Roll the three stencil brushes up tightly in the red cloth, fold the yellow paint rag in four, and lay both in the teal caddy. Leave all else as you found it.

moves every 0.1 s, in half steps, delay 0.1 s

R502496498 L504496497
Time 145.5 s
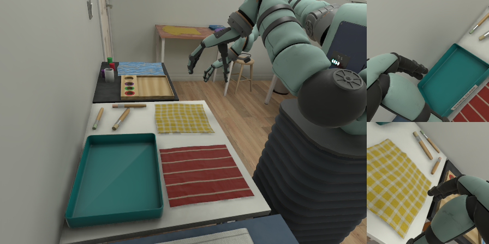C534 R546596486500600500401500488080t513490603i518589604m503590605e614512531 L521550390500600500599500512080t513510603i518411604m503410605e561533325

E509495
R504496499 L502498498 E530485
E551475
E557472
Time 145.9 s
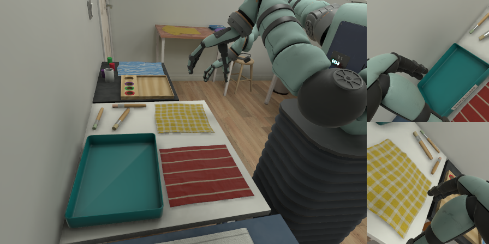C534 R546596486500600500401500488080t513490603i518589604m503590605e614512531 L521550390500600500599500512080t513510603i518411604m503410605e560533325

E543479
hold
hold
hold
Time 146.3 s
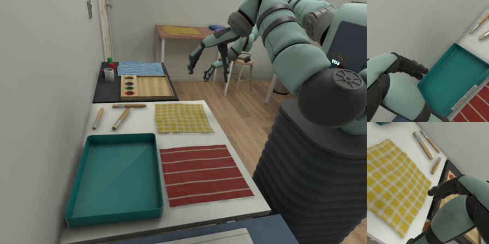C534 R546596486500600500401500488080t513490603i518589604m503590605e614512531 L521550390500600500599500512080t513510603i518411604m503410605e561533325

hold
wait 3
B507495507
B518486519
B527480529
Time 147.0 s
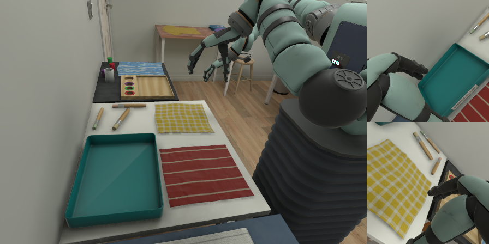C534 R545596485500600500401500487080t513490603i518589604m503590605e612512532 L521549389500600500599500513080t513510603i518411604m503410605e560533325

L485504508 B528480530
B520485521
B508493508
hold
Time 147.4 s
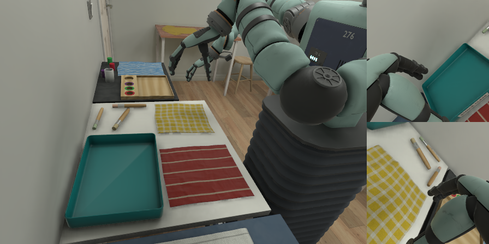C534 R523598486501600500402501479080t513490603i518589604m503590605e590512536 L507551388502600499598499521080t513510603i518411604m503410605e554533326

hold
R515490497
hold
hold
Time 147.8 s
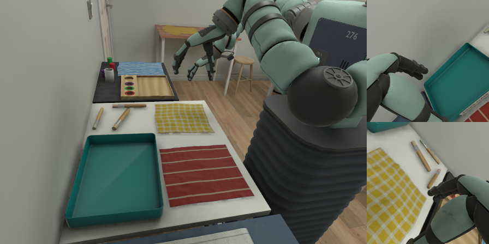C534 R527595484500600500402500479080t513490603i518589604m503590605e590512536 L512549386499600500598500521080t513510603i518411604m503410605e554533325

hold
hold
hold
hold
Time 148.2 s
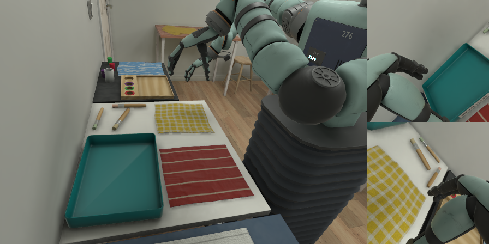C534 R524597485501600500402501479080t513490603i518589604m503590605e589512536 L508550388501600500598499521080t513510603i518411604m503410605e554533326

L505498497
L499508494500500498500
L496526483502504492500e508510481
L495550466503506488500e517514461
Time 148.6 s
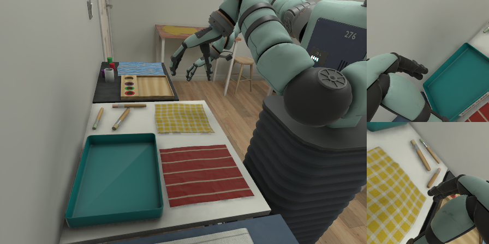C534 R525596485500600500402500479080t513490603i518589604m503590605e589512536 L509551387501600500598499521080t513510603i518411604m503410605e554534325

L499570449505510485500e526524444
L502588433508516483500e538532430
L502600423509520488500e549534423
L504608413510522492500e561532417
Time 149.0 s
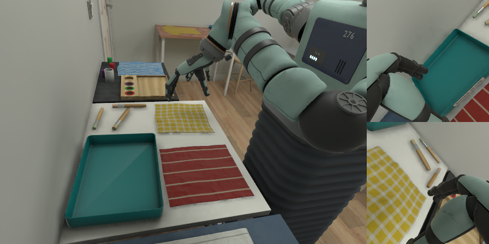C534 R525597485500600500402500479080t513490603i518589604m503590605e589512536 L509567376513599503598487512080t513510603i518411604m503410605e560539313

L510612408509526498500e571528417
L517610403507532506500e579522419
R502496500 L526602399504534511500e584516424
L536590401501532515500e584510434
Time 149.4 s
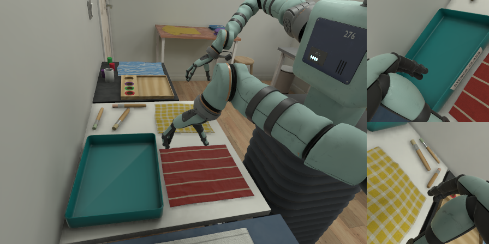C534 R525596485500600500402500479080t513490603i518589604m503590605e589512536 L510592356515599506599485491080t513510603i518411604m503410605e576545295

L540574410499530516500e577502447
L541560423497528516500e566496459
L535544440495522513500e551494470
L527528459496514509500e535496481
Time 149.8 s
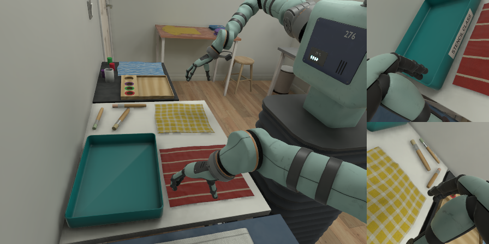C534 R525596484500600500402500479080t513490603i518589604m503590605e589512536 L518610336505600502595496468080t513510603i518411604m503410605e593546282

L515514479499508506500
L506502493
hold
hold
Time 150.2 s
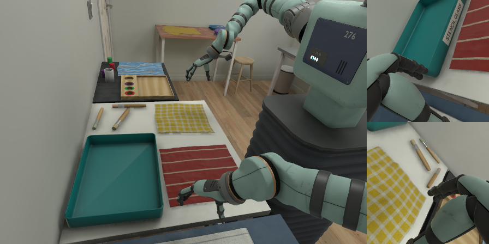C534 R525596485500600500402500479080t513490603i518589604m503590605e589512536 L521614330500600500592500461080t513510603i518411604m503410605e599545279

hold
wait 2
L504496501
hold
hold
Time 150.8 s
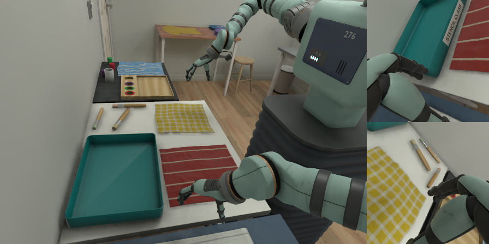C534 R525596485500600500402500479080t513490603i518589604m503590605e589512536 L522614330500600500592500462080t513510603i518411604m503410605e599545279

hold
R500498502
R488500510500504502500
R468502524499510506500
R448508540496516507500 L502496500
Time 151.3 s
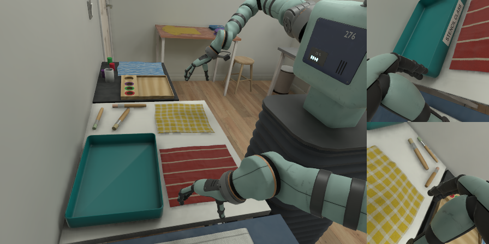C534 R522597486499600500402499481080t513490603i518589604m503590605e589513536 L522614330500600500592500462080t513510603i518411604m503410605e599545279

R432518549494520509500
R419528552494524511500
R410540548490524510500e477586491
R403552534488522508500e456588478
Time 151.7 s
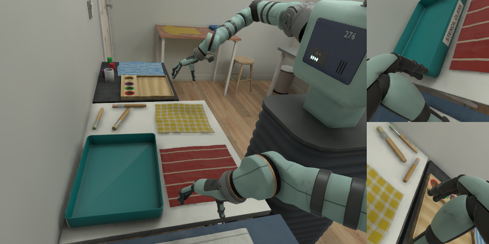C534 R506603497493600495400492497080t513490603i518589604m503590605e589526537 L522614330500600500592500462080t513510603i518411604m503410605e599545279

R395560510489518504500e439598462
R390566478491512502500e420598444
R389564447494506501500e405584426
R388552421496500501500e395564410
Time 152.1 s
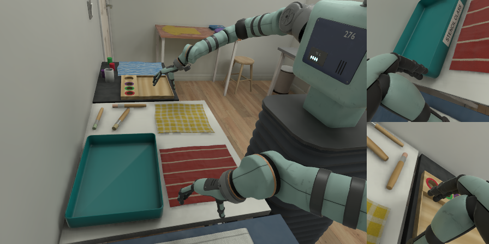C534 R482617496490599487401491510080t513490603i518589604m503590605e575546529 L522614330500600500592500462080t513510603i518411604m503410605e599545279

R389534398500494502500e391542397
R393512387505490503500e393522389
R402488385511486506500e402502387
R413468391512486509500e417486390
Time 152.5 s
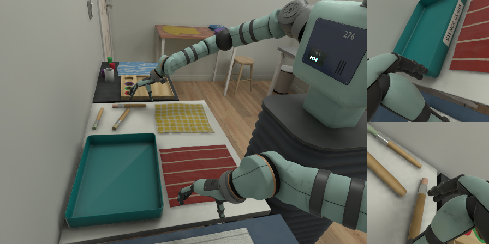C534 R457624474490599488400491504080t513490603i518589604m503590605e552555507 L522614330500600500592500462080t513510603i518411604m503410605e599545279

R424456406514488509500e432478397
R439452421514488509500e447476413
R455454441510490508500e463476433
R473464464507494508500e479482457 L502496500
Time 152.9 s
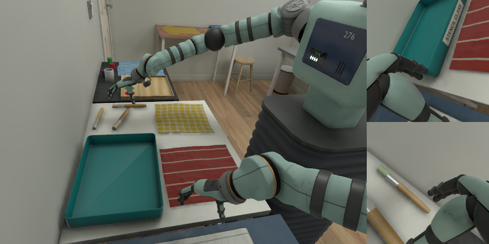C534 R441616455485599496401485493080t513490603i518589604m503590605e537551485 L522614330500600500592500462080t513510603i518411604m503410605e599545279

R489480483
R500494498502500502500
hold
R504496501
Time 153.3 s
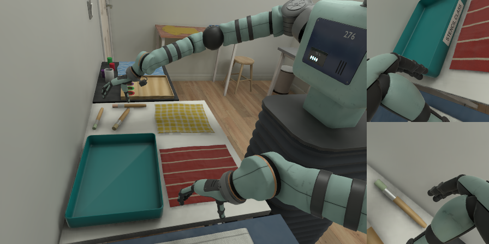C534 R438613452483598498402483491080t513490603i518589604m503590605e534548480 L522614330500600500592500462080t513510603i518411604m503410605e599545279

hold
hold
L502496500
R504494501e497506505 Le497502497
Re497510512 Le495506495
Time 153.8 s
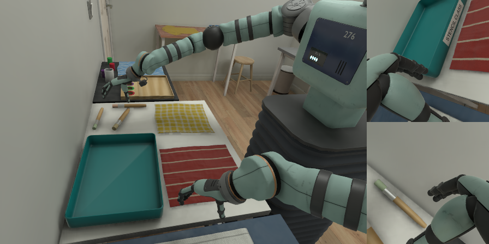C534 R438612451483598499402483491080t513490603i518589604m503590605e534548480 L522614330500600500592500462080t513510603i518411604m503410605e599545279

Re495512513 L502496500e495510495
Re495512515 Le495508493
Re494516517 L502494500e495512493
Re494518519 Le496512491
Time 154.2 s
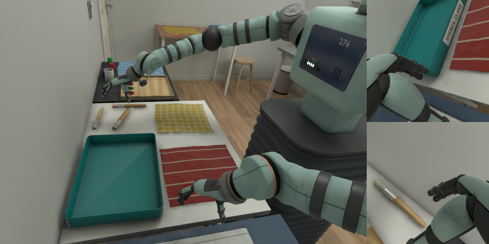C534 R438613452483598499402483491080t513490603i518589604m503590605e533551484 L522614330500600500592500462080t513510603i518411604m503410605e599546278

R502492500e493518521 Le494512490
Re491520521 Le494514490
Re491522521 Le494516490
Re491522521 Le494516490
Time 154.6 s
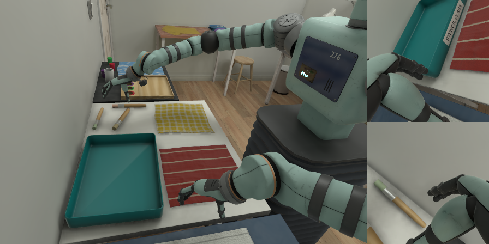C534 R438612452483598499402482491080t513490603i518589604m503590605e532555490 L522614330500600500592500462080t513510603i518411604m503410605e598549275

Re492522519 Le494516490
Re492522517 L502494502e494516490
Re490522516 Le493516492
Re491524514 L502496500e494516490
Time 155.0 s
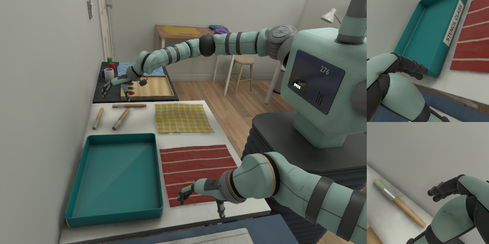C534 R438612452482598499402482491080t513490603i518589604m503590605e531560495 L522613330500600500592500462080t513510603i518411604m503410605e597553273

Re491524514 Le493516492
Re491522514 Le493516492
R504496501e489524512 Le493518492
Re490526510 Le493518492
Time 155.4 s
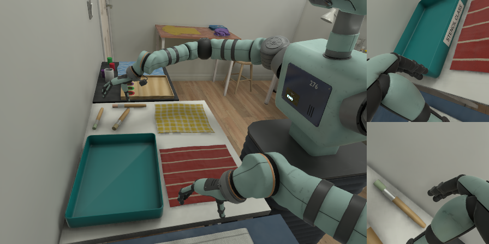C534 R438612452482598499402482491080t513490603i518589604m503590605e529565499 L522613330500600500592500462080t513510603i518411604m503410605e596556271

R502496500e490524510 Le493518494
Re488524508 Le493520494
Re489524506 L502498500e493518496
R502498500e491520504 L502500500e495514497
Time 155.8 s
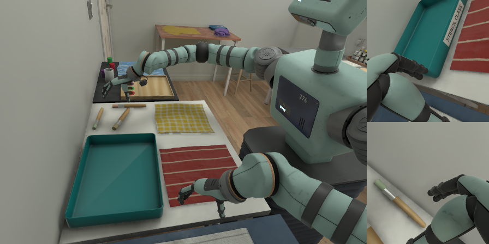C534 R438612452483598499402483491080t513490603i518589604m503590605e527570502 L522613330500600500592500462080t513510603i518411604m503410605e596560269

Re491516502 Le494512499
hold
Re494512499 Le494512499
R504500501 L502500500
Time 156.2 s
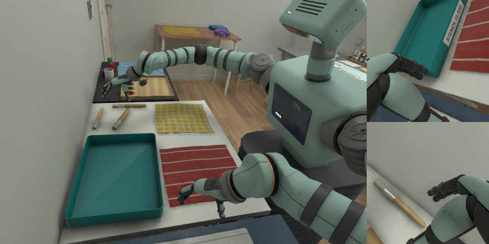C534 R438612452482598498402482491080t513490603i518589604m503590605e526573504 L521613330500600500592500462080t513510603i518411604m503410605e596561269

hold
R500496500
hold
hold
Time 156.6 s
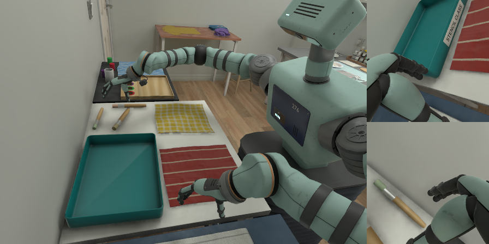C534 R438612452482598499402482491080t513490603i518589604m503590605e526574504 L522614330500600500592500462080t513510603i518411604m503410605e596562268

hold
R494504499t500501501i500499501m500498500
R488506497t500507501i500493501m500493500
R483508494t500511501i500488501m500488500
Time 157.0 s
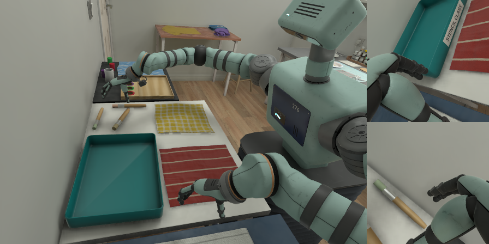C534 R437613452483598498402483491080t513491604i518587605m503588605e525574503 L522614330500600500592500462080t513510603i518411604m503410605e595562268

R477512493t500514501i500490500m500488500
R473514494t500512500i500494499m500488500
R469514491t500511500i500493499m500488500
R467514491t500512500i500490500m500488500
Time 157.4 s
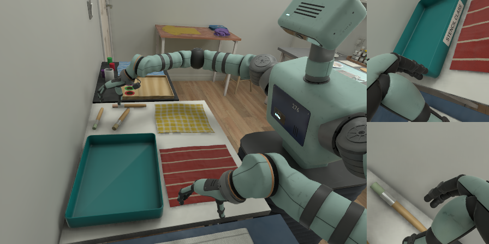C534 R431616450483599498402483491055t513506605i518575606m503573605e522577499 L522614330500600500592500462080t513510603i518411604m503410605e595562268

R469516491t500505500i500489500m500495500
R469516491t500504500i500496500m500495500
R469514493t500503500i500495500m500496500
R473512494t500503500m500497500
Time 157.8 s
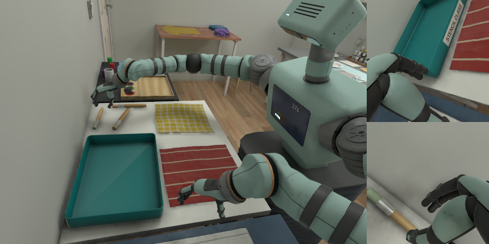C534 R424620448483599498402483491038t513514605i518565606m504564605e518579491 L522614330500600500592500462080t513510603i518411604m503410605e595562268

R477510493t500506499i500494499m500498499
R482506496t500501500i500499500m500499500
R488504497
Rt500499500
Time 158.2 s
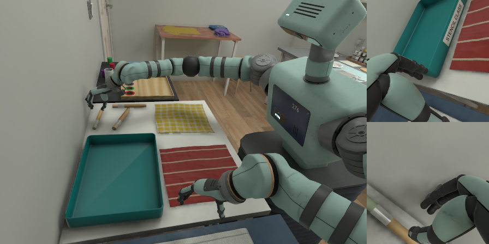C534 R418623447483599498402483491030t513518604i518560605m504561605e516581484 L522614330500600500592500462080t513510603i518411604m503410605e595562268

R502498500i500501500
Rm500501500
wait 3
R504496501
R504494501
hold
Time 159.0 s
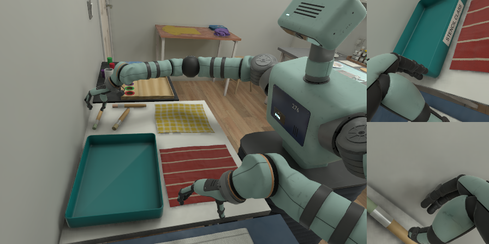C534 R418623447483598499402483491032t513517604i518562606m504562605e515581483 L522614330500600500592500462080t513510603i518411604m503410605e595562268

R504496501
hold
hold
R503520503
R503542503
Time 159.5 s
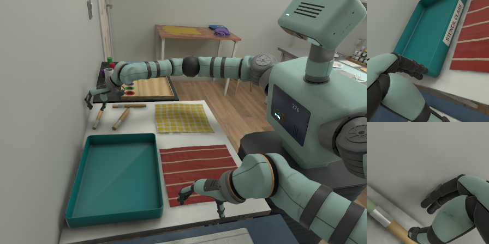C534 R418623447483598499402483491032t513517604i518562606m504562605e515581483 L522614330500600500592500462080t513510603i518411604m503410605e595562268

R503550503
R504546501
R504538501
R504526501
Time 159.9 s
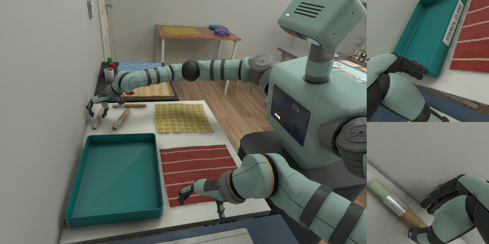C534 R418633447483598499402483491032t513517604i518562606m504562605e516586482 L521614330500600500592500462080t513510603i518411604m503410605e595562268

R504520501
hold
Rt501496502 L496500501
hold
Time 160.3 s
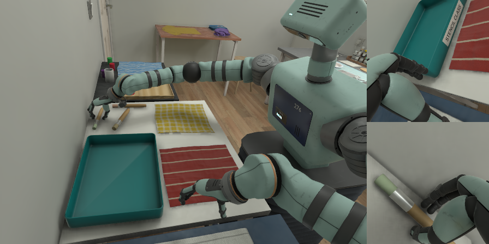C534 R419635447483598498402483491029t512520603i518562606m504562605e516587480 L522614330500600501592500462080t513510603i518411604m503410605e595562268

R500516502500500500500t501499502i500496500m500497500
R499506504t501502501i500494500m500495500
R497498503t502503501i500494500m500495500
R498496502t501504500i500494500m500495500
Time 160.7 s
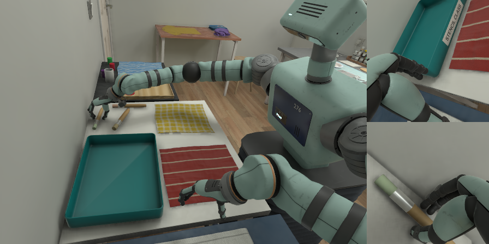C534 R419635447484599498402484491026t512521604i518558606m504560605e516587480 L522614330500600501592500462080t513510603i518411604m503410605e595563268

R502496502t501505500i500494500m500495500
Rt500505500i500494500m500495500
Rt500505500i500494500m500495500
Rt500501500i500497500m500495500
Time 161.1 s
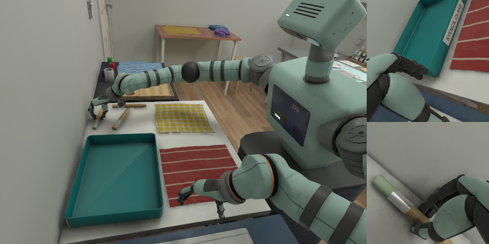C534 R418635447483599498402483491015t513525605i518551606m504553605e516587481 L521614330500600500592500462080t513510603i518411604m503410605e596562268

Ri500499499m500495500
Rt500505498i500495498m500499499
Rt501511497i500493498m500499499
Rt501515496i500491498m500498498
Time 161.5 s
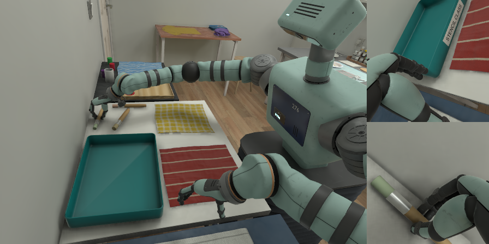C534 R418634447483599498402483491012t512524605i518549605m504550606e516587481 L522614330500600500592500462080t513510603i518411604m503410605e596562268

Ri499491497m500497498
R504492501m500496498
R504468501
R510440500
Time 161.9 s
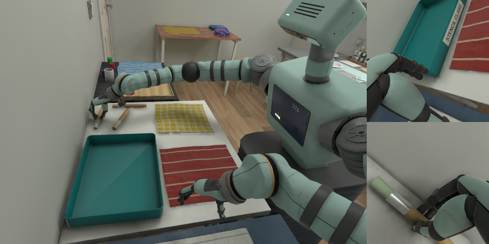C534 R418634447483599498402483491010t512527605i518549606m503550605e516587482 L522614330500600500592500462080t513510603i518411604m503410605e596562268

R527422500e503462531
R548420496i500496499
R573446493500500498500t500496502i501502502m500501502
R595474488499498496500t500499502i500499501m500498501
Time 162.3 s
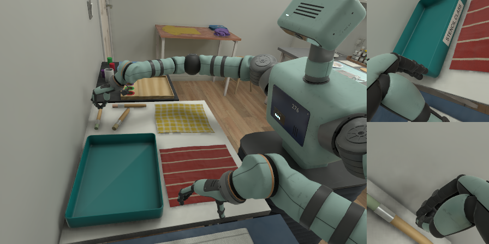C534 R424619447482598499402482491000t513535602i517543604m503547604e518579490 L522614330500600500592500462080t513510603i518411604m503410605e596562268

R603492487499496494500m500497501
R605498488t500503501i500497500m500495500
R597500486501498494500t500501500i500498500m500501500
R555498491t501506498i500495498m500499499
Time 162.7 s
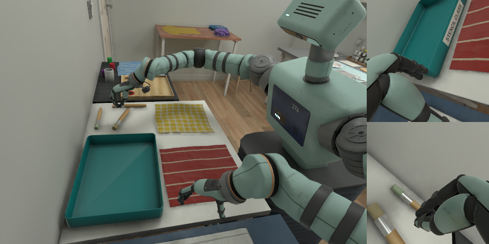C534 R445616444484599498402484489000t512534605i518543606m503544605e525576503 L522614330500600500592500462080t513510603i518411604m503410605e596562268

R517498498t501511496i499492497m500497499
Rt501510497
Rt501504499i500497499m500499500
hold
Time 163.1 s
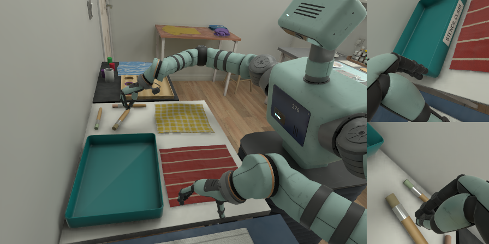C534 R452616443486599499402486489000t512536604i518542605m503543605e527575505 L522614330500600500592500462080t513510603i518411604m503410605e595562268

R502496500
R489498502500498500500t501499500i500501500m500504501
R474502505500496498500t501489500i500510501m500509500
R460506506501496496500t501482500i500518500m500517500
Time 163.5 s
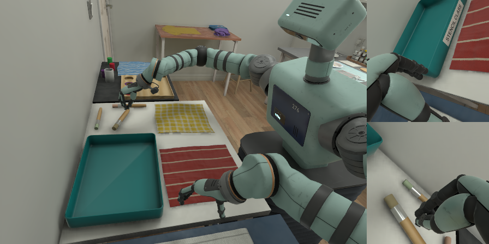C534 R450617443487599499402487488000t512535604i518543606m503545605e527575505 L522614330500600500592500462080t513510603i518411604m503410605e596562268

R449508507501496496500i499516500m500515500
R443508506500496498500t500490500i499511499
R443508508500496498500
R441506510500496498500
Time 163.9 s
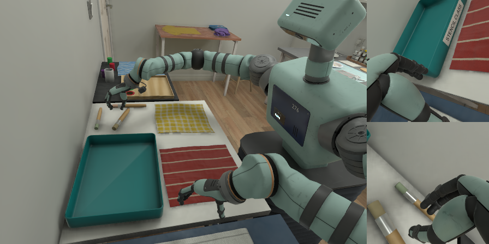C534 R438619444491600499402491484030t513518605i518561605m503561605e523578499 L522614330500600500592500462080t513510603i518411604m503410605e596562268

R441506508500496498500
R443508508500496498500
R445508509500496498500
R456504505500496498500
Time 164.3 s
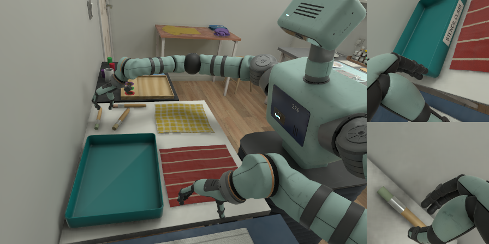C534 R425622446494600499402494481032t513517605i517562605m503562605e517580488 L522614330500600500592500462080t513510603i518411604m503410605e596562268

R469502503500496498500
R485500503
R498496502
hold
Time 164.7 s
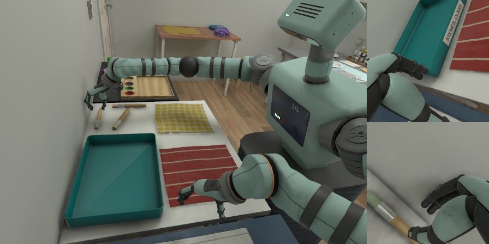C534 R418623447496600499402495479032t513517605i517562605m503562605e513579478 L522614330500600500592500462080t513510603i518411604m503410605e596562268

hold
R506516499
R506534499500498500500
R506540499
R504538499
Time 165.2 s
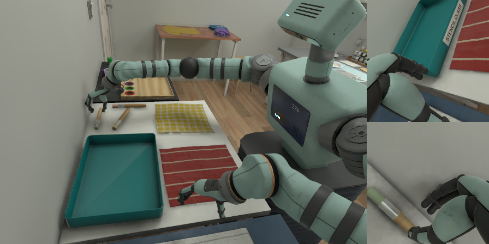C534 R419627447495600499403495478032t513517605i517562605m503562605e513581477 L522614330500600500592500462080t513510603i518411604m503410605e596562268

R504532501
R504520501
R506508499
R506500499
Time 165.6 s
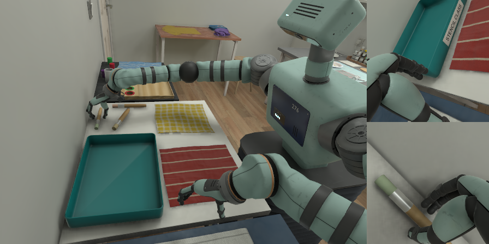C534 R419634447495600499403495478032t513517605i517562605m503562605e514585476 L522614330500600500592500462080t513510603i518411604m503410605e596562268

hold
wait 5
Rt500507500i500495500m500495500
hold
Rt500506500i500495500m500495500
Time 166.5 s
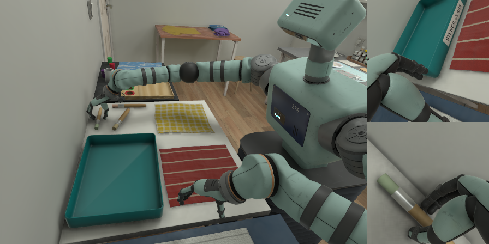C534 R419635447495600499403495478029t513518605i517561605m503561605e514585476 L522614330500600500592500462080t513510603i518411604m503410605e596562268

Rt500505500i500495500m500495500
Rt500504500i500495500m500495500
Rt500505500i500495500m500495500
Rt500505500i500495500m500495500
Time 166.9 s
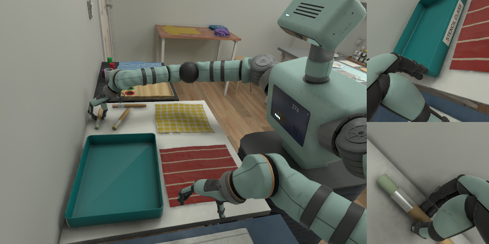C534 R419635447495600499403495478015t513526605i517554605m503554605e514585476 L522614330500600500592500462080t513510603i518411604m503410605e596562268

Rt500501500i500499500m500499500
Rt500506498i500497499m500499499
Rt501510496i500495498m500498498
Rt501512496i500493498m500496498
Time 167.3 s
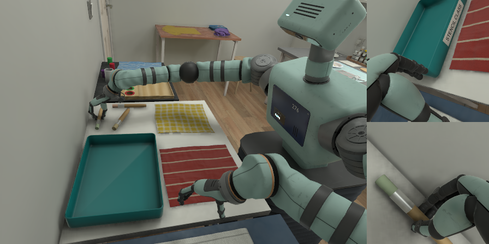C534 R419635447495600499403495478013t513527605i517552606m503552606e514585476 L522614330500600500592500462080t513510603i518411604m503410605e596562268

Rt501510497
Rt501511497i500493498m500495499
hold
hold
hold
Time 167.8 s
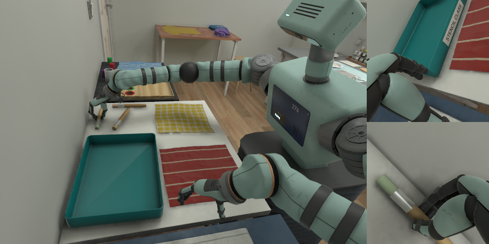C534 R419635447495600499403495478011t513528605i518552605m503552606e514585476 L522614330500600500592500462080t513510603i518411604m503410605e596562268

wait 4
R506466501
R512436501
R527418500
R544416497500498500500e511462552
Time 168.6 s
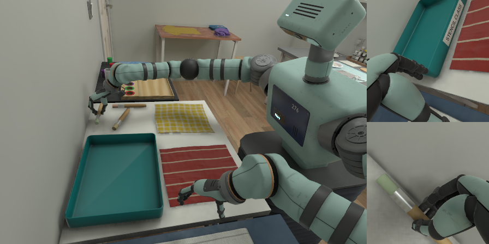C534 R421626447495600499403495478011t513528605i518552605m503552606e514583479 L522614330500600500592500462080t513510603i518411604m503410605e596562268

R569442492
R592474489
R603490487
R605496486
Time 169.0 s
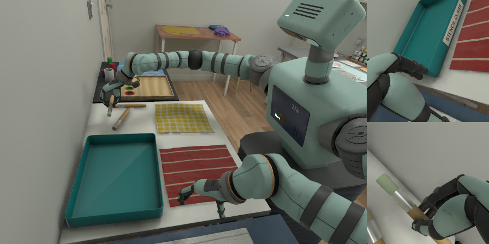C534 R437616445494600499403494477011t513528605i518552605m503552606e520577494 L522614330500600500592500462080t513510603i518411604m503410605e596562268

R605498486499500496500
R605498486
R605498486501500496500
R606498484
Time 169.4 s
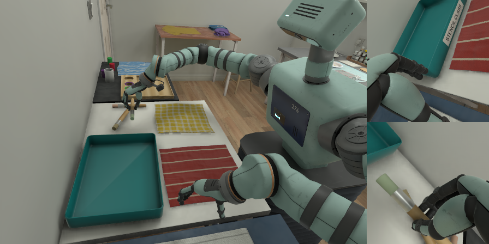C534 R460616441495600499403495477011t513528605i518552605m503552606e528573507 L522614330500600500592500462080t513510603i518411604m503410605e596562268

R606498484
R604498484499500496500
R603498477
R599500468
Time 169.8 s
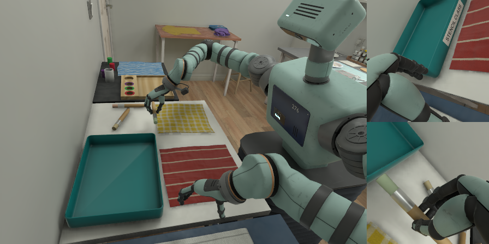C534 R483616438496600499403496478011t513528605i518552605m503552606e534569513 L522614330500600500592500462080t513510603i518411604m503410605e595562268

R590500452501500496500
R579500435
R572502423
R570502421500500498500
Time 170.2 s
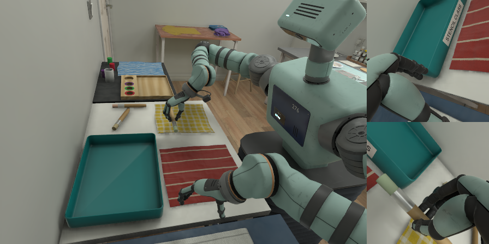C534 R502617426497600500403497478011t513528605i518552605m503552606e530571509 L522614330500600500592500462080t513510603i518411604m503410605e595562268

R570500421
R568500421500500498500
R568500421
R568500423498502498500
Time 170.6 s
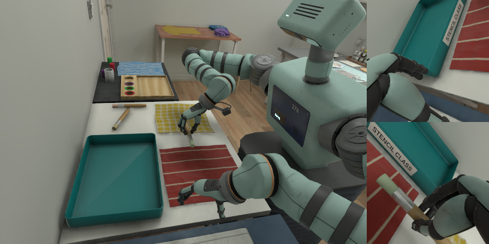C534 R517618408498600500403498478011t513528605i518552605m503552606e516573487 L522614330500600500592500462080t513510603i518411604m503410605e595562268

R568500423
R567500425
R559500435498500498500
R545500452
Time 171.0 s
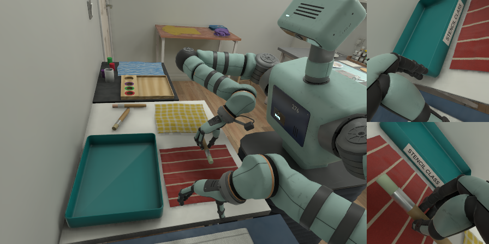C534 R531618391499600500402499479011t513528605i518552605m503552606e509566457 L522614330500600500592500462080t513510603i518411604m503410605e595562268

R525498477500500498500
R509496496i499492497m501495497
R502496502498500498500
hold
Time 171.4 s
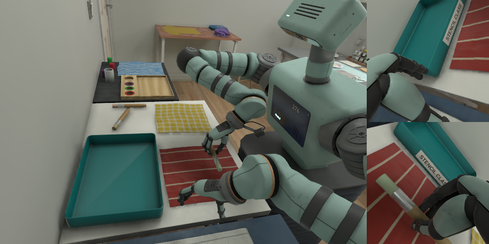C534 R536619386500600500402500479011t513528605i518551605m503551605e510562445 L522614330500600500592500462080t513510603i518411604m503410605e595562268

R502498502
hold
hold
Rt500511496i500494498m500497499
hold
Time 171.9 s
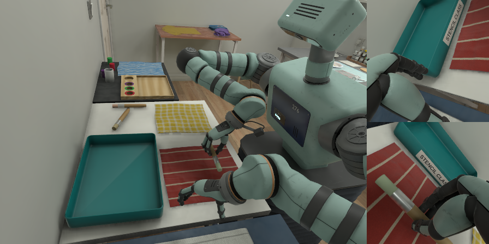C534 R535619386500600500402500479011t513527605i517551605m504551605e510563446 L522614330500600501592500462080t513510603i518411604m503410605e595562268

hold
R502498502 L502498502
R502500502e503508507 Le496502501
Re506510510 L502500502e498498502
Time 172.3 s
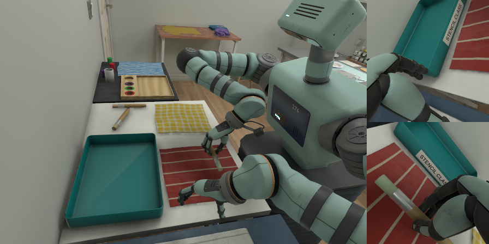C534 R535619386500600500402500479011t513528604i518551605m504551605e510563446 L522614330500600500592500462080t513510603i518411604m503410605e595562268

R502498502e508510512 Le497494503
Re509512514 Le497494503
R502500502e513510517 Le497492505
Re517508518 Le499488506
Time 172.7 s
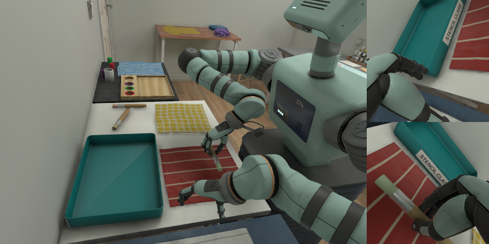C534 R535619386500600500402500479011t513528604i518551605m504551605e512564448 L522614330500600500592500462080t513510603i518411604m503410605e596561269

Re519508518 Le498488508
Re521506519 Le500490508
Re522502519 Le500490508
R502498502e522498519 Le500488510
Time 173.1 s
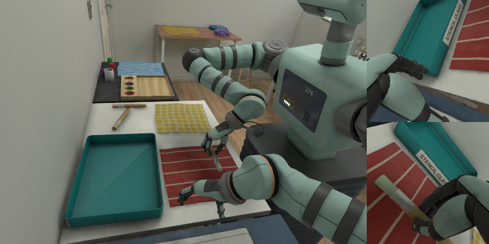C534 R535619386500600500402500479011t513528604i518551605m504551605e516564451 L522614330500600501592500462080t513510603i518411604m503410605e596557270

Re523494517 L502498502e500488510
Re521492515 Le502488511
R502496502e518490512 L502496502e500488508
Re514490509 L502496500e500490508
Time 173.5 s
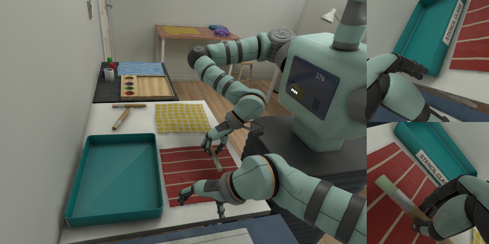C534 R535619386500600500402500479011t513528604i518551605m504551605e521562454 L522614330500600501592500462080t513510603i518411604m503410605e597554272

Re511492506 Le501494506
hold
R502496502e503496503 L502494502e497498503
hold
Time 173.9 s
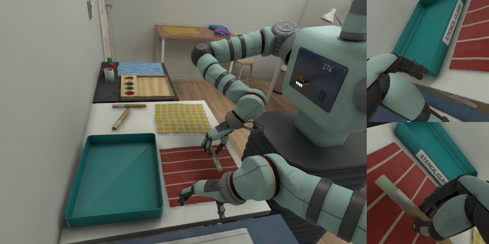C534 R535619386500600500402500479011t513528604i518551605m504551605e523560455 L522614330500600501592500462080t513510603i518411604m503410605e597552273

hold
L502496502
hold
hold
R491510492t502511497
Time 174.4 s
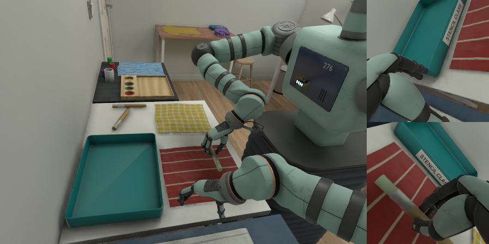C534 R535619386500600500402500479011t513528604i518551605m504551605e523560455 L522614330500600501592500462080t513510603i518411604m503410605e597552274

R481528486
R482540488
R491544492
R498536498500500502500
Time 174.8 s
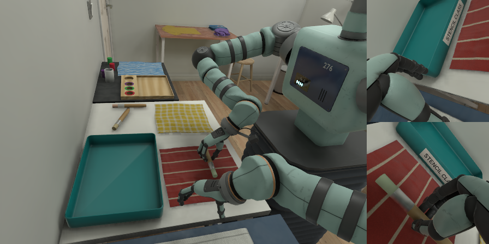C534 R532625383501600500402501479011t514528604i518551605m504551605e525564455 L522614330500600500592500462080t513510603i518411604m503410605e597552274

R502524502
R502520502
R502516502t500508498i499495499m500497499
R502508502t500503500i500498500m500499500
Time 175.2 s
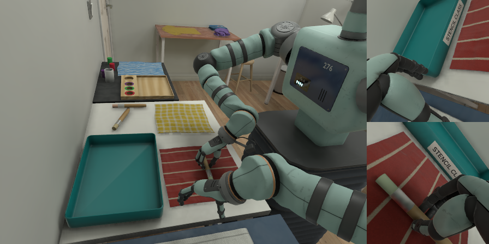C534 R532633383500600500402500479011t514528604i518551605m504551605e527568454 L522614330500600500592500462080t513510603i518411604m503410605e597552274

Rt500499500i500501500m500501500
Rt500499500m500501500
Rt500498500i500502500m500502500
Ri500503500m500503500
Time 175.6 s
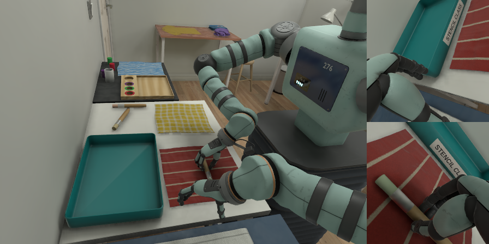C534 R532634383500600500402500479014t513526605i518553605m504552605e527569454 L522614330500600500592500462080t513510603i518411604m503410605e597552274

Rt500496500i500504500m500504500
hold
hold
hold
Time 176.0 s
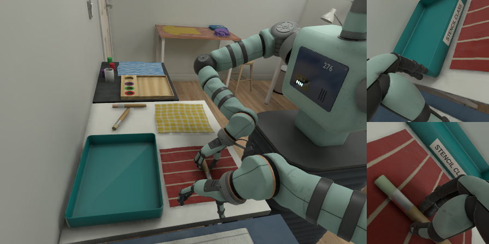C534 R532634383500600500402500479021t513523605i518556605m504556605e527569454 L522614330500600501592500462080t513510603i518411604m503410605e597552274

hold
R502494502
R502486502
R500464502
R495442505e485462505
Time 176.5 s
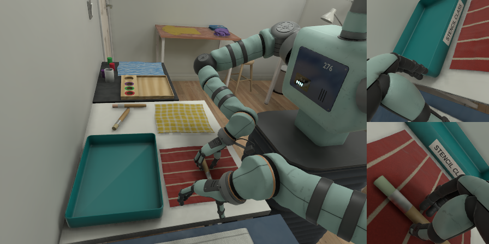C534 R532633383500600500402500479023t513522605i518557605m504557605e527569454 L522614330500600501592500462080t513510603i518411604m503410605e597552274

R473438523
R446450544500504500500t500499500i500501500m500502500
R428472558500508500500t500495500i500505500m500505500
R419490564500510500500
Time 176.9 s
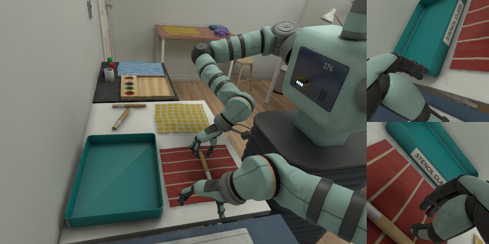C534 R525621388500600500402500480023t513521605i518557605m504557605e523560461 L522614329500600501592500462080t513510603i518411604m503410605e597552274

R417498564500512500500i500503500
R419498564500512502500
R419498564500512502500
R419498564500512500500e507478542
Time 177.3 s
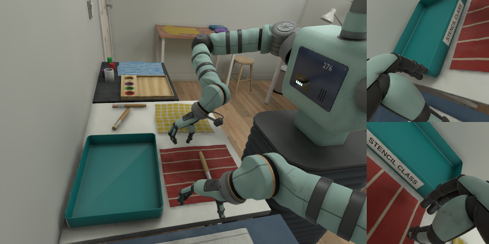C534 R506621402500600500401500488032t513517605i518562605m503562605e524555476 L522614330500600500592500462080t513510603i518411604m503410605e597552273

R417498564500510500500
R417498564500510502500
R419498564500512502500
R419498564500512502500
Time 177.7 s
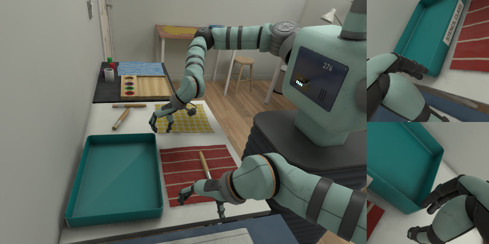C534 R487621416500600500400500497032t513517605i518562605m504562605e526551486 L522614330500600500592500462080t513510603i518411604m503410605e597552273

R419498564500512500500
R419498562500512500500
R419498562502512502500e498496498
R419498564502512502500e496498491
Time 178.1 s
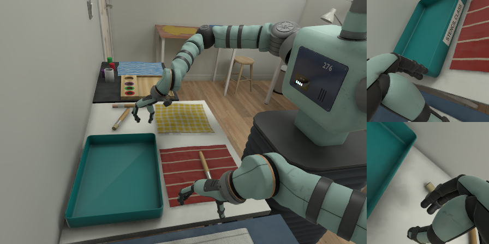C534 R468621430501600500400501506032t513517605i518562605m504562605e527550490 L522614330500600500592500462080t513510603i518411604m503410605e597552273

R419498564500512502500e493504484
R421496561500512502500
R434496551500510502500
R448496540500510502500
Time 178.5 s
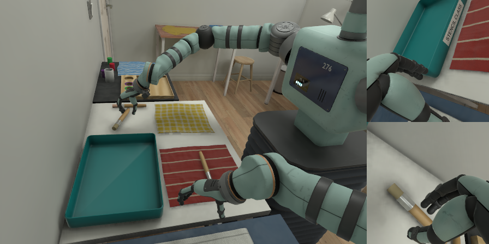C534 R450622444500600500401500515032t513517605i518562605m503562605e526551487 L522614330500600500592500462080t513510603i518411604m503410605e597552273

R473498521
R495498505502502502500
hold
hold
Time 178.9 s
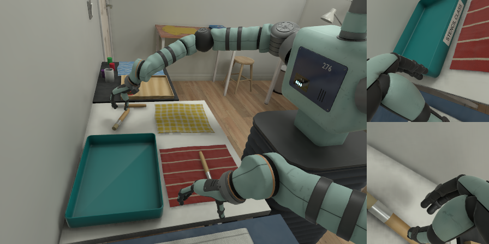C534 R442622450500600500402500520032t513517605i518562605m503562605e525552484 L521614330500600500592500462080t513510603i518411604m503410605e597552273

R502496498
hold
R502506498
R505526497500496500500
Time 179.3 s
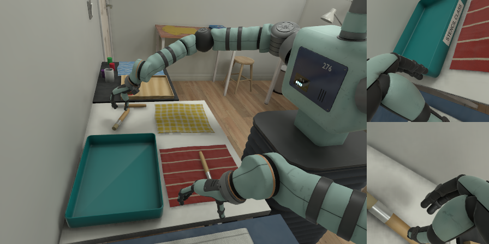C534 R442622449499600500402499520032t513517605i518562605m504562605e525552483 L522614330500600500592500462080t513510603i518411604m503410605e597552273

R505538495500494500500
R505544495500494500500
R504540499500496500500
R504530501
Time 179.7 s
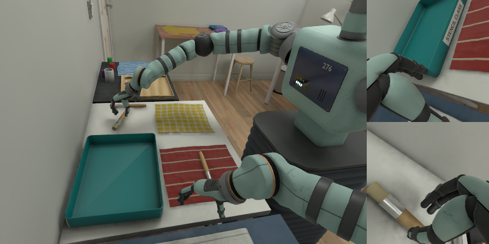C534 R443630448500600500401500516032t513517605i518562605m504562605e525557481 L522614330500600500592500462080t513510603i518411604m503410605e597552273

R504516501
hold
R504498501
hold
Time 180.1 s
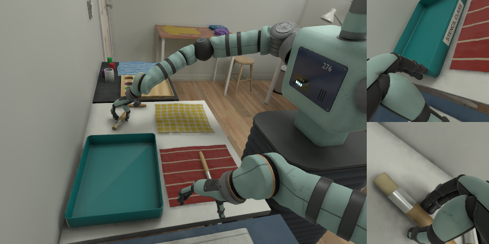C534 R443635448500600500401500516032t513517605i518562605m503562605e526560479 L522614330500600500592500462080t513510603i518411604m503410605e597552273

hold
Rt500508500i500495500m500495500
hold
Rt500507500i500495500m500495500
Rt500506500i500494500m500495500
Rt500506500i500494500m500495500
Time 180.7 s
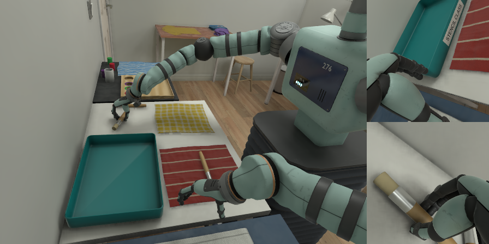C534 R443635448500600500401500516020t513524605i518557605m504557605e526560479 L522614330500600500592500462080t513510603i518411604m503410605e597552273

Rt500501500i500498500m500495500
Rt500506498i500497499m500499499
Rt500510496i500495498m500499498
Rt501514495i500493497m500498498
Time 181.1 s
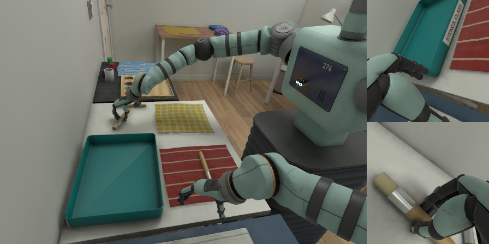C534 R443635448500600500401500516017t513525605i518554606m503554606e526560479 L522614330500600500592500462080t513510603i518411604m503410605e597552273

Rt501512496m500496498
R502496500i499492498
hold
Rm500496499
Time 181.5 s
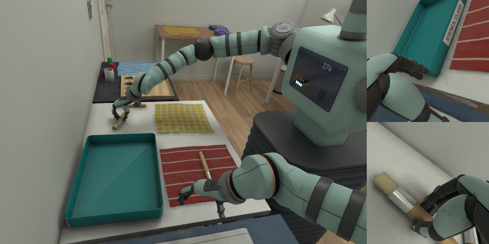C534 R443635448500600500401500516015t513527604i518554605m503555605e526560479 L522614330500600500592500462080t513510603i518411604m503410605e597552273

hold
hold
hold
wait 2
R504466501
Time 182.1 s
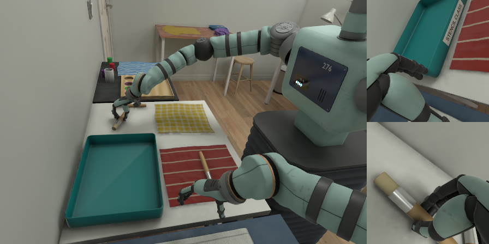C534 R443635448500600500401500516015t513527604i517554606m503555605e526560479 L522614330500600500592500462080t513510603i518411604m503410605e597552273

R506434499
R516414493500498500500e498446530
R532414482500496500500
R558442468500494500500
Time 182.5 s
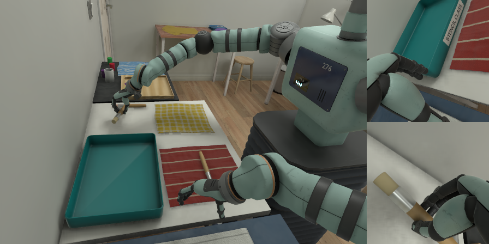C534 R444623448499600500401499515015t513527604i517554606m503555605e526553484 L521614330500600500592500462080t513510603i518411604m503410605e598552273

R582478454500492498500
R591498448498490498500
R593504447498488498500
R596506445500490498500
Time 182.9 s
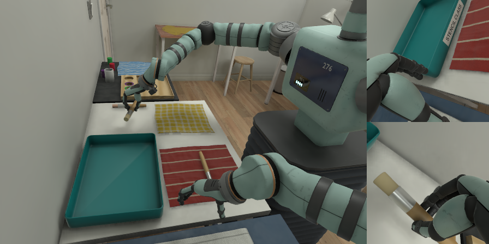C534 R460616438499600500400499509015t513527604i517554606m503555605e528547492 L522614330500600500592500462080t513510603i518411604m503410605e597552273

R596508445500490498500e499502496
R593506446500490498500
R593506446500490498500
R596508445498488498500
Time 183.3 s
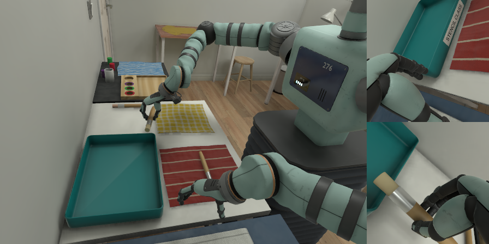C534 R480617426499600500400499501015t513527604i517554606m503555605e528547492 L522614330500600500592500462080t513510603i518411604m503410605e597552273

R593506446498488500500
R591506446500490500500
R591506446500490498500e487520456
R593504448500490498500e486520450
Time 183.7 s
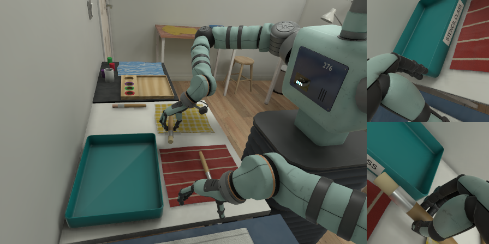C534 R501619414499600500400499493015t513527604i517554606m503555605e527552487 L522614330500600500592500462080t513510603i518411604m503410605e597552273

R593504448500490498500e489526445
R593506446500490498500e491530437
R591504448500490500500
R591504448500490500500
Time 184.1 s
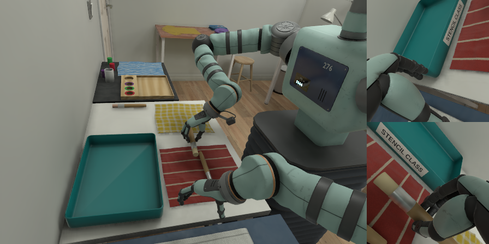C534 R521621402500600500401500485015t513527604i517554606m503555605e524558475 L522614330500600500592500462080t513510603i518411604m503410605e597552273

R591508448500490500500
R586516451
R574526459498496498500
R546532475
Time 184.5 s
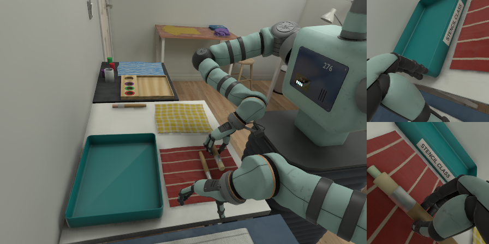C534 R541624390499600500402499479015t513527604i517554606m503555605e526567457 L522614330500600500592500462080t513510603i518411604m503410605e597552273

R518534494
R504530501e513526505
R502524502e516534512
R502514502e512524511
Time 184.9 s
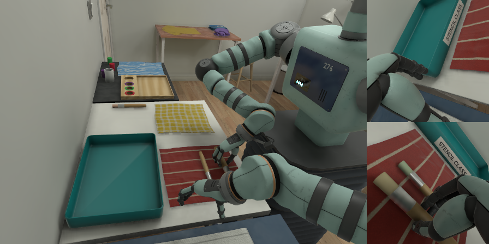C534 R547632387500600500402500478015t513527604i517554606m503555605e529574453 L522614330500600500592500462080t513510603i518411604m503410605e597552274

R502502502
hold
hold
Rt501508498i500494498m500497499
Rt500503500i500498500m500499500
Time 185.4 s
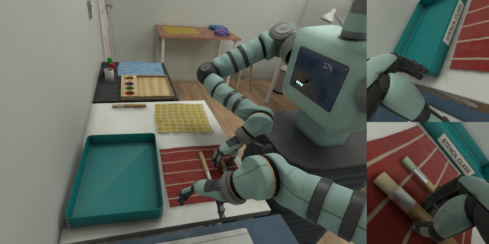C534 R547634387500600500403500478015t513527604i517554606m503555605e531577454 L522614330500600501592500462080t513510603i518411604m503410605e597552274

Rt500499500i500501500m500501500
Rt500499500i500501500m500502500
Rt500499500i500502500m500502500
Rt500498500i500503500m500503500
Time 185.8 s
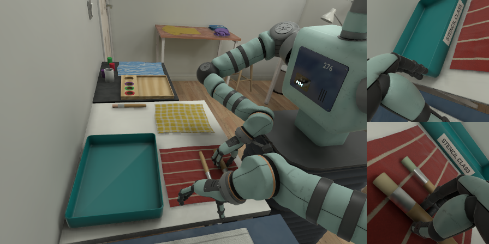C534 R547634387500600500402500478018t513525605i518556606m503556605e531577454 L522614330500600501592500462080t513510603i518411604m503410605e597552273

Rt500495500i500505500m500504500
Rt500495500i500503500m500502500
Rt500496500
hold
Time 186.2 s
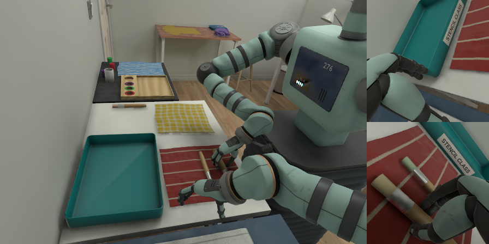C534 R547634387500600500403500478026t513521605i518560606m503560605e531577454 L522614330500600500592500462080t513510603i518411604m503410605e597552274

hold
hold
hold
R502494502e503506503
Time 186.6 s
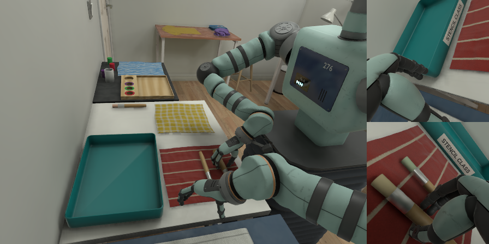C534 R547634387500600500402500478028t512519605i518560606m503560605e531577454 L522614330500600500592500462080t513510603i518411604m503410605e597552274

R502490502e507512508
R502476502e508514510
R499458504e503502507
R488446508
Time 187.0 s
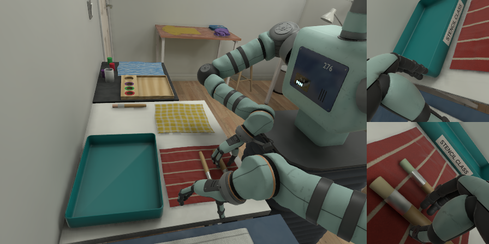C534 R547631387500600500402500478028t512519605i518560606m503560605e532579456 L522614330500600501592500462080t513510603i518411604m503410605e597552273

R475440511502496502500
R457456519503484503500 L502498502
R441474526503472505500t500498500i500501500m500502500
R432484530503464507500
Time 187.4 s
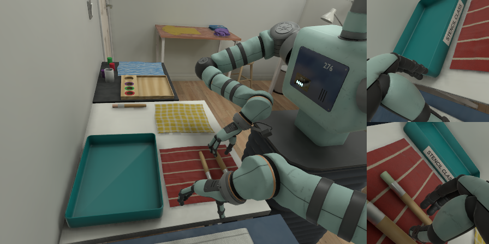C534 R541620389499600501404499472028t512519605i518560606m503560605e528573461 L522614329500600501592500462080t513510603i518411604m503410605e597552274

R430490532503462507500
R432492530503464507500
R432490528503464507500
R430490530503464505500e502444558
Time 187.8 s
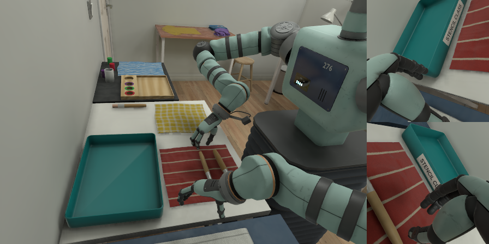C534 R525618395494600502415496447031t512517605i518561606m503562605e526562478 L522614330500600500592500462080t513510603i518411604m503410605e597552273

R430492530503464505500e504446550
R432492528503464505500
R432492530503464505500
R432492530503464507500
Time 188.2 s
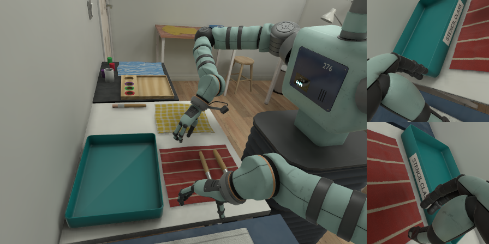C534 R509617402489599503433495426031t512517605i518561606m503562605e527551489 L522614330500600500592500462080t513510603i518411604m503410605e597552273

R432490528503464507500
R432492528503462505500
R434492529503462505500
R441492526503466505500
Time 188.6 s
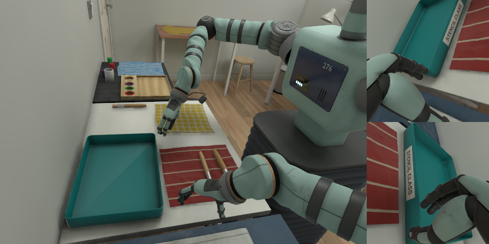C534 R493616408484599502457495410031t512517605i518561606m503562605e528541492 L522614330500600500592500462080t513510603i518411604m503410605e597552273

R442490524503472507500e489456467
R438488521504472509500e497518495
R437490525505468507500e503570513
R436492531503464505500e503580505
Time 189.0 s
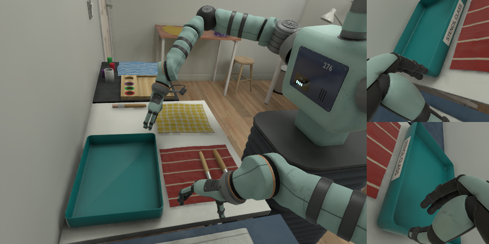C534 R478614414479598500479496402031t512517605i518561606m503562605e526534488 L522614330500600500592500462080t513510603i518411604m503410605e597552273

R434492531503462505500e498566481
R442494524503462507500e490550461
R455492519503464507500e489536455
R472494514503472507500e490528459
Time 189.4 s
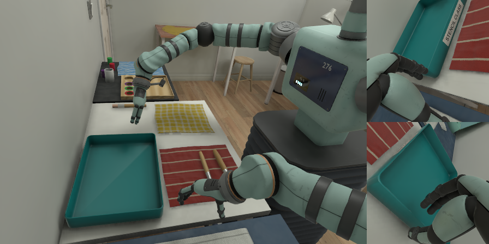C534 R463613420477597496508498400031t512517605i518561606m503562605e525548485 L522614330500600500592500462080t513510603i518411604m503410605e598552273

R488496508e495516476
hold
R503496503502500500500
hold
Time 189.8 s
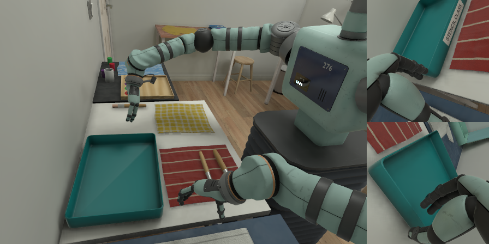C534 R459613422475597494521499402031t512517605i518561606m503562605e525552481 L522614330500600500592500462080t513510603i518411604m503410605e598552273

R502498500500500500500
hold
hold
B500497500
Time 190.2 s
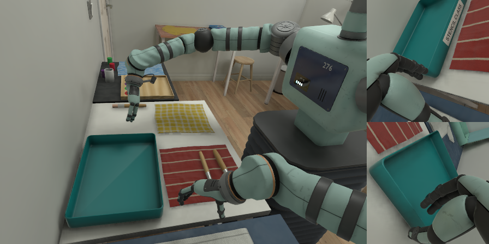C534 R459613422475597494521500402031t512517605i518561606m503562605e524552480 L522614330500600500592500462080t513510603i518411604m503410605e598552273

R504496501 B500489500
B500477501
B501464501
B501453501
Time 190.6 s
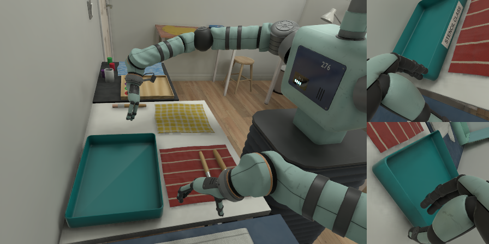C534 R459613425475597495521500402031t512517605i518561606m503562605e523552486 L521614333500600501592500462080t513510603i518411604m503410605e596552279

B501446502
B501441502
B501439502
B501441502
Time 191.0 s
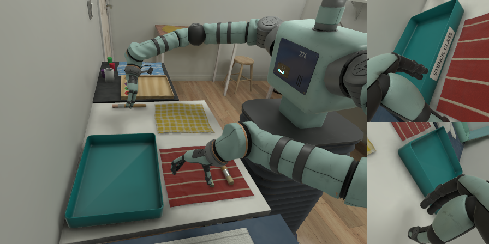C534 R453613449475597494521499402031t512517605i518561606m503562605e518552508 L515614357500600500593500462080t513510603i518411604m503410605e592552301

B501446501
B501453501
B501462501
B500474501
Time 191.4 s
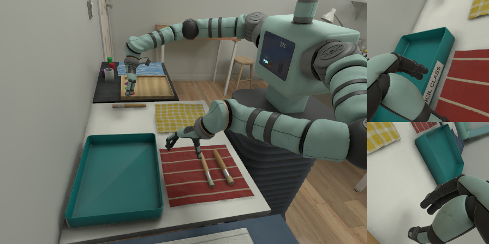C534 R447613472475597494522499402031t512517605i518561606m503562605e511552531 L510614381500600500593500463080t513510603i518411604m503410605e587552325

B500487500
hold
hold
hold
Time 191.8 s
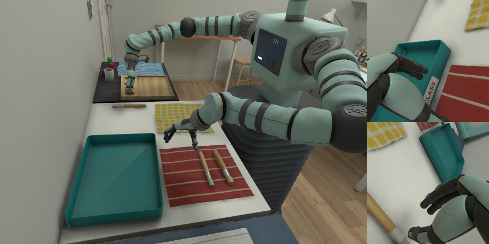C534 R445613479475597494522499402031t512517605i518561606m503562605e509552538 L508614388500600500593500463080t513510603i518411604m503410605e585552332

hold
hold
hold
hold
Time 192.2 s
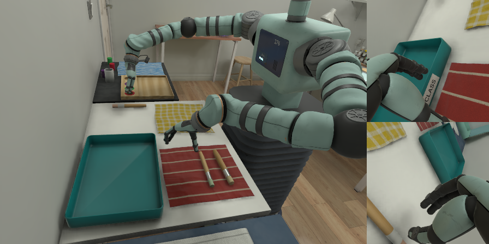C534 R445613478475597494522500402031t512517605i518561606m503562605e510552538 L509614387500600500593500463080t513510603i518411604m503410605e585552332

hold
hold
R504500501
R506514501
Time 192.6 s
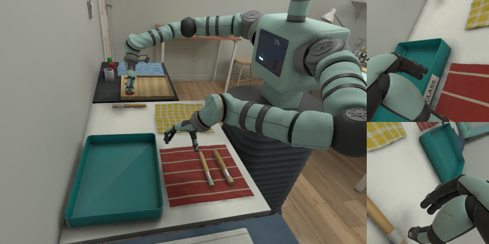C534 R445613478475597494522500402031t512517605i518561606m503562605e510552538 L509614387500600500593500463080t513510603i518411604m503410605e585552332

R510528502500502500500
R510534502
R510532502500502502500
R508516502
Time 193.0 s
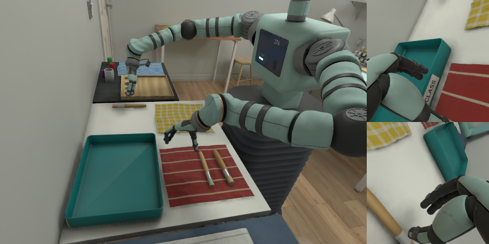C534 R446619478475597494521500402031t512517605i518561606m503562605e510555538 L509614387500600500593500463080t513510603i518411604m503410605e585552332

hold
hold
R502498500
hold
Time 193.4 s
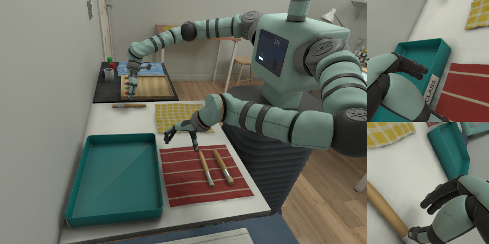C534 R447621478474596494521500402031t512517605i518561606m503562605e511556538 L509614387500600500593500463080t513510603i518411604m503410605e585552332

R504500501
R505514503
R505532503
R505542503502498500500
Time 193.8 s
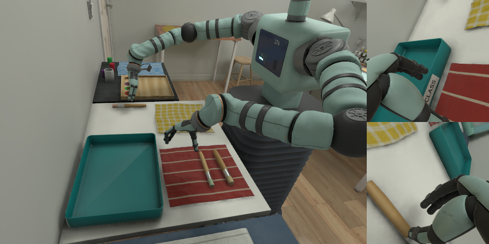C534 R447624479474596494521500402031t512517605i518561606m503562605e511558538 L509614387500600500593500463080t513510603i518411604m503410605e585552332

R505542503
R503532503500500500500
R504524501
R504510501
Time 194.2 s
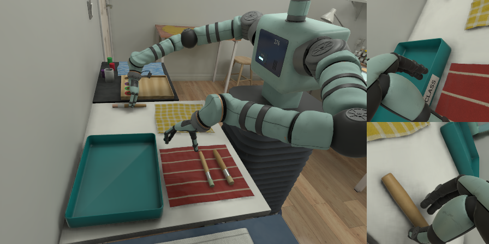C534 R448633479475597495521500402031t512517605i518561606m503562605e512564534 L509614387500600500593500463080t513510603i518411604m503410605e585552332

R504500501
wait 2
Rt500506500i500493500m500495500
hold
R502496500t500506500i500493500m500495500
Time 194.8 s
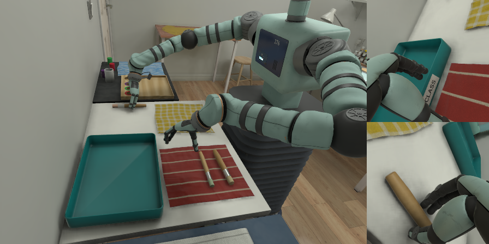C534 R448635479475597495521500402029t512518605i518560606m503561605e512565534 L509614387500600500593500463080t513510603i518411604m503410605e585552332

Rt500505500i500493500m500495500
Rt500505500i500493500m500495500
Rt500501500i500496500m500494500
Ri500498499m500494500
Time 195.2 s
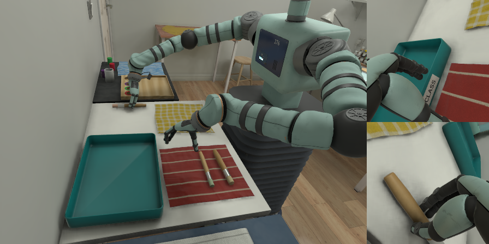C534 R448635479475597495521500402016t512524605i518552607m503554605e512565533 L509614387500600500593500463080t513510603i518411604m503410605e585552332

Rm500494500
Rt501506498i500494498m500499499
Rt501511497i500492498
Rt501515496i499490497m501498498
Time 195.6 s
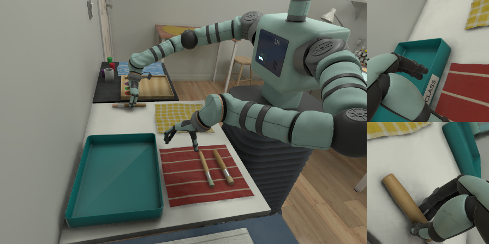C534 R448634479475597495521500402014t512523605i518550606m503549606e512565533 L509614387500600500593500463080t513510603i518411604m503410605e585552332

Rt501515496i499490497
hold
Rm500497499
Rt502513496i499489496
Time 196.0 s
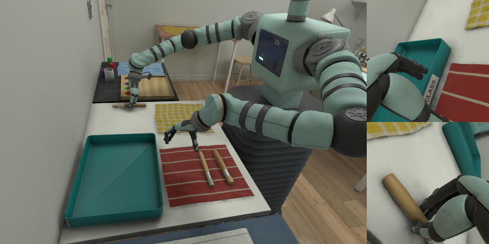C534 R448634479475597495521500402012t512525605i518550606m504550605e512565534 L509614387500600500593500463080t513510603i518411604m503410605e585552332

hold
hold
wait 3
R502486500
R504472501
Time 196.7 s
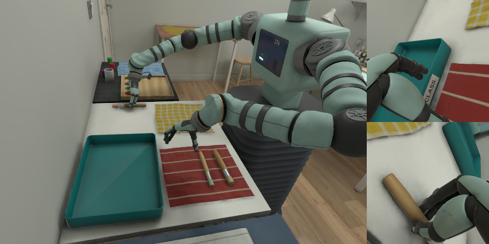C534 R448634479475597495521500402012t512525605i518550606m504550605e512565534 L509614387500600500593500463080t513510603i518411604m503410605e585552332

R506460501e494472515
R506450501500504500500
R509446498500516500500
R514446493500530500500
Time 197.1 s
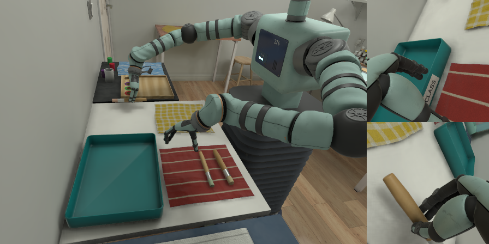C534 R448625479474597496518501402012t512525605i518550606m504550605e511559538 L509614387500600500593500463080t513510603i518411604m503410605e585552332

R522454483500536500500
R531466470500536500500
R537480463498536500500e488432489
R540492460498536500500e484420463
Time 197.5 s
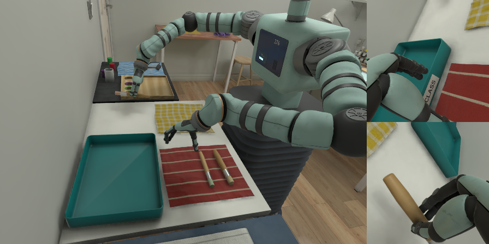C534 R454617474474596503491501400012t512525605i518550606m504550605e511546545 L509614387500600500593500463080t513510603i518411604m503410605e585552332

R537496463500534498500e485424449
R538498468500530498500e490460461
R538502468500530498500e496514489
R539500464498534500500e498540500
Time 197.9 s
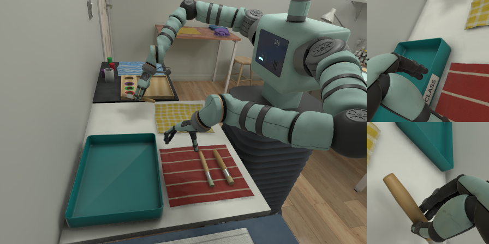C534 R462617466476597510467501406012t512525605i518550606m504550605e508532537 L509614387500600501593500463080t513510603i518411604m503410605e585552332

R538500461498538502500e495540487
R538498459500538502500e494534474
R538498459500538500500e492528463
R538500459498538500500e492522455
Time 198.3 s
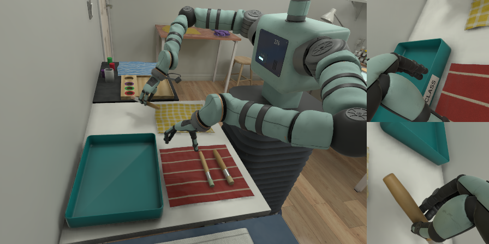C534 R470618457479596516442501418012t512525605i518550606m504550605e508539535 L509614387500600500593500463080t513510603i518411604m503410605e585552332

R538500459500536500500
R539498462500536500500
R539498462500538500500
R539500462500536500500
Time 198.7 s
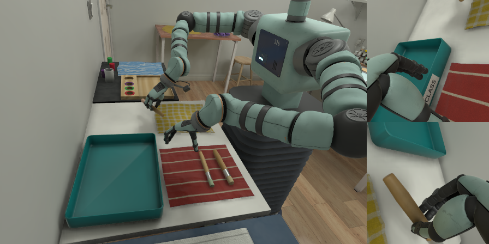C534 R478618448484597520421500438012t512525605i518550606m504550605e506544524 L509614387500600500593500463080t513510603i518411604m503410605e585552332

R537500463500536502500
R534500467500536502500
R529498472500536500500
R521498478500536500500
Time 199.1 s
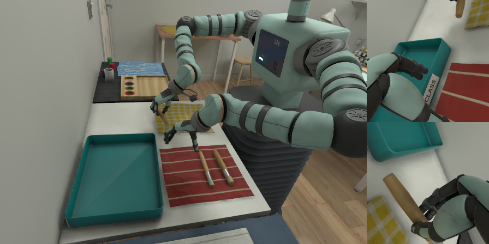C534 R486619440490597524407500462012t512525605i518550606m504550605e506547509 L509614387500600500593500463080t513510603i518411604m503410605e585552332

R515498487500528500500
R507496495500514500500
hold
hold
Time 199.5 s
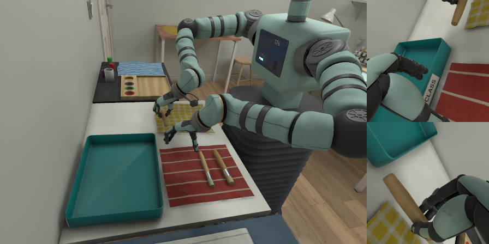C534 R489619437495597525402500479012t512525605i518550606m504550605e508548501 L509614387500600500593500463080t513510603i518411604m503410605e585552332

R501498504
hold
hold
R501498504
hold
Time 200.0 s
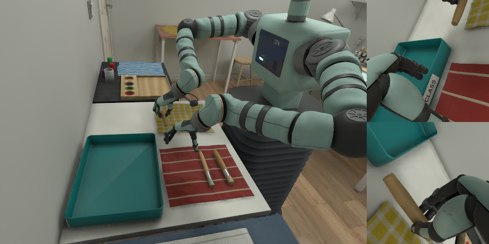C534 R489619437495597525402500478012t512525605i518550606m504550605e508548501 L509614387500600501593500463080t513510603i518411604m503410605e585552332

hold
hold
B499502500
B495510500
B489521499
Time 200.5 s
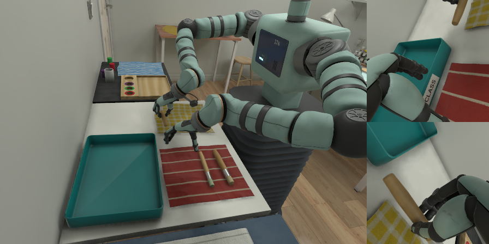C534 R489619437495597525402500478012t512525605i518550606m504550605e508548501 L509614387500600500593500463080t513510603i518411604m503410605e585552331

B483531499
B478539500
B474547500
B472552499
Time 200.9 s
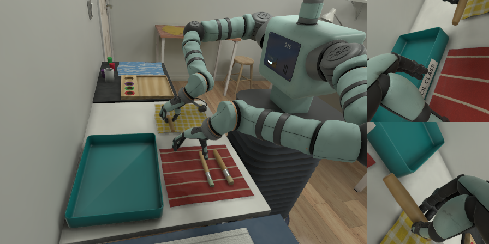C534 R498619427495597525402500479012t512525605i518550606m504550605e518548490 L518614376500600500593500463080t513510603i518411604m503410605e595552320

Rt503513497i500490497 B471554498
B471554499
B472553499
B473549499
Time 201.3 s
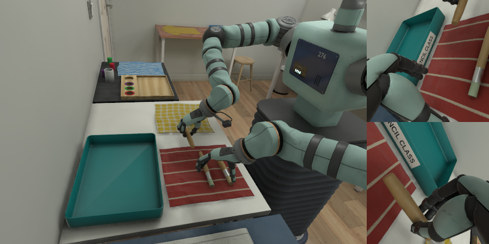C534 R516619406495597526402500479012t513525605i519550606m504550605e536548470 L536614355500600501593500462080t513510603i518411604m503410605e612552300

B476543499
B481536500
B486527500
B491516500
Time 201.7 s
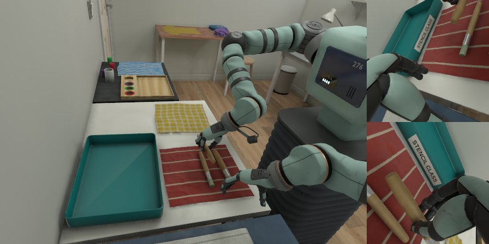C534 R531619389494596526402500479012t513525605i519550606m504549605e550548454 L551614339500600501592500462080t513510603i518411604m503410605e626552283

hold
hold
hold
hold
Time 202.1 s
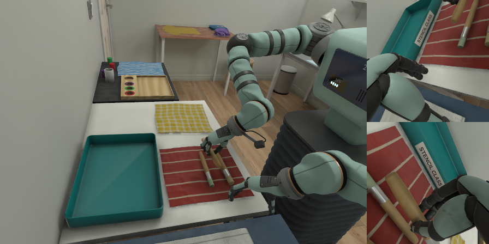C534 R534619387495597525402500479012t513525605i519550606m504549605e554548450 L553614336500600500593500462080t513510603i518411604m503410605e629552280

hold
hold
hold
hold
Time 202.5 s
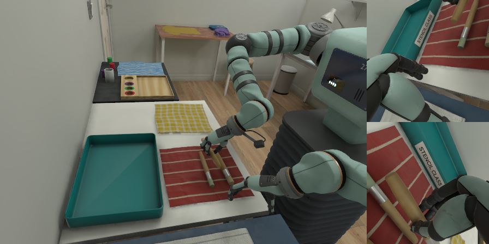C534 R534619386495597526402500479012t513525605i519550606m504549605e554548450 L554614335500600501593500462080t513510603i518411604m503410605e630552280

R503500503
R518508492
R533520483
R533536483
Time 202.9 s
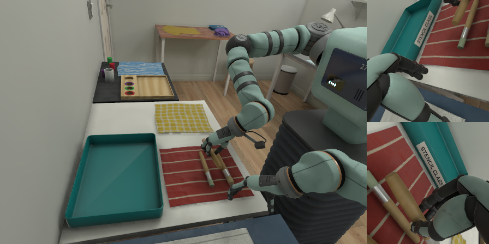C534 R535620386495597525402500479012t513525605i519550606m504549605e554549449 L553614336500600500593500462080t513510603i518411604m503410605e629552280

R525546489
R513538497
R503526503
R501522504
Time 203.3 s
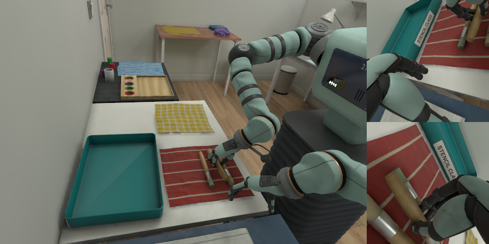C534 R540629382495596526402500479012t513525605i519550606m504549605e556555444 L553614335500600501593500462080t513510603i518411604m503410605e629552280

R502520502t502510497i498492497m500498499
R502510500t501503499i499497499m500499500
Rt500499500i500501500m500501500
Rt500499500m500502500
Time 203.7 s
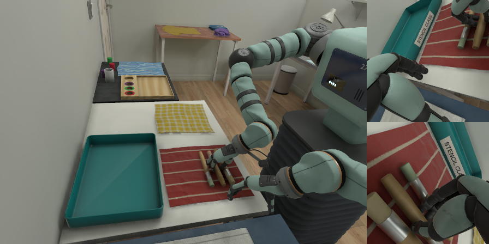C534 R540634382495597526402500479012t513525605i518550606m503549605e557558444 L553614336500600500593500462080t513510603i518411604m503410605e629552280

Rt500499500i501502500m500503500
Rt500498500i501502500m500503500
Rt500495499i500507499m500506500
Ri499507499m500506500
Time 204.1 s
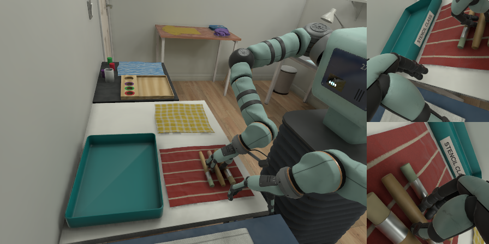C534 R540634382495597525402500479017t513523605i519553607m503552605e557558444 L553614336500600500593500462080t513510603i518411604m503410605e629552280

Rt500498499i499505499
hold
Rt500501501i499500500
R502494502
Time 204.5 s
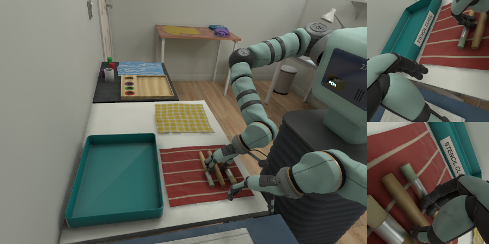C534 R540634382495597525402500479026t513519604i518559605m503558605e557558444 L553614336500600501593500462080t513510603i518411604m503410605e629552280

R502488502498500502500t500501500 L503498505500498502500t500498501i500502501m500503500
R503470503495500503500 L512504521502488509500t500492501i500508501m500508500
R507450508493498505500t500498500i500502500m500503501 L521510544506476518500t500489501i500511501m500512500
R519446525485496511500t500492500i500508500m500508500 L529516564507472522500t500487500i500512500m500512500
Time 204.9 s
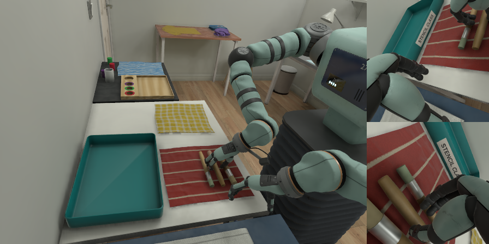C534 R540631382494597524402499479025t513520604i518559605m503558605e557556445 L554615337497600501594503466080t513507604i518415605m503414605e630554280

R535452547478496518500t500491500i500509500m500509500 L534520577507472522500t500489500i500511500m500512500
R549476564475496521500i500506500e488492563 L535520581507470524500t500495500i500501500m500504500
R557502574475496521500e496520567 L535520581507470524500t500490500i500506500m500504500
R559512576473496521500e510564584 L535522582507470522500t500497500i500502500
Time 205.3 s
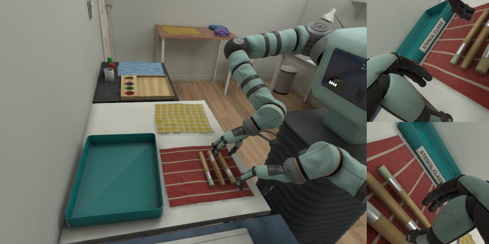C534 R547622391481598508404483477042t513512604i518567606m503567605e553552456 L560619353480598504597521488054t513494605i518427606m503428605e633575286

R557514574473496521500e527594602 L534522577505470522500t500497500i500504500m500505500
R549512564473496521500e537588594 L530516566505470524500t500494500i500503500m500503500
R540510550475496519500e535564573 L524512550505472522500t501483497i500510499m500505499
R523506528485498513500e522534540 L513506525503484513500t500498500i500501500m500501500
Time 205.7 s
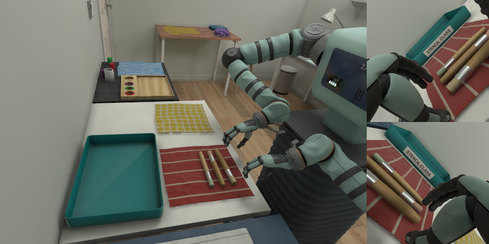C534 R558624406466593487409464479043t513511604i518567606m503568605e558568476 L567624369462593503592537512044t513488605i518431606m504431605e640600305

R508502508 L505502507t500506500
hold
L500498498500500500500i500499500
hold
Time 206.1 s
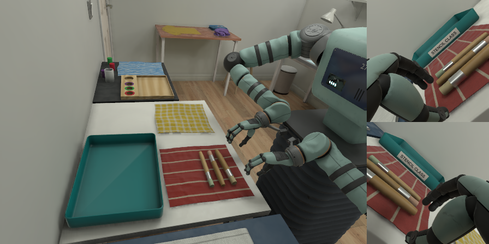C534 R560625409461590481411458481043t513511604i518567606m503568605e561572481 L568625373457590501589542519041t513487604i518433606m504433605e643605310

hold
hold
R502496498
hold
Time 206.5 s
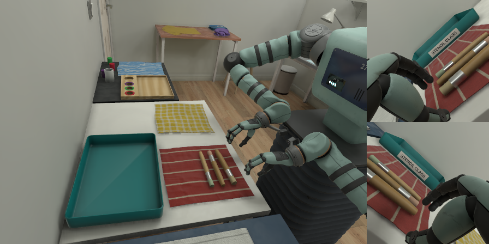C534 R561625409461590481411458481043t513511604i518567606m503568605e561572481 L568625373457590501589542519043t513489604i518433606m504433605e643605310

hold
hold
R505518497t500495500i500505500m500505500e508516502 L503520503t500505500i500495500m500495500
R505540495t500493500i500508500m500507500e518534502 L505542507t500510500i500490500m500490500
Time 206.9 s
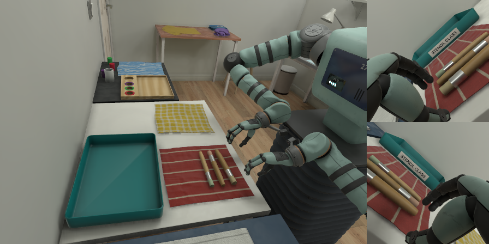C534 R561626408461590481411458481044t513511604i518568606m503568605e561573481 L568626373457590501589542519044t513489604i518432606m504432605e643605310

R503550495i500506500e522538503 L507550508m500491500
R503550497e522534503 L507550508t500506500
R503538497t500498500e518526502 L503542505
R502526500t500501500i500498500m500499500e512518503 L502528502t500499500i500502500m500502500
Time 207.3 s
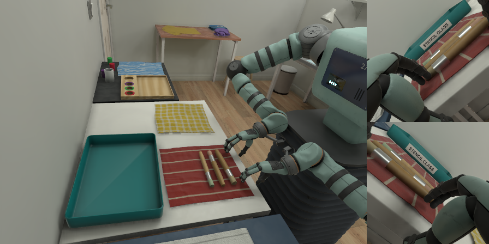C534 R561637407461590481411458481057t513505604i518574606m503574605e566581481 L569637374457590501589542519063t513498604i518423606m503423605e644605311

R504512501t500505500i500499500e509512506 L504512501t500494500i500501500m500501500
R506502501t500503500m500497500e508510508 L508502502t500497500m500503500
R506500501t500503500i500499500m500498500e508510510 L506500501t500497500m500502500
R506498501t500511500i500492500m500494500e510510510 L506498501t500491500i500507500m500505500
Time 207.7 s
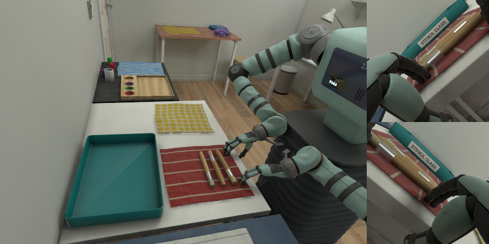C534 R562639407461590481412457481055t513507604i518574606m503576605e568584482 L570640374456590501588543519060t513495604i518423605m504421605e644606312

R506498501t500503500i500496500m500500501e510510510 L506498501t500497500i500502500m500503500
R507498504t500502500i500496500e510508510 L508498502t500497500i500505500m500508500
R507498504i500496500m500501500e510508510 L508498502i500505500m500505500
R506496501t500502500e508508510 L508496502t500496500m500508500
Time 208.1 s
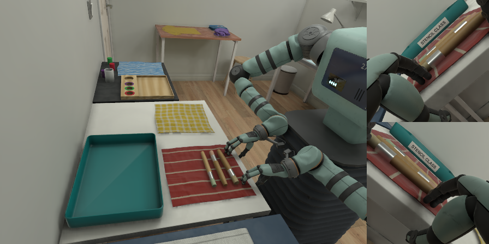C534 R563639408461590481411457481049t513512605i518571606m504576606e571587485 L571639375457590501588542519053t513490604i518426605m504423605e645606312

R506496501e505506507 L508496502i500505500m500510500
R506496501t500504500i500496500e503502505 L506496501t500496500i500505500m500507500
R506496501i500496500 L506498501t500497500i500505500m500507500
R506496501t500503500i500495500 L508498502t500497500i500505500m500499500
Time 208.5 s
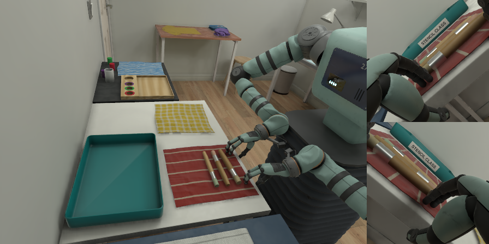C534 R564639408461590481411458481044t513515605i518568606m503575605e573588486 L572639375457590501588542519044t513486604i518431605m504429605e646606312

R506496501t500503500i500495500 L510498502t500497500i500505500
R506494501t500503500i500495500 L508498502t500497500i500505500
R506496501t500503500i500494500 L506496501t500497500i500505500
R506496501t500503500i500494500 L506496501t500497500i500508500
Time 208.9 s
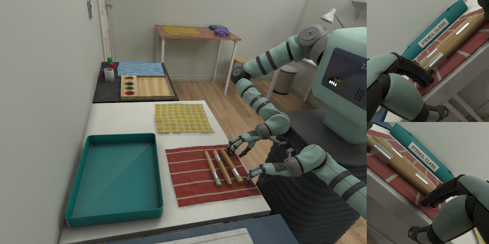C534 R565638408461590481411458481039t513518605i518564606m503575605e573589486 L573639375457590501589542519040t513483604i518434606m504428605e647606312

R506496501t500503500i500493500 L508496502t500497500i500506500
R506496501t500503500i500493500 L508496502t500497500i500506500
R506496501t500504500i500492499 L508496502t499497500i500507499
R506498501t500504500i500492499 L506496501t499497500i500507499
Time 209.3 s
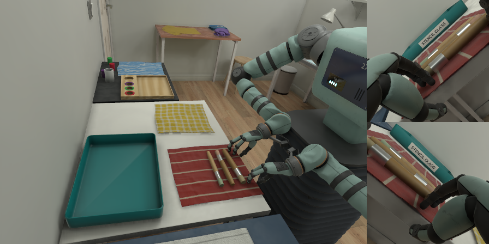C534 R566638408461590481411458481032t513522605i518558606m503575605e574589487 L574638375457590501589542519034t513480604i518438606m504428605e647606312

R506498501t500504500 L506496501t500497500i500507500
R508498502t500503500i500497500 L508496502t500494500i500508500
R508498502t499504500i500499500 L508496502t500497500i500506500
R506496501t499504500 L506498501t500497500i499508499
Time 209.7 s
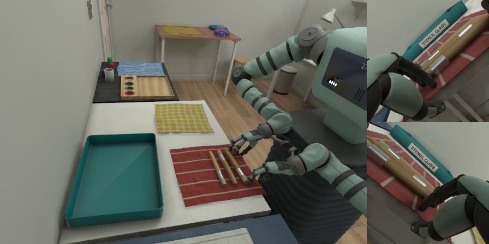C534 R567637408461590481411458481026t513526605i518555606m503575605e574590487 L575637375457590501589542519026t513475604i518444606m504428605e648606312

Rt500503499i499495499m500498500 L504498501t500497500i499502499
Rt501512496i499488497m500494500 Lt500497500
Rt500501500i500495500m500495500 Lt500497500
Ri500498500m500492500 Lt500494498i500508498m500503500
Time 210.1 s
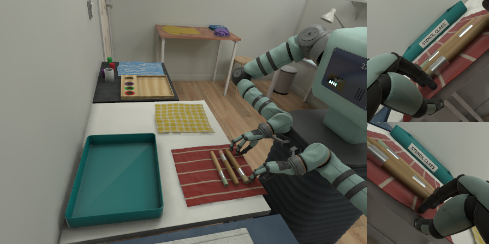C534 R567637408461590481411458481014t513534603i517549605m504572605e575590487 L576637376457590501589542519022t513472604i518446605m504428605e649606312

Ri500501500m500488500 Lt500499500i500503500
Rm500488500 Li500505500m500508500
Rm500488500 Lt500501501m500512500
Rm500488500 Lm500512500
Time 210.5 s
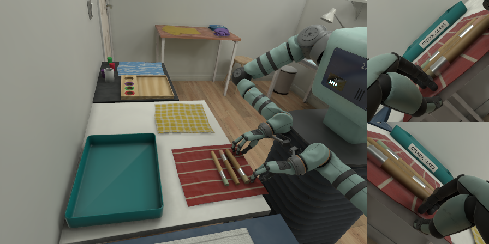C534 R567637408461590481411458481012t512530604i518550605m504559605e575590487 L576637376457590501589542519016t513470604i518448606m504433605e649606312

Rt501511497i500492498m500498499 Lt500498500i500502499m500505500
Rt502520492i499486495m500497497 Lt500496500m500505500
R502500500m500497497 Lt500496500m500505500
Rt501509496i499491497m500499499 L502498500t500496500i500501500
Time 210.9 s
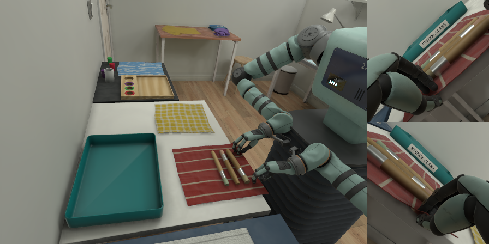C534 R567637408461590481411458481000t513538602i517547605m504553604e575590487 L576637376457590501589542519009t513468605i518448605m504443605e649606312

R502498500t501507497i500492497 Lt500495500m500505500
Rt501505498i500493498m500502501 Lt500495500m500506500
Rt501504499 Lt500495500m500501500
Ri500494498 Lt500492497i500506498m500504498
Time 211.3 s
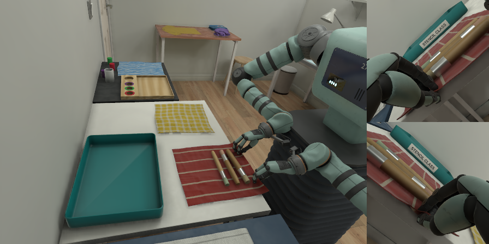C534 R567637408461590481411458481000t512538602i518547605m504554604e575590487 L576637376457590501589542519003t513463605i518449606m504445606e649606312

Rt501504499 L502500500t502484493i499514496m500509497
Lt502480492i499516495m500510497
Lt502485494i499513496m500507498
Rt501503499 Lt503488495i499511496m500504499
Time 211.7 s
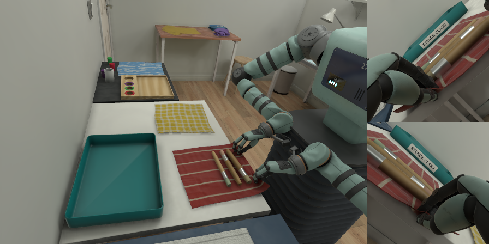C534 R567637408461590481411458481000t513538603i518547605m504554604e575590487 L576637376457590501589542519000t511458604i519451606m504449605e649606312

R500498500 L500498500t502489496
R500496500 Lt502490496i498510496
R500492500 L500494500500500498500t502491497i499509497
R494480499503500488500 L492478498503500488500i499509497
R484464497504500474500e468462507 L480462496508500475500e474500505
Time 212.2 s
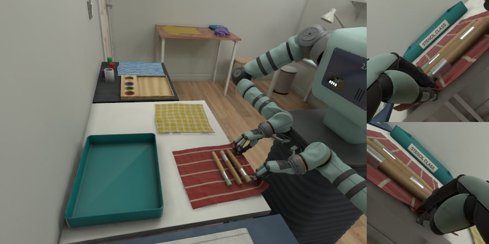C534 R567636408461590481411458481000t513538603i518547605m504554604e575590487 L576636376458591501589541519000t511459604i518451606m504450605e649607312

R472458496505498468500 L469458493509500469500t502492497e459500507
R462462494505498466500 L457462491507500469500m500503499e452500514
R459468491505500466500 L455468490507500469500e449498519
R463474492505500470500 L459474491509500469500
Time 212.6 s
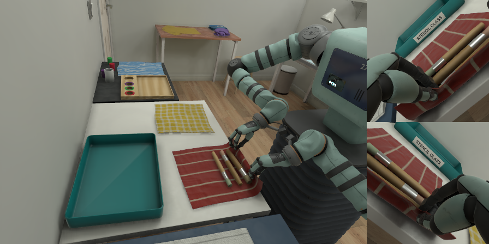C534 R562629407483597484404480479000t513538603i518547605m504554604e567579489 L569629374478597507596520521000t511459604i518451606m504450605e641607314

R479482495504500482500 L477484495506500481500i499508497
R494490499501500494500 L494492499
hold
R504498501500500500500
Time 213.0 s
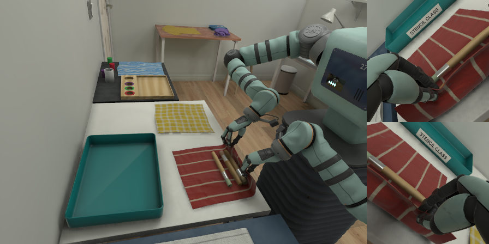C534 R556626406497599487402495479000t513538603i518547605m504554604e562571489 L564626373492599511598505521000t511459604i518451606m504450605e634606317

hold
hold
R500498500
R500498500 L502500500
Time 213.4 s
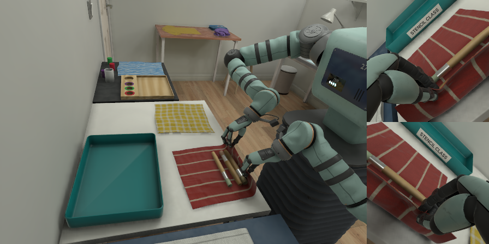C534 R557626406498599487402495479000t513538603i518547605m504554604e562571489 L564626373492599511598505521000t511459604i518451606m504450605e634606317

hold
hold
hold
R488498497503500486500 L489496495503500484500
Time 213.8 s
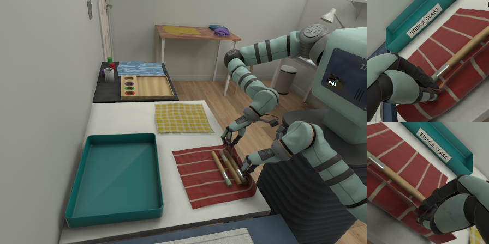C534 R556626406497599487402495479000t513538603i518547605m504554604e562571489 L564626373492599511598505521000t511459604i518451606m504450605e634606317

R473498492508498471500 L475496492506498471500
R465498490509498467500 L469498493507498467500
R463498492507498467500 L465500490507498467500
R463500492507498467500 L465502490509498467500e448480513
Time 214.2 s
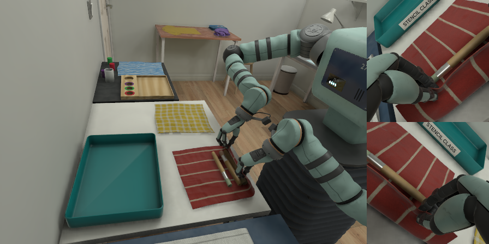C534 R552626405515599492403513478000t513538603i518547605m504554604e559566487 L560626372510598515597487522000t511459604i518451606m504450605e628606321

R463502490507498467500 L469504491509498467500
R465506490507498467500 L471508492507498469500
R469510491507498469500 L471510494507496469500
R471510492507498469500 L473508492507496469500
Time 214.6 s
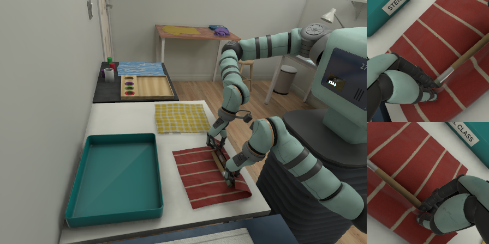C534 R544627403540592498410539478000t513538603i518547605m504554604e557562482 L553628370535591521590461522000t511459604i518451606m504450605e617601324

R473510492507498469500 L477508493509498469500
R477508493505498477500 L479508493507498477500
R483506494503498484500i499495498 L483506494503498486500t502493497
R492502498t501499500i499498499 L492500498501500494500t502498499i499505498m500501499
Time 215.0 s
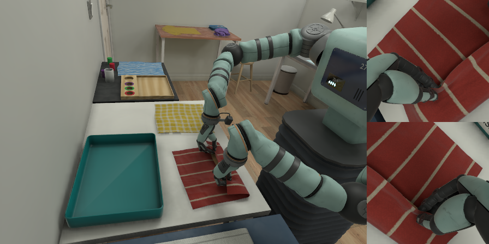C534 R538630401560580503422559479000t513538603i518547605m504554604e556562474 L547630368554580527578441521000t511459604i518451606m504450605e607596327

Rt500492501i499503500m500500501 Lt502509501i499499499m500498500
Rt500488501i500507500 Lt502515500i500495499m500496500
Rt500488501i500507500 Lt502516501i500494500
Rt500493501 L502498500500500500500t500511500
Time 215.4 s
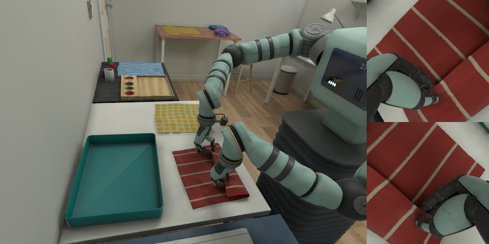C534 R537630401562578504424562479008t513531604i517550605m503554605e556563472 L546630368556578528576438520004t512466605i518450605m504448605e606595328

Lt500505500i500498500
Lt500501500
hold
R500496500 L500496498
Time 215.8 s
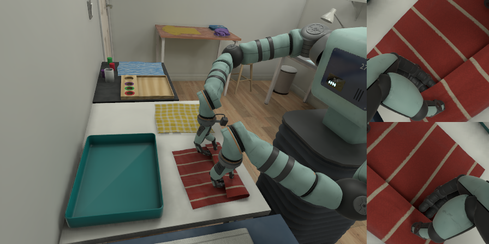C534 R537631401562578504424561479017t512524605i518554605m503554605e556563472 L546631368556578528576438520017t513476605i518446605m503446605e606595328

R498496500500500502500 L498496498500500502500
R496492499497500512500 L494494499497500512500
R492490498496500520500 L492490498494500519500
R494488499494494517500 L494486499496506518500
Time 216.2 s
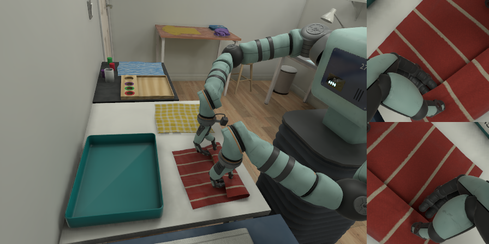C534 R536630401559581503422558479017t512524605i518554605m503554605e556562472 L545630368553580527578441521017t513476605i518446605m503446605e606595328

R496486499495488511500 L496484501499512512500
R495484497494480509500 L496484501499520512500
R493484496491472512500 L494484499499528514500
R492484498491468514500 L490484498500532516500
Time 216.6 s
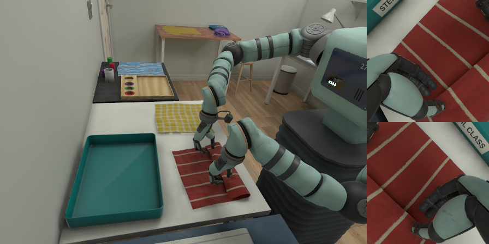C534 R534628400550586504418549469017t512524605i518554605m503554605e556562475 L543628368546587521586451514017t513476605i518446605m503446605e607595326

R490484498493468515500t500497500i500503500m500503500 L488484497500532516500t500503499i500498500m500497500
R484484497493468515500t500492500i500508500m500509500 L485486495500532516500t500508499i500492500m500491500
R480488496491468514500t500488500i500512500m500512500 L482488490500532516500t500512500i500488500m500488500
R478492497491470514500 L480492487500532518500
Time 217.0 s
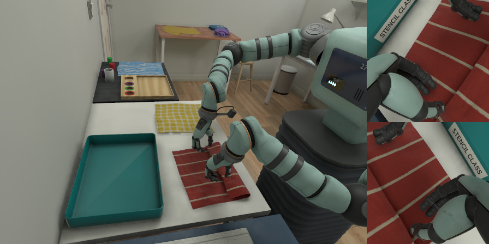C534 R531625400538592510424537446024t512521605i518558605m503558605e556562477 L540625366538592510592463492023t513478604i518443605m503443605e607594324

R476494497490470516500i500505500 L480494487500532518500
R476496497490468516500 L481496485500532516500
R476496497493468515500 L480496487500530516500
R478496497493468515500 L478496487500530518500
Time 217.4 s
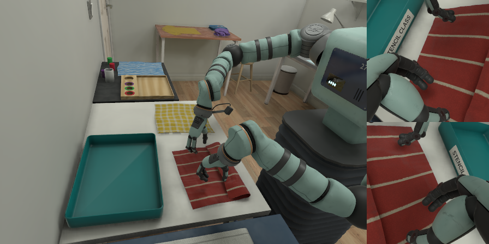C534 R525624399525596510436524427042t512512605i518567605m503567605e557564479 L534625363527596502591475468041t513488605i518433605m503434605e608593322

R478496497491468514500 L479496485500532518500
R476496499491468514500 L481496485500532516500
R476496499490468516500 L480496487500532516500e498498502
R478498497490468516500 L481496485500532518500
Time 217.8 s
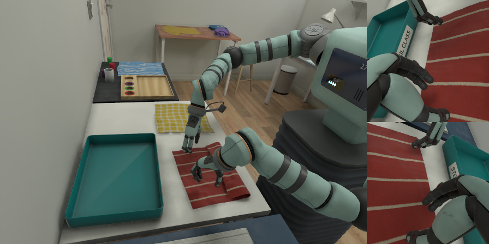C534 R518624398512599509455513412042t512512605i518567605m503567605e558566479 L529625360514599498584487447042t513488605i518433605m503433605e608592320

R478496497493470515500 L481496485500532518500
R478496499493470515500 L481498485500532516500
R478496499490468516500 L483498486500532516500
R480498498490468516500 L484496488500532518500
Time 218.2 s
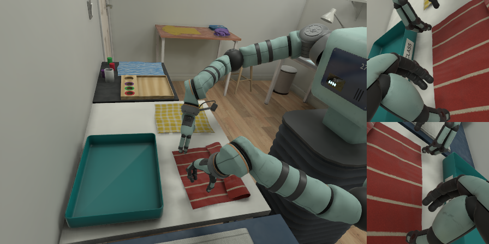C534 R512624397499600503476503403042t512512605i518567605m503567605e559569478 L523625357500600496569497428042t513488605i518433605m503433605e607591320

R484498499493468515500 L486496489498532518500
R487496501493468515500 L490498492499532516500
R491496502493470515500 L493496492500530516500
R496496501494482509500 L497496495500518510500
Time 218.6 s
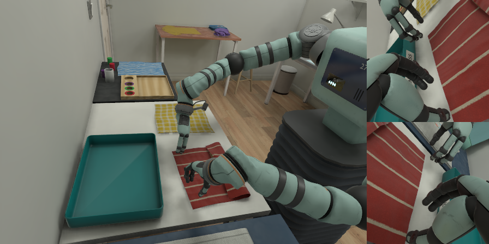C534 R508624397488599495501495400042t512512605i518567605m503567605e560572475 L519625354486599498549505413042t513488605i518433605m503433605e606590320

R500496500497494503500
hold
hold
hold
hold
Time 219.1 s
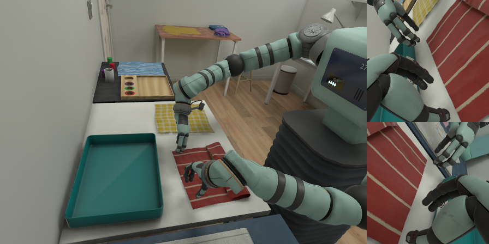C534 R507624397484598491510492401042t512512605i518567605m503567605e560573474 L519625353482598499541507409042t513488605i518433605m503433605e605590320

R504496501 L504496501
hold
R504496501
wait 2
R502516498500498500500 L506516501500498500500
R501534496500496500500 L508534502
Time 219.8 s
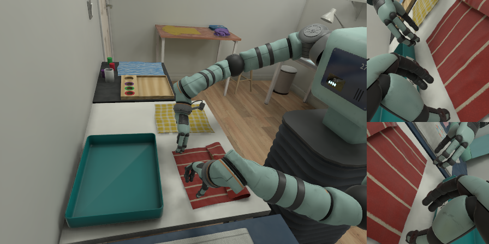C534 R507624397484598491509492401042t512512605i518567605m503567605e560573475 L519624354482598499542507409042t513488605i518433605m503433605e605590319

R500540498 L506540501500496500500
R502538498500498500500 L504538501
R502528498 L504530501
R502518500 L504518501
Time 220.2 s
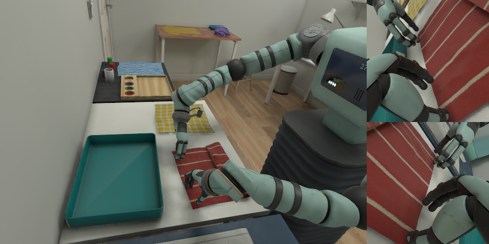C534 R507633396485598490512492401042t512512605i518567605m503567605e562577470 L520633354482598499544507410042t513488605i518433605m503433605e607593321

R504508501 L504508501
Rt501503500i500498500m500497500 L502508500t501498500i500503500m500502500
Rt502505500i500497500m500499500 L498508502502500500500t502495500m500501500
R498504498500498500500t503512499i500493500m500497500 Lt503489499i500506500m500503500
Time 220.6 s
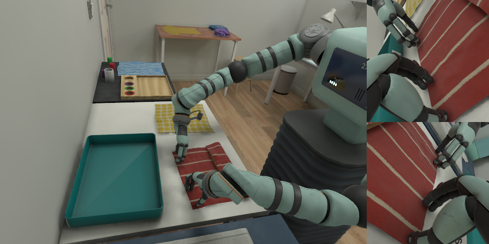C534 R507635396484598491512492401041t510512604i518566605m503566605e562578468 L520635354482598498544506410041t511488604i518434605m503434605e607593322

R499504496t504521496i500488498m500494499 L497508503t503478496i499512498m500506499
Rt504523494i500487497m500492498 L497508503502500500500t504475494i499513497m500507498
R501502496t503520494i500487497m500491498 L499506504t504475493i500514496m500509498
Ri500491498m500492499 L501502504t503486496m500508499
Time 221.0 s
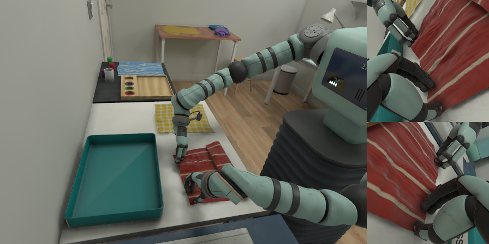C534 R507636395484598491513493401014t513530601i518554603m503560604e562578467 L519636354482598498544506410016t512471601i517445603m503440604e607593323

R504496499t500505499 L502500502t501494499i500506499
R505496497t500502501m500496500 L503500503i500506500m500504500
Rt500501501i499496500 L501500504m500503500
R502498498m500498500 Lt501494499i500506499m500503500
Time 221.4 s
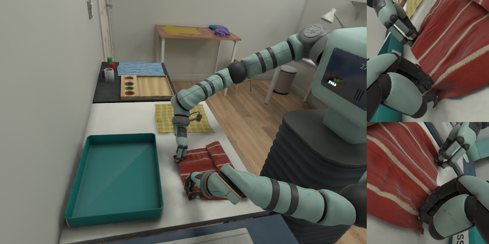C534 R507636394484598490513492401000t514539599i518549603m503552603e562578467 L519636355481598499544507411001t514463600i517451603m504448603e607593323

R501498496m500498500 L501502504i500506498m500503500
Rt501504499i500495499m500497500 L501502504t501491497i499508498m500504500
R502498498t501506498i500494498m500497500 L499502504t501490496i499509497
R502498498t501510496i500492497m500496499 L499502504t502486494i499511496m500505499
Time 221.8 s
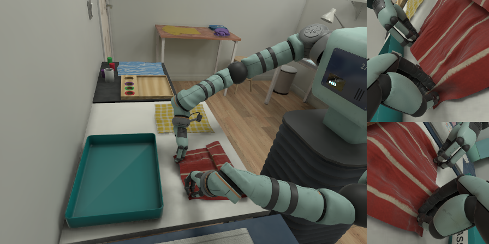C534 R507636394484598490513492401000t513538601i517547603m504549603e562578466 L519636355481598499544507410000t514463601i518451603m503451603e607593323

R500498498t502515493i500488495m500494498 Lt503482491i500514494m500506497
R501498496t503517492i500486494m500494498 L500502502t503480490i500516493
R503500497t503518490i499484493m500495498 L499504504t503479489i499517493m501506497
R502498498t503515492m501495499 L501504504
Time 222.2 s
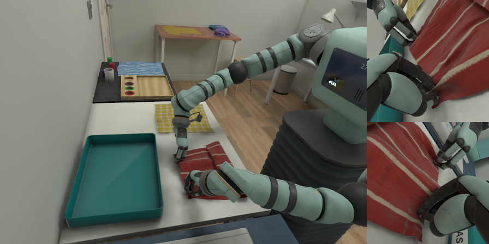C534 R507636393484598490513492401000t513543599i519544603m503545602e562578466 L518636356481598499544507411000t514463601i519452604m503454603e606593324

Rt504515492i497488494m501494498 Lt502478488m501506498
Rt501491506i500502503m500500503 Li493512495
Rt501492505m500499502 Lt503478488m500508497
Rt501495504i500500502m500498501 Lt504478488
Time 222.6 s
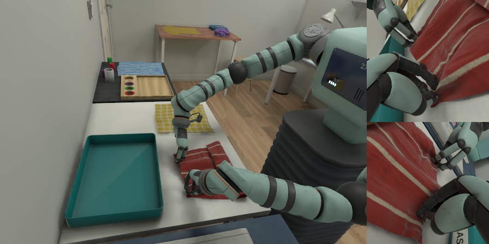C534 R507636393484598490513492401000t511543600i518543604m504544604e562578466 L518636357481598499544507411000t513462602i523457603m504453604e606593324

Rt502498502i500496500m500495500 Lt504477488i495513494
R498500498t502500502i500495499m500495500 L498502498t504480490i495512495
R489496495t502502501m500498500 L487498495t504486494i497510496m500505498
R489496495t503510496i498490496m501495497 L487496495t505489496i500508497m500505498
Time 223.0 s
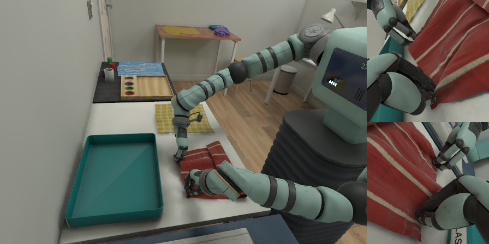C534 R507635393484598490513492401000t511540604i519543606m503542606e562577465 L518635357481598499544507410000t509462602i517455604m504453604e606593324

R497496497t504519492i497484493m501491495 Lt504492497i499506497m500505498
Rt503515494i498486494m501492496 Lt504494498i499505498m501504498
Rt503512495i498489495 Lt504495499i499504499m501504499
Rt503510496i499491496m501494497 Lt504497500i499503499m501503499
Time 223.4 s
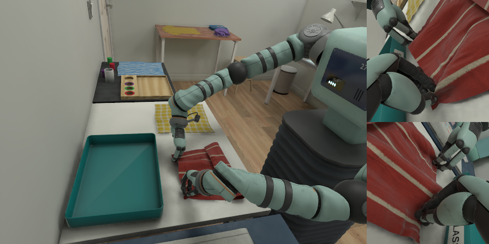C534 R505635392485598490513492401000t511542604i518541605m503541606e561577463 L516635356482598499544507410000t510462602i518455604m503452605e604592325

Rt503509497i499492497 L502496500t504501501i500501500m500502499
hold
Rt503508497i499493497
Ri499493497
R498482500499500506500t503507498m500495498 L496484499499500506500
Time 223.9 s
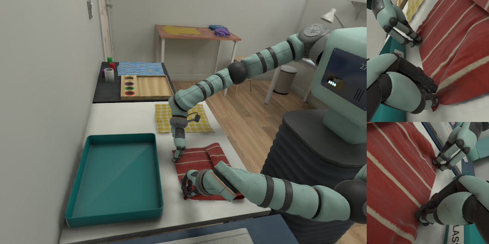C534 R505635392484598490513492401000t511541604i518541605m503541606e562577463 L516635356482598499544507410000t510464603i518455605m503452605e604592325

R490466498497500516500 L487466495497500516500
R502458500494500519500t502496500i500502500m500501499 L501458496494500519500
R523456509494500519500t501496500 L524458503494500519500
R540460513494500519500i501502501 L541460511496500520500
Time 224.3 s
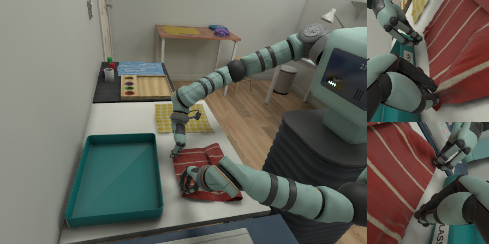C534 R504629392475596488514491401000t510540604i518540605m502541606e561576469 L515630355473596496543509410000t511465604i518455605m503453605e606592322

R548464515494500519500 L546464512496500520500
R546470514494500519500t501497500 L546470512494500519500t502497499m500502500
R542474513494500519500 L541472509494500519500t502496499i500503499
R528482510495500513500t500498500 L527480506497500514500
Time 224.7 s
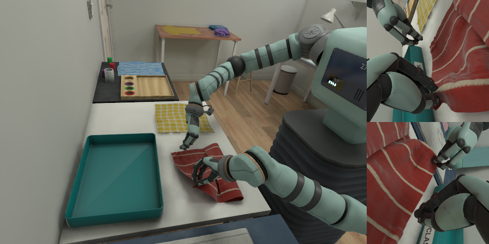C534 R512622394461591484515489402000t511540603i519542605m503542606e564577484 L524622357458591492542511410000t511465604i518455605m503453605e617598317

Rt500499500i500499500m499500500 L512492503
Lt502498499i499502499
R500498498 L500498500
Ri501500500
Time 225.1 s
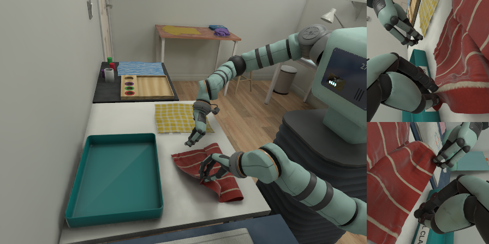C534 R515620396455588482515488402000t511540602i519541605m502542605e566578489 L527620358453588491541512410000t511465604i518455605m503454605e621600316

R504496501t500499500
hold
hold
hold
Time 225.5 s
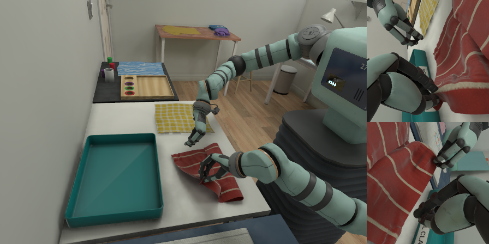C534 R515619396456588482515488402000t511540602i520541605m502542605e566578489 L527620358453588491541512410000t511466604i517455605m503454605e621600316

hold
hold
hold
hold
hold
hold
hold
hold
hold
hold
Rm501499500
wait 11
Rm499500500
hold
hold
Rt500499500
hold
Rm501500500
Rt501500500
R500498498500500498500t500499500m500500499
R493504494501502494500t500492502i500507502m500507501
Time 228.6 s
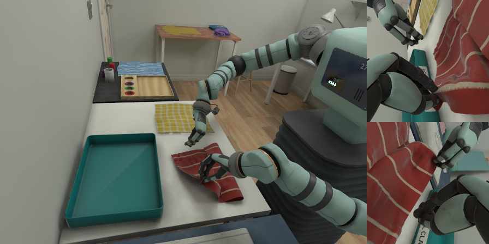C534 R515620396456588482515488402000t511539602i520541605m502542606e566578489 L527620358453588491541512410000t511466604i517455605m503454605e621600316

R487510493505504489500t500479502i501519503m499515502
R484512490505504487500t500473502i501523502m499524502
R482514490503504486500t500479500i500518500m501516499
R484514490503504486500i499513498m501511498
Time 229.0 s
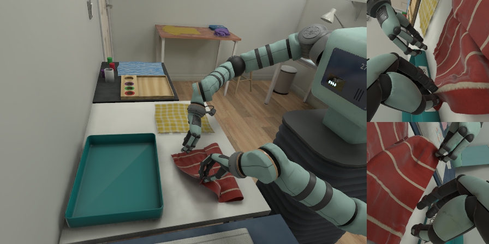C534 R512623394463592486512489401029t511518604i521560608m501561608e564577484 L527620358453588491541512410000t511466604i517455605m503454605e621600316

R484514490503504486500t501496500i498505498
R484514490503504486500
R484516490503506486500m501500500
R484518490503506488500i499500500
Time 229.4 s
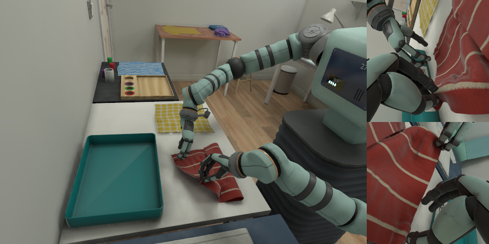C534 R508627391474596489508490401043t512511604i519567606m502567606e562576476 L527620358453588491541512410000t511466604i517455605m503454605e621600316

R487518493505504489500t501501501
R491518496504504491500
R495518497502504492500t501501500
R500516498
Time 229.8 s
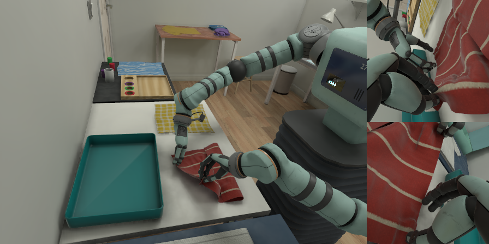C534 R505632390482598492503492400042t512512605i518567606m503567606e561576467 L527620358453588491541512410000t511466604i517455605m503454605e621600316

R504512501
R503510503
R502508502
hold
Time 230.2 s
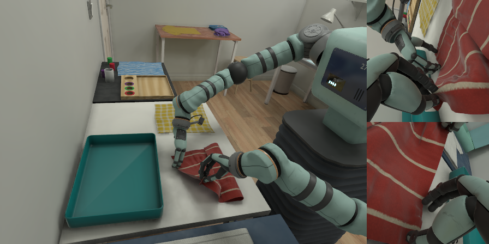C534 R505635390483598492503492400042t513512604i518567606m503567606e562577465 L527619358453588491541512410000t511466604i517455605m503454605e621600316

Ri499499499
Rt501506500i499495499m500497499
R502504498t501514498i499490498m500494498
Rt502525494i500484497m500491498
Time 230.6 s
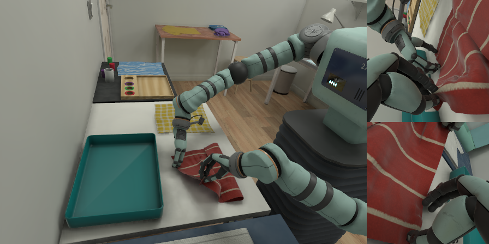C534 R505635390483598493502493400038t512514604i517564605m503565605e562577464 L527620358453588491541512410000t511466604i517455605m503454605e621600316

R503504497t504530490i500481495m500489497
R503500497t503522492i500486496m500490498
R502496498t501507498i500494499m500493499
R504496499t500498502i500499501m500498501
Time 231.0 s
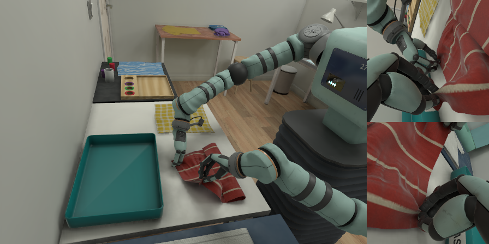C534 R505636389483598492503493400000t514538599i518549602m503553602e562578463 L527620358453588491541512410000t511466604i517455605m503454605e621600316

R505496497t499492504i500502502m500502502
Rm500501502
R500498498i500502501m500500501
Rt500499501i500500501m500498500
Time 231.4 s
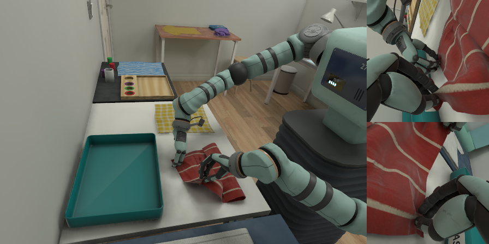C534 R505636388483598492503492400006t514532602i518549604m503553604e562577463 L527620358453588491541512410000t511466604i517455605m503454605e621600316

R502500498t500502500i500498500m500498500
R503500497t501509497i500494498m500496499
Rt502516494i499490496m500494498
R502498498t502518491i499488495m501492497
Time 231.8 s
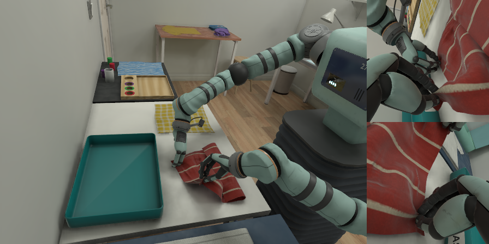C534 R505636387483598492503492400000t514536601i518547603m503549604e562577462 L527620358453588491541512410000t511466604i517455605m503454605e621600316

R502498498t503520489i499486494m501493497
R503498497t503520489i500485493m500494498
Rt504520489i501484493
Rt503512494i501489495m500497499
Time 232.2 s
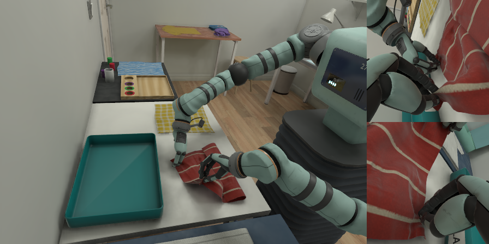C534 R506636387483598492503492400000t512542599i515544602m504544602e562577461 L527620358453588491541512410000t511466604i517455605m503454605e621600316

Rt504514493i502487494m501496498
Rt501490505i504504502m500502503
R502498500t501493505i504501502m500500503
Rt501495504i502499501m500499502
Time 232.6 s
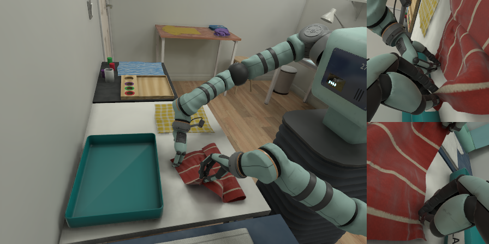C534 R505636387483598492503492400000t512539601i516547604m504545604e562577461 L527620358453588491541512410000t511466604i517455605m503454605e621600316

Rt500500502i501498501m500496500
Rt500502501i500497501m500495500
Rt500503500i500496500m500495500
Rt500505500i500494499m500495500
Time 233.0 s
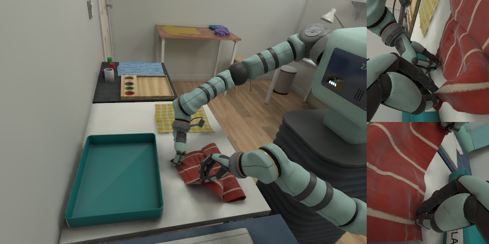C534 R505635387483598492503492400000t512536605i517545606m504542606e562577461 L527620358453588491541512410000t511466604i517455605m503454605e621600316

Rt501506499m500498499
R503502503502498500500t501507498m500498498
R502500502502496500500t501497499i500507501m500507499
R502496502502494500500t501487500i500515501m500519500
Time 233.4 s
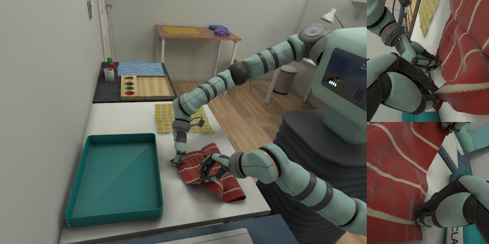C534 R505635387483598492504493400000t512537605i518543606m503542606e562577461 L527620358453588491541512410000t511466604i517455605m503454605e621600316

R504492501502494500500t501477500i501522500m500521500
R504490501502494500500t500477500i500521499m500519500
R504490501502494500500i500515497m500511499
R504488501502494500500i499506498
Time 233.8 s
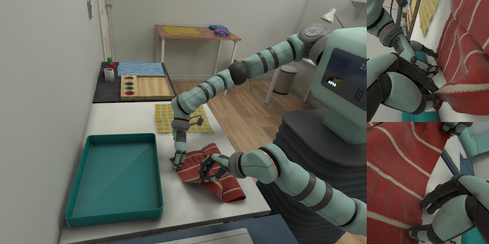C534 R505634387483598493508495400037t513515605i518565606m503564606e561576460 L527620358453588491541512410000t511466604i517455605m503454605e621600316

R506490499502494500500i500501500
R509492498502494500500
R509494498502494500500
R508496500504494501500
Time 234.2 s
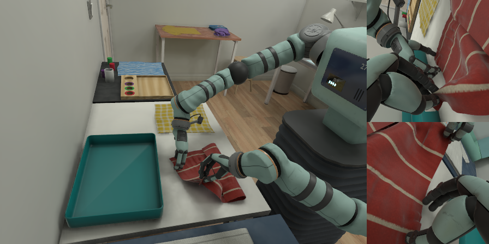C534 R506633386483598494513496401044t513511605i518568605m503568605e561575460 L527620358453588491541512410000t511466604i517455605m503454605e621600316

R510496500504494501500
R511496498502494500500
R511496498502494498500
R509498498502494498500
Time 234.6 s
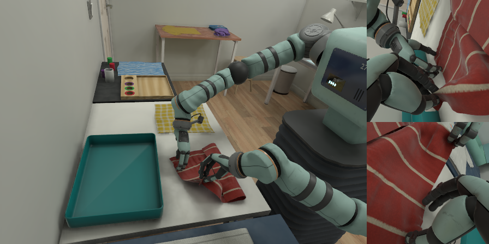C534 R508633386483598495518498402044t513511605i518568606m503568605e561575459 L527620358453588491541512410000t511466604i517455605m503454605e621600316

R506504499
R504508501
R503510503
R503508503
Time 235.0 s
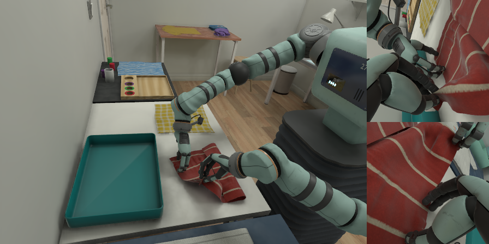C534 R509635385484599496520499402044t513511605i518568606m503568605e561575457 L527620358453588491541512410000t511466604i517455605m503454605e621600316

hold
R502502502
hold
Rt500501499
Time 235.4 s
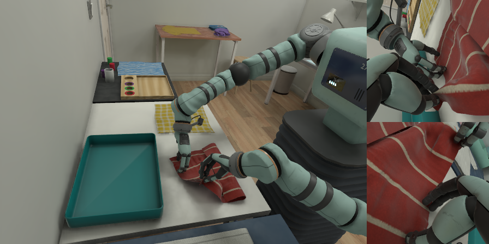C534 R509635385484599495520499402044t512511605i518567605m503568605e561575457 L527620358453588491541512410000t511466604i517455605m503454605e621600316

Rt500502499i500499499m500499500
Rt500505500i500497500
Rt501510499i500493499m500497499
Rt501516498i500489499m500495499
Rt501515497i500489498m500494499
Rt501513498i500490499m500494500
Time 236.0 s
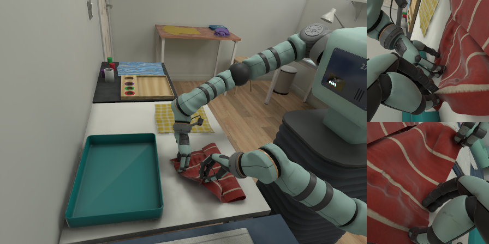C534 R509635385484599495520499402031t513520604i518562604m503565604e562575456 L527620358453588491541512410000t511466604i517455605m503454605e621600316

Rt500505499i500494500
Rt500500501i500497500m500497500 Li500502500
Rt500497501i500498500m500497500
Rt499496501i500499500
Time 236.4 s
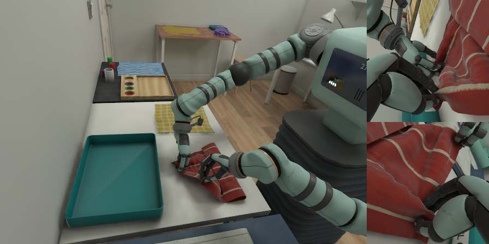C534 R509636385484599495520499402014t514530602i518555604m503559604e562575456 L527620358453588491541512410000t511466604i518454605m503454605e621600316

Ri500500501m500499501
Rt500497501
Rt500497501i500501501
hold
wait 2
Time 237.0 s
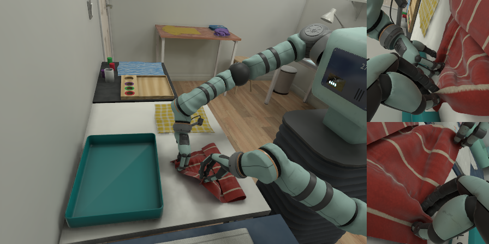C534 R509635385484599495520499402019t513524604i518555605m503557605e562575457 L527620358453588491541512410000t512466604i518454605m503454605e621600316

R502502500
R502502498t500500501i500499501m500498500
R502502498t500503500i500499500m500499500
R502502498t501513497i500494499m500496499
R502502498t502523491i499488495m500492497
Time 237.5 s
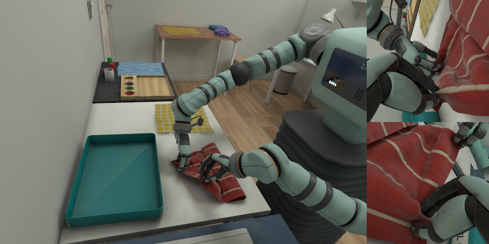C534 R509635385484599496520499402016t513525604i518553605m503556605e562575456 L527620358453588491541512410000t512466604i518454605m503454605e621600316

R502502498t503526488i499484493m500490496
R502500498t502519490i500486494m501492497
R505498497
R505498497t503518490i499485494m500495498
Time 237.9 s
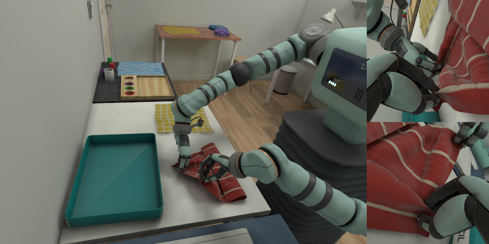C534 R509636384484599496520499402000t514537601i518548603m504548603e562575455 L527620358453588491541512410000t512465604i518454605m503454605e621600316

Rt502519490m500494498
R502500498i499484493m500494498
R503498497t504520490m500494498
R502498498
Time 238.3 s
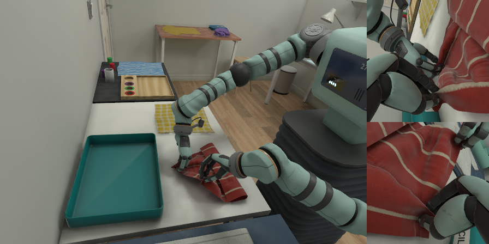C534 R509636383484599496520499402000t511537601i514548603m503547603e562575454 L527620358453588491541512410000t512466604i518454605m503454605e621600316

Ri503483493
Rt505521489m501493498
Ri502482492m501493497
Rt504522488m501493497
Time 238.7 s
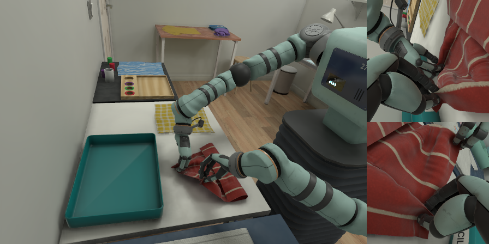C534 R509636383484599496520499402000t513537601i516548604m503547604e562575454 L527620358453588491541512410000t512466604i518454605m503454605e621600316

Ri500482492
Rm500493497
R503492505500500502500t502517492i499486494m500495498 L502498502500502500500
R505476507499502504500t502513495i500489496m500496499 L500498502500504500500
R512462513496504509500t502509497i501491497m500497499e489494557 L500496502500504500500
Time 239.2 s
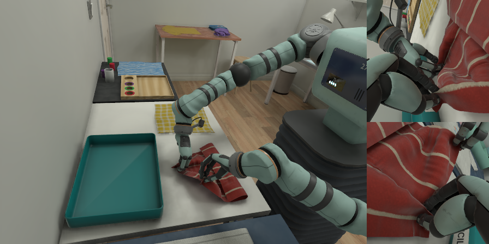C534 R509635383483598496520499402000t513537602i516547604m504546604e562575455 L527620358453588491541512410000t512466604i518454605m503454605e621600316

R522456521492506517500t501503500i501495499m500499500 L502496502500504502500
R529456527489508522500i500494498 L502496502498506502500
R532458530489508524500 L502496502498506500500
R535464528489508522500t500505498m500498499 L500496502500504500500
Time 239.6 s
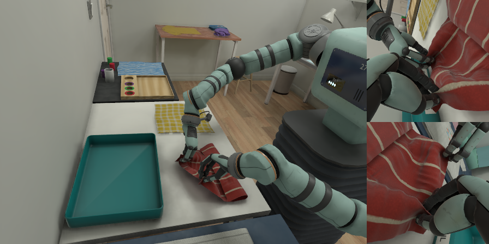C534 R513627387471595492515496401000t513536603i518548605m504547605e560575472 L526620358452588492537512408000t512466604i518454605m503454605e621599316

R533468526489508522500t500504498 L500496502500504500500
R523476517492506517500t500504499 L502498500500504500500
R511488506496502507500t500503499i500495499 L502498500
Rt500502499i500496499m500499500
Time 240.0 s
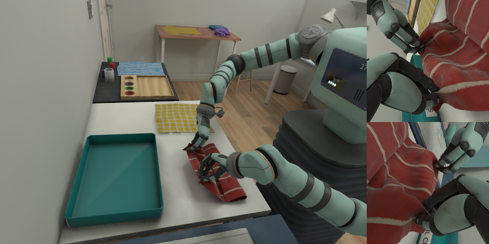C534 R518620392455589487510491401000t513536603i517547605m503547604e564576486 L526619359452588494534512407000t512466604i518454605m503454605e620599315

Rt500499500i500498499m500500501
Ri500498499
Rt500501500
Rm500500499
R516498503499500506500 L514498503499500506500
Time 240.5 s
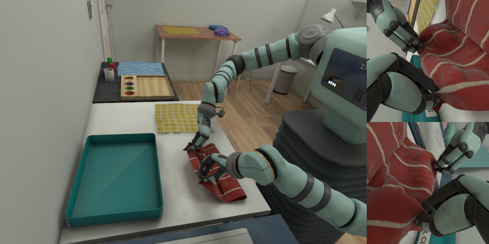C534 R518620392455588487510491401000t513535603i518547605m503547605e564577487 L526620359452588494534512407000t512466604i518454605m503454605e620599315

R535498508495500515500 L537500508497500516500
R553498512493500521500 L557498512493500521500e563534504
R563498514493500523500 L564496514493500523500e572534510
R563500514492500525500 L564498514493500523500e576530510
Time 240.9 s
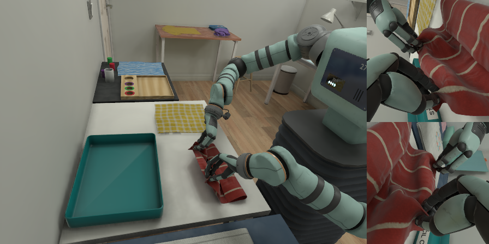C534 R525620393447583484511489401000t513535604i518547605m503547604e569582491 L533620360444582491533513406000t512466604i518454605m503454605e629603315

R561504513493500523500 L562502514493502523500e577528513
R561510513493500523500t500502499i500497499m500499500 L562508516493502523500
R559512513493500523500t500503499 L562512516493500523500
R556516514493500523500 L560516515493500523500
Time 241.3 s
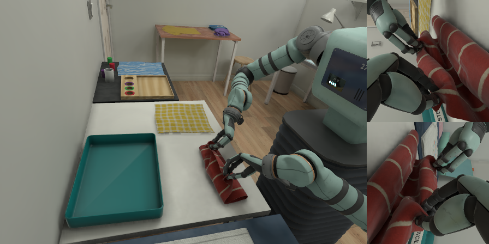C534 R538621396432571480514485402000t513535603i518547605m503547605e584594497 L546620363430570488530513406000t512466604i518454605m503454605e647610318

R552522514495500523500 L556522516493500521500
R548526513495500521500t500501500i500498500 L550528515494500519500
R543530511494500517500 L544532512494500517500
R533532509495500511500 L537532510497500512500
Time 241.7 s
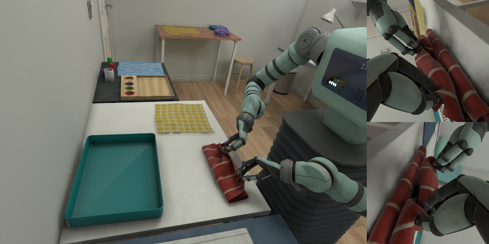C534 R549625399421557477516483403000t513535604i518547605m503547605e601604501 L558625366419557484528513405000t512466604i518454605m503454605e665612323

R525530508499500506500 L527532508
R515522505 L516524503
R506510501t500502499
hold
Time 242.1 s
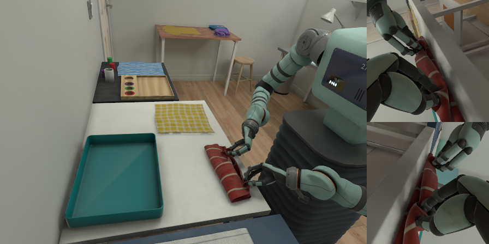C534 R555632401418552476517482403000t513534604i518546605m503546605e612607501 L564632368417552483527514405000t512466604i518454605m503454605e673611324

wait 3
L502498500
Li500502499
Rt500499500i499501499m500502500 Lt501500500i500499499m500498500
Rt500494501i500505500m500505501 Lt501506501i500495500m500494500
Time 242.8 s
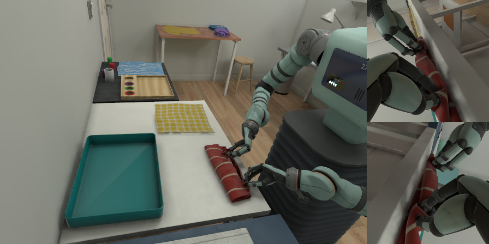C534 R555632401418553476517482403000t513534604i518546605m503546605e612607501 L564632368417553483527513405000t512466604i518454605m503454605e673611324

Rt500490501i500508500m500508501 Lt501510501i500492500m500492500
Li500493500m500493500
Lt500506500
hold
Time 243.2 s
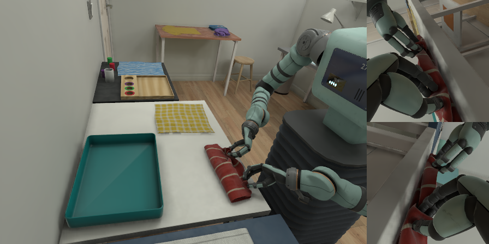C534 R555632401418553476517482403014t513526605i518553605m503553606e612607501 L564632368417553483527513405013t513473604i518448605m503447605e673611324

hold
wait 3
R504496501 L504498501
R506496501 L506498501
R508496502 L506496501
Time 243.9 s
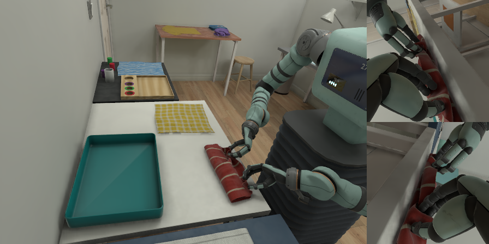C534 R555632401418553476517482403017t513524605i518554605m503555606e612607501 L564632368417553483527513405018t513476604i518446605m503445605e673611324

R508494502498502500500 L506494501
R510492502493508494500 L508492502508492500500
R510490502490514490500 L508492502515484497500
R506492501492512492500 L506494501511488496500e505500505
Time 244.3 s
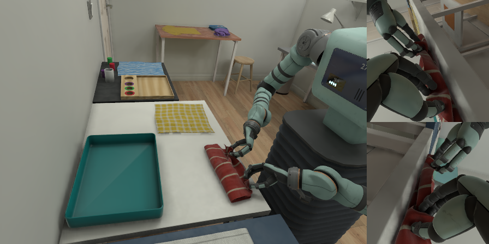C534 R556631401419554477514480403017t513524605i518554605m503555606e615608501 L566631368417553483530516406018t513476604i518446605m503445605e675611326

R504496501 Le480486453
L500498500e468480432
Le464476431
Le461474434
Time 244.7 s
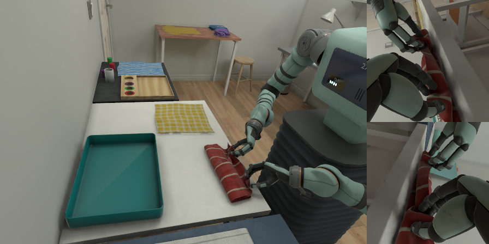C534 R557631401420556479508476403017t513524605i518554605m503555606e619610499 L566631368419556481535520409018t513476604i518446605m503445605e673610320

Le456470439
Le451468442
L502496502e447464443
Rt500498500i500502500m500502500 L502498500502498500500t500503500i500497500m500497500e445464451
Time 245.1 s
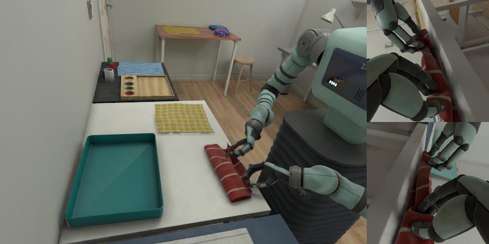C534 R557631401420556479508476403017t513524605i518554605m503555606e619610499 L566631368419555481535520408018t513476604i518446605m503445605e663603307

R504494501493510494500t500492500i500508500m500507500 L504494501511490498500t500508500i500491500m500492500e476486480
R508490502485520486500t500487500i500513500m500512500 L506492501520480494500t500513500i500486500m500487500
R513488505481524484500t500485500i500515500m500515500 L507490504524476493500t500514500i500486500m500486500
R513488505481526484500 L509490504526476493500
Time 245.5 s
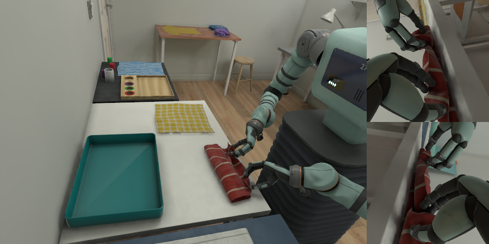C534 R558630401421559482500470405031t513518605i518562605m503561606e625612497 L567631368422559479543526413033t513483604i518438605m503438605e659601303

R511488506481526484500 L508492502526474493500
R510488508481526484500 L506492501524474493500
R510486510481526484500 L508490502524474493500
R509484514483526484500 L509490504526474493500
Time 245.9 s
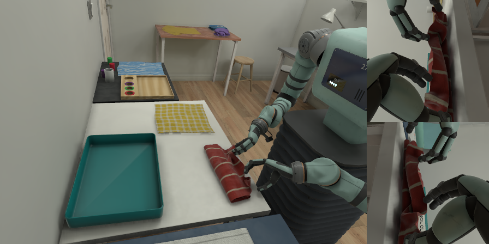C534 R560628403427567488476458412052t513507605i518572605m503572606e640615488 L568630369430567477560539430051t513493604i518429605m503428605e666607312

R506486518483526482500 L509488504526474493500
R504486519481526484500e547494463 L510486502524474493500
R502488519481526484500e532494474 L509484504524476493500
R502488519481526484500e520496484 L507484504524476495500
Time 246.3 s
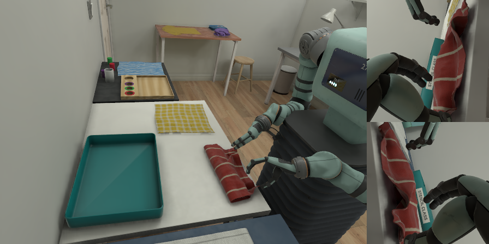C534 R562626407434575492454451426052t513507605i518572605m503572606e652614479 L570628369439576478574547452052t513493604i518429605m503428605e673611324

R502488519481526484500e513498488 L503484503524474493500
R502488519482526482500e508498490 L503484503524474493500
R502488519482526482500e506498489 L504486501524474493500
R500488516481526484500e505500489 L502486500524474493500e504506548
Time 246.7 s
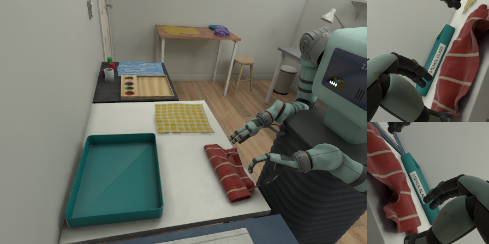C534 R562624411444582492434450445052t513507605i518572605m503572606e655614476 L572625370447583482584549477052t513493604i518429605m503428605e678613337

R501490515483526484500e501502488 L502486500524474493500e494506527
R501492513483526484500e499502487 L502488500524474495500e488506518
R500492510481526484500e497502487 L500490500526476495500e487506513
R498492510483524484500e493504486 L500490500524476493500e485504513
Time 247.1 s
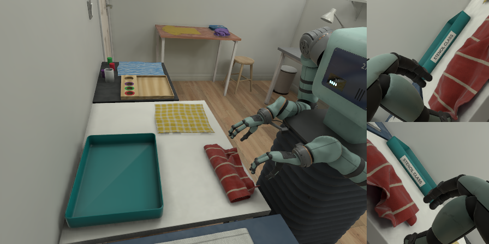C534 R563623414453588490418453467052t513507605i518572605m503572606e655614474 L572623370454588489588546504052t513493604i518429605m503428605e677615344

R501494506490516490500e494502490 L502494500515484495500e488502508
R502496502
hold
hold
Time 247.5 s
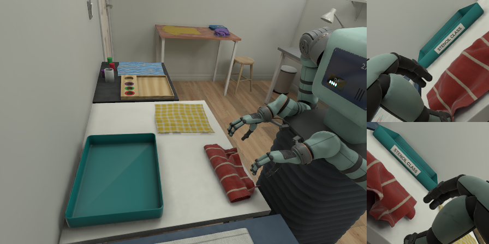C534 R563622416459590488411457481052t513507605i518572605m503572606e654614472 L573622370458591494588542520052t513493604i518429605m503428605e675615346

hold
R500498500
L498496500
R500498500
hold
R500498500
hold
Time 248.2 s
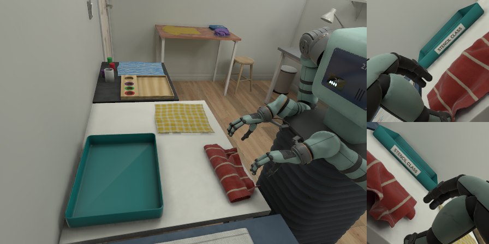C534 R562622415459590488412457481052t513507605i518572605m503572606e654614472 L572622370458591494588542519052t513493604i518429605m503428605e675616346

hold
B500495500
B501486500
R501498506498500500500 B501475500
B501464500
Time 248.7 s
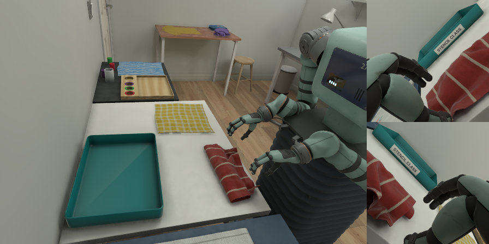C534 R562622417459590489412457481052t513507605i518572605m503572606e653614475 L572622371458590495588542520052t513493604i518429605m503428605e674616349

R498498510 B502455500
B503448500
L500498502 B503442500
B502438500
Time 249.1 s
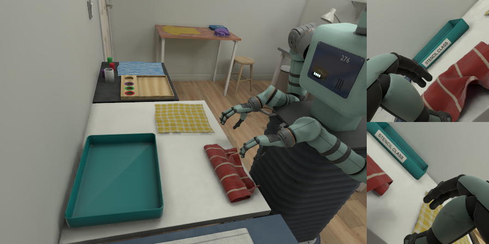C534 R557622437459590488411457481052t513507605i518572605m503572606e648614494 L567622391458590494588542519052t513493604i518429605m503428605e669616368

B502436499
B503436499
B503437500
B503441500
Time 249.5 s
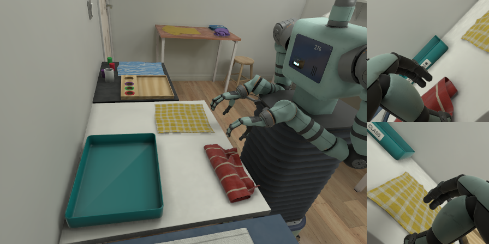C534 R550622464459590488411457481052t513507605i518572605m503572606e641614521 L559622419458590494588542519052t513493604i518429605m503428605e662616395

B503446500
B502453500
B501461500
B501471500
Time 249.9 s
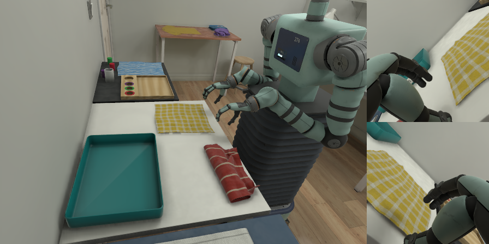C534 R543622489459590487411458481052t513507605i518572605m503572606e635614544 L553622443458591494589542519052t513493604i518429605m503428605e655616418

B501482500
B500492500
hold
hold
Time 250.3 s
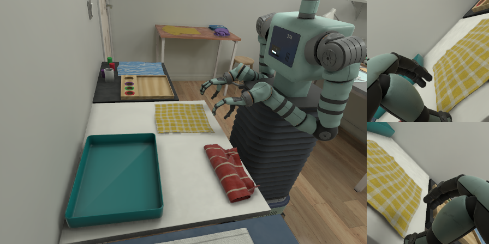C534 R541622497459590487411458481052t513507605i518572605m503572606e633614553 L550622452458591494589542519052t513493604i518429605m503428605e653615427

hold
hold
R500516500t500498500i500502500m500502500e490502516 L498516500t500502500i500499500m500499500e498498479
R501536496t500495500i500505500m500505500e481502531 L497538495t500507500i500493500m500493500e501498469
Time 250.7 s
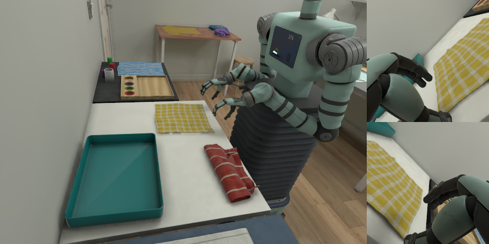C534 R541622496459590488411457481052t513507605i518572605m503572606e633614553 L551622451458591494589542519052t513493604i518429605m503428605e653616427

R500542492t500495500e479502532 L498546491t500512500i500488500m500488500e503496476
R500544490e475502529 L498548491t500513499i500489500m500487500
R501546494e473502529 L498548491i500494500
R501542496e476502525 L499546494i500496500
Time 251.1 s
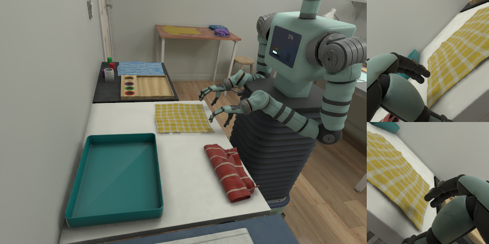C534 R541632495459590488412457481061t513503605i518576605m503576606e628615560 L550632449458591494589542519074t513504604i518417605m503417605e654615422

R500532498e484500515 L500536498t500502500
R502522498t500501500i500498500m500498500 L500524500t500499501i500501500m500502500
Rt500504500i500496500 L502510500
R504502501t500501500i500497500 L506500501t500495500i500504500m500504500
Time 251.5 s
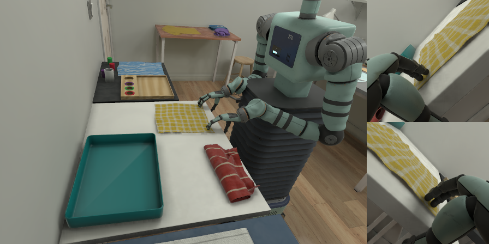C534 R541639494459590488412457481062t513502605i518576605m503577605e625615563 L549641449458590494588543519080t512508604i518413605m503413605e654614420

R503500503t500503500i500496500m500498500 L506498501t500495501i500504501m500503501
R503500503t501511500i499491501m500495500 L506498501t500489502i500508502m500505501
R504498501t500503500i500497500 L506498501t500498500i500506501m500506501
R506498501t500502500i500499500m500495500 L506498501t500499499i500506500
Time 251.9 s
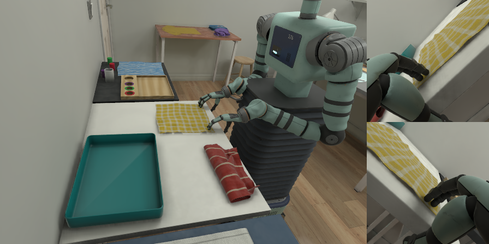C534 R542639494458590488412457481056t513507605i518574605m503577605e625615564 L551641449457590494588543519074t512501605i518415605m503414605e655614420

Rm500495500 L506498501i500505500m500505500
R503498503t500501500 L506498501t500499499i500506500m500505500
R505498503m500495500 L506498501t500496500i500507501m500505500
Rt500503500m500495500 L506498501t500495500i500507500m500506500
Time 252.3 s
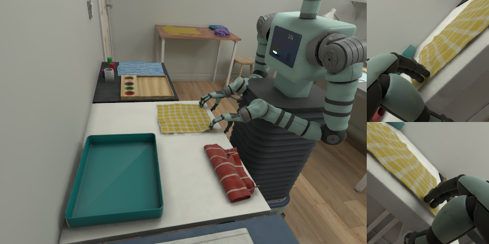C534 R542639495459590488412457481052t513509605i518573605m503574605e626615564 L552640449457590494588543519068t513500604i518419605m503418605e656614420

R504498501 L506498501t500495500i500507500
R504498501t500504500 L506498501t500495500i500507500m500505500
R504498501m500495500 L506498501i500507501m500506501
R504496501t500503500m500492500 L506496501t500496500i500507501
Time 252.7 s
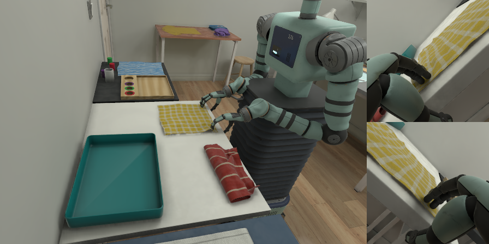C534 R543639495459590488412457481048t513512605i518573605m503573605e627614564 L553640449457590494588543519058t513494604i518424605m503422605e657614420

R504496501i500497500m500499499 L506498501t500496500m500505500
R504498501t500510498i500491500m500497499 L506498501t500496500i500505500m500507500
R506498501t499503500i500495500m500495500 L506498501t500496500m500505500
Rt500503500i500492500m500492500 L506498501t500496500i500505500m500507500
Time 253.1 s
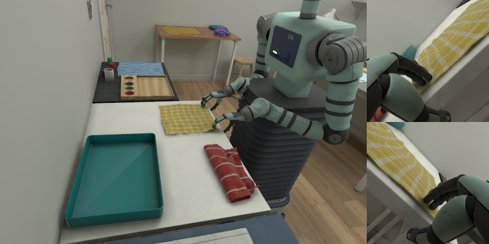C534 R544639495459590488412457481040t513517604i518570605m503571605e627614564 L554639450457590494588543519050t513490604i518428605m503426605e658613421

R504496501i500495500m500490500 L506498501i500505500m500505500
R504498501t500502500i500495500m500493500 L506498499t500497500i500507500m500507500
R503498503i500495500m500495500 L506498499t500497500i500505500m500511500
R503500503t500503500i500495500m501500500 L506498501t500497500i500507500m500507500
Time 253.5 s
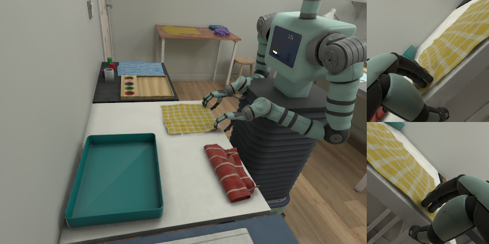C534 R545638495459590488412457481031t513520604i518563605m503565605e628614564 L555639450457590494588543519042t513486604i518432605m503430605e659613421

R504500501i500495500m500501500 L506498501t500497500m500500499
R506498501t500504500i500494500 L504498501t500497500i500506500
L504498501t500496500i500506500m500498500
R504498501t500503499i500496499m500498499 L506498501t500496500i500506500
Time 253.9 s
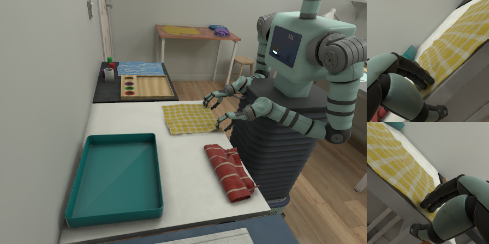C534 R546638496459590488412457481027t513523604i518560606m503565605e629614565 L556638450457590494588543519035t513482605i518436606m503433605e660613421

R504498501t501512496i499490497m500494499 L506496501t500496500i500507499
R504498501t500503500i500498499m500495500 L506496501t500496500i500502499
R504498501t499499501i500501500m500491500 L506498501t500496500
R504498501t499497502m500489501 L506496501t500496500
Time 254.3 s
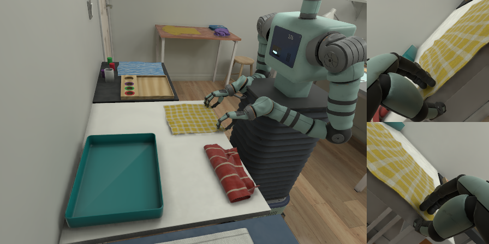C534 R546637496459590488412457481014t514531603i518555605m503560605e630613565 L557638450458590494588543519029t513478605i518440605m503431605e661613421

R504498501t500501501 Lt500497500
R504500501t501506498i500496499m500498498 L504496501t500496500
Rt502519493i499486497m500493496 Lt500496500i500499500
Rt503527487i499480493m501489495 Lt500499500i500501500m500501500
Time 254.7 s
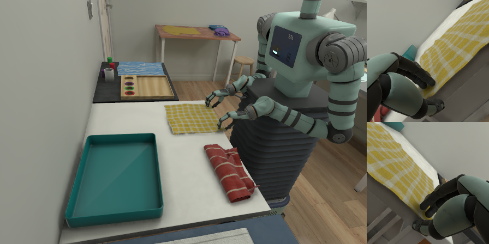C534 R547637496459590488412457481014t513530604i518557605m503556606e630613565 L558637450458591494588542519025t513474605i518439605m503431605e662612421

Rt503523487i499483493 Lt501492497i499507499m500504499
Rt502518490 Lt500499500i500501500m500502500
Rm500494498 Li500505500m500507500
Rt503517491i501485494 Lt499502501i500508500m500511500
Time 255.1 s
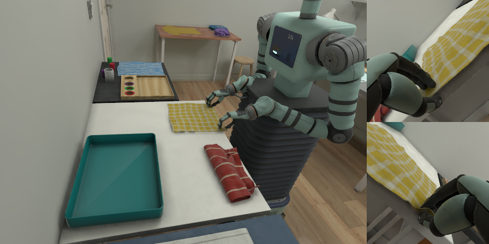C534 R547637496459590488412457481000t513540601i516550604m504550603e630613565 L558637450458591494588542519017t513468603i518443605m503434605e662612421

Rt503515492 Li500509500m500512500
Rt502514493i501486495m500495499 Li500505500m500512500
Rt502512495i500488496 Lt500496499i500504499m500501500
R500500500t501510496i499489497m500497500 Lt502484494i499511496m500504498
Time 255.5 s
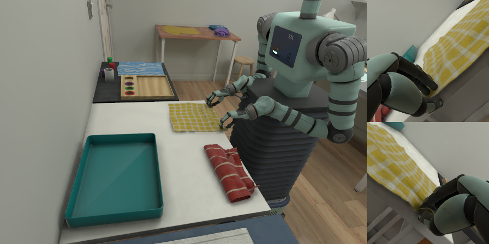C534 R547637496459590488412457481000t514541600i518550604m504548603e631613565 L558637450457590494588543519011t513470604i518448606m503445606e662612421

Rt501508497i499490497 Lt503475489i499516493m500507496
Rt501506497i499491497 Lt502480491
Rt500504499i499493498m500499500 Lt502487494i499514495
Rt500501500i499495499 Lt501489495i499513495m500502500
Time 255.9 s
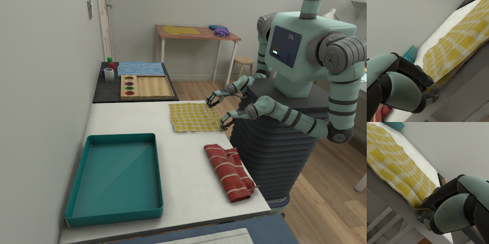C534 R547637496459590488412457481000t514541601i518549605m504548604e631613565 L558637450457590494588543519000t514459601i518450605m503450603e662612421

Rt500499500i500496499m500500501 L500502500t501492496i500511496m500501500e484502472
Rt500498501i500497499 L500502500t501494498i500510497e453500424
R498502500500500498500t500498501i500498499m500501500 Lt501496498i500509497m501500500e426492398
Rt500497501i500499500m500501500 L498502500t500497499i500508497e412484399
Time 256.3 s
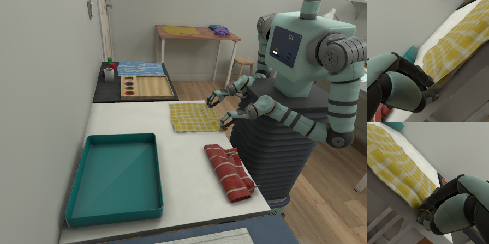C534 R548637496459590488412457481000t513538602i518549605m504548605e631613565 L558637451457590494588543519000t514460602i518450605m503449604e658612414

Lt500498500i500507498e403476409
Rt500498501i500500501 Lt500499500i500506498m500499501e397470420
Rt500498501m500502501 Lt500499500e394464434
Ri500501500 Lt499500500i499505499e393458448
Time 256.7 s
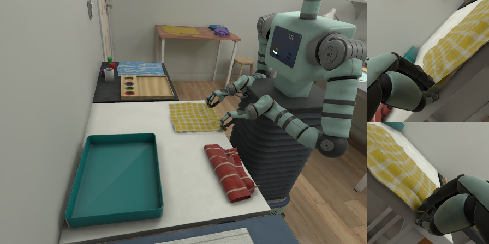C534 R548637496459590488411457481001t513535604i518549605m504549604e631613565 L558637451457590494588543519000t514460602i518450605m504449604e637607394

Rm500501501 Lt500501501e392454460
Lt500502501i499504499e391452472
Re492502507 Lt500502501i500503499e397450484
Re454504531 L498502498t500502500e432464493
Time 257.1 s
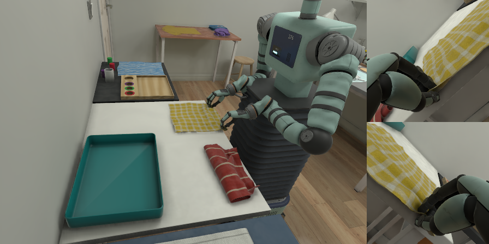C534 R548637496459590488411458481002t513534604i518550605m504549604e631613565 L558637451457590495588543519001t513462603i517450606m504448604e614598385

R498502500e408502558 Lm499499500e472484498
Re380494564 Lt500502501
Re370484553 Li500502500m500499501
Re366474540
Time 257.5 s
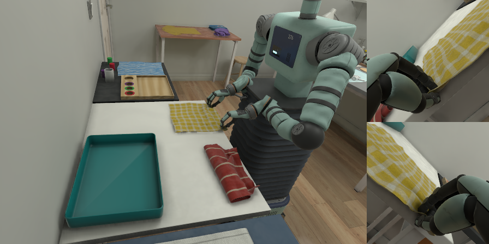C534 R548637496459590487412457481002t513534604i518550605m504549604e614613575 L558637451458590494588543519003t513465604i518451605m503448604e605593384

Re370468525
Re373460511 Li500502499
Re378454498
Re385450485
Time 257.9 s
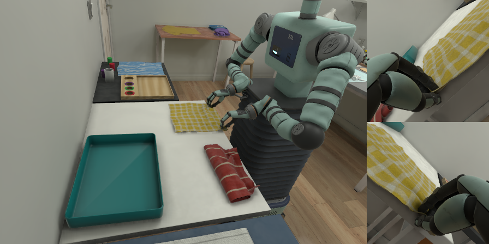C534 R548637496459590487412457481002t513534604i518550605m504548604e586606581 L558637450458590494588543519003t513465605i518451605m504448605e605593384

Re391448474
Ri500499500e399444466 Lt500499500
R498502502t501504498i500497499m500500501e431458470 Lt500495498i499505499m500501500
R498500502t501507498i500495499m500499500e470482487 L500500500t501492497i499507498m500502499
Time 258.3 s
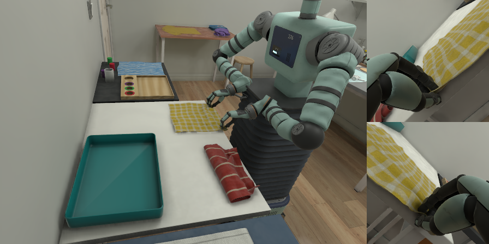C534 R547637496459590487412457481001t513534604i518550605m504548604e562595575 L558637450458590494588543519002t513465605i518451605m504448605e605593384

hold
hold
Rt500505498 L502500500
R502500500i499496498
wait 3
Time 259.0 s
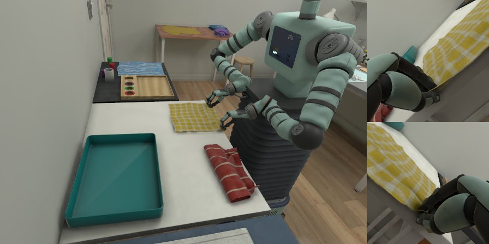C534 R547637496459590488411458481000t513537603i517549605m504547604e559593574 L558637450458591494589542519000t513463604i518452605m504449604e605593384

hold
L502498500
R502498500
hold
R502496500 L502496500
R498484500502500492500 L498484500502500492500
R496470499504500480500 L494470499504500480500
R494456499506500471500e480476506 L494456499506500471500
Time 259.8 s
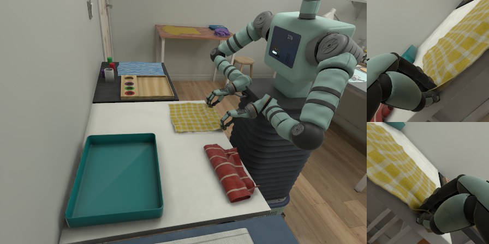C534 R547635496462592488410460481000t513538603i517549605m504547604e558592574 L558635450460592495590540519000t513462604i518452605m504450604e605593384

R494446499507500467500e477472503 L495446497507500467500
R496440499508500465500e479476502 L494440499508500465500e477476493
R498438500508500465500e480480496 L496438499508500465500e472480498
R500438500508500465500e476478489 L498438500508500465500e467480501
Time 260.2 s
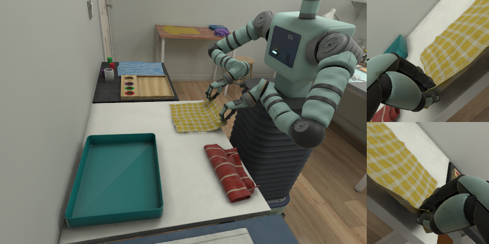C534 R546625496486599493403484479000t513538603i517549605m504547604e554587575 L557625450484599500597516521000t513462603i518452605m504450604e601588382

R502440500508500463500e468468485 L498438502508500465500e453462500
R502446500508500463500 L500446502508500463500e446444494
R502454500508500465500 L500454500506500462500e452442494
R502470500506500475500 L500470500504500474500e472462496
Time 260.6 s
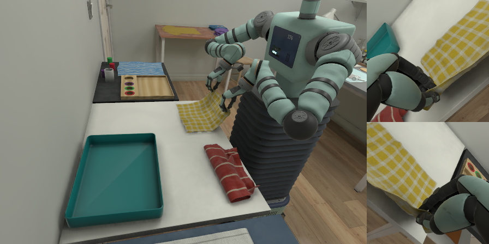C534 R547612496513599499403513479000t513538603i517549605m504547604e547580573 L557612450511599506597488521000t513462603i518452605m504450604e592580381

R504486501 L502486500503500488500e490484498
L504496501e498498498
hold
hold
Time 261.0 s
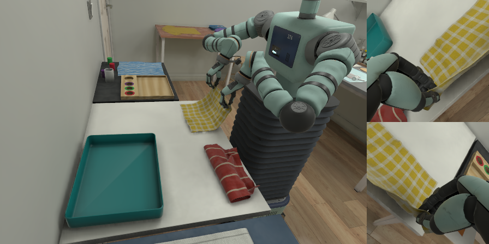C534 R547608496524597501405524480000t513538603i517549605m504547604e544575572 L557608450523597508595476520000t513462603i518452605m504450604e588575380

hold
R477512495502500490500 L477512495502502490500
R453526492505502479500 L451526491504502480500
R437534488505502477500e510524490 L437534488505502479500
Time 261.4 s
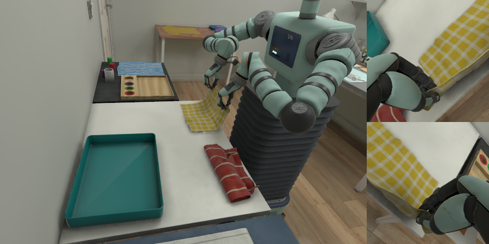C534 R544610495530595503407530480000t513538603i517549605m504547604e544576572 L553610449529595509593470519000t513462603i518452605m504450604e588575381

R429538487503502478500e509528479 L429538487505502479500
R431542489503502478500e504522472 L427542486505500479500
R433544489505502479500e500516463 L429542487505500479500
R435542488504502480500e495512456 L431542487505502479500
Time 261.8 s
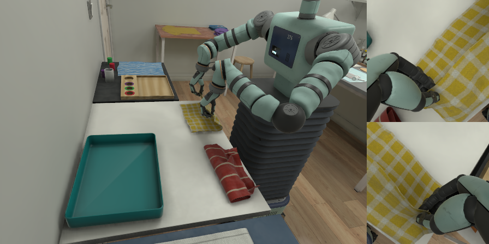C534 R529620492547588505414547483000t513538603i517549605m504547604e546580568 L538619446546588512586453517000t513462603i518452605m504450604e586579386

R439542489504500480500e494510452 L437544490504502480500
R447538490503500486500 L445538490503500488500
R455530492 L455532492501500496500
R463526492500502500500 L462530494
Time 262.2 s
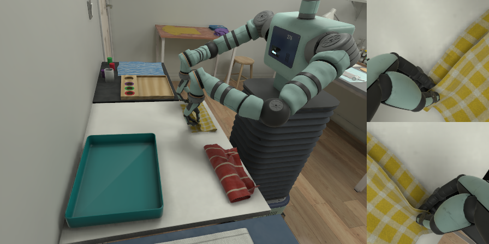C534 R516629490559581508421559485000t513538603i517549605m504547604e544582557 L525629444557581515579441515000t513462603i518452605m504450604e579581395

R469524493 L467524493498500502500
R482514498t500500499i500498499m500501500 L480512496t500500499i500503499m500499500
Rt500493501i500502500m500504501 Lt500507501i500498500m500498501
Rt500488502i500504501m500506501 L502498500t500512501i500494500m500497501
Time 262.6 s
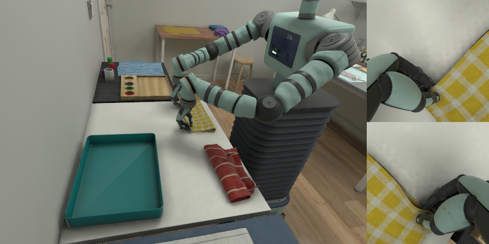C534 R510633489559580507421560486000t513537603i517549604m504548604e544583552 L518633443558581514579441515000t513463603i518453605m504450604e576581401

R502496500t500489502i500505501 Lt500512501m500497501
Lt500507500
Rt500497500 Lt500503500
hold
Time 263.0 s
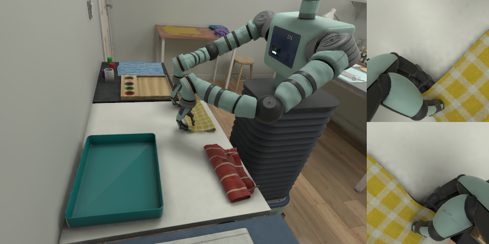C534 R510633489559581507421559486015t513526605i517554605m504553605e544583552 L519633443557581514580441515015t513475604i518447605m504447605e576582401

hold
R500496500 L500496500
R498496500500500502500 L498496500500500502500
R496494499497500512500 L494494499499500512500
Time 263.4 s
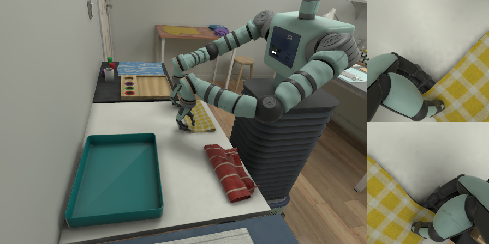C534 R509633489558581507420559486016t513525605i517554605m504554605e544583552 L518633443557581514580441515016t513475604i518447605m504446605e576582401

R494492499495496521500 L492490498498500520500
R496488499489486520500 L494484499498500518500
R498486500484476515500 L494480499499498514500
R496486499483472513500 L497474495499498512500
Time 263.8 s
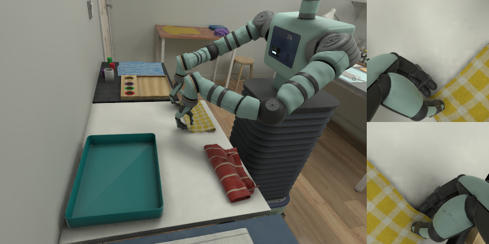C534 R508632488547588506415547476016t513525605i517554605m504554605e545584555 L516631442547588513586452516016t513475604i518447605m504446605e578582399

R496486499483472513500t500498500i500502500m500503500 L502470492500498510500t500503500i500497500m500497500
R498484502483472513500t500492500i500508500m500508500 L511466486500498510500t500509500i500491500m500491500
R499482504483472513500t500487500i500513500m500513500 L518464482500498510500t500514500i500486500m500486500
R502480509483472513500t500483500i500516500m500516500 L522462482502498511500t500517500i500483500m500484500
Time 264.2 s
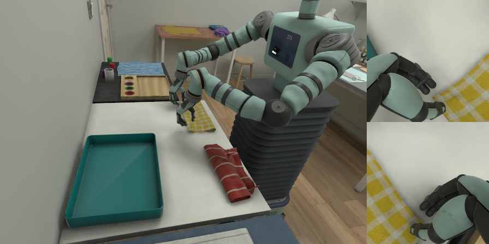C534 R506629488537593503419534452025t513521605i517559605m504559605e547586561 L517625440538591513590460518027t513480604i518441605m504441605e580581394

R501480513483472511500t500487500i500512500m500512500 L526464483502498511500t500518500i500483500m500483500e525500471
R503480513483470511500m500507500 L536470487500498510500t500518500i500483500m500482500e528504473
R507480516481470512500 L541476492500498510500t500514500i500487500m500485500
R508480518481472512500 L545486500500498510500t500509499
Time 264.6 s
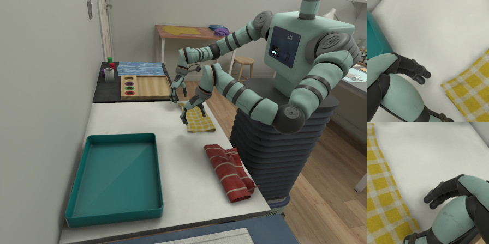C534 R506625491528596498430519431054t512506605i517573606m504573605e550587568 L523619437530594515593468519071t512503605i518418606m504419606e586581387

R510484519483472511500 L546492506500498508500i500497499
R512488519483472511500 L546496506500498508500
R517490518483472513500 L547498508500498510500
R518494518483472513500 L547496508500498510500
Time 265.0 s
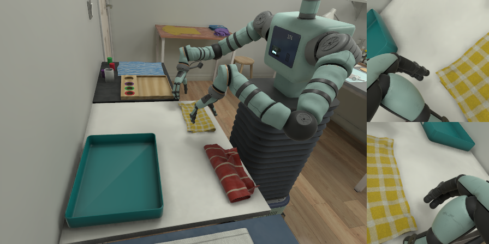C534 R508623495520597490446503416055t512505605i517573606m504573605e555588575 L532618438522596515595475521080t512509604i518416606m504413605e594583382

R521498517483470513500 L547496508502498509500
R521502515483470513500 L548498506502498509500
R522504513483472511500 L547496508500500510500i500496499
R520504513483472511500e523518505 L547496508500498510500
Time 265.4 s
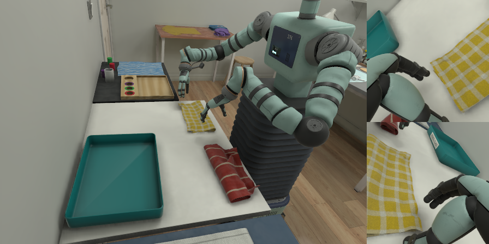C534 R512623498514597481466486407055t512505605i517573606m504573605e561591581 L543617439514598516596483522080t512509604i518416606m504413605e602585378

R522504513485470513500e524518501 L547498508500498510500
R522504513483470513500e520516502 L545498508500498510500
R520504511483472513500 L546496506500498510500
R516504510483472513500 L542498505500498508500
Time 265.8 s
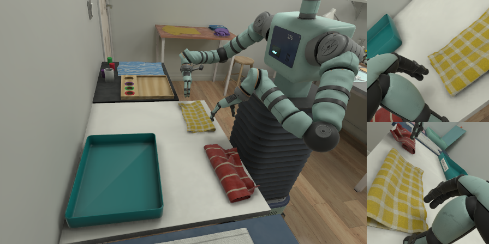C534 R516624500510595471490472405055t512505605i517573606m504573605e566594582 L552617441505599516597491524080t512509604i518413605m504413605e609588377

R512502509483470513500 L533496516502502511500e544534516
R513502507483470513500 L521490535505510515500e591614598
R511500506485474511500 L521496507502498511500e640648674
R507500506492484507500 L521506478496488501500e619600659
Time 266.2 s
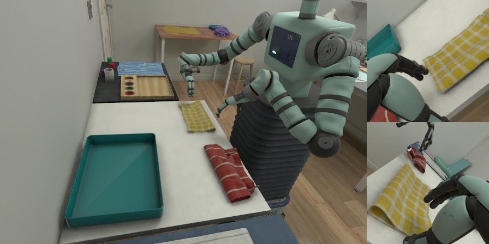C534 R519625502509591460514459410055t512505605i517573606m504573605e568597581 L558616446497598519598500520080t512509604i518413605m504413605e622600385

L512506482e550536579
hold
R498498498500500500500
hold
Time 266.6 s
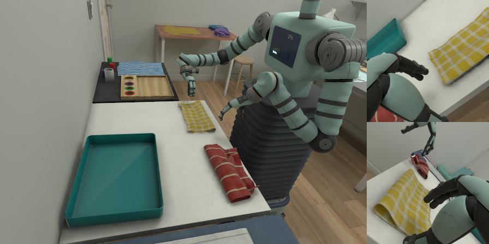C534 R519625502509591459519458411055t512505605i517573606m504573605e568597581 L560617442496599517597499525080t512509604i518413605m504413605e638613406

R502500500t500497500i500503500m500503500
R499518504t500496500i500505500m500504500
R492538507t500496500m500504500
R488548508
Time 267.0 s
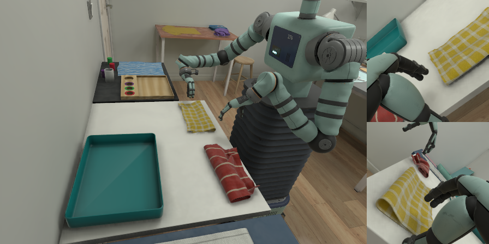C534 R519629503509590458519457412061t512503605i517577606m504576605e568597580 L560617442496599517597500525080t512509604i518413605m504413605e638613406

R489550506
R495540503
R500526502502500500500t500502500i500498500m500498500
R502510502t500503500i500499500m500499500
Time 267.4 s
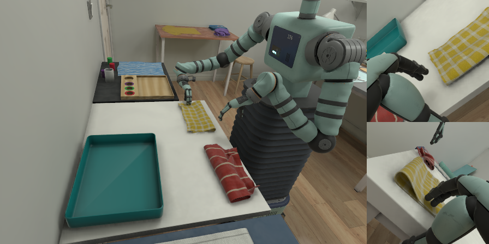C534 R516639504509590458519457412064t512501605i517578606m504578605e568600576 L560617442496599517597500525080t512509604i518413605m504413605e637613406

R501500504t501510501i500493501m500496500
R501498504t500503500i500495500m500495500
R501498506t500502500i500496500
R501498506t500500499i500497500m500495500
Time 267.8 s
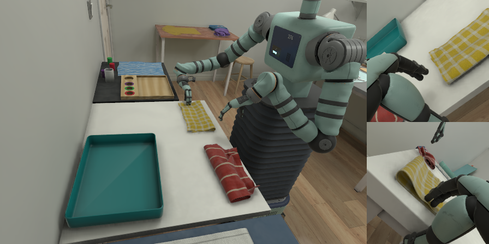C534 R516639504509590458519457412056t513507605i517576606m504576605e568600575 L560617442496599517597500525080t512509604i518413605m504413605e637613406

R501498506t500502499i500495500m500495500
R501496506t500503500m500495500
R501496506t500504500i500493500m500495500
R499496506t500505500i500495500m500495500
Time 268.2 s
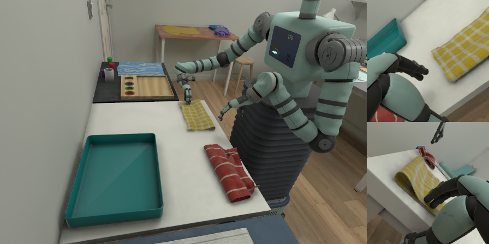C534 R516639505509590458519457412051t513509605i517573605m504573605e568600576 L560617442496599517597500525080t512509604i518413605m504413605e637613406

R499496506i500495500m500495500
R501496506t500504500i500495500m500495500
R501496506t500504500i500493500m500493500
R501496506i500495500m500495500
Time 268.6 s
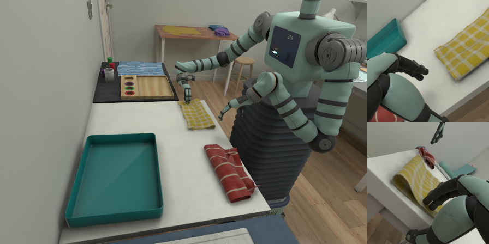C534 R516638507509591458519457412042t513514604i517568605m504569605e568599577 L560617442496599517597500525080t512509604i518413605m504413605e637613406

R501496506t500503500i500495500m500493500
R501496506t500503500i500495500m500495500
R501496506t500503500i500495500m500493500
R501498506t500504500i500494500m500495500
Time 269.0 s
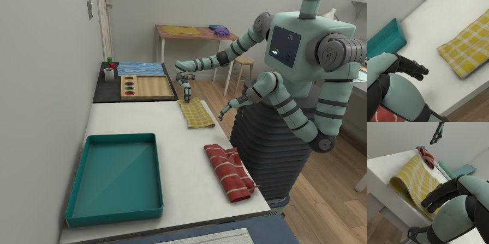C534 R515638508509591458519458411033t513517604i517563606m504564605e568599578 L560617442496599517597500525080t512509604i518413605m504413605e637613406

R500498508t500504500i500494500m500495500
R500496508t499504500i500494500m500494500
R501496506t499504500i500493500m500492500
R501498506t500504500i500493500m500494500
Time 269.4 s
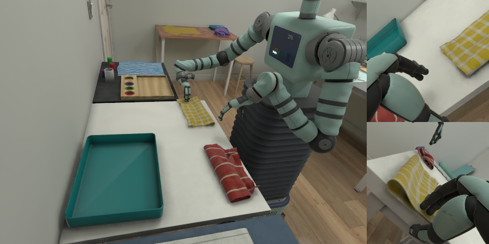C534 R515637509509590458519457412024t513522605i517558606m504559606e568598578 L560617442496599517597500525080t512509604i518413605m504413605e637613406

R501498506t500504500i500492499m500494499
Rt500504500m500493499
R501498504t500504500
Rt500505498i500494498m500498499
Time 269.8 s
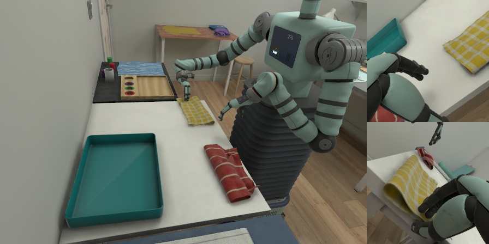C534 R515637510509590458519457412013t513526605i517552606m504553605e568598579 L560617442496599517597500525080t512509604i518413605m504413605e637613406

Rt501513495i500489496m500496498
Rt502520492i499484494m500493497
hold
hold
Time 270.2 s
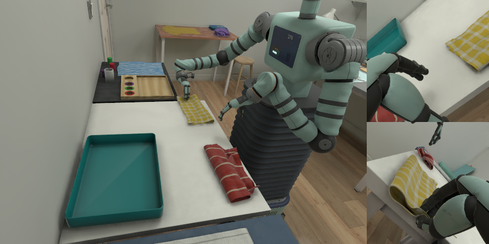C534 R515636511509591459519458411000t512535602i517547604m504548603e568598579 L560617442496599517597500525080t512509604i518413605m504413605e637613406

R502502498t502512495
Rt502509496i500490496m500497499
R502500498t502507498i501491497m500498500
Rt502506498i501492497
Rt501505499i500493498m500499500
Rt501504499
R504498499
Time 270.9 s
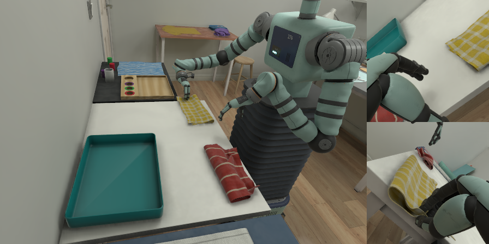C534 R515636510509591459519458411000t513534603i518546605m503548604e568598579 L560617442496599517597500525080t512509604i518413605m504413605e637613406

L502498500
R502498498t501504499i500494498
R502494500
R501478504
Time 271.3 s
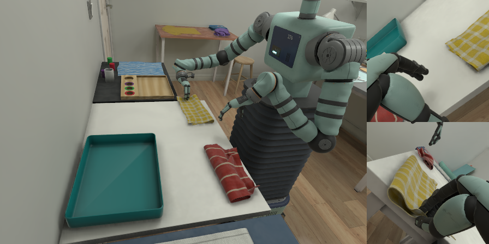C534 R515636511509591459519458411000t513534603i518546605m503548604e568598579 L560617442496599517597500525080t512509604i518413605m504413605e637613406

R499460512502500500500
R498452526514500503500
R496452538527500506500
R493454543533500507500
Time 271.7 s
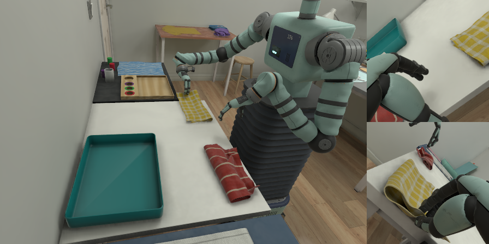C534 R514628515507594466519465408000t513534603i518546605m503548604e567594584 L560617442496599517597500525080t512509604i518413605m504413605e638613406

R491458541533500507500
R500464510534500505500t500504499
R508470473536500506500
R512480445535500508500
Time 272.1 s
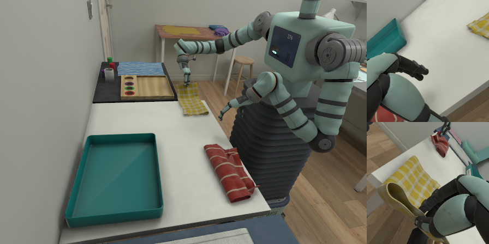C534 R513621521502600492520492402000t513534603i518546605m503548604e562584591 L560617442496599516597500525080t512509604i518413605m504413605e638613406

R515490432533500507500
R518492426533500507500m500499500
R518492428533500507500e449486432
R516494434535498508500
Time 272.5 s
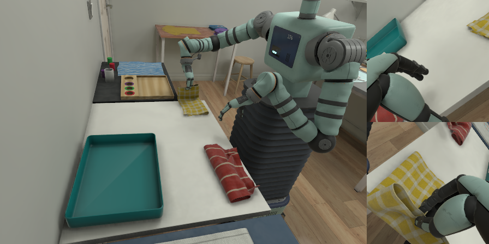C534 R516619507497598519520519404000t513534603i518546605m503548604e551578582 L560617442496599516597500525080t512509604i518413605m504413605e637613406

R514496446531500507500
R509496469518500504500
R504496491506500501500
hold
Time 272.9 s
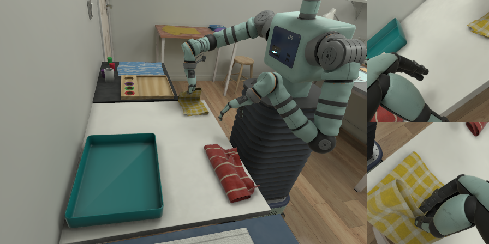C534 R517618498493593537520538409000t513534603i518546605m503547604e543575569 L560617442496599517597500525080t512509604i518413605m504413605e637613406

hold
hold
hold
R513506476511498505500
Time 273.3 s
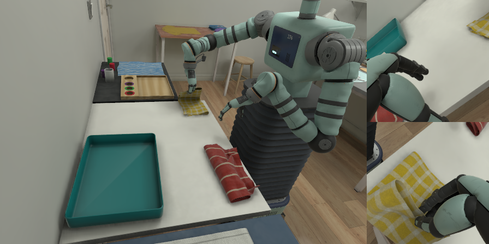C534 R518618498493593537519538409000t513534603i518546605m503547604e542575568 L560617442496599517597500525080t512509604i518413605m504413605e638613406

R525518452525498508500
R527524440529498506500
R526526438529496506500
R525532442529496508500
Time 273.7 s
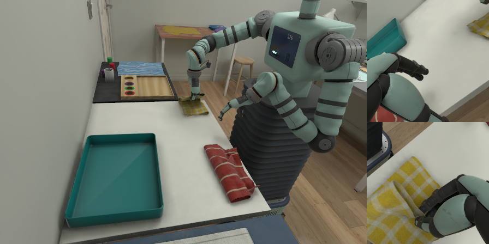C534 R522623488488584553519554418000t513534603i518546605m503547604e539573556 L560617442496599517597500525080t512509604i518413605m504413605e638613406

R522536445527498508500
R516536454521498507500
R512530466514498503500
R508516483506498501500t501501499i499498499m500501500
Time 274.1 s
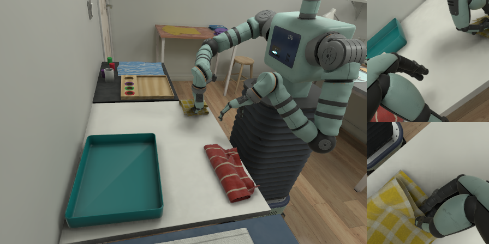C534 R526631477483572568518570431000t513534603i518545605m503547604e540573535 L560617442496599517597500525080t512509604i518413605m504413605e638613406

Rt500495501i500504500m500505501
R502498502t500491501i500509500m500507501
Rt500491501i500509500
hold
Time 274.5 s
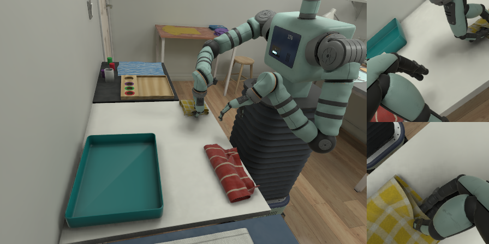C534 R526632476483571569518571432012t512528604i518551605m503553605e541574531 L560617442496599517597500525080t512509604i518413605m504413605e638613406

Rt500498500i500502500
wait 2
R502496500
R503496497498500500500
R504494493488500497500
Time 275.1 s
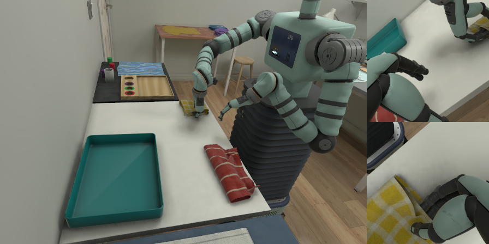C534 R526632476483571569518571432018t512524604i518555605m503554605e541574531 L560617442496599517597500525080t512509604i518413605m504413605e638613406

R504490491480500496500
R504488493486500497500 L501498504
R504486493494502499500 L503498507
R504486493493512503500 L503498507
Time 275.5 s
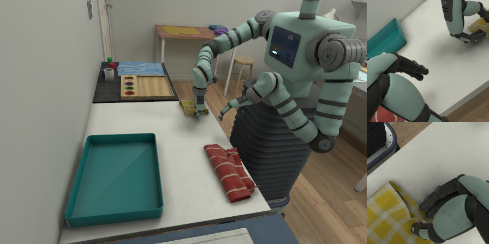C534 R527631473484577561519563425018t512524604i518555605m503554605e541575534 L560617442496599517597500525080t512509604i518413605m504413605e638613406

R504482493489522504500t500497500i500503500m500504500e501506513 L503500507
R503478495485528503500t500491500i500509500m500509500 L503500507
R505474497485532505500t500486500i500514500m500514500 L502500509
R508472500485532505500t500483500i500516500m500516500 L502500511
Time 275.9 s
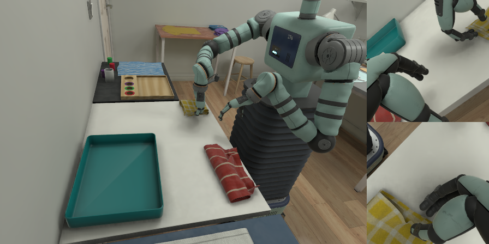C534 R527628471492582557507558418025t512521604i518558605m503558605e540575536 L560618443496599517597500525080t512509604i518413605m504413605e638613407

R510470502485530505500t500482500i500517500m500517500 L502500509
R512470503485530503500t500483500i500517500m500518500 L502500509
R515472505487532503500t500486499m500514500 L504500511
R519476508487532505500i500505500 L504500511
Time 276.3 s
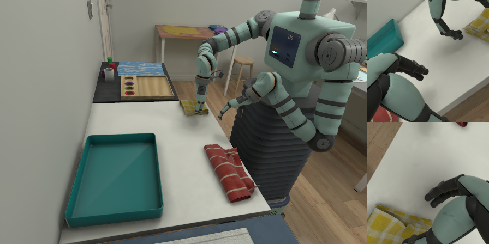C534 R529622471501588548484547413067t512500605i518580605m503580606e539575543 L560618445496599517597500525080t512509604i518413605m504413605e638614408

R522482511485530505500i500503499 L504502511
R526488514485530503500i500502500 L504502511
R527494516485530503500 L504502511
R527500516485530505500 L501502513
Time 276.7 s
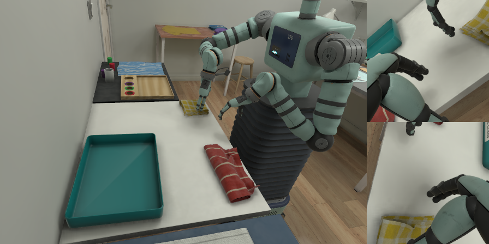C534 R534619472509593536462536415080t512492604i518587605m503588606e540575550 L561619447496599517597500525080t512509604i518413605m504413605e638614409

R527502516487532505500 L501500513
R527502518487532503500 L504500511
R527502516485530503500 L504502509
R527502516485530505500 L502502509
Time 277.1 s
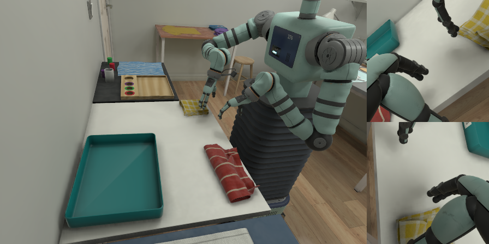C534 R540619476512597523441525424080t512492604i518587605m503588606e543579557 L561620450496599517597500525080t512509604i518413605m504413605e638615411

R527500516487530505500e526530522 L502500509
R527502516487530503500e528532521 L502500509
R529504517485530503500e529530519 L502500509
R527502516485532505500 L502500509
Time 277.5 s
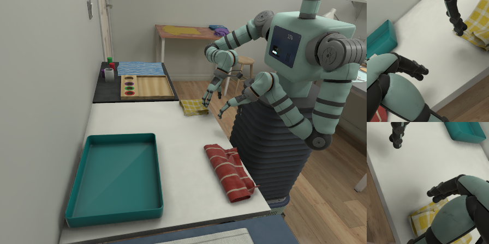C534 R546620479513599508423515438080t512492604i518587605m503588606e548586563 L561621452496599516597500525080t512509604i518413605m504413605e638615412

R527502516487532505500 L503500507
R526502514487530505500 L503500505
R524500511485530505500 L503500505
R520500511485530505500 L503498505
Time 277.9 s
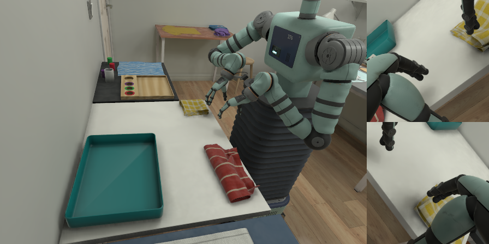C534 R551621482509599494410506457080t512492604i518587605m503588606e556593567 L561622453496599516597500525080t512509604i518413605m504413605e638615413

R515500507487528503500 L501498504
R509500504493518503500
L502498500
L502498500
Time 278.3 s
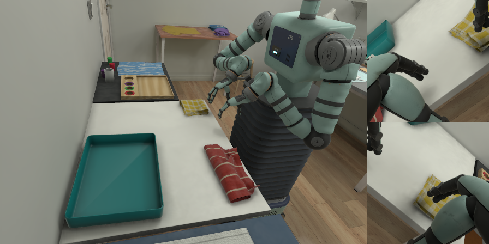C534 R554622483505598483403500475080t512492604i518587605m503588606e563599567 L562622454496599517597500525080t512509604i518413605m504413605e637615413

hold
hold
B502505500
B505515500
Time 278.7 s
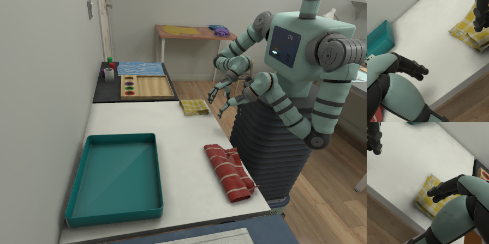C534 R554622483504598483403500475080t512492604i518587605m503588606e563600567 L562622454496599517597500525080t512509604i518413605m504413605e638615413

R501498496500500500500 B509525500
B513534499
B516542499
B519550500
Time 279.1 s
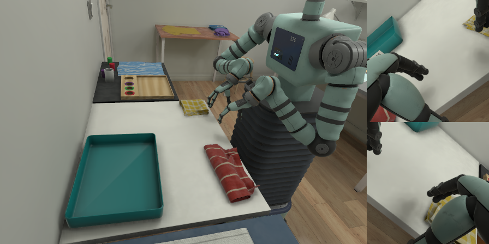C534 R552622470504598483403500475080t512492604i518587605m503588606e562600556 L560622441496599516597500525080t512509604i518413605m504413605e636615402

B521555500
B522558499
B522560499
B522561499
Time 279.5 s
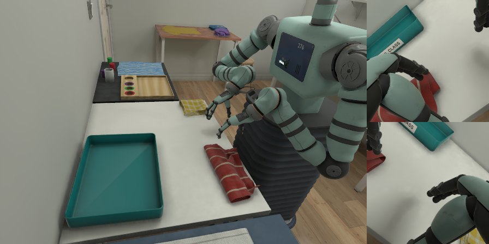C534 R548622444504598483403500475080t512492604i518587605m503588606e558599531 L555622415496599517597499525080t512509604i518413605m504413605e632615377

B522559499
B521555500
B519551500
R501496504 B517544499
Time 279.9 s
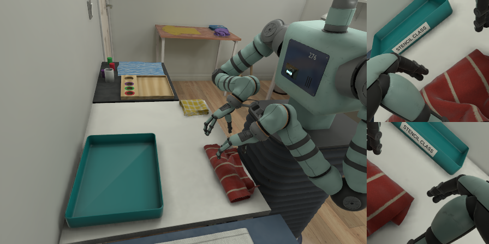C534 R544622416504598483403500476080t512492604i518587605m503588606e554600504 L552622387496598517597499525080t512509604i518413605m504413605e628615349

B514536499
B510527500
B506517500
B503507500
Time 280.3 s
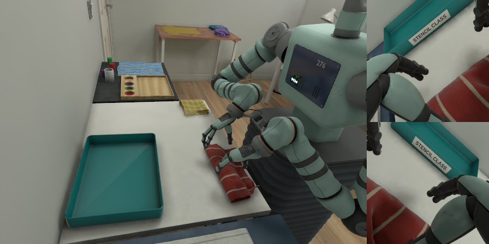C534 R542622400504599483403500476080t512492604i518587605m503588606e552600486 L549622371496598517597499524080t512509604i518413605m504413605e625615332

hold
hold
hold
hold
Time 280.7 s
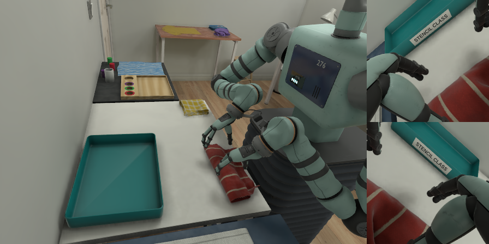C534 R542622401504598483403500476080t512492604i518587605m503588606e552600485 L549622372496599516597500524080t512509604i518413605m504413605e625615330

hold
hold
hold
hold
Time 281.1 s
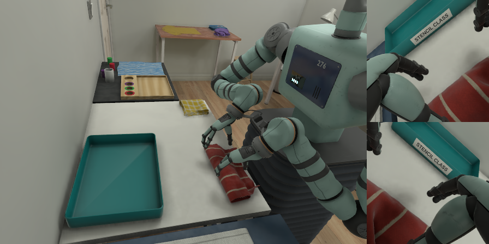C534 R542622400504598483403500476080t512492604i518587605m503588606e551600484 L549622371496599517597500524080t512509604i518413605m504413605e625615330

R508516493 L509516496
R513536486500498500500 L517536489500498500500
R513544488 L515544489
R509544494 L509544494
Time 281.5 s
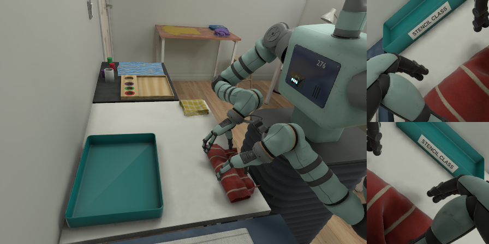C534 R543627398504598483403500475080t512492604i518587605m503588606e552600484 L551627370496599516597499525080t512509604i518413605m504413605e628614326

R504538499e497496505 L505536497
R502528500 L502526500
R500514502 L500514502
hold
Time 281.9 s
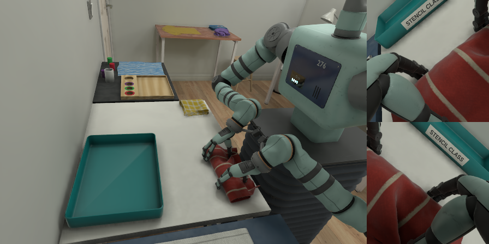C534 R544635398504598483403500475080t512492604i518587605m503587605e553600485 L551635369496599516597500525080t512509604i518413605m503413605e631612321

R502500500500498500500 L502502500
Rt500506501i500497501m500497500 L500502500500500500500t500495500i500503500m500503500
Rt500511501i500491501m500491500 Lt500489500i500508500m500509500
Rt500514500i500488500m500488500 Lt500486500i500512500m500513500
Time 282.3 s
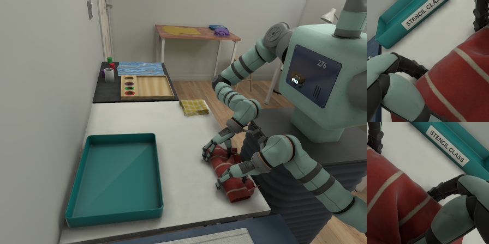C534 R544635398504598483403499474079t512495604i518586605m503588605e552600485 L551635369495599516597501526078t513505604i518415605m504413605e631612321

Rt500511500i500490499m500487500 Lt500487500i500512500m500513501
Rt500511500i500492500m500487501 Lt500487500i500513500m500514501
Rt500513500i500489500m500487501 Lt500488500i500512500m500513500
Rt500508500i500488500m500488501 Lt500489500m499512500
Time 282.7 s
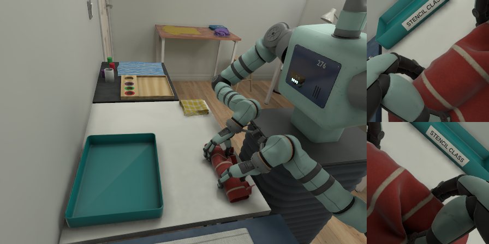C534 R544635398504598483403499474053t512508605i518573606m504575605e552600485 L551635369495599516597501525052t513491604i518429605m504425605e631612321

Rt500501500i500501500m500488500 Lt500501500i500499500m499512500
Rt500499500m500488500 Li500499500m499512500
Rt500502500i500500499m500499500 Lm500512500
Rt500507499i500495499m500501499 Lt500497500i500503500m500498500
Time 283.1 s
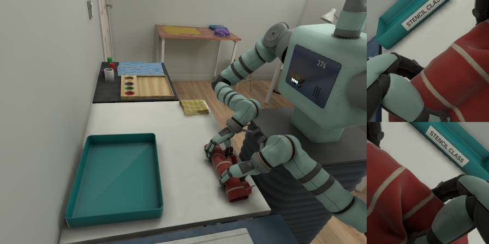C534 R544635398504598483403499474048t513508605i518573606m504565605e552600485 L551635369495599516597501525047t512492604i518429605m503436605e631612321

Rt501511499i500492500m500500499 Lt501492500i500506500m500497500
Rt501512499i500492500m500498500 Lt501488499i500509499m500499500
Rt501510499i500492500m500496500 Lt501488499i500508499m500501500
Rt500508499i500493499m500494500 Lt500490498i500507499m500503500
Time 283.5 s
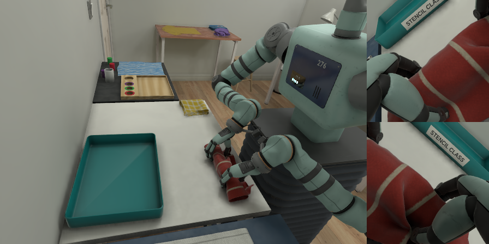C534 R544635398504598483403499474035t513518604i518566605m504565604e552600485 L551635369495599516597500525035t513484604i518436605m504436604e631612321

Rt500507499m500494500 Lt500492499i500506500m500504501
Rt500507499i500494499m500494500 Lt500494499i500505499m500505500
Ri500494499 Lt500494499i500505499m500505500
Rt500506499m500496500 Li500505499m500504500
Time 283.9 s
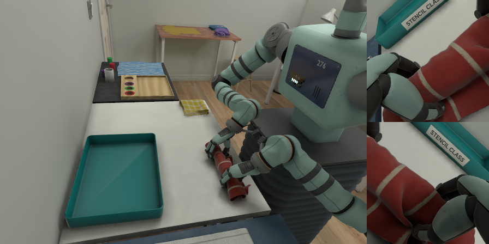C534 R544635398504598483403500474025t513523604i518561605m504559604e552600485 L551635369495599516597500525024t513477603i518440604m504440604e631612321

Rt500507498i500494499 Lt500495499i500505499m500503500
Ri499494499m500497500 Lt500495499m500503500
Ri499493499
Rt500506499 Li500505500
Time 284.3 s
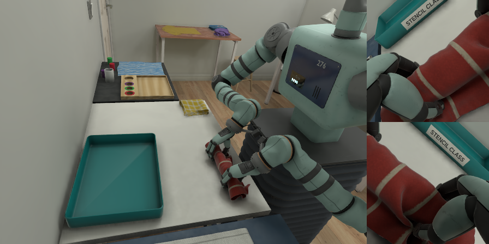C534 R544635398504598483403500474021t513524603i517560605m504556604e552600485 L551635369495599516597500525020t513475603i518442604m504443604e631612321

Rt500505499
Rt500503500i500496500 Lm500501501
Rt500502500 Lt500497500
Rt500501500i501497500 Lt500498500i500503499
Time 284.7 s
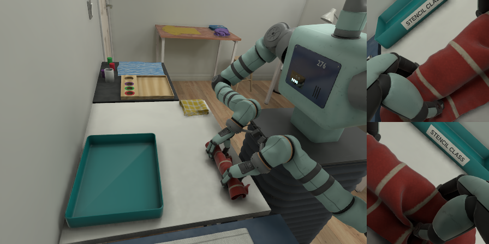C534 R544635398504598483403500474020t513524603i517559605m504555604e552600485 L551635369495599516597500525019t513475603i518443605m504444604e631612321

Rt500501500i501498500 Lt500499501i500502500
Rt500500501m500500501 Lt500500501m500500501
Li500501500
Ri500498500
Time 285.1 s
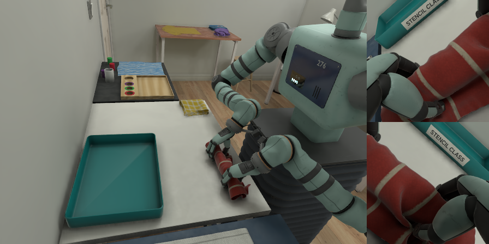C534 R544635398504598483403500474022t513522604i518559605m504555604e552600485 L551635369495599516597500525021t513477604i518442605m504444604e631612321

Lt500499500
Lt500500499
hold
Li500501500
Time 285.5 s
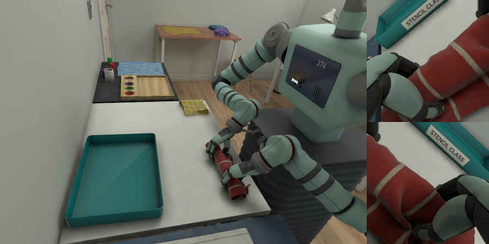C534 R544635398504598483403500474022t513522605i518559606m504555605e552600485 L551635369495599516597500525021t513477604i518442605m504444604e631612321

Rt500501500
Lt500500501
hold
hold
R500480500 L500480502e492502500
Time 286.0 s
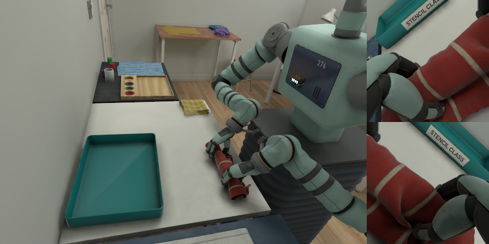C534 R544635398504598483403500474023t513522605i518559606m504555605e552600485 L551635369495599516597500525022t513478604i518442605m504444604e631612321

R496458499 L496460501e486506509
R486444497 L486444499e475510523
R472442496 L472440496e461512531
R448448493500502502500 L448448493500500502500e439510528
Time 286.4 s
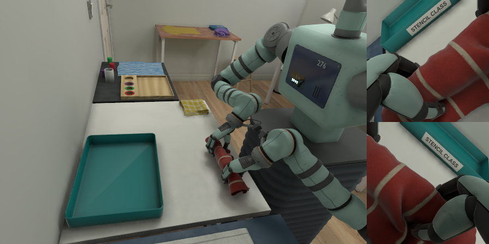C534 R542628398504598483403500474023t513522605i518559606m504555605e551599484 L550628369496599517597500525023t513479605i518442605m504444605e628613324

R426458491499502506500 L426458491499500506500e423504516
R414466490498502512500 L414466490498500512500e423494498
R412470490496502518500 L412470490497502516500
R417472488496502520500 L412472490496502520500
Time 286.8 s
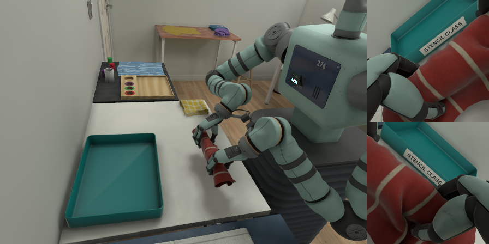C534 R527619396500598482403496475023t513522605i518559606m504555605e543593482 L534619367492598516597504525023t513479605i518442605m504444605e612614327

R419472489496502520500e470466498 L413474488495502522500
R416474490496502520500m500499500e472466498 L413476488495504522500
R415480488496502520500e477470495 L413480488496504520500
R413486486494502519500e477474491 L411486485496502520500
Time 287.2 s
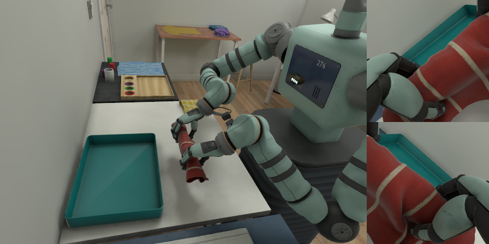C534 R507613393486597480404481477023t513522605i518559606m504555605e537586482 L513614364478597513596519523023t513479605i518442605m504444605e598609323

R413490486494502519500e480478488 L409492485495502522500
R415494486496504520500e483482482 L409494485495502522500
R415496486495504522500e485484476 L410496483495502522500
R414500484495502522500e485486472 L412500483495504522500
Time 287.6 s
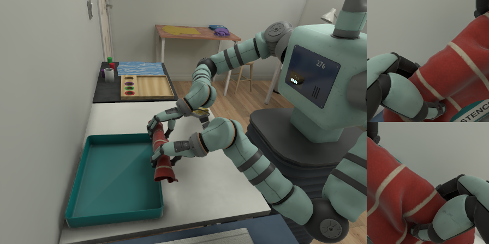C534 R486611390472593477408467480023t512521605i518559606m504555605e532580478 L492612361465593510592533520023t513479605i518442605m504444605e587603319

R415504484496502520500e488488469 L413504484496504520500
R421518487494502519500e493496464 L418516483496502520500
R431532489494502519500e500508459 L427532487495502522500
R453542492496502520500e508520461 L449540491495504522500
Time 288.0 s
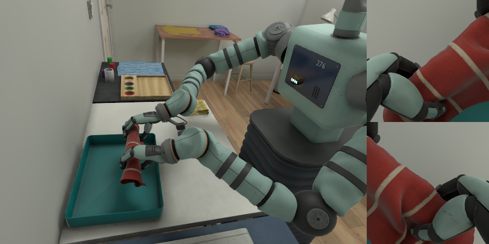C534 R466613386458587475413453483022t513522605i518559606m504555605e529578472 L472614357452588508587546518023t513479605i518442605m504444605e577596320

R475540495496502520500e513524466 L471540494496504520500
R492524498 L488524498498502512500
R502508500 L500506500
R504500501500500502500
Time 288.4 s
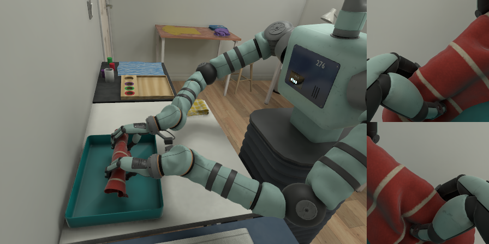C534 R458621385448581473419443485022t513521605i518559606m504554605e531581466 L463621355442581507581557515023t513479605i518442605m504444605e575597324

hold
hold
R502496500
hold
R502498500 L502498500
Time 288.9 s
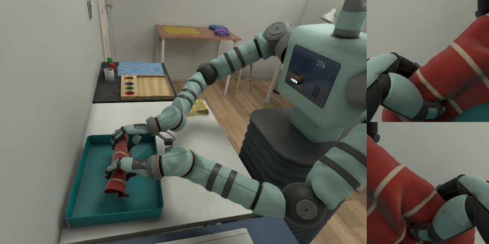C534 R458621385447581473420442486022t513521605i518559606m504554605e531582465 L463622355442581507581557515023t513479605i518442605m504444605e575597324

R502510500 L502510500
R504522501500500498500 L504522501
R512526502501500494500 L512526502501500494500
R520522504503500486500 L520522504503500486500
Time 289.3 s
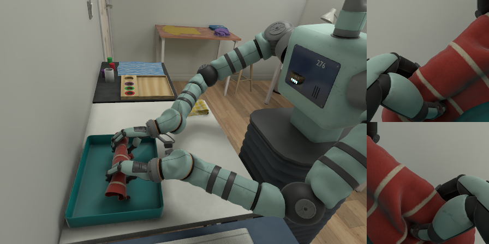C534 R458625385448581473419443485022t513521605i518559606m504554605e532583464 L463625355442581507581556515023t513479605i518442605m504444605e575598325

R525516505503500478500 L525514505505500478500
R529510506504500470500 L530510504504500470500
R529506506507500467500 L530506504505500466500
R529504506507500467500e485478503 L529506506505500466500
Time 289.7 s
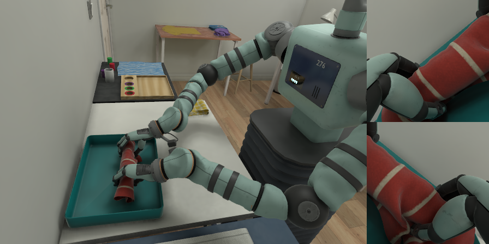C534 R464630386464590476410460484022t513522605i518559606m504554605e532583466 L469630356458590510590540516023t513479605i518442605m504444605e576597323

R530504504505500466500e484476501 L527504506507500467500
R527504506505500466500 L527502506507500467500e482480490
R525502505507500467500 L527502506505502466500
R524500503507500469500 L524502503505502466500
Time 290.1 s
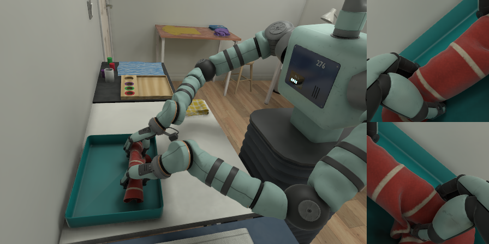C534 R471632387488597480403485483022t513522605i518559606m504554605e529578467 L476632358482597514597515518023t513479605i518442605m504444605e573594320

R522504503504500472500 L522504505506500471500
R518504502503500476500 L518504504505500478500
R512502502503500486500t500497500i500502500m499505501 L510502502502500488500t500504500i500497501m500496501
Rt500489500i500510500m499514501 L504498501t500511500i500489501m500487501
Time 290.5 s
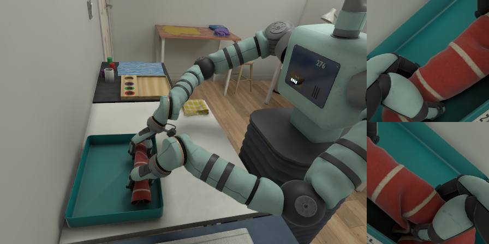C534 R475633388507598483402504483022t513522605i518559606m504555605e528576466 L480633358501598518598495517023t513479605i518442605m504444605e570591321

Rt500484500i500515500m500516500 Lt500516500i500484500m500484500
Rt500486499m500515499 Lm500484499
Lm500488499
Rm500504500 Lm499491500
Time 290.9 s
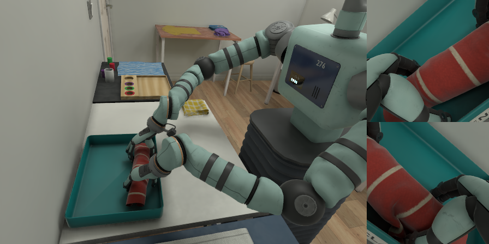C534 R476633388508598484402505483053t512507605i518573606m503572605e528576465 L481633358502598518598495517054t513494605i518427606m504427605e570591321

Rt500498500m500501500 Lt500502500
hold
L502498500
Lm500499500
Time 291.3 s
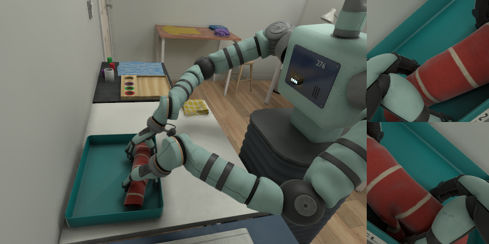C534 R475633388508598484402505483058t513504604i518574606m503575605e528576465 L481633359502598518598495517060t513496605i518425605m503422605e570591321

hold
Lm500501500
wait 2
Lm500501501
Lm500502501
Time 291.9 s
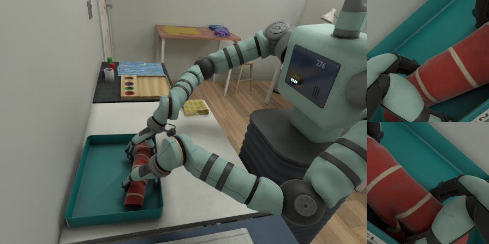C534 R475633388508598484402505483058t513504604i518574606m503575605e528576465 L481633358502598518598495517059t513496605i518425605m503423605e570591321

hold
Lm500502500
Lm500502500
hold
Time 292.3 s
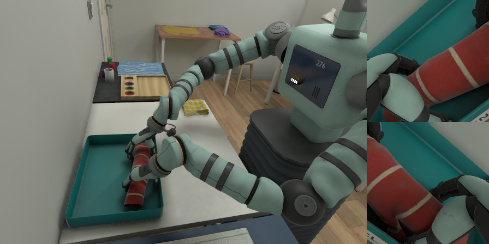C534 R475633388508598484402505483058t512504604i518574606m503575605e528576465 L481633358502598518598495517059t513496605i518425605m503424605e570591321

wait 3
Lm500501500
hold
hold
R503476503 L502476498
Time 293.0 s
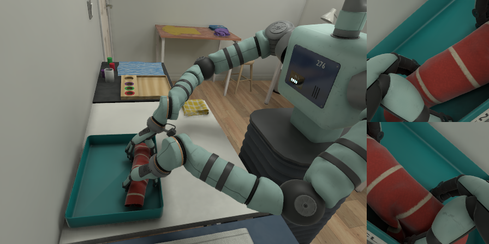C534 R475633388508598484402505483058t512504604i518574606m503575605e528576465 L481633358502598518598495517058t513496605i518425605m504425605e570591321

R503456507 L505454497498500502500
R502446511 L512438492493498505500
R504442519500498500500 L523432488490498508500
R513448546497486503500e495474562 L551438480490498508500m500499500
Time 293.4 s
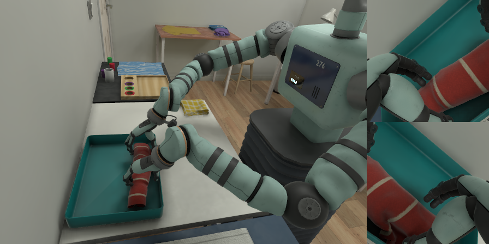C534 R476624389508598484402505483058t512504604i518574606m503575605e526573468 L482623357499599515598498518058t513496605i518425605m504426605e570590319

R522458572494474507500 L582450472490498508500
R526470589494470509500 L596458469488498510500
R531480595492468509500 L600464470488498510500e566512451
R531486595492466509500 L599468468490498508500
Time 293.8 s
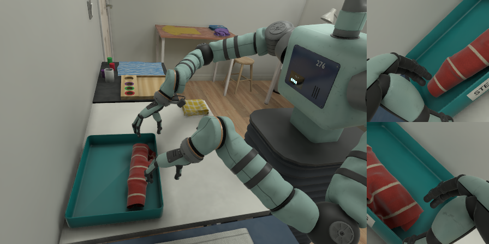C534 R480616406505598481407498465058t512504604i518574606m503575605e528568488 L499613351491599506598508520058t513496605i518425605m504425605e581593309

R529488596492466509500t500497500i500503500m500503500 L597472467491498506500
R529488596492466509500t500496500i500505500m500504500 L583476473488498508500
R529486594492466509500i500504500 L566480479488498508500
R531488595492466509500 L537488489
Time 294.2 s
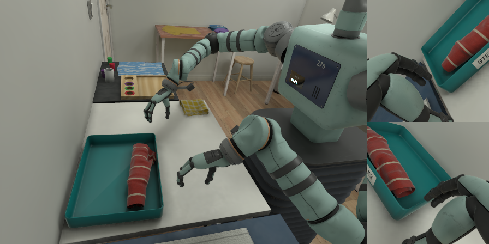C534 R486614426504597476419489442064t512501604i518578606m503578605e539561511 L518607344483599498597517520058t513496605i518425605m504425605e596595300

R531490595494466509500 L513496497
R529494596494466509500
R529498596492468510500
R531504595492468510500
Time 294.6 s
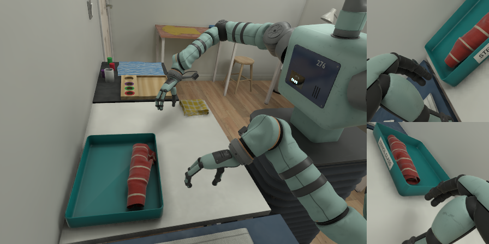C534 R493612447503596472438480424065t512500604i518579606m503578605e551549525 L521606343483598496596517520058t513496605i518425605m504425605e600595299

R535508593492466510500
R536508591492466510500
R536510591492466510500e552544515
R536512591492466510500e551556509
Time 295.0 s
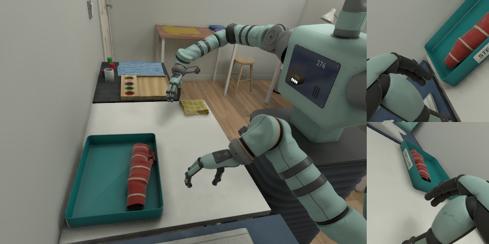C534 R500614467503594467461471413066t512500604i518579606m503578605e565553533 L521606343483599496596517520058t513496605i518425605m504425605e599595299

R535512593494468509500e542554503
R535512593494468509500e529552496
R537514594494466509500e519552490
R538520590494466509500e508548483
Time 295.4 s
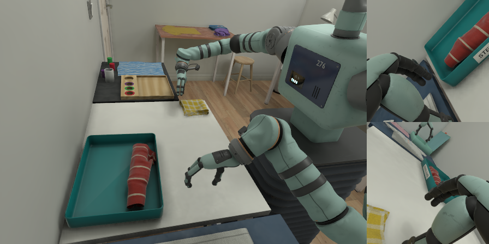C534 R508616488505593462487463408066t512500604i518579606m503578605e575564534 L521606343483599496596517520058t513496605i518425605m504425605e599595299

R536526583494466509500e500556473
R531530566494466509500e484574458
R525538544494470507500e475582444
R514530519499482504500e480554457
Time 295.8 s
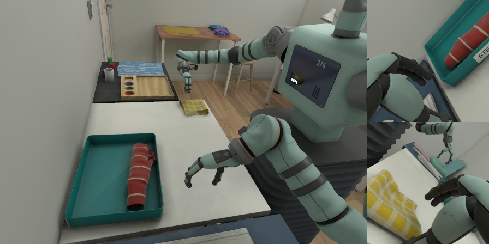C534 R515622504507591458513458410066t512500604i518579606m503578605e575577528 L521606343483599496596517520058t513496605i518425605m504425605e599595299

Re492520482
R504500499
hold
hold
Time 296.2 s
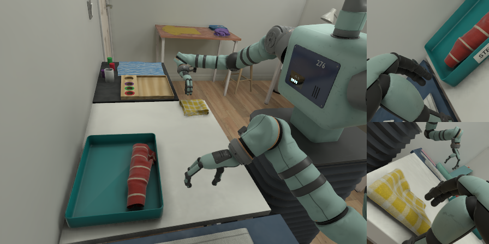C534 R516626506509591459518458411066t512500604i518579606m503578605e573584523 L521606343483599496596517520058t513496605i518425605m504425605e599595299

hold
hold
L503498497
hold
hold
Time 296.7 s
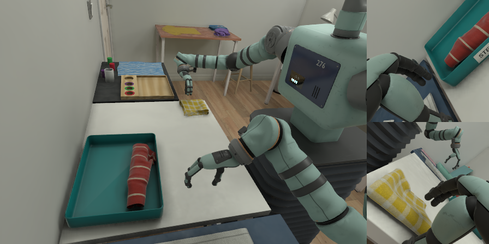C534 R516626506509591459518458411066t512500604i518579606m503578605e573584523 L521606343483599496596517520058t513496605i518425605m504425605e600595299

R509514496498500500500t500502500m500498500
R515534495t500505500i500496500m500495500
R515546497m500496500
R513546497t500503500
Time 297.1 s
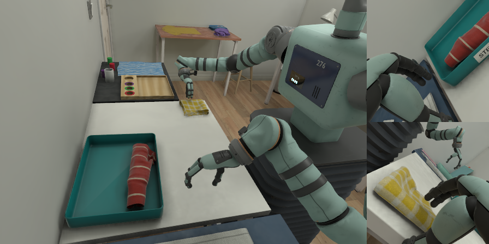C534 R518631505509590458518457411060t513503604i518576606m503575605e573586522 L521606343483599496596517520058t513496605i518425605m504425605e600595298

R509536498t500503500m500499500
R504524499t500509500i500496500m500497500
R502510500t500502500
R501498504t500506500i500496500m500497500
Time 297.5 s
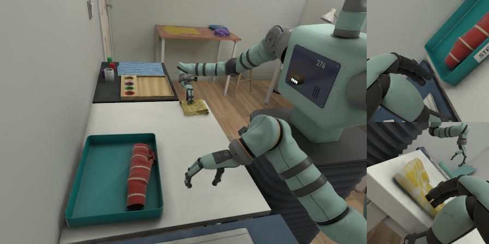C534 R519639505509590458518457412052t513509605i518574606m503574605e572590518 L521606343483599496596517520058t513496605i518425605m504425605e600595298

Rt500501500i500499500m500498500
R501496504t500503500i500496500m500495500
R501496506
R501496506t500504500i500496500m500495500
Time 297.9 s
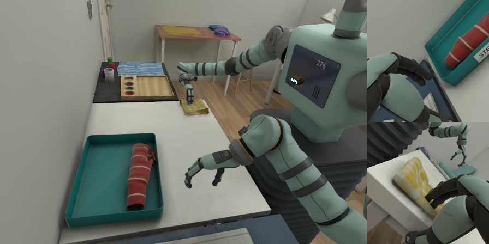C534 R519638506509590458518457412048t513511605i518572606m503572605e572589519 L521606343483599496596517520058t513496605i518425605m504425605e600595298

R501494504t500503500i500496500m500495500
R501494504t500504500i500495500m500495500
R501496506t500503500i500495500m500495500
R501496506t500503500i500495500m500495500
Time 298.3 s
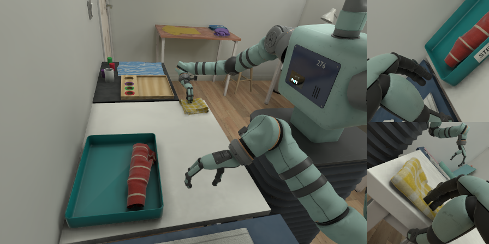C534 R519638507509590458518457411040t513515605i518568606m503568605e571588519 L521606343483599496596517520058t513496605i518425605m504425605e600595298

R501494504t500503500i500495500m500495500
R501494504t500504500i500495500m500492500
R499496504t500504500i500494500m500495500
R499496504t500504500i500494500m500494500
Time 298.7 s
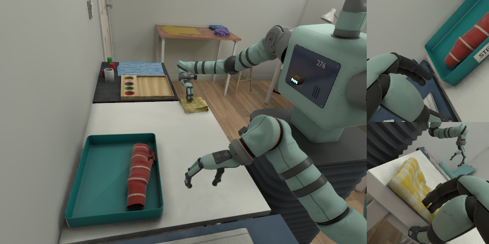C534 R518637509509590458518457411031t513519605i518563606m503563606e570588519 L521606343483599496596517520058t513496605i518425605m504425605e600595298

R501496506t500504500i500494500m500494500
R500496508t500504500i500493500m500494500
R501496506t500504500i500493500m500494500
R501496504t500504500i500492499m500493499
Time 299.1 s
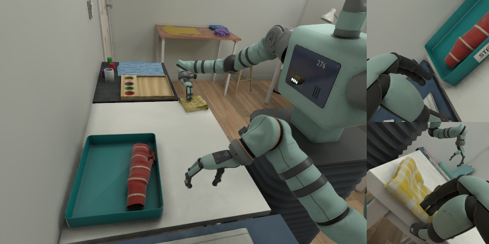C534 R518637510509590458518457412021t513524605i518556606m503558606e569587520 L521606343483599496596517520058t513496605i518425605m504425605e600595298

R501496504t500505500m500493499
R501496504m500493499
Rt501511496i499491497m500496498
Rt502521492i499484495m500493497
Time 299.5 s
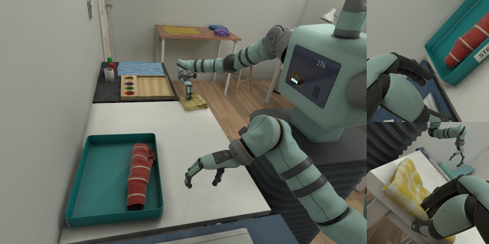C534 R518636511509590458518457411011t513528605i518551605m503552605e569586520 L521606343483599496596517520058t513496605i518425605m504425605e600595298

Rt502521491i499484494m500492497
Rt502516493i499488495m500495498
Rt502513495i498489496
Rt501511496i498491497m501497499
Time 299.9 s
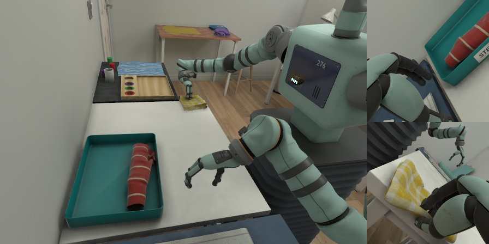C534 R518636511509590458518457411002t513533603i518547605m503549604e568586520 L521606343483599496596517520058t513496605i518425605m504425605e600595298

Rt501508497i499493497
Rt501506498i500494498m500498500
Rt501504499i500495498m500499500
hold
R502498498
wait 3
R502496498
hold
R503492497
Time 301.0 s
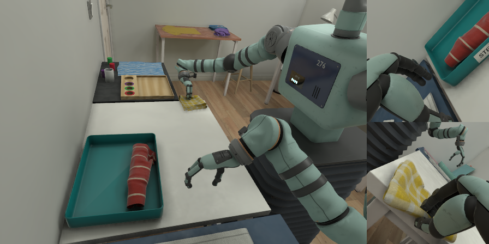C534 R518636511509590458518457411003t512532604i518546605m504549604e569586520 L521606343483599496596517520058t513496605i518425605m504425605e600595298

R502474488500502502500
R502454480500508502500
R502438470498516502500e548508514
R498426461495524503500e551514509
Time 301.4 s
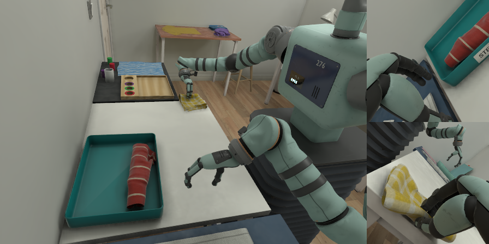C534 R518631509507591458516458411002t512532604i518546605m504549604e573586523 L521606343483599496596517520058t513496605i518425605m504425605e600595298

R493422458493528503500
R492424453493528503500
R486428440493528503500
R481434426493528503500
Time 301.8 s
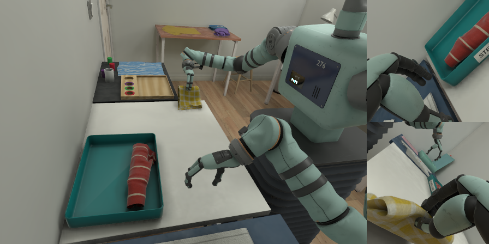C534 R516615500497589455499455410002t512532604i518546605m504549604e584588524 L522606343483599496596517520058t513496605i518425605m504425605e600595298

R476452411493528503500
R474468400493528505500e503552449
R473478398495528505500e496556440
R471482398495528503500e493552437
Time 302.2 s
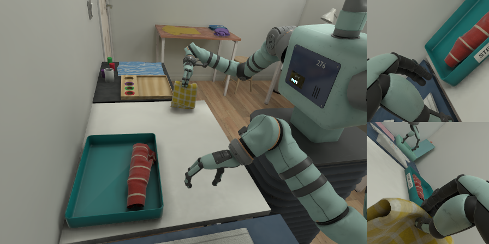C534 R510605481485588454482452414002t512532604i518546605m504549604e587596518 L521606343483599496596517520058t513496605i518425605m504425605e600595298

R471484396493528503500
R471484396493528505500
R471482396495528505500e484540423
R471482396495528503500e481538414
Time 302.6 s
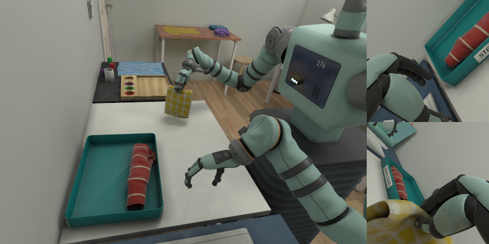C534 R503602459474586456465449422002t512532604i518546605m504549604e585606504 L521606343483599496596517520058t513496605i518425605m504425605e599595299

R471482394495528503500e481534406
R473482396495528505500e481530398
R471482396495528505500e481520408
R469482395495528503500e474508431
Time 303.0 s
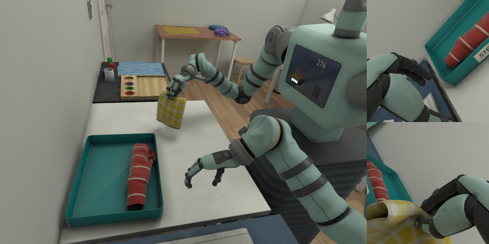C534 R496598436463584460450445432002t512532603i518546605m504549604e581613484 L521606343483599496596517520058t513496605i518425605m504425605e600595299

R462484400495528503500e467498444
R453490404495528503500e458494446
R439494413495528503500e449486450
R428498423497528505500e440480455
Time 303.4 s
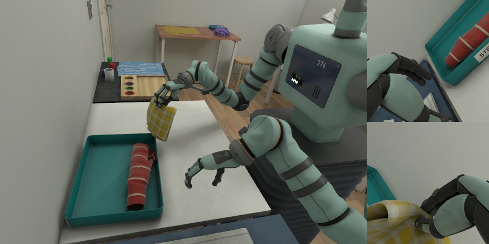C534 R486596414453582466438442447002t512532603i518546605m504549604e574614471 L522606343483599496596517520058t513496605i518425605m504425605e600595299

R424502427497526505500e438474454
R421504430495526503500e435468449
R419502430495528503500e434460445
R418502432497528505500e433450441
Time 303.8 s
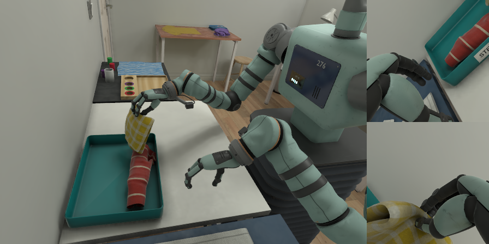C534 R469597398445580474430439462002t512532603i518546605m504549604e560608460 L521607342483599496596517520058t513496605i518425605m504425605e600595298

R418508435497528505500e433440441
R418514442497528503500e433430441
R423520459497524503500e441430442
R430526475497518503500e454434445
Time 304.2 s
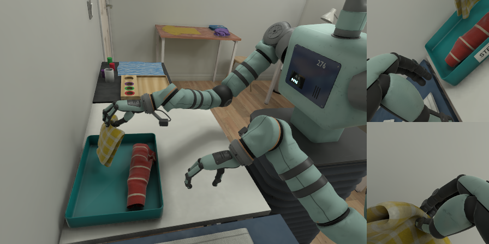C534 R450599384439577484425437480002t512532603i518546604m504549604e546595447 L522606342483599496596517520058t513496605i518425605m504425605e600595298

R446532486498510502500
R462530494
R480516500
hold
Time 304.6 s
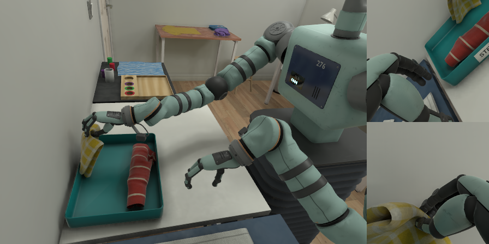C534 R437606380436576488425435487002t512532603i518546604m504549604e538583438 L521607342483599497596517520058t513496605i518425605m504425605e600595298

hold
hold
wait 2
R503496505
hold
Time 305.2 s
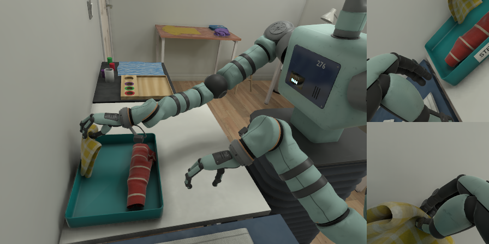C534 R436607380437576488425435487002t512532603i518546604m504549604e537582437 L522607342483599497596517520058t513496605i518425605m504425605e600595298

hold
hold
R517510506
R531524509
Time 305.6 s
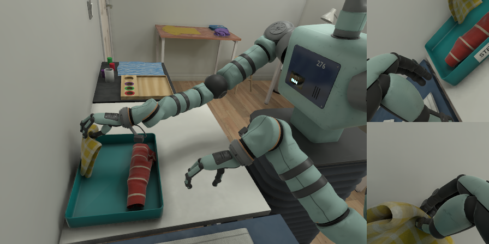C534 R436608381437576489425435487002t512533603i518546604m504549604e537582437 L522606342483599497596517520058t513496605i518425605m504425605e600595298

R545526510
R553524511
R553526511
R549530510500500498500
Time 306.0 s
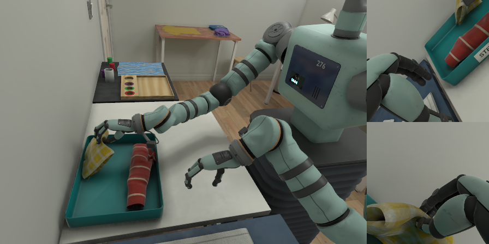C534 R446614382437576489425436487002t512533603i518546604m504549604e544592442 L522606342483599497596517520058t513496605i518425605m504425605e600595298

R543534509503500486500
R537538508505500475500
R529542506507500469500
R522540505505500466500
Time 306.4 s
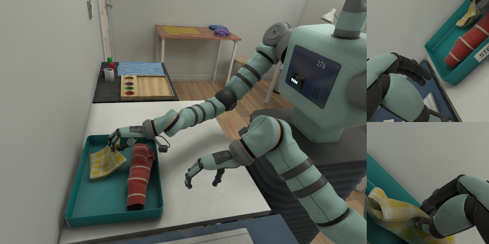C534 R455623384447584491417446485002t512532603i518546604m504549604e551599444 L522606342483599497596517520058t513496605i518425605m504425605e600595298

R515534505505500466500e482484496
R509526504506500471500e471476500
R505514503504500480500t502501499i500500499m500501500e480482498
Rt501495501i500506501m500505501
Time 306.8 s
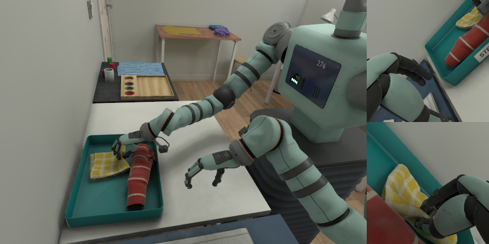C534 R459631385468595495407467484002t512532604i518545604m504549604e549596443 L521606342483599497596517520058t513496605i518425605m504425605e600595298

Rt501490501i500510501m500507501
Ri500510501
Ri500506500
hold
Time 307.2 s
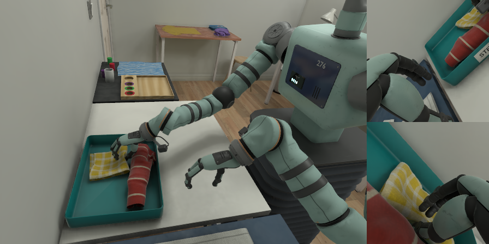C534 R459631385470595495406469484019t513524604i518555605m504556605e548596443 L522606342483599497596517520058t513496605i518425605m504425605e600595298

hold
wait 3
R505496503
R509494504
R517480506e503506513
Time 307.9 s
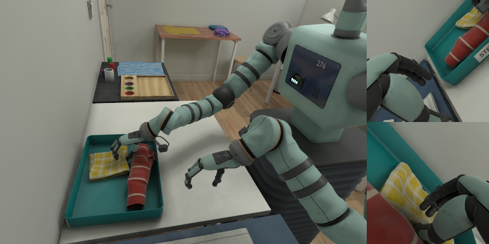C534 R459631385470595495406469484021t513522604i518557605m504556605e548596443 L521607342483599497596517520058t513496605i518425605m504425605e600595298

R522464505e498506520
R523450505e491502523
R525438507500500498500t500497500i500502500m500503500e484496525
R529432510501498494500t500492500i500508500m500508500e482490527
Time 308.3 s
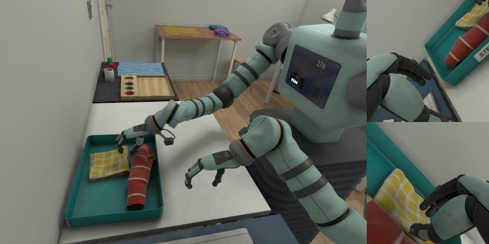C534 R464623386470595495406469484021t513522604i518557605m504556605e548598447 L522607342483599497596517520058t513496605i518425605m504425605e600595298

R537432516502498492500t500487500i500513500m500513500e481492531
R558442533502498492500t500483500i500516500m500516500e490502547
R576456549502498490500e509516553
R584462557502498490500t500493500e525524548
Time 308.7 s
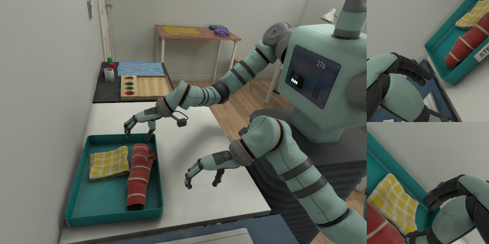C534 R475610391474597495405474482052t513507605i518572605m504572606e546598455 L521607342483599497596517520058t513496605i518425605m504425605e600595298

R584466557502498490500e526524542
R574470548502498490500e525520528
R555476538502500490500e525518509
R530486521e516510499
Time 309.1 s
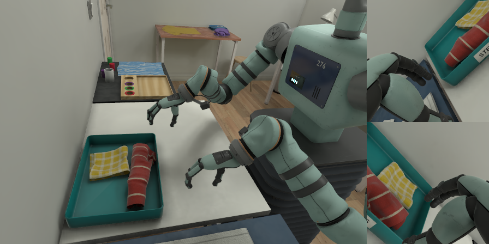C534 R492603402481598496404480480059t512503605i518575605m504575605e551603465 L522606343483599497596517520058t513496605i518425605m504425605e600595298

R510496508e505504497
R502498502e500500498
hold
hold
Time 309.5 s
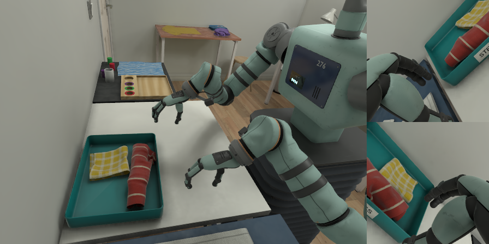C534 R494602404483598496404482480059t512503605i518575605m504575605e554604465 L521606342483599497596517520058t513496605i518425605m504425605e600595298

hold
hold
hold
hold
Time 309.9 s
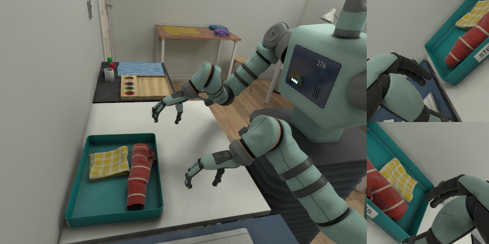C534 R494603404483598497404482480059t512503605i518575605m504575605e554604465 L522606342483599497596517520058t513496605i518425605m504425605e600595298

hold
hold
hold
hold
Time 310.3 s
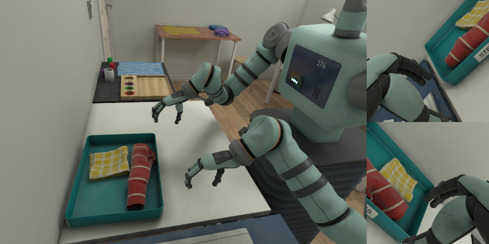C534 R494603404483598497404482480059t512503605i518575605m504575605e554604465 L521607342483599497596517520058t513496605i518425605m504425605e600595298

done
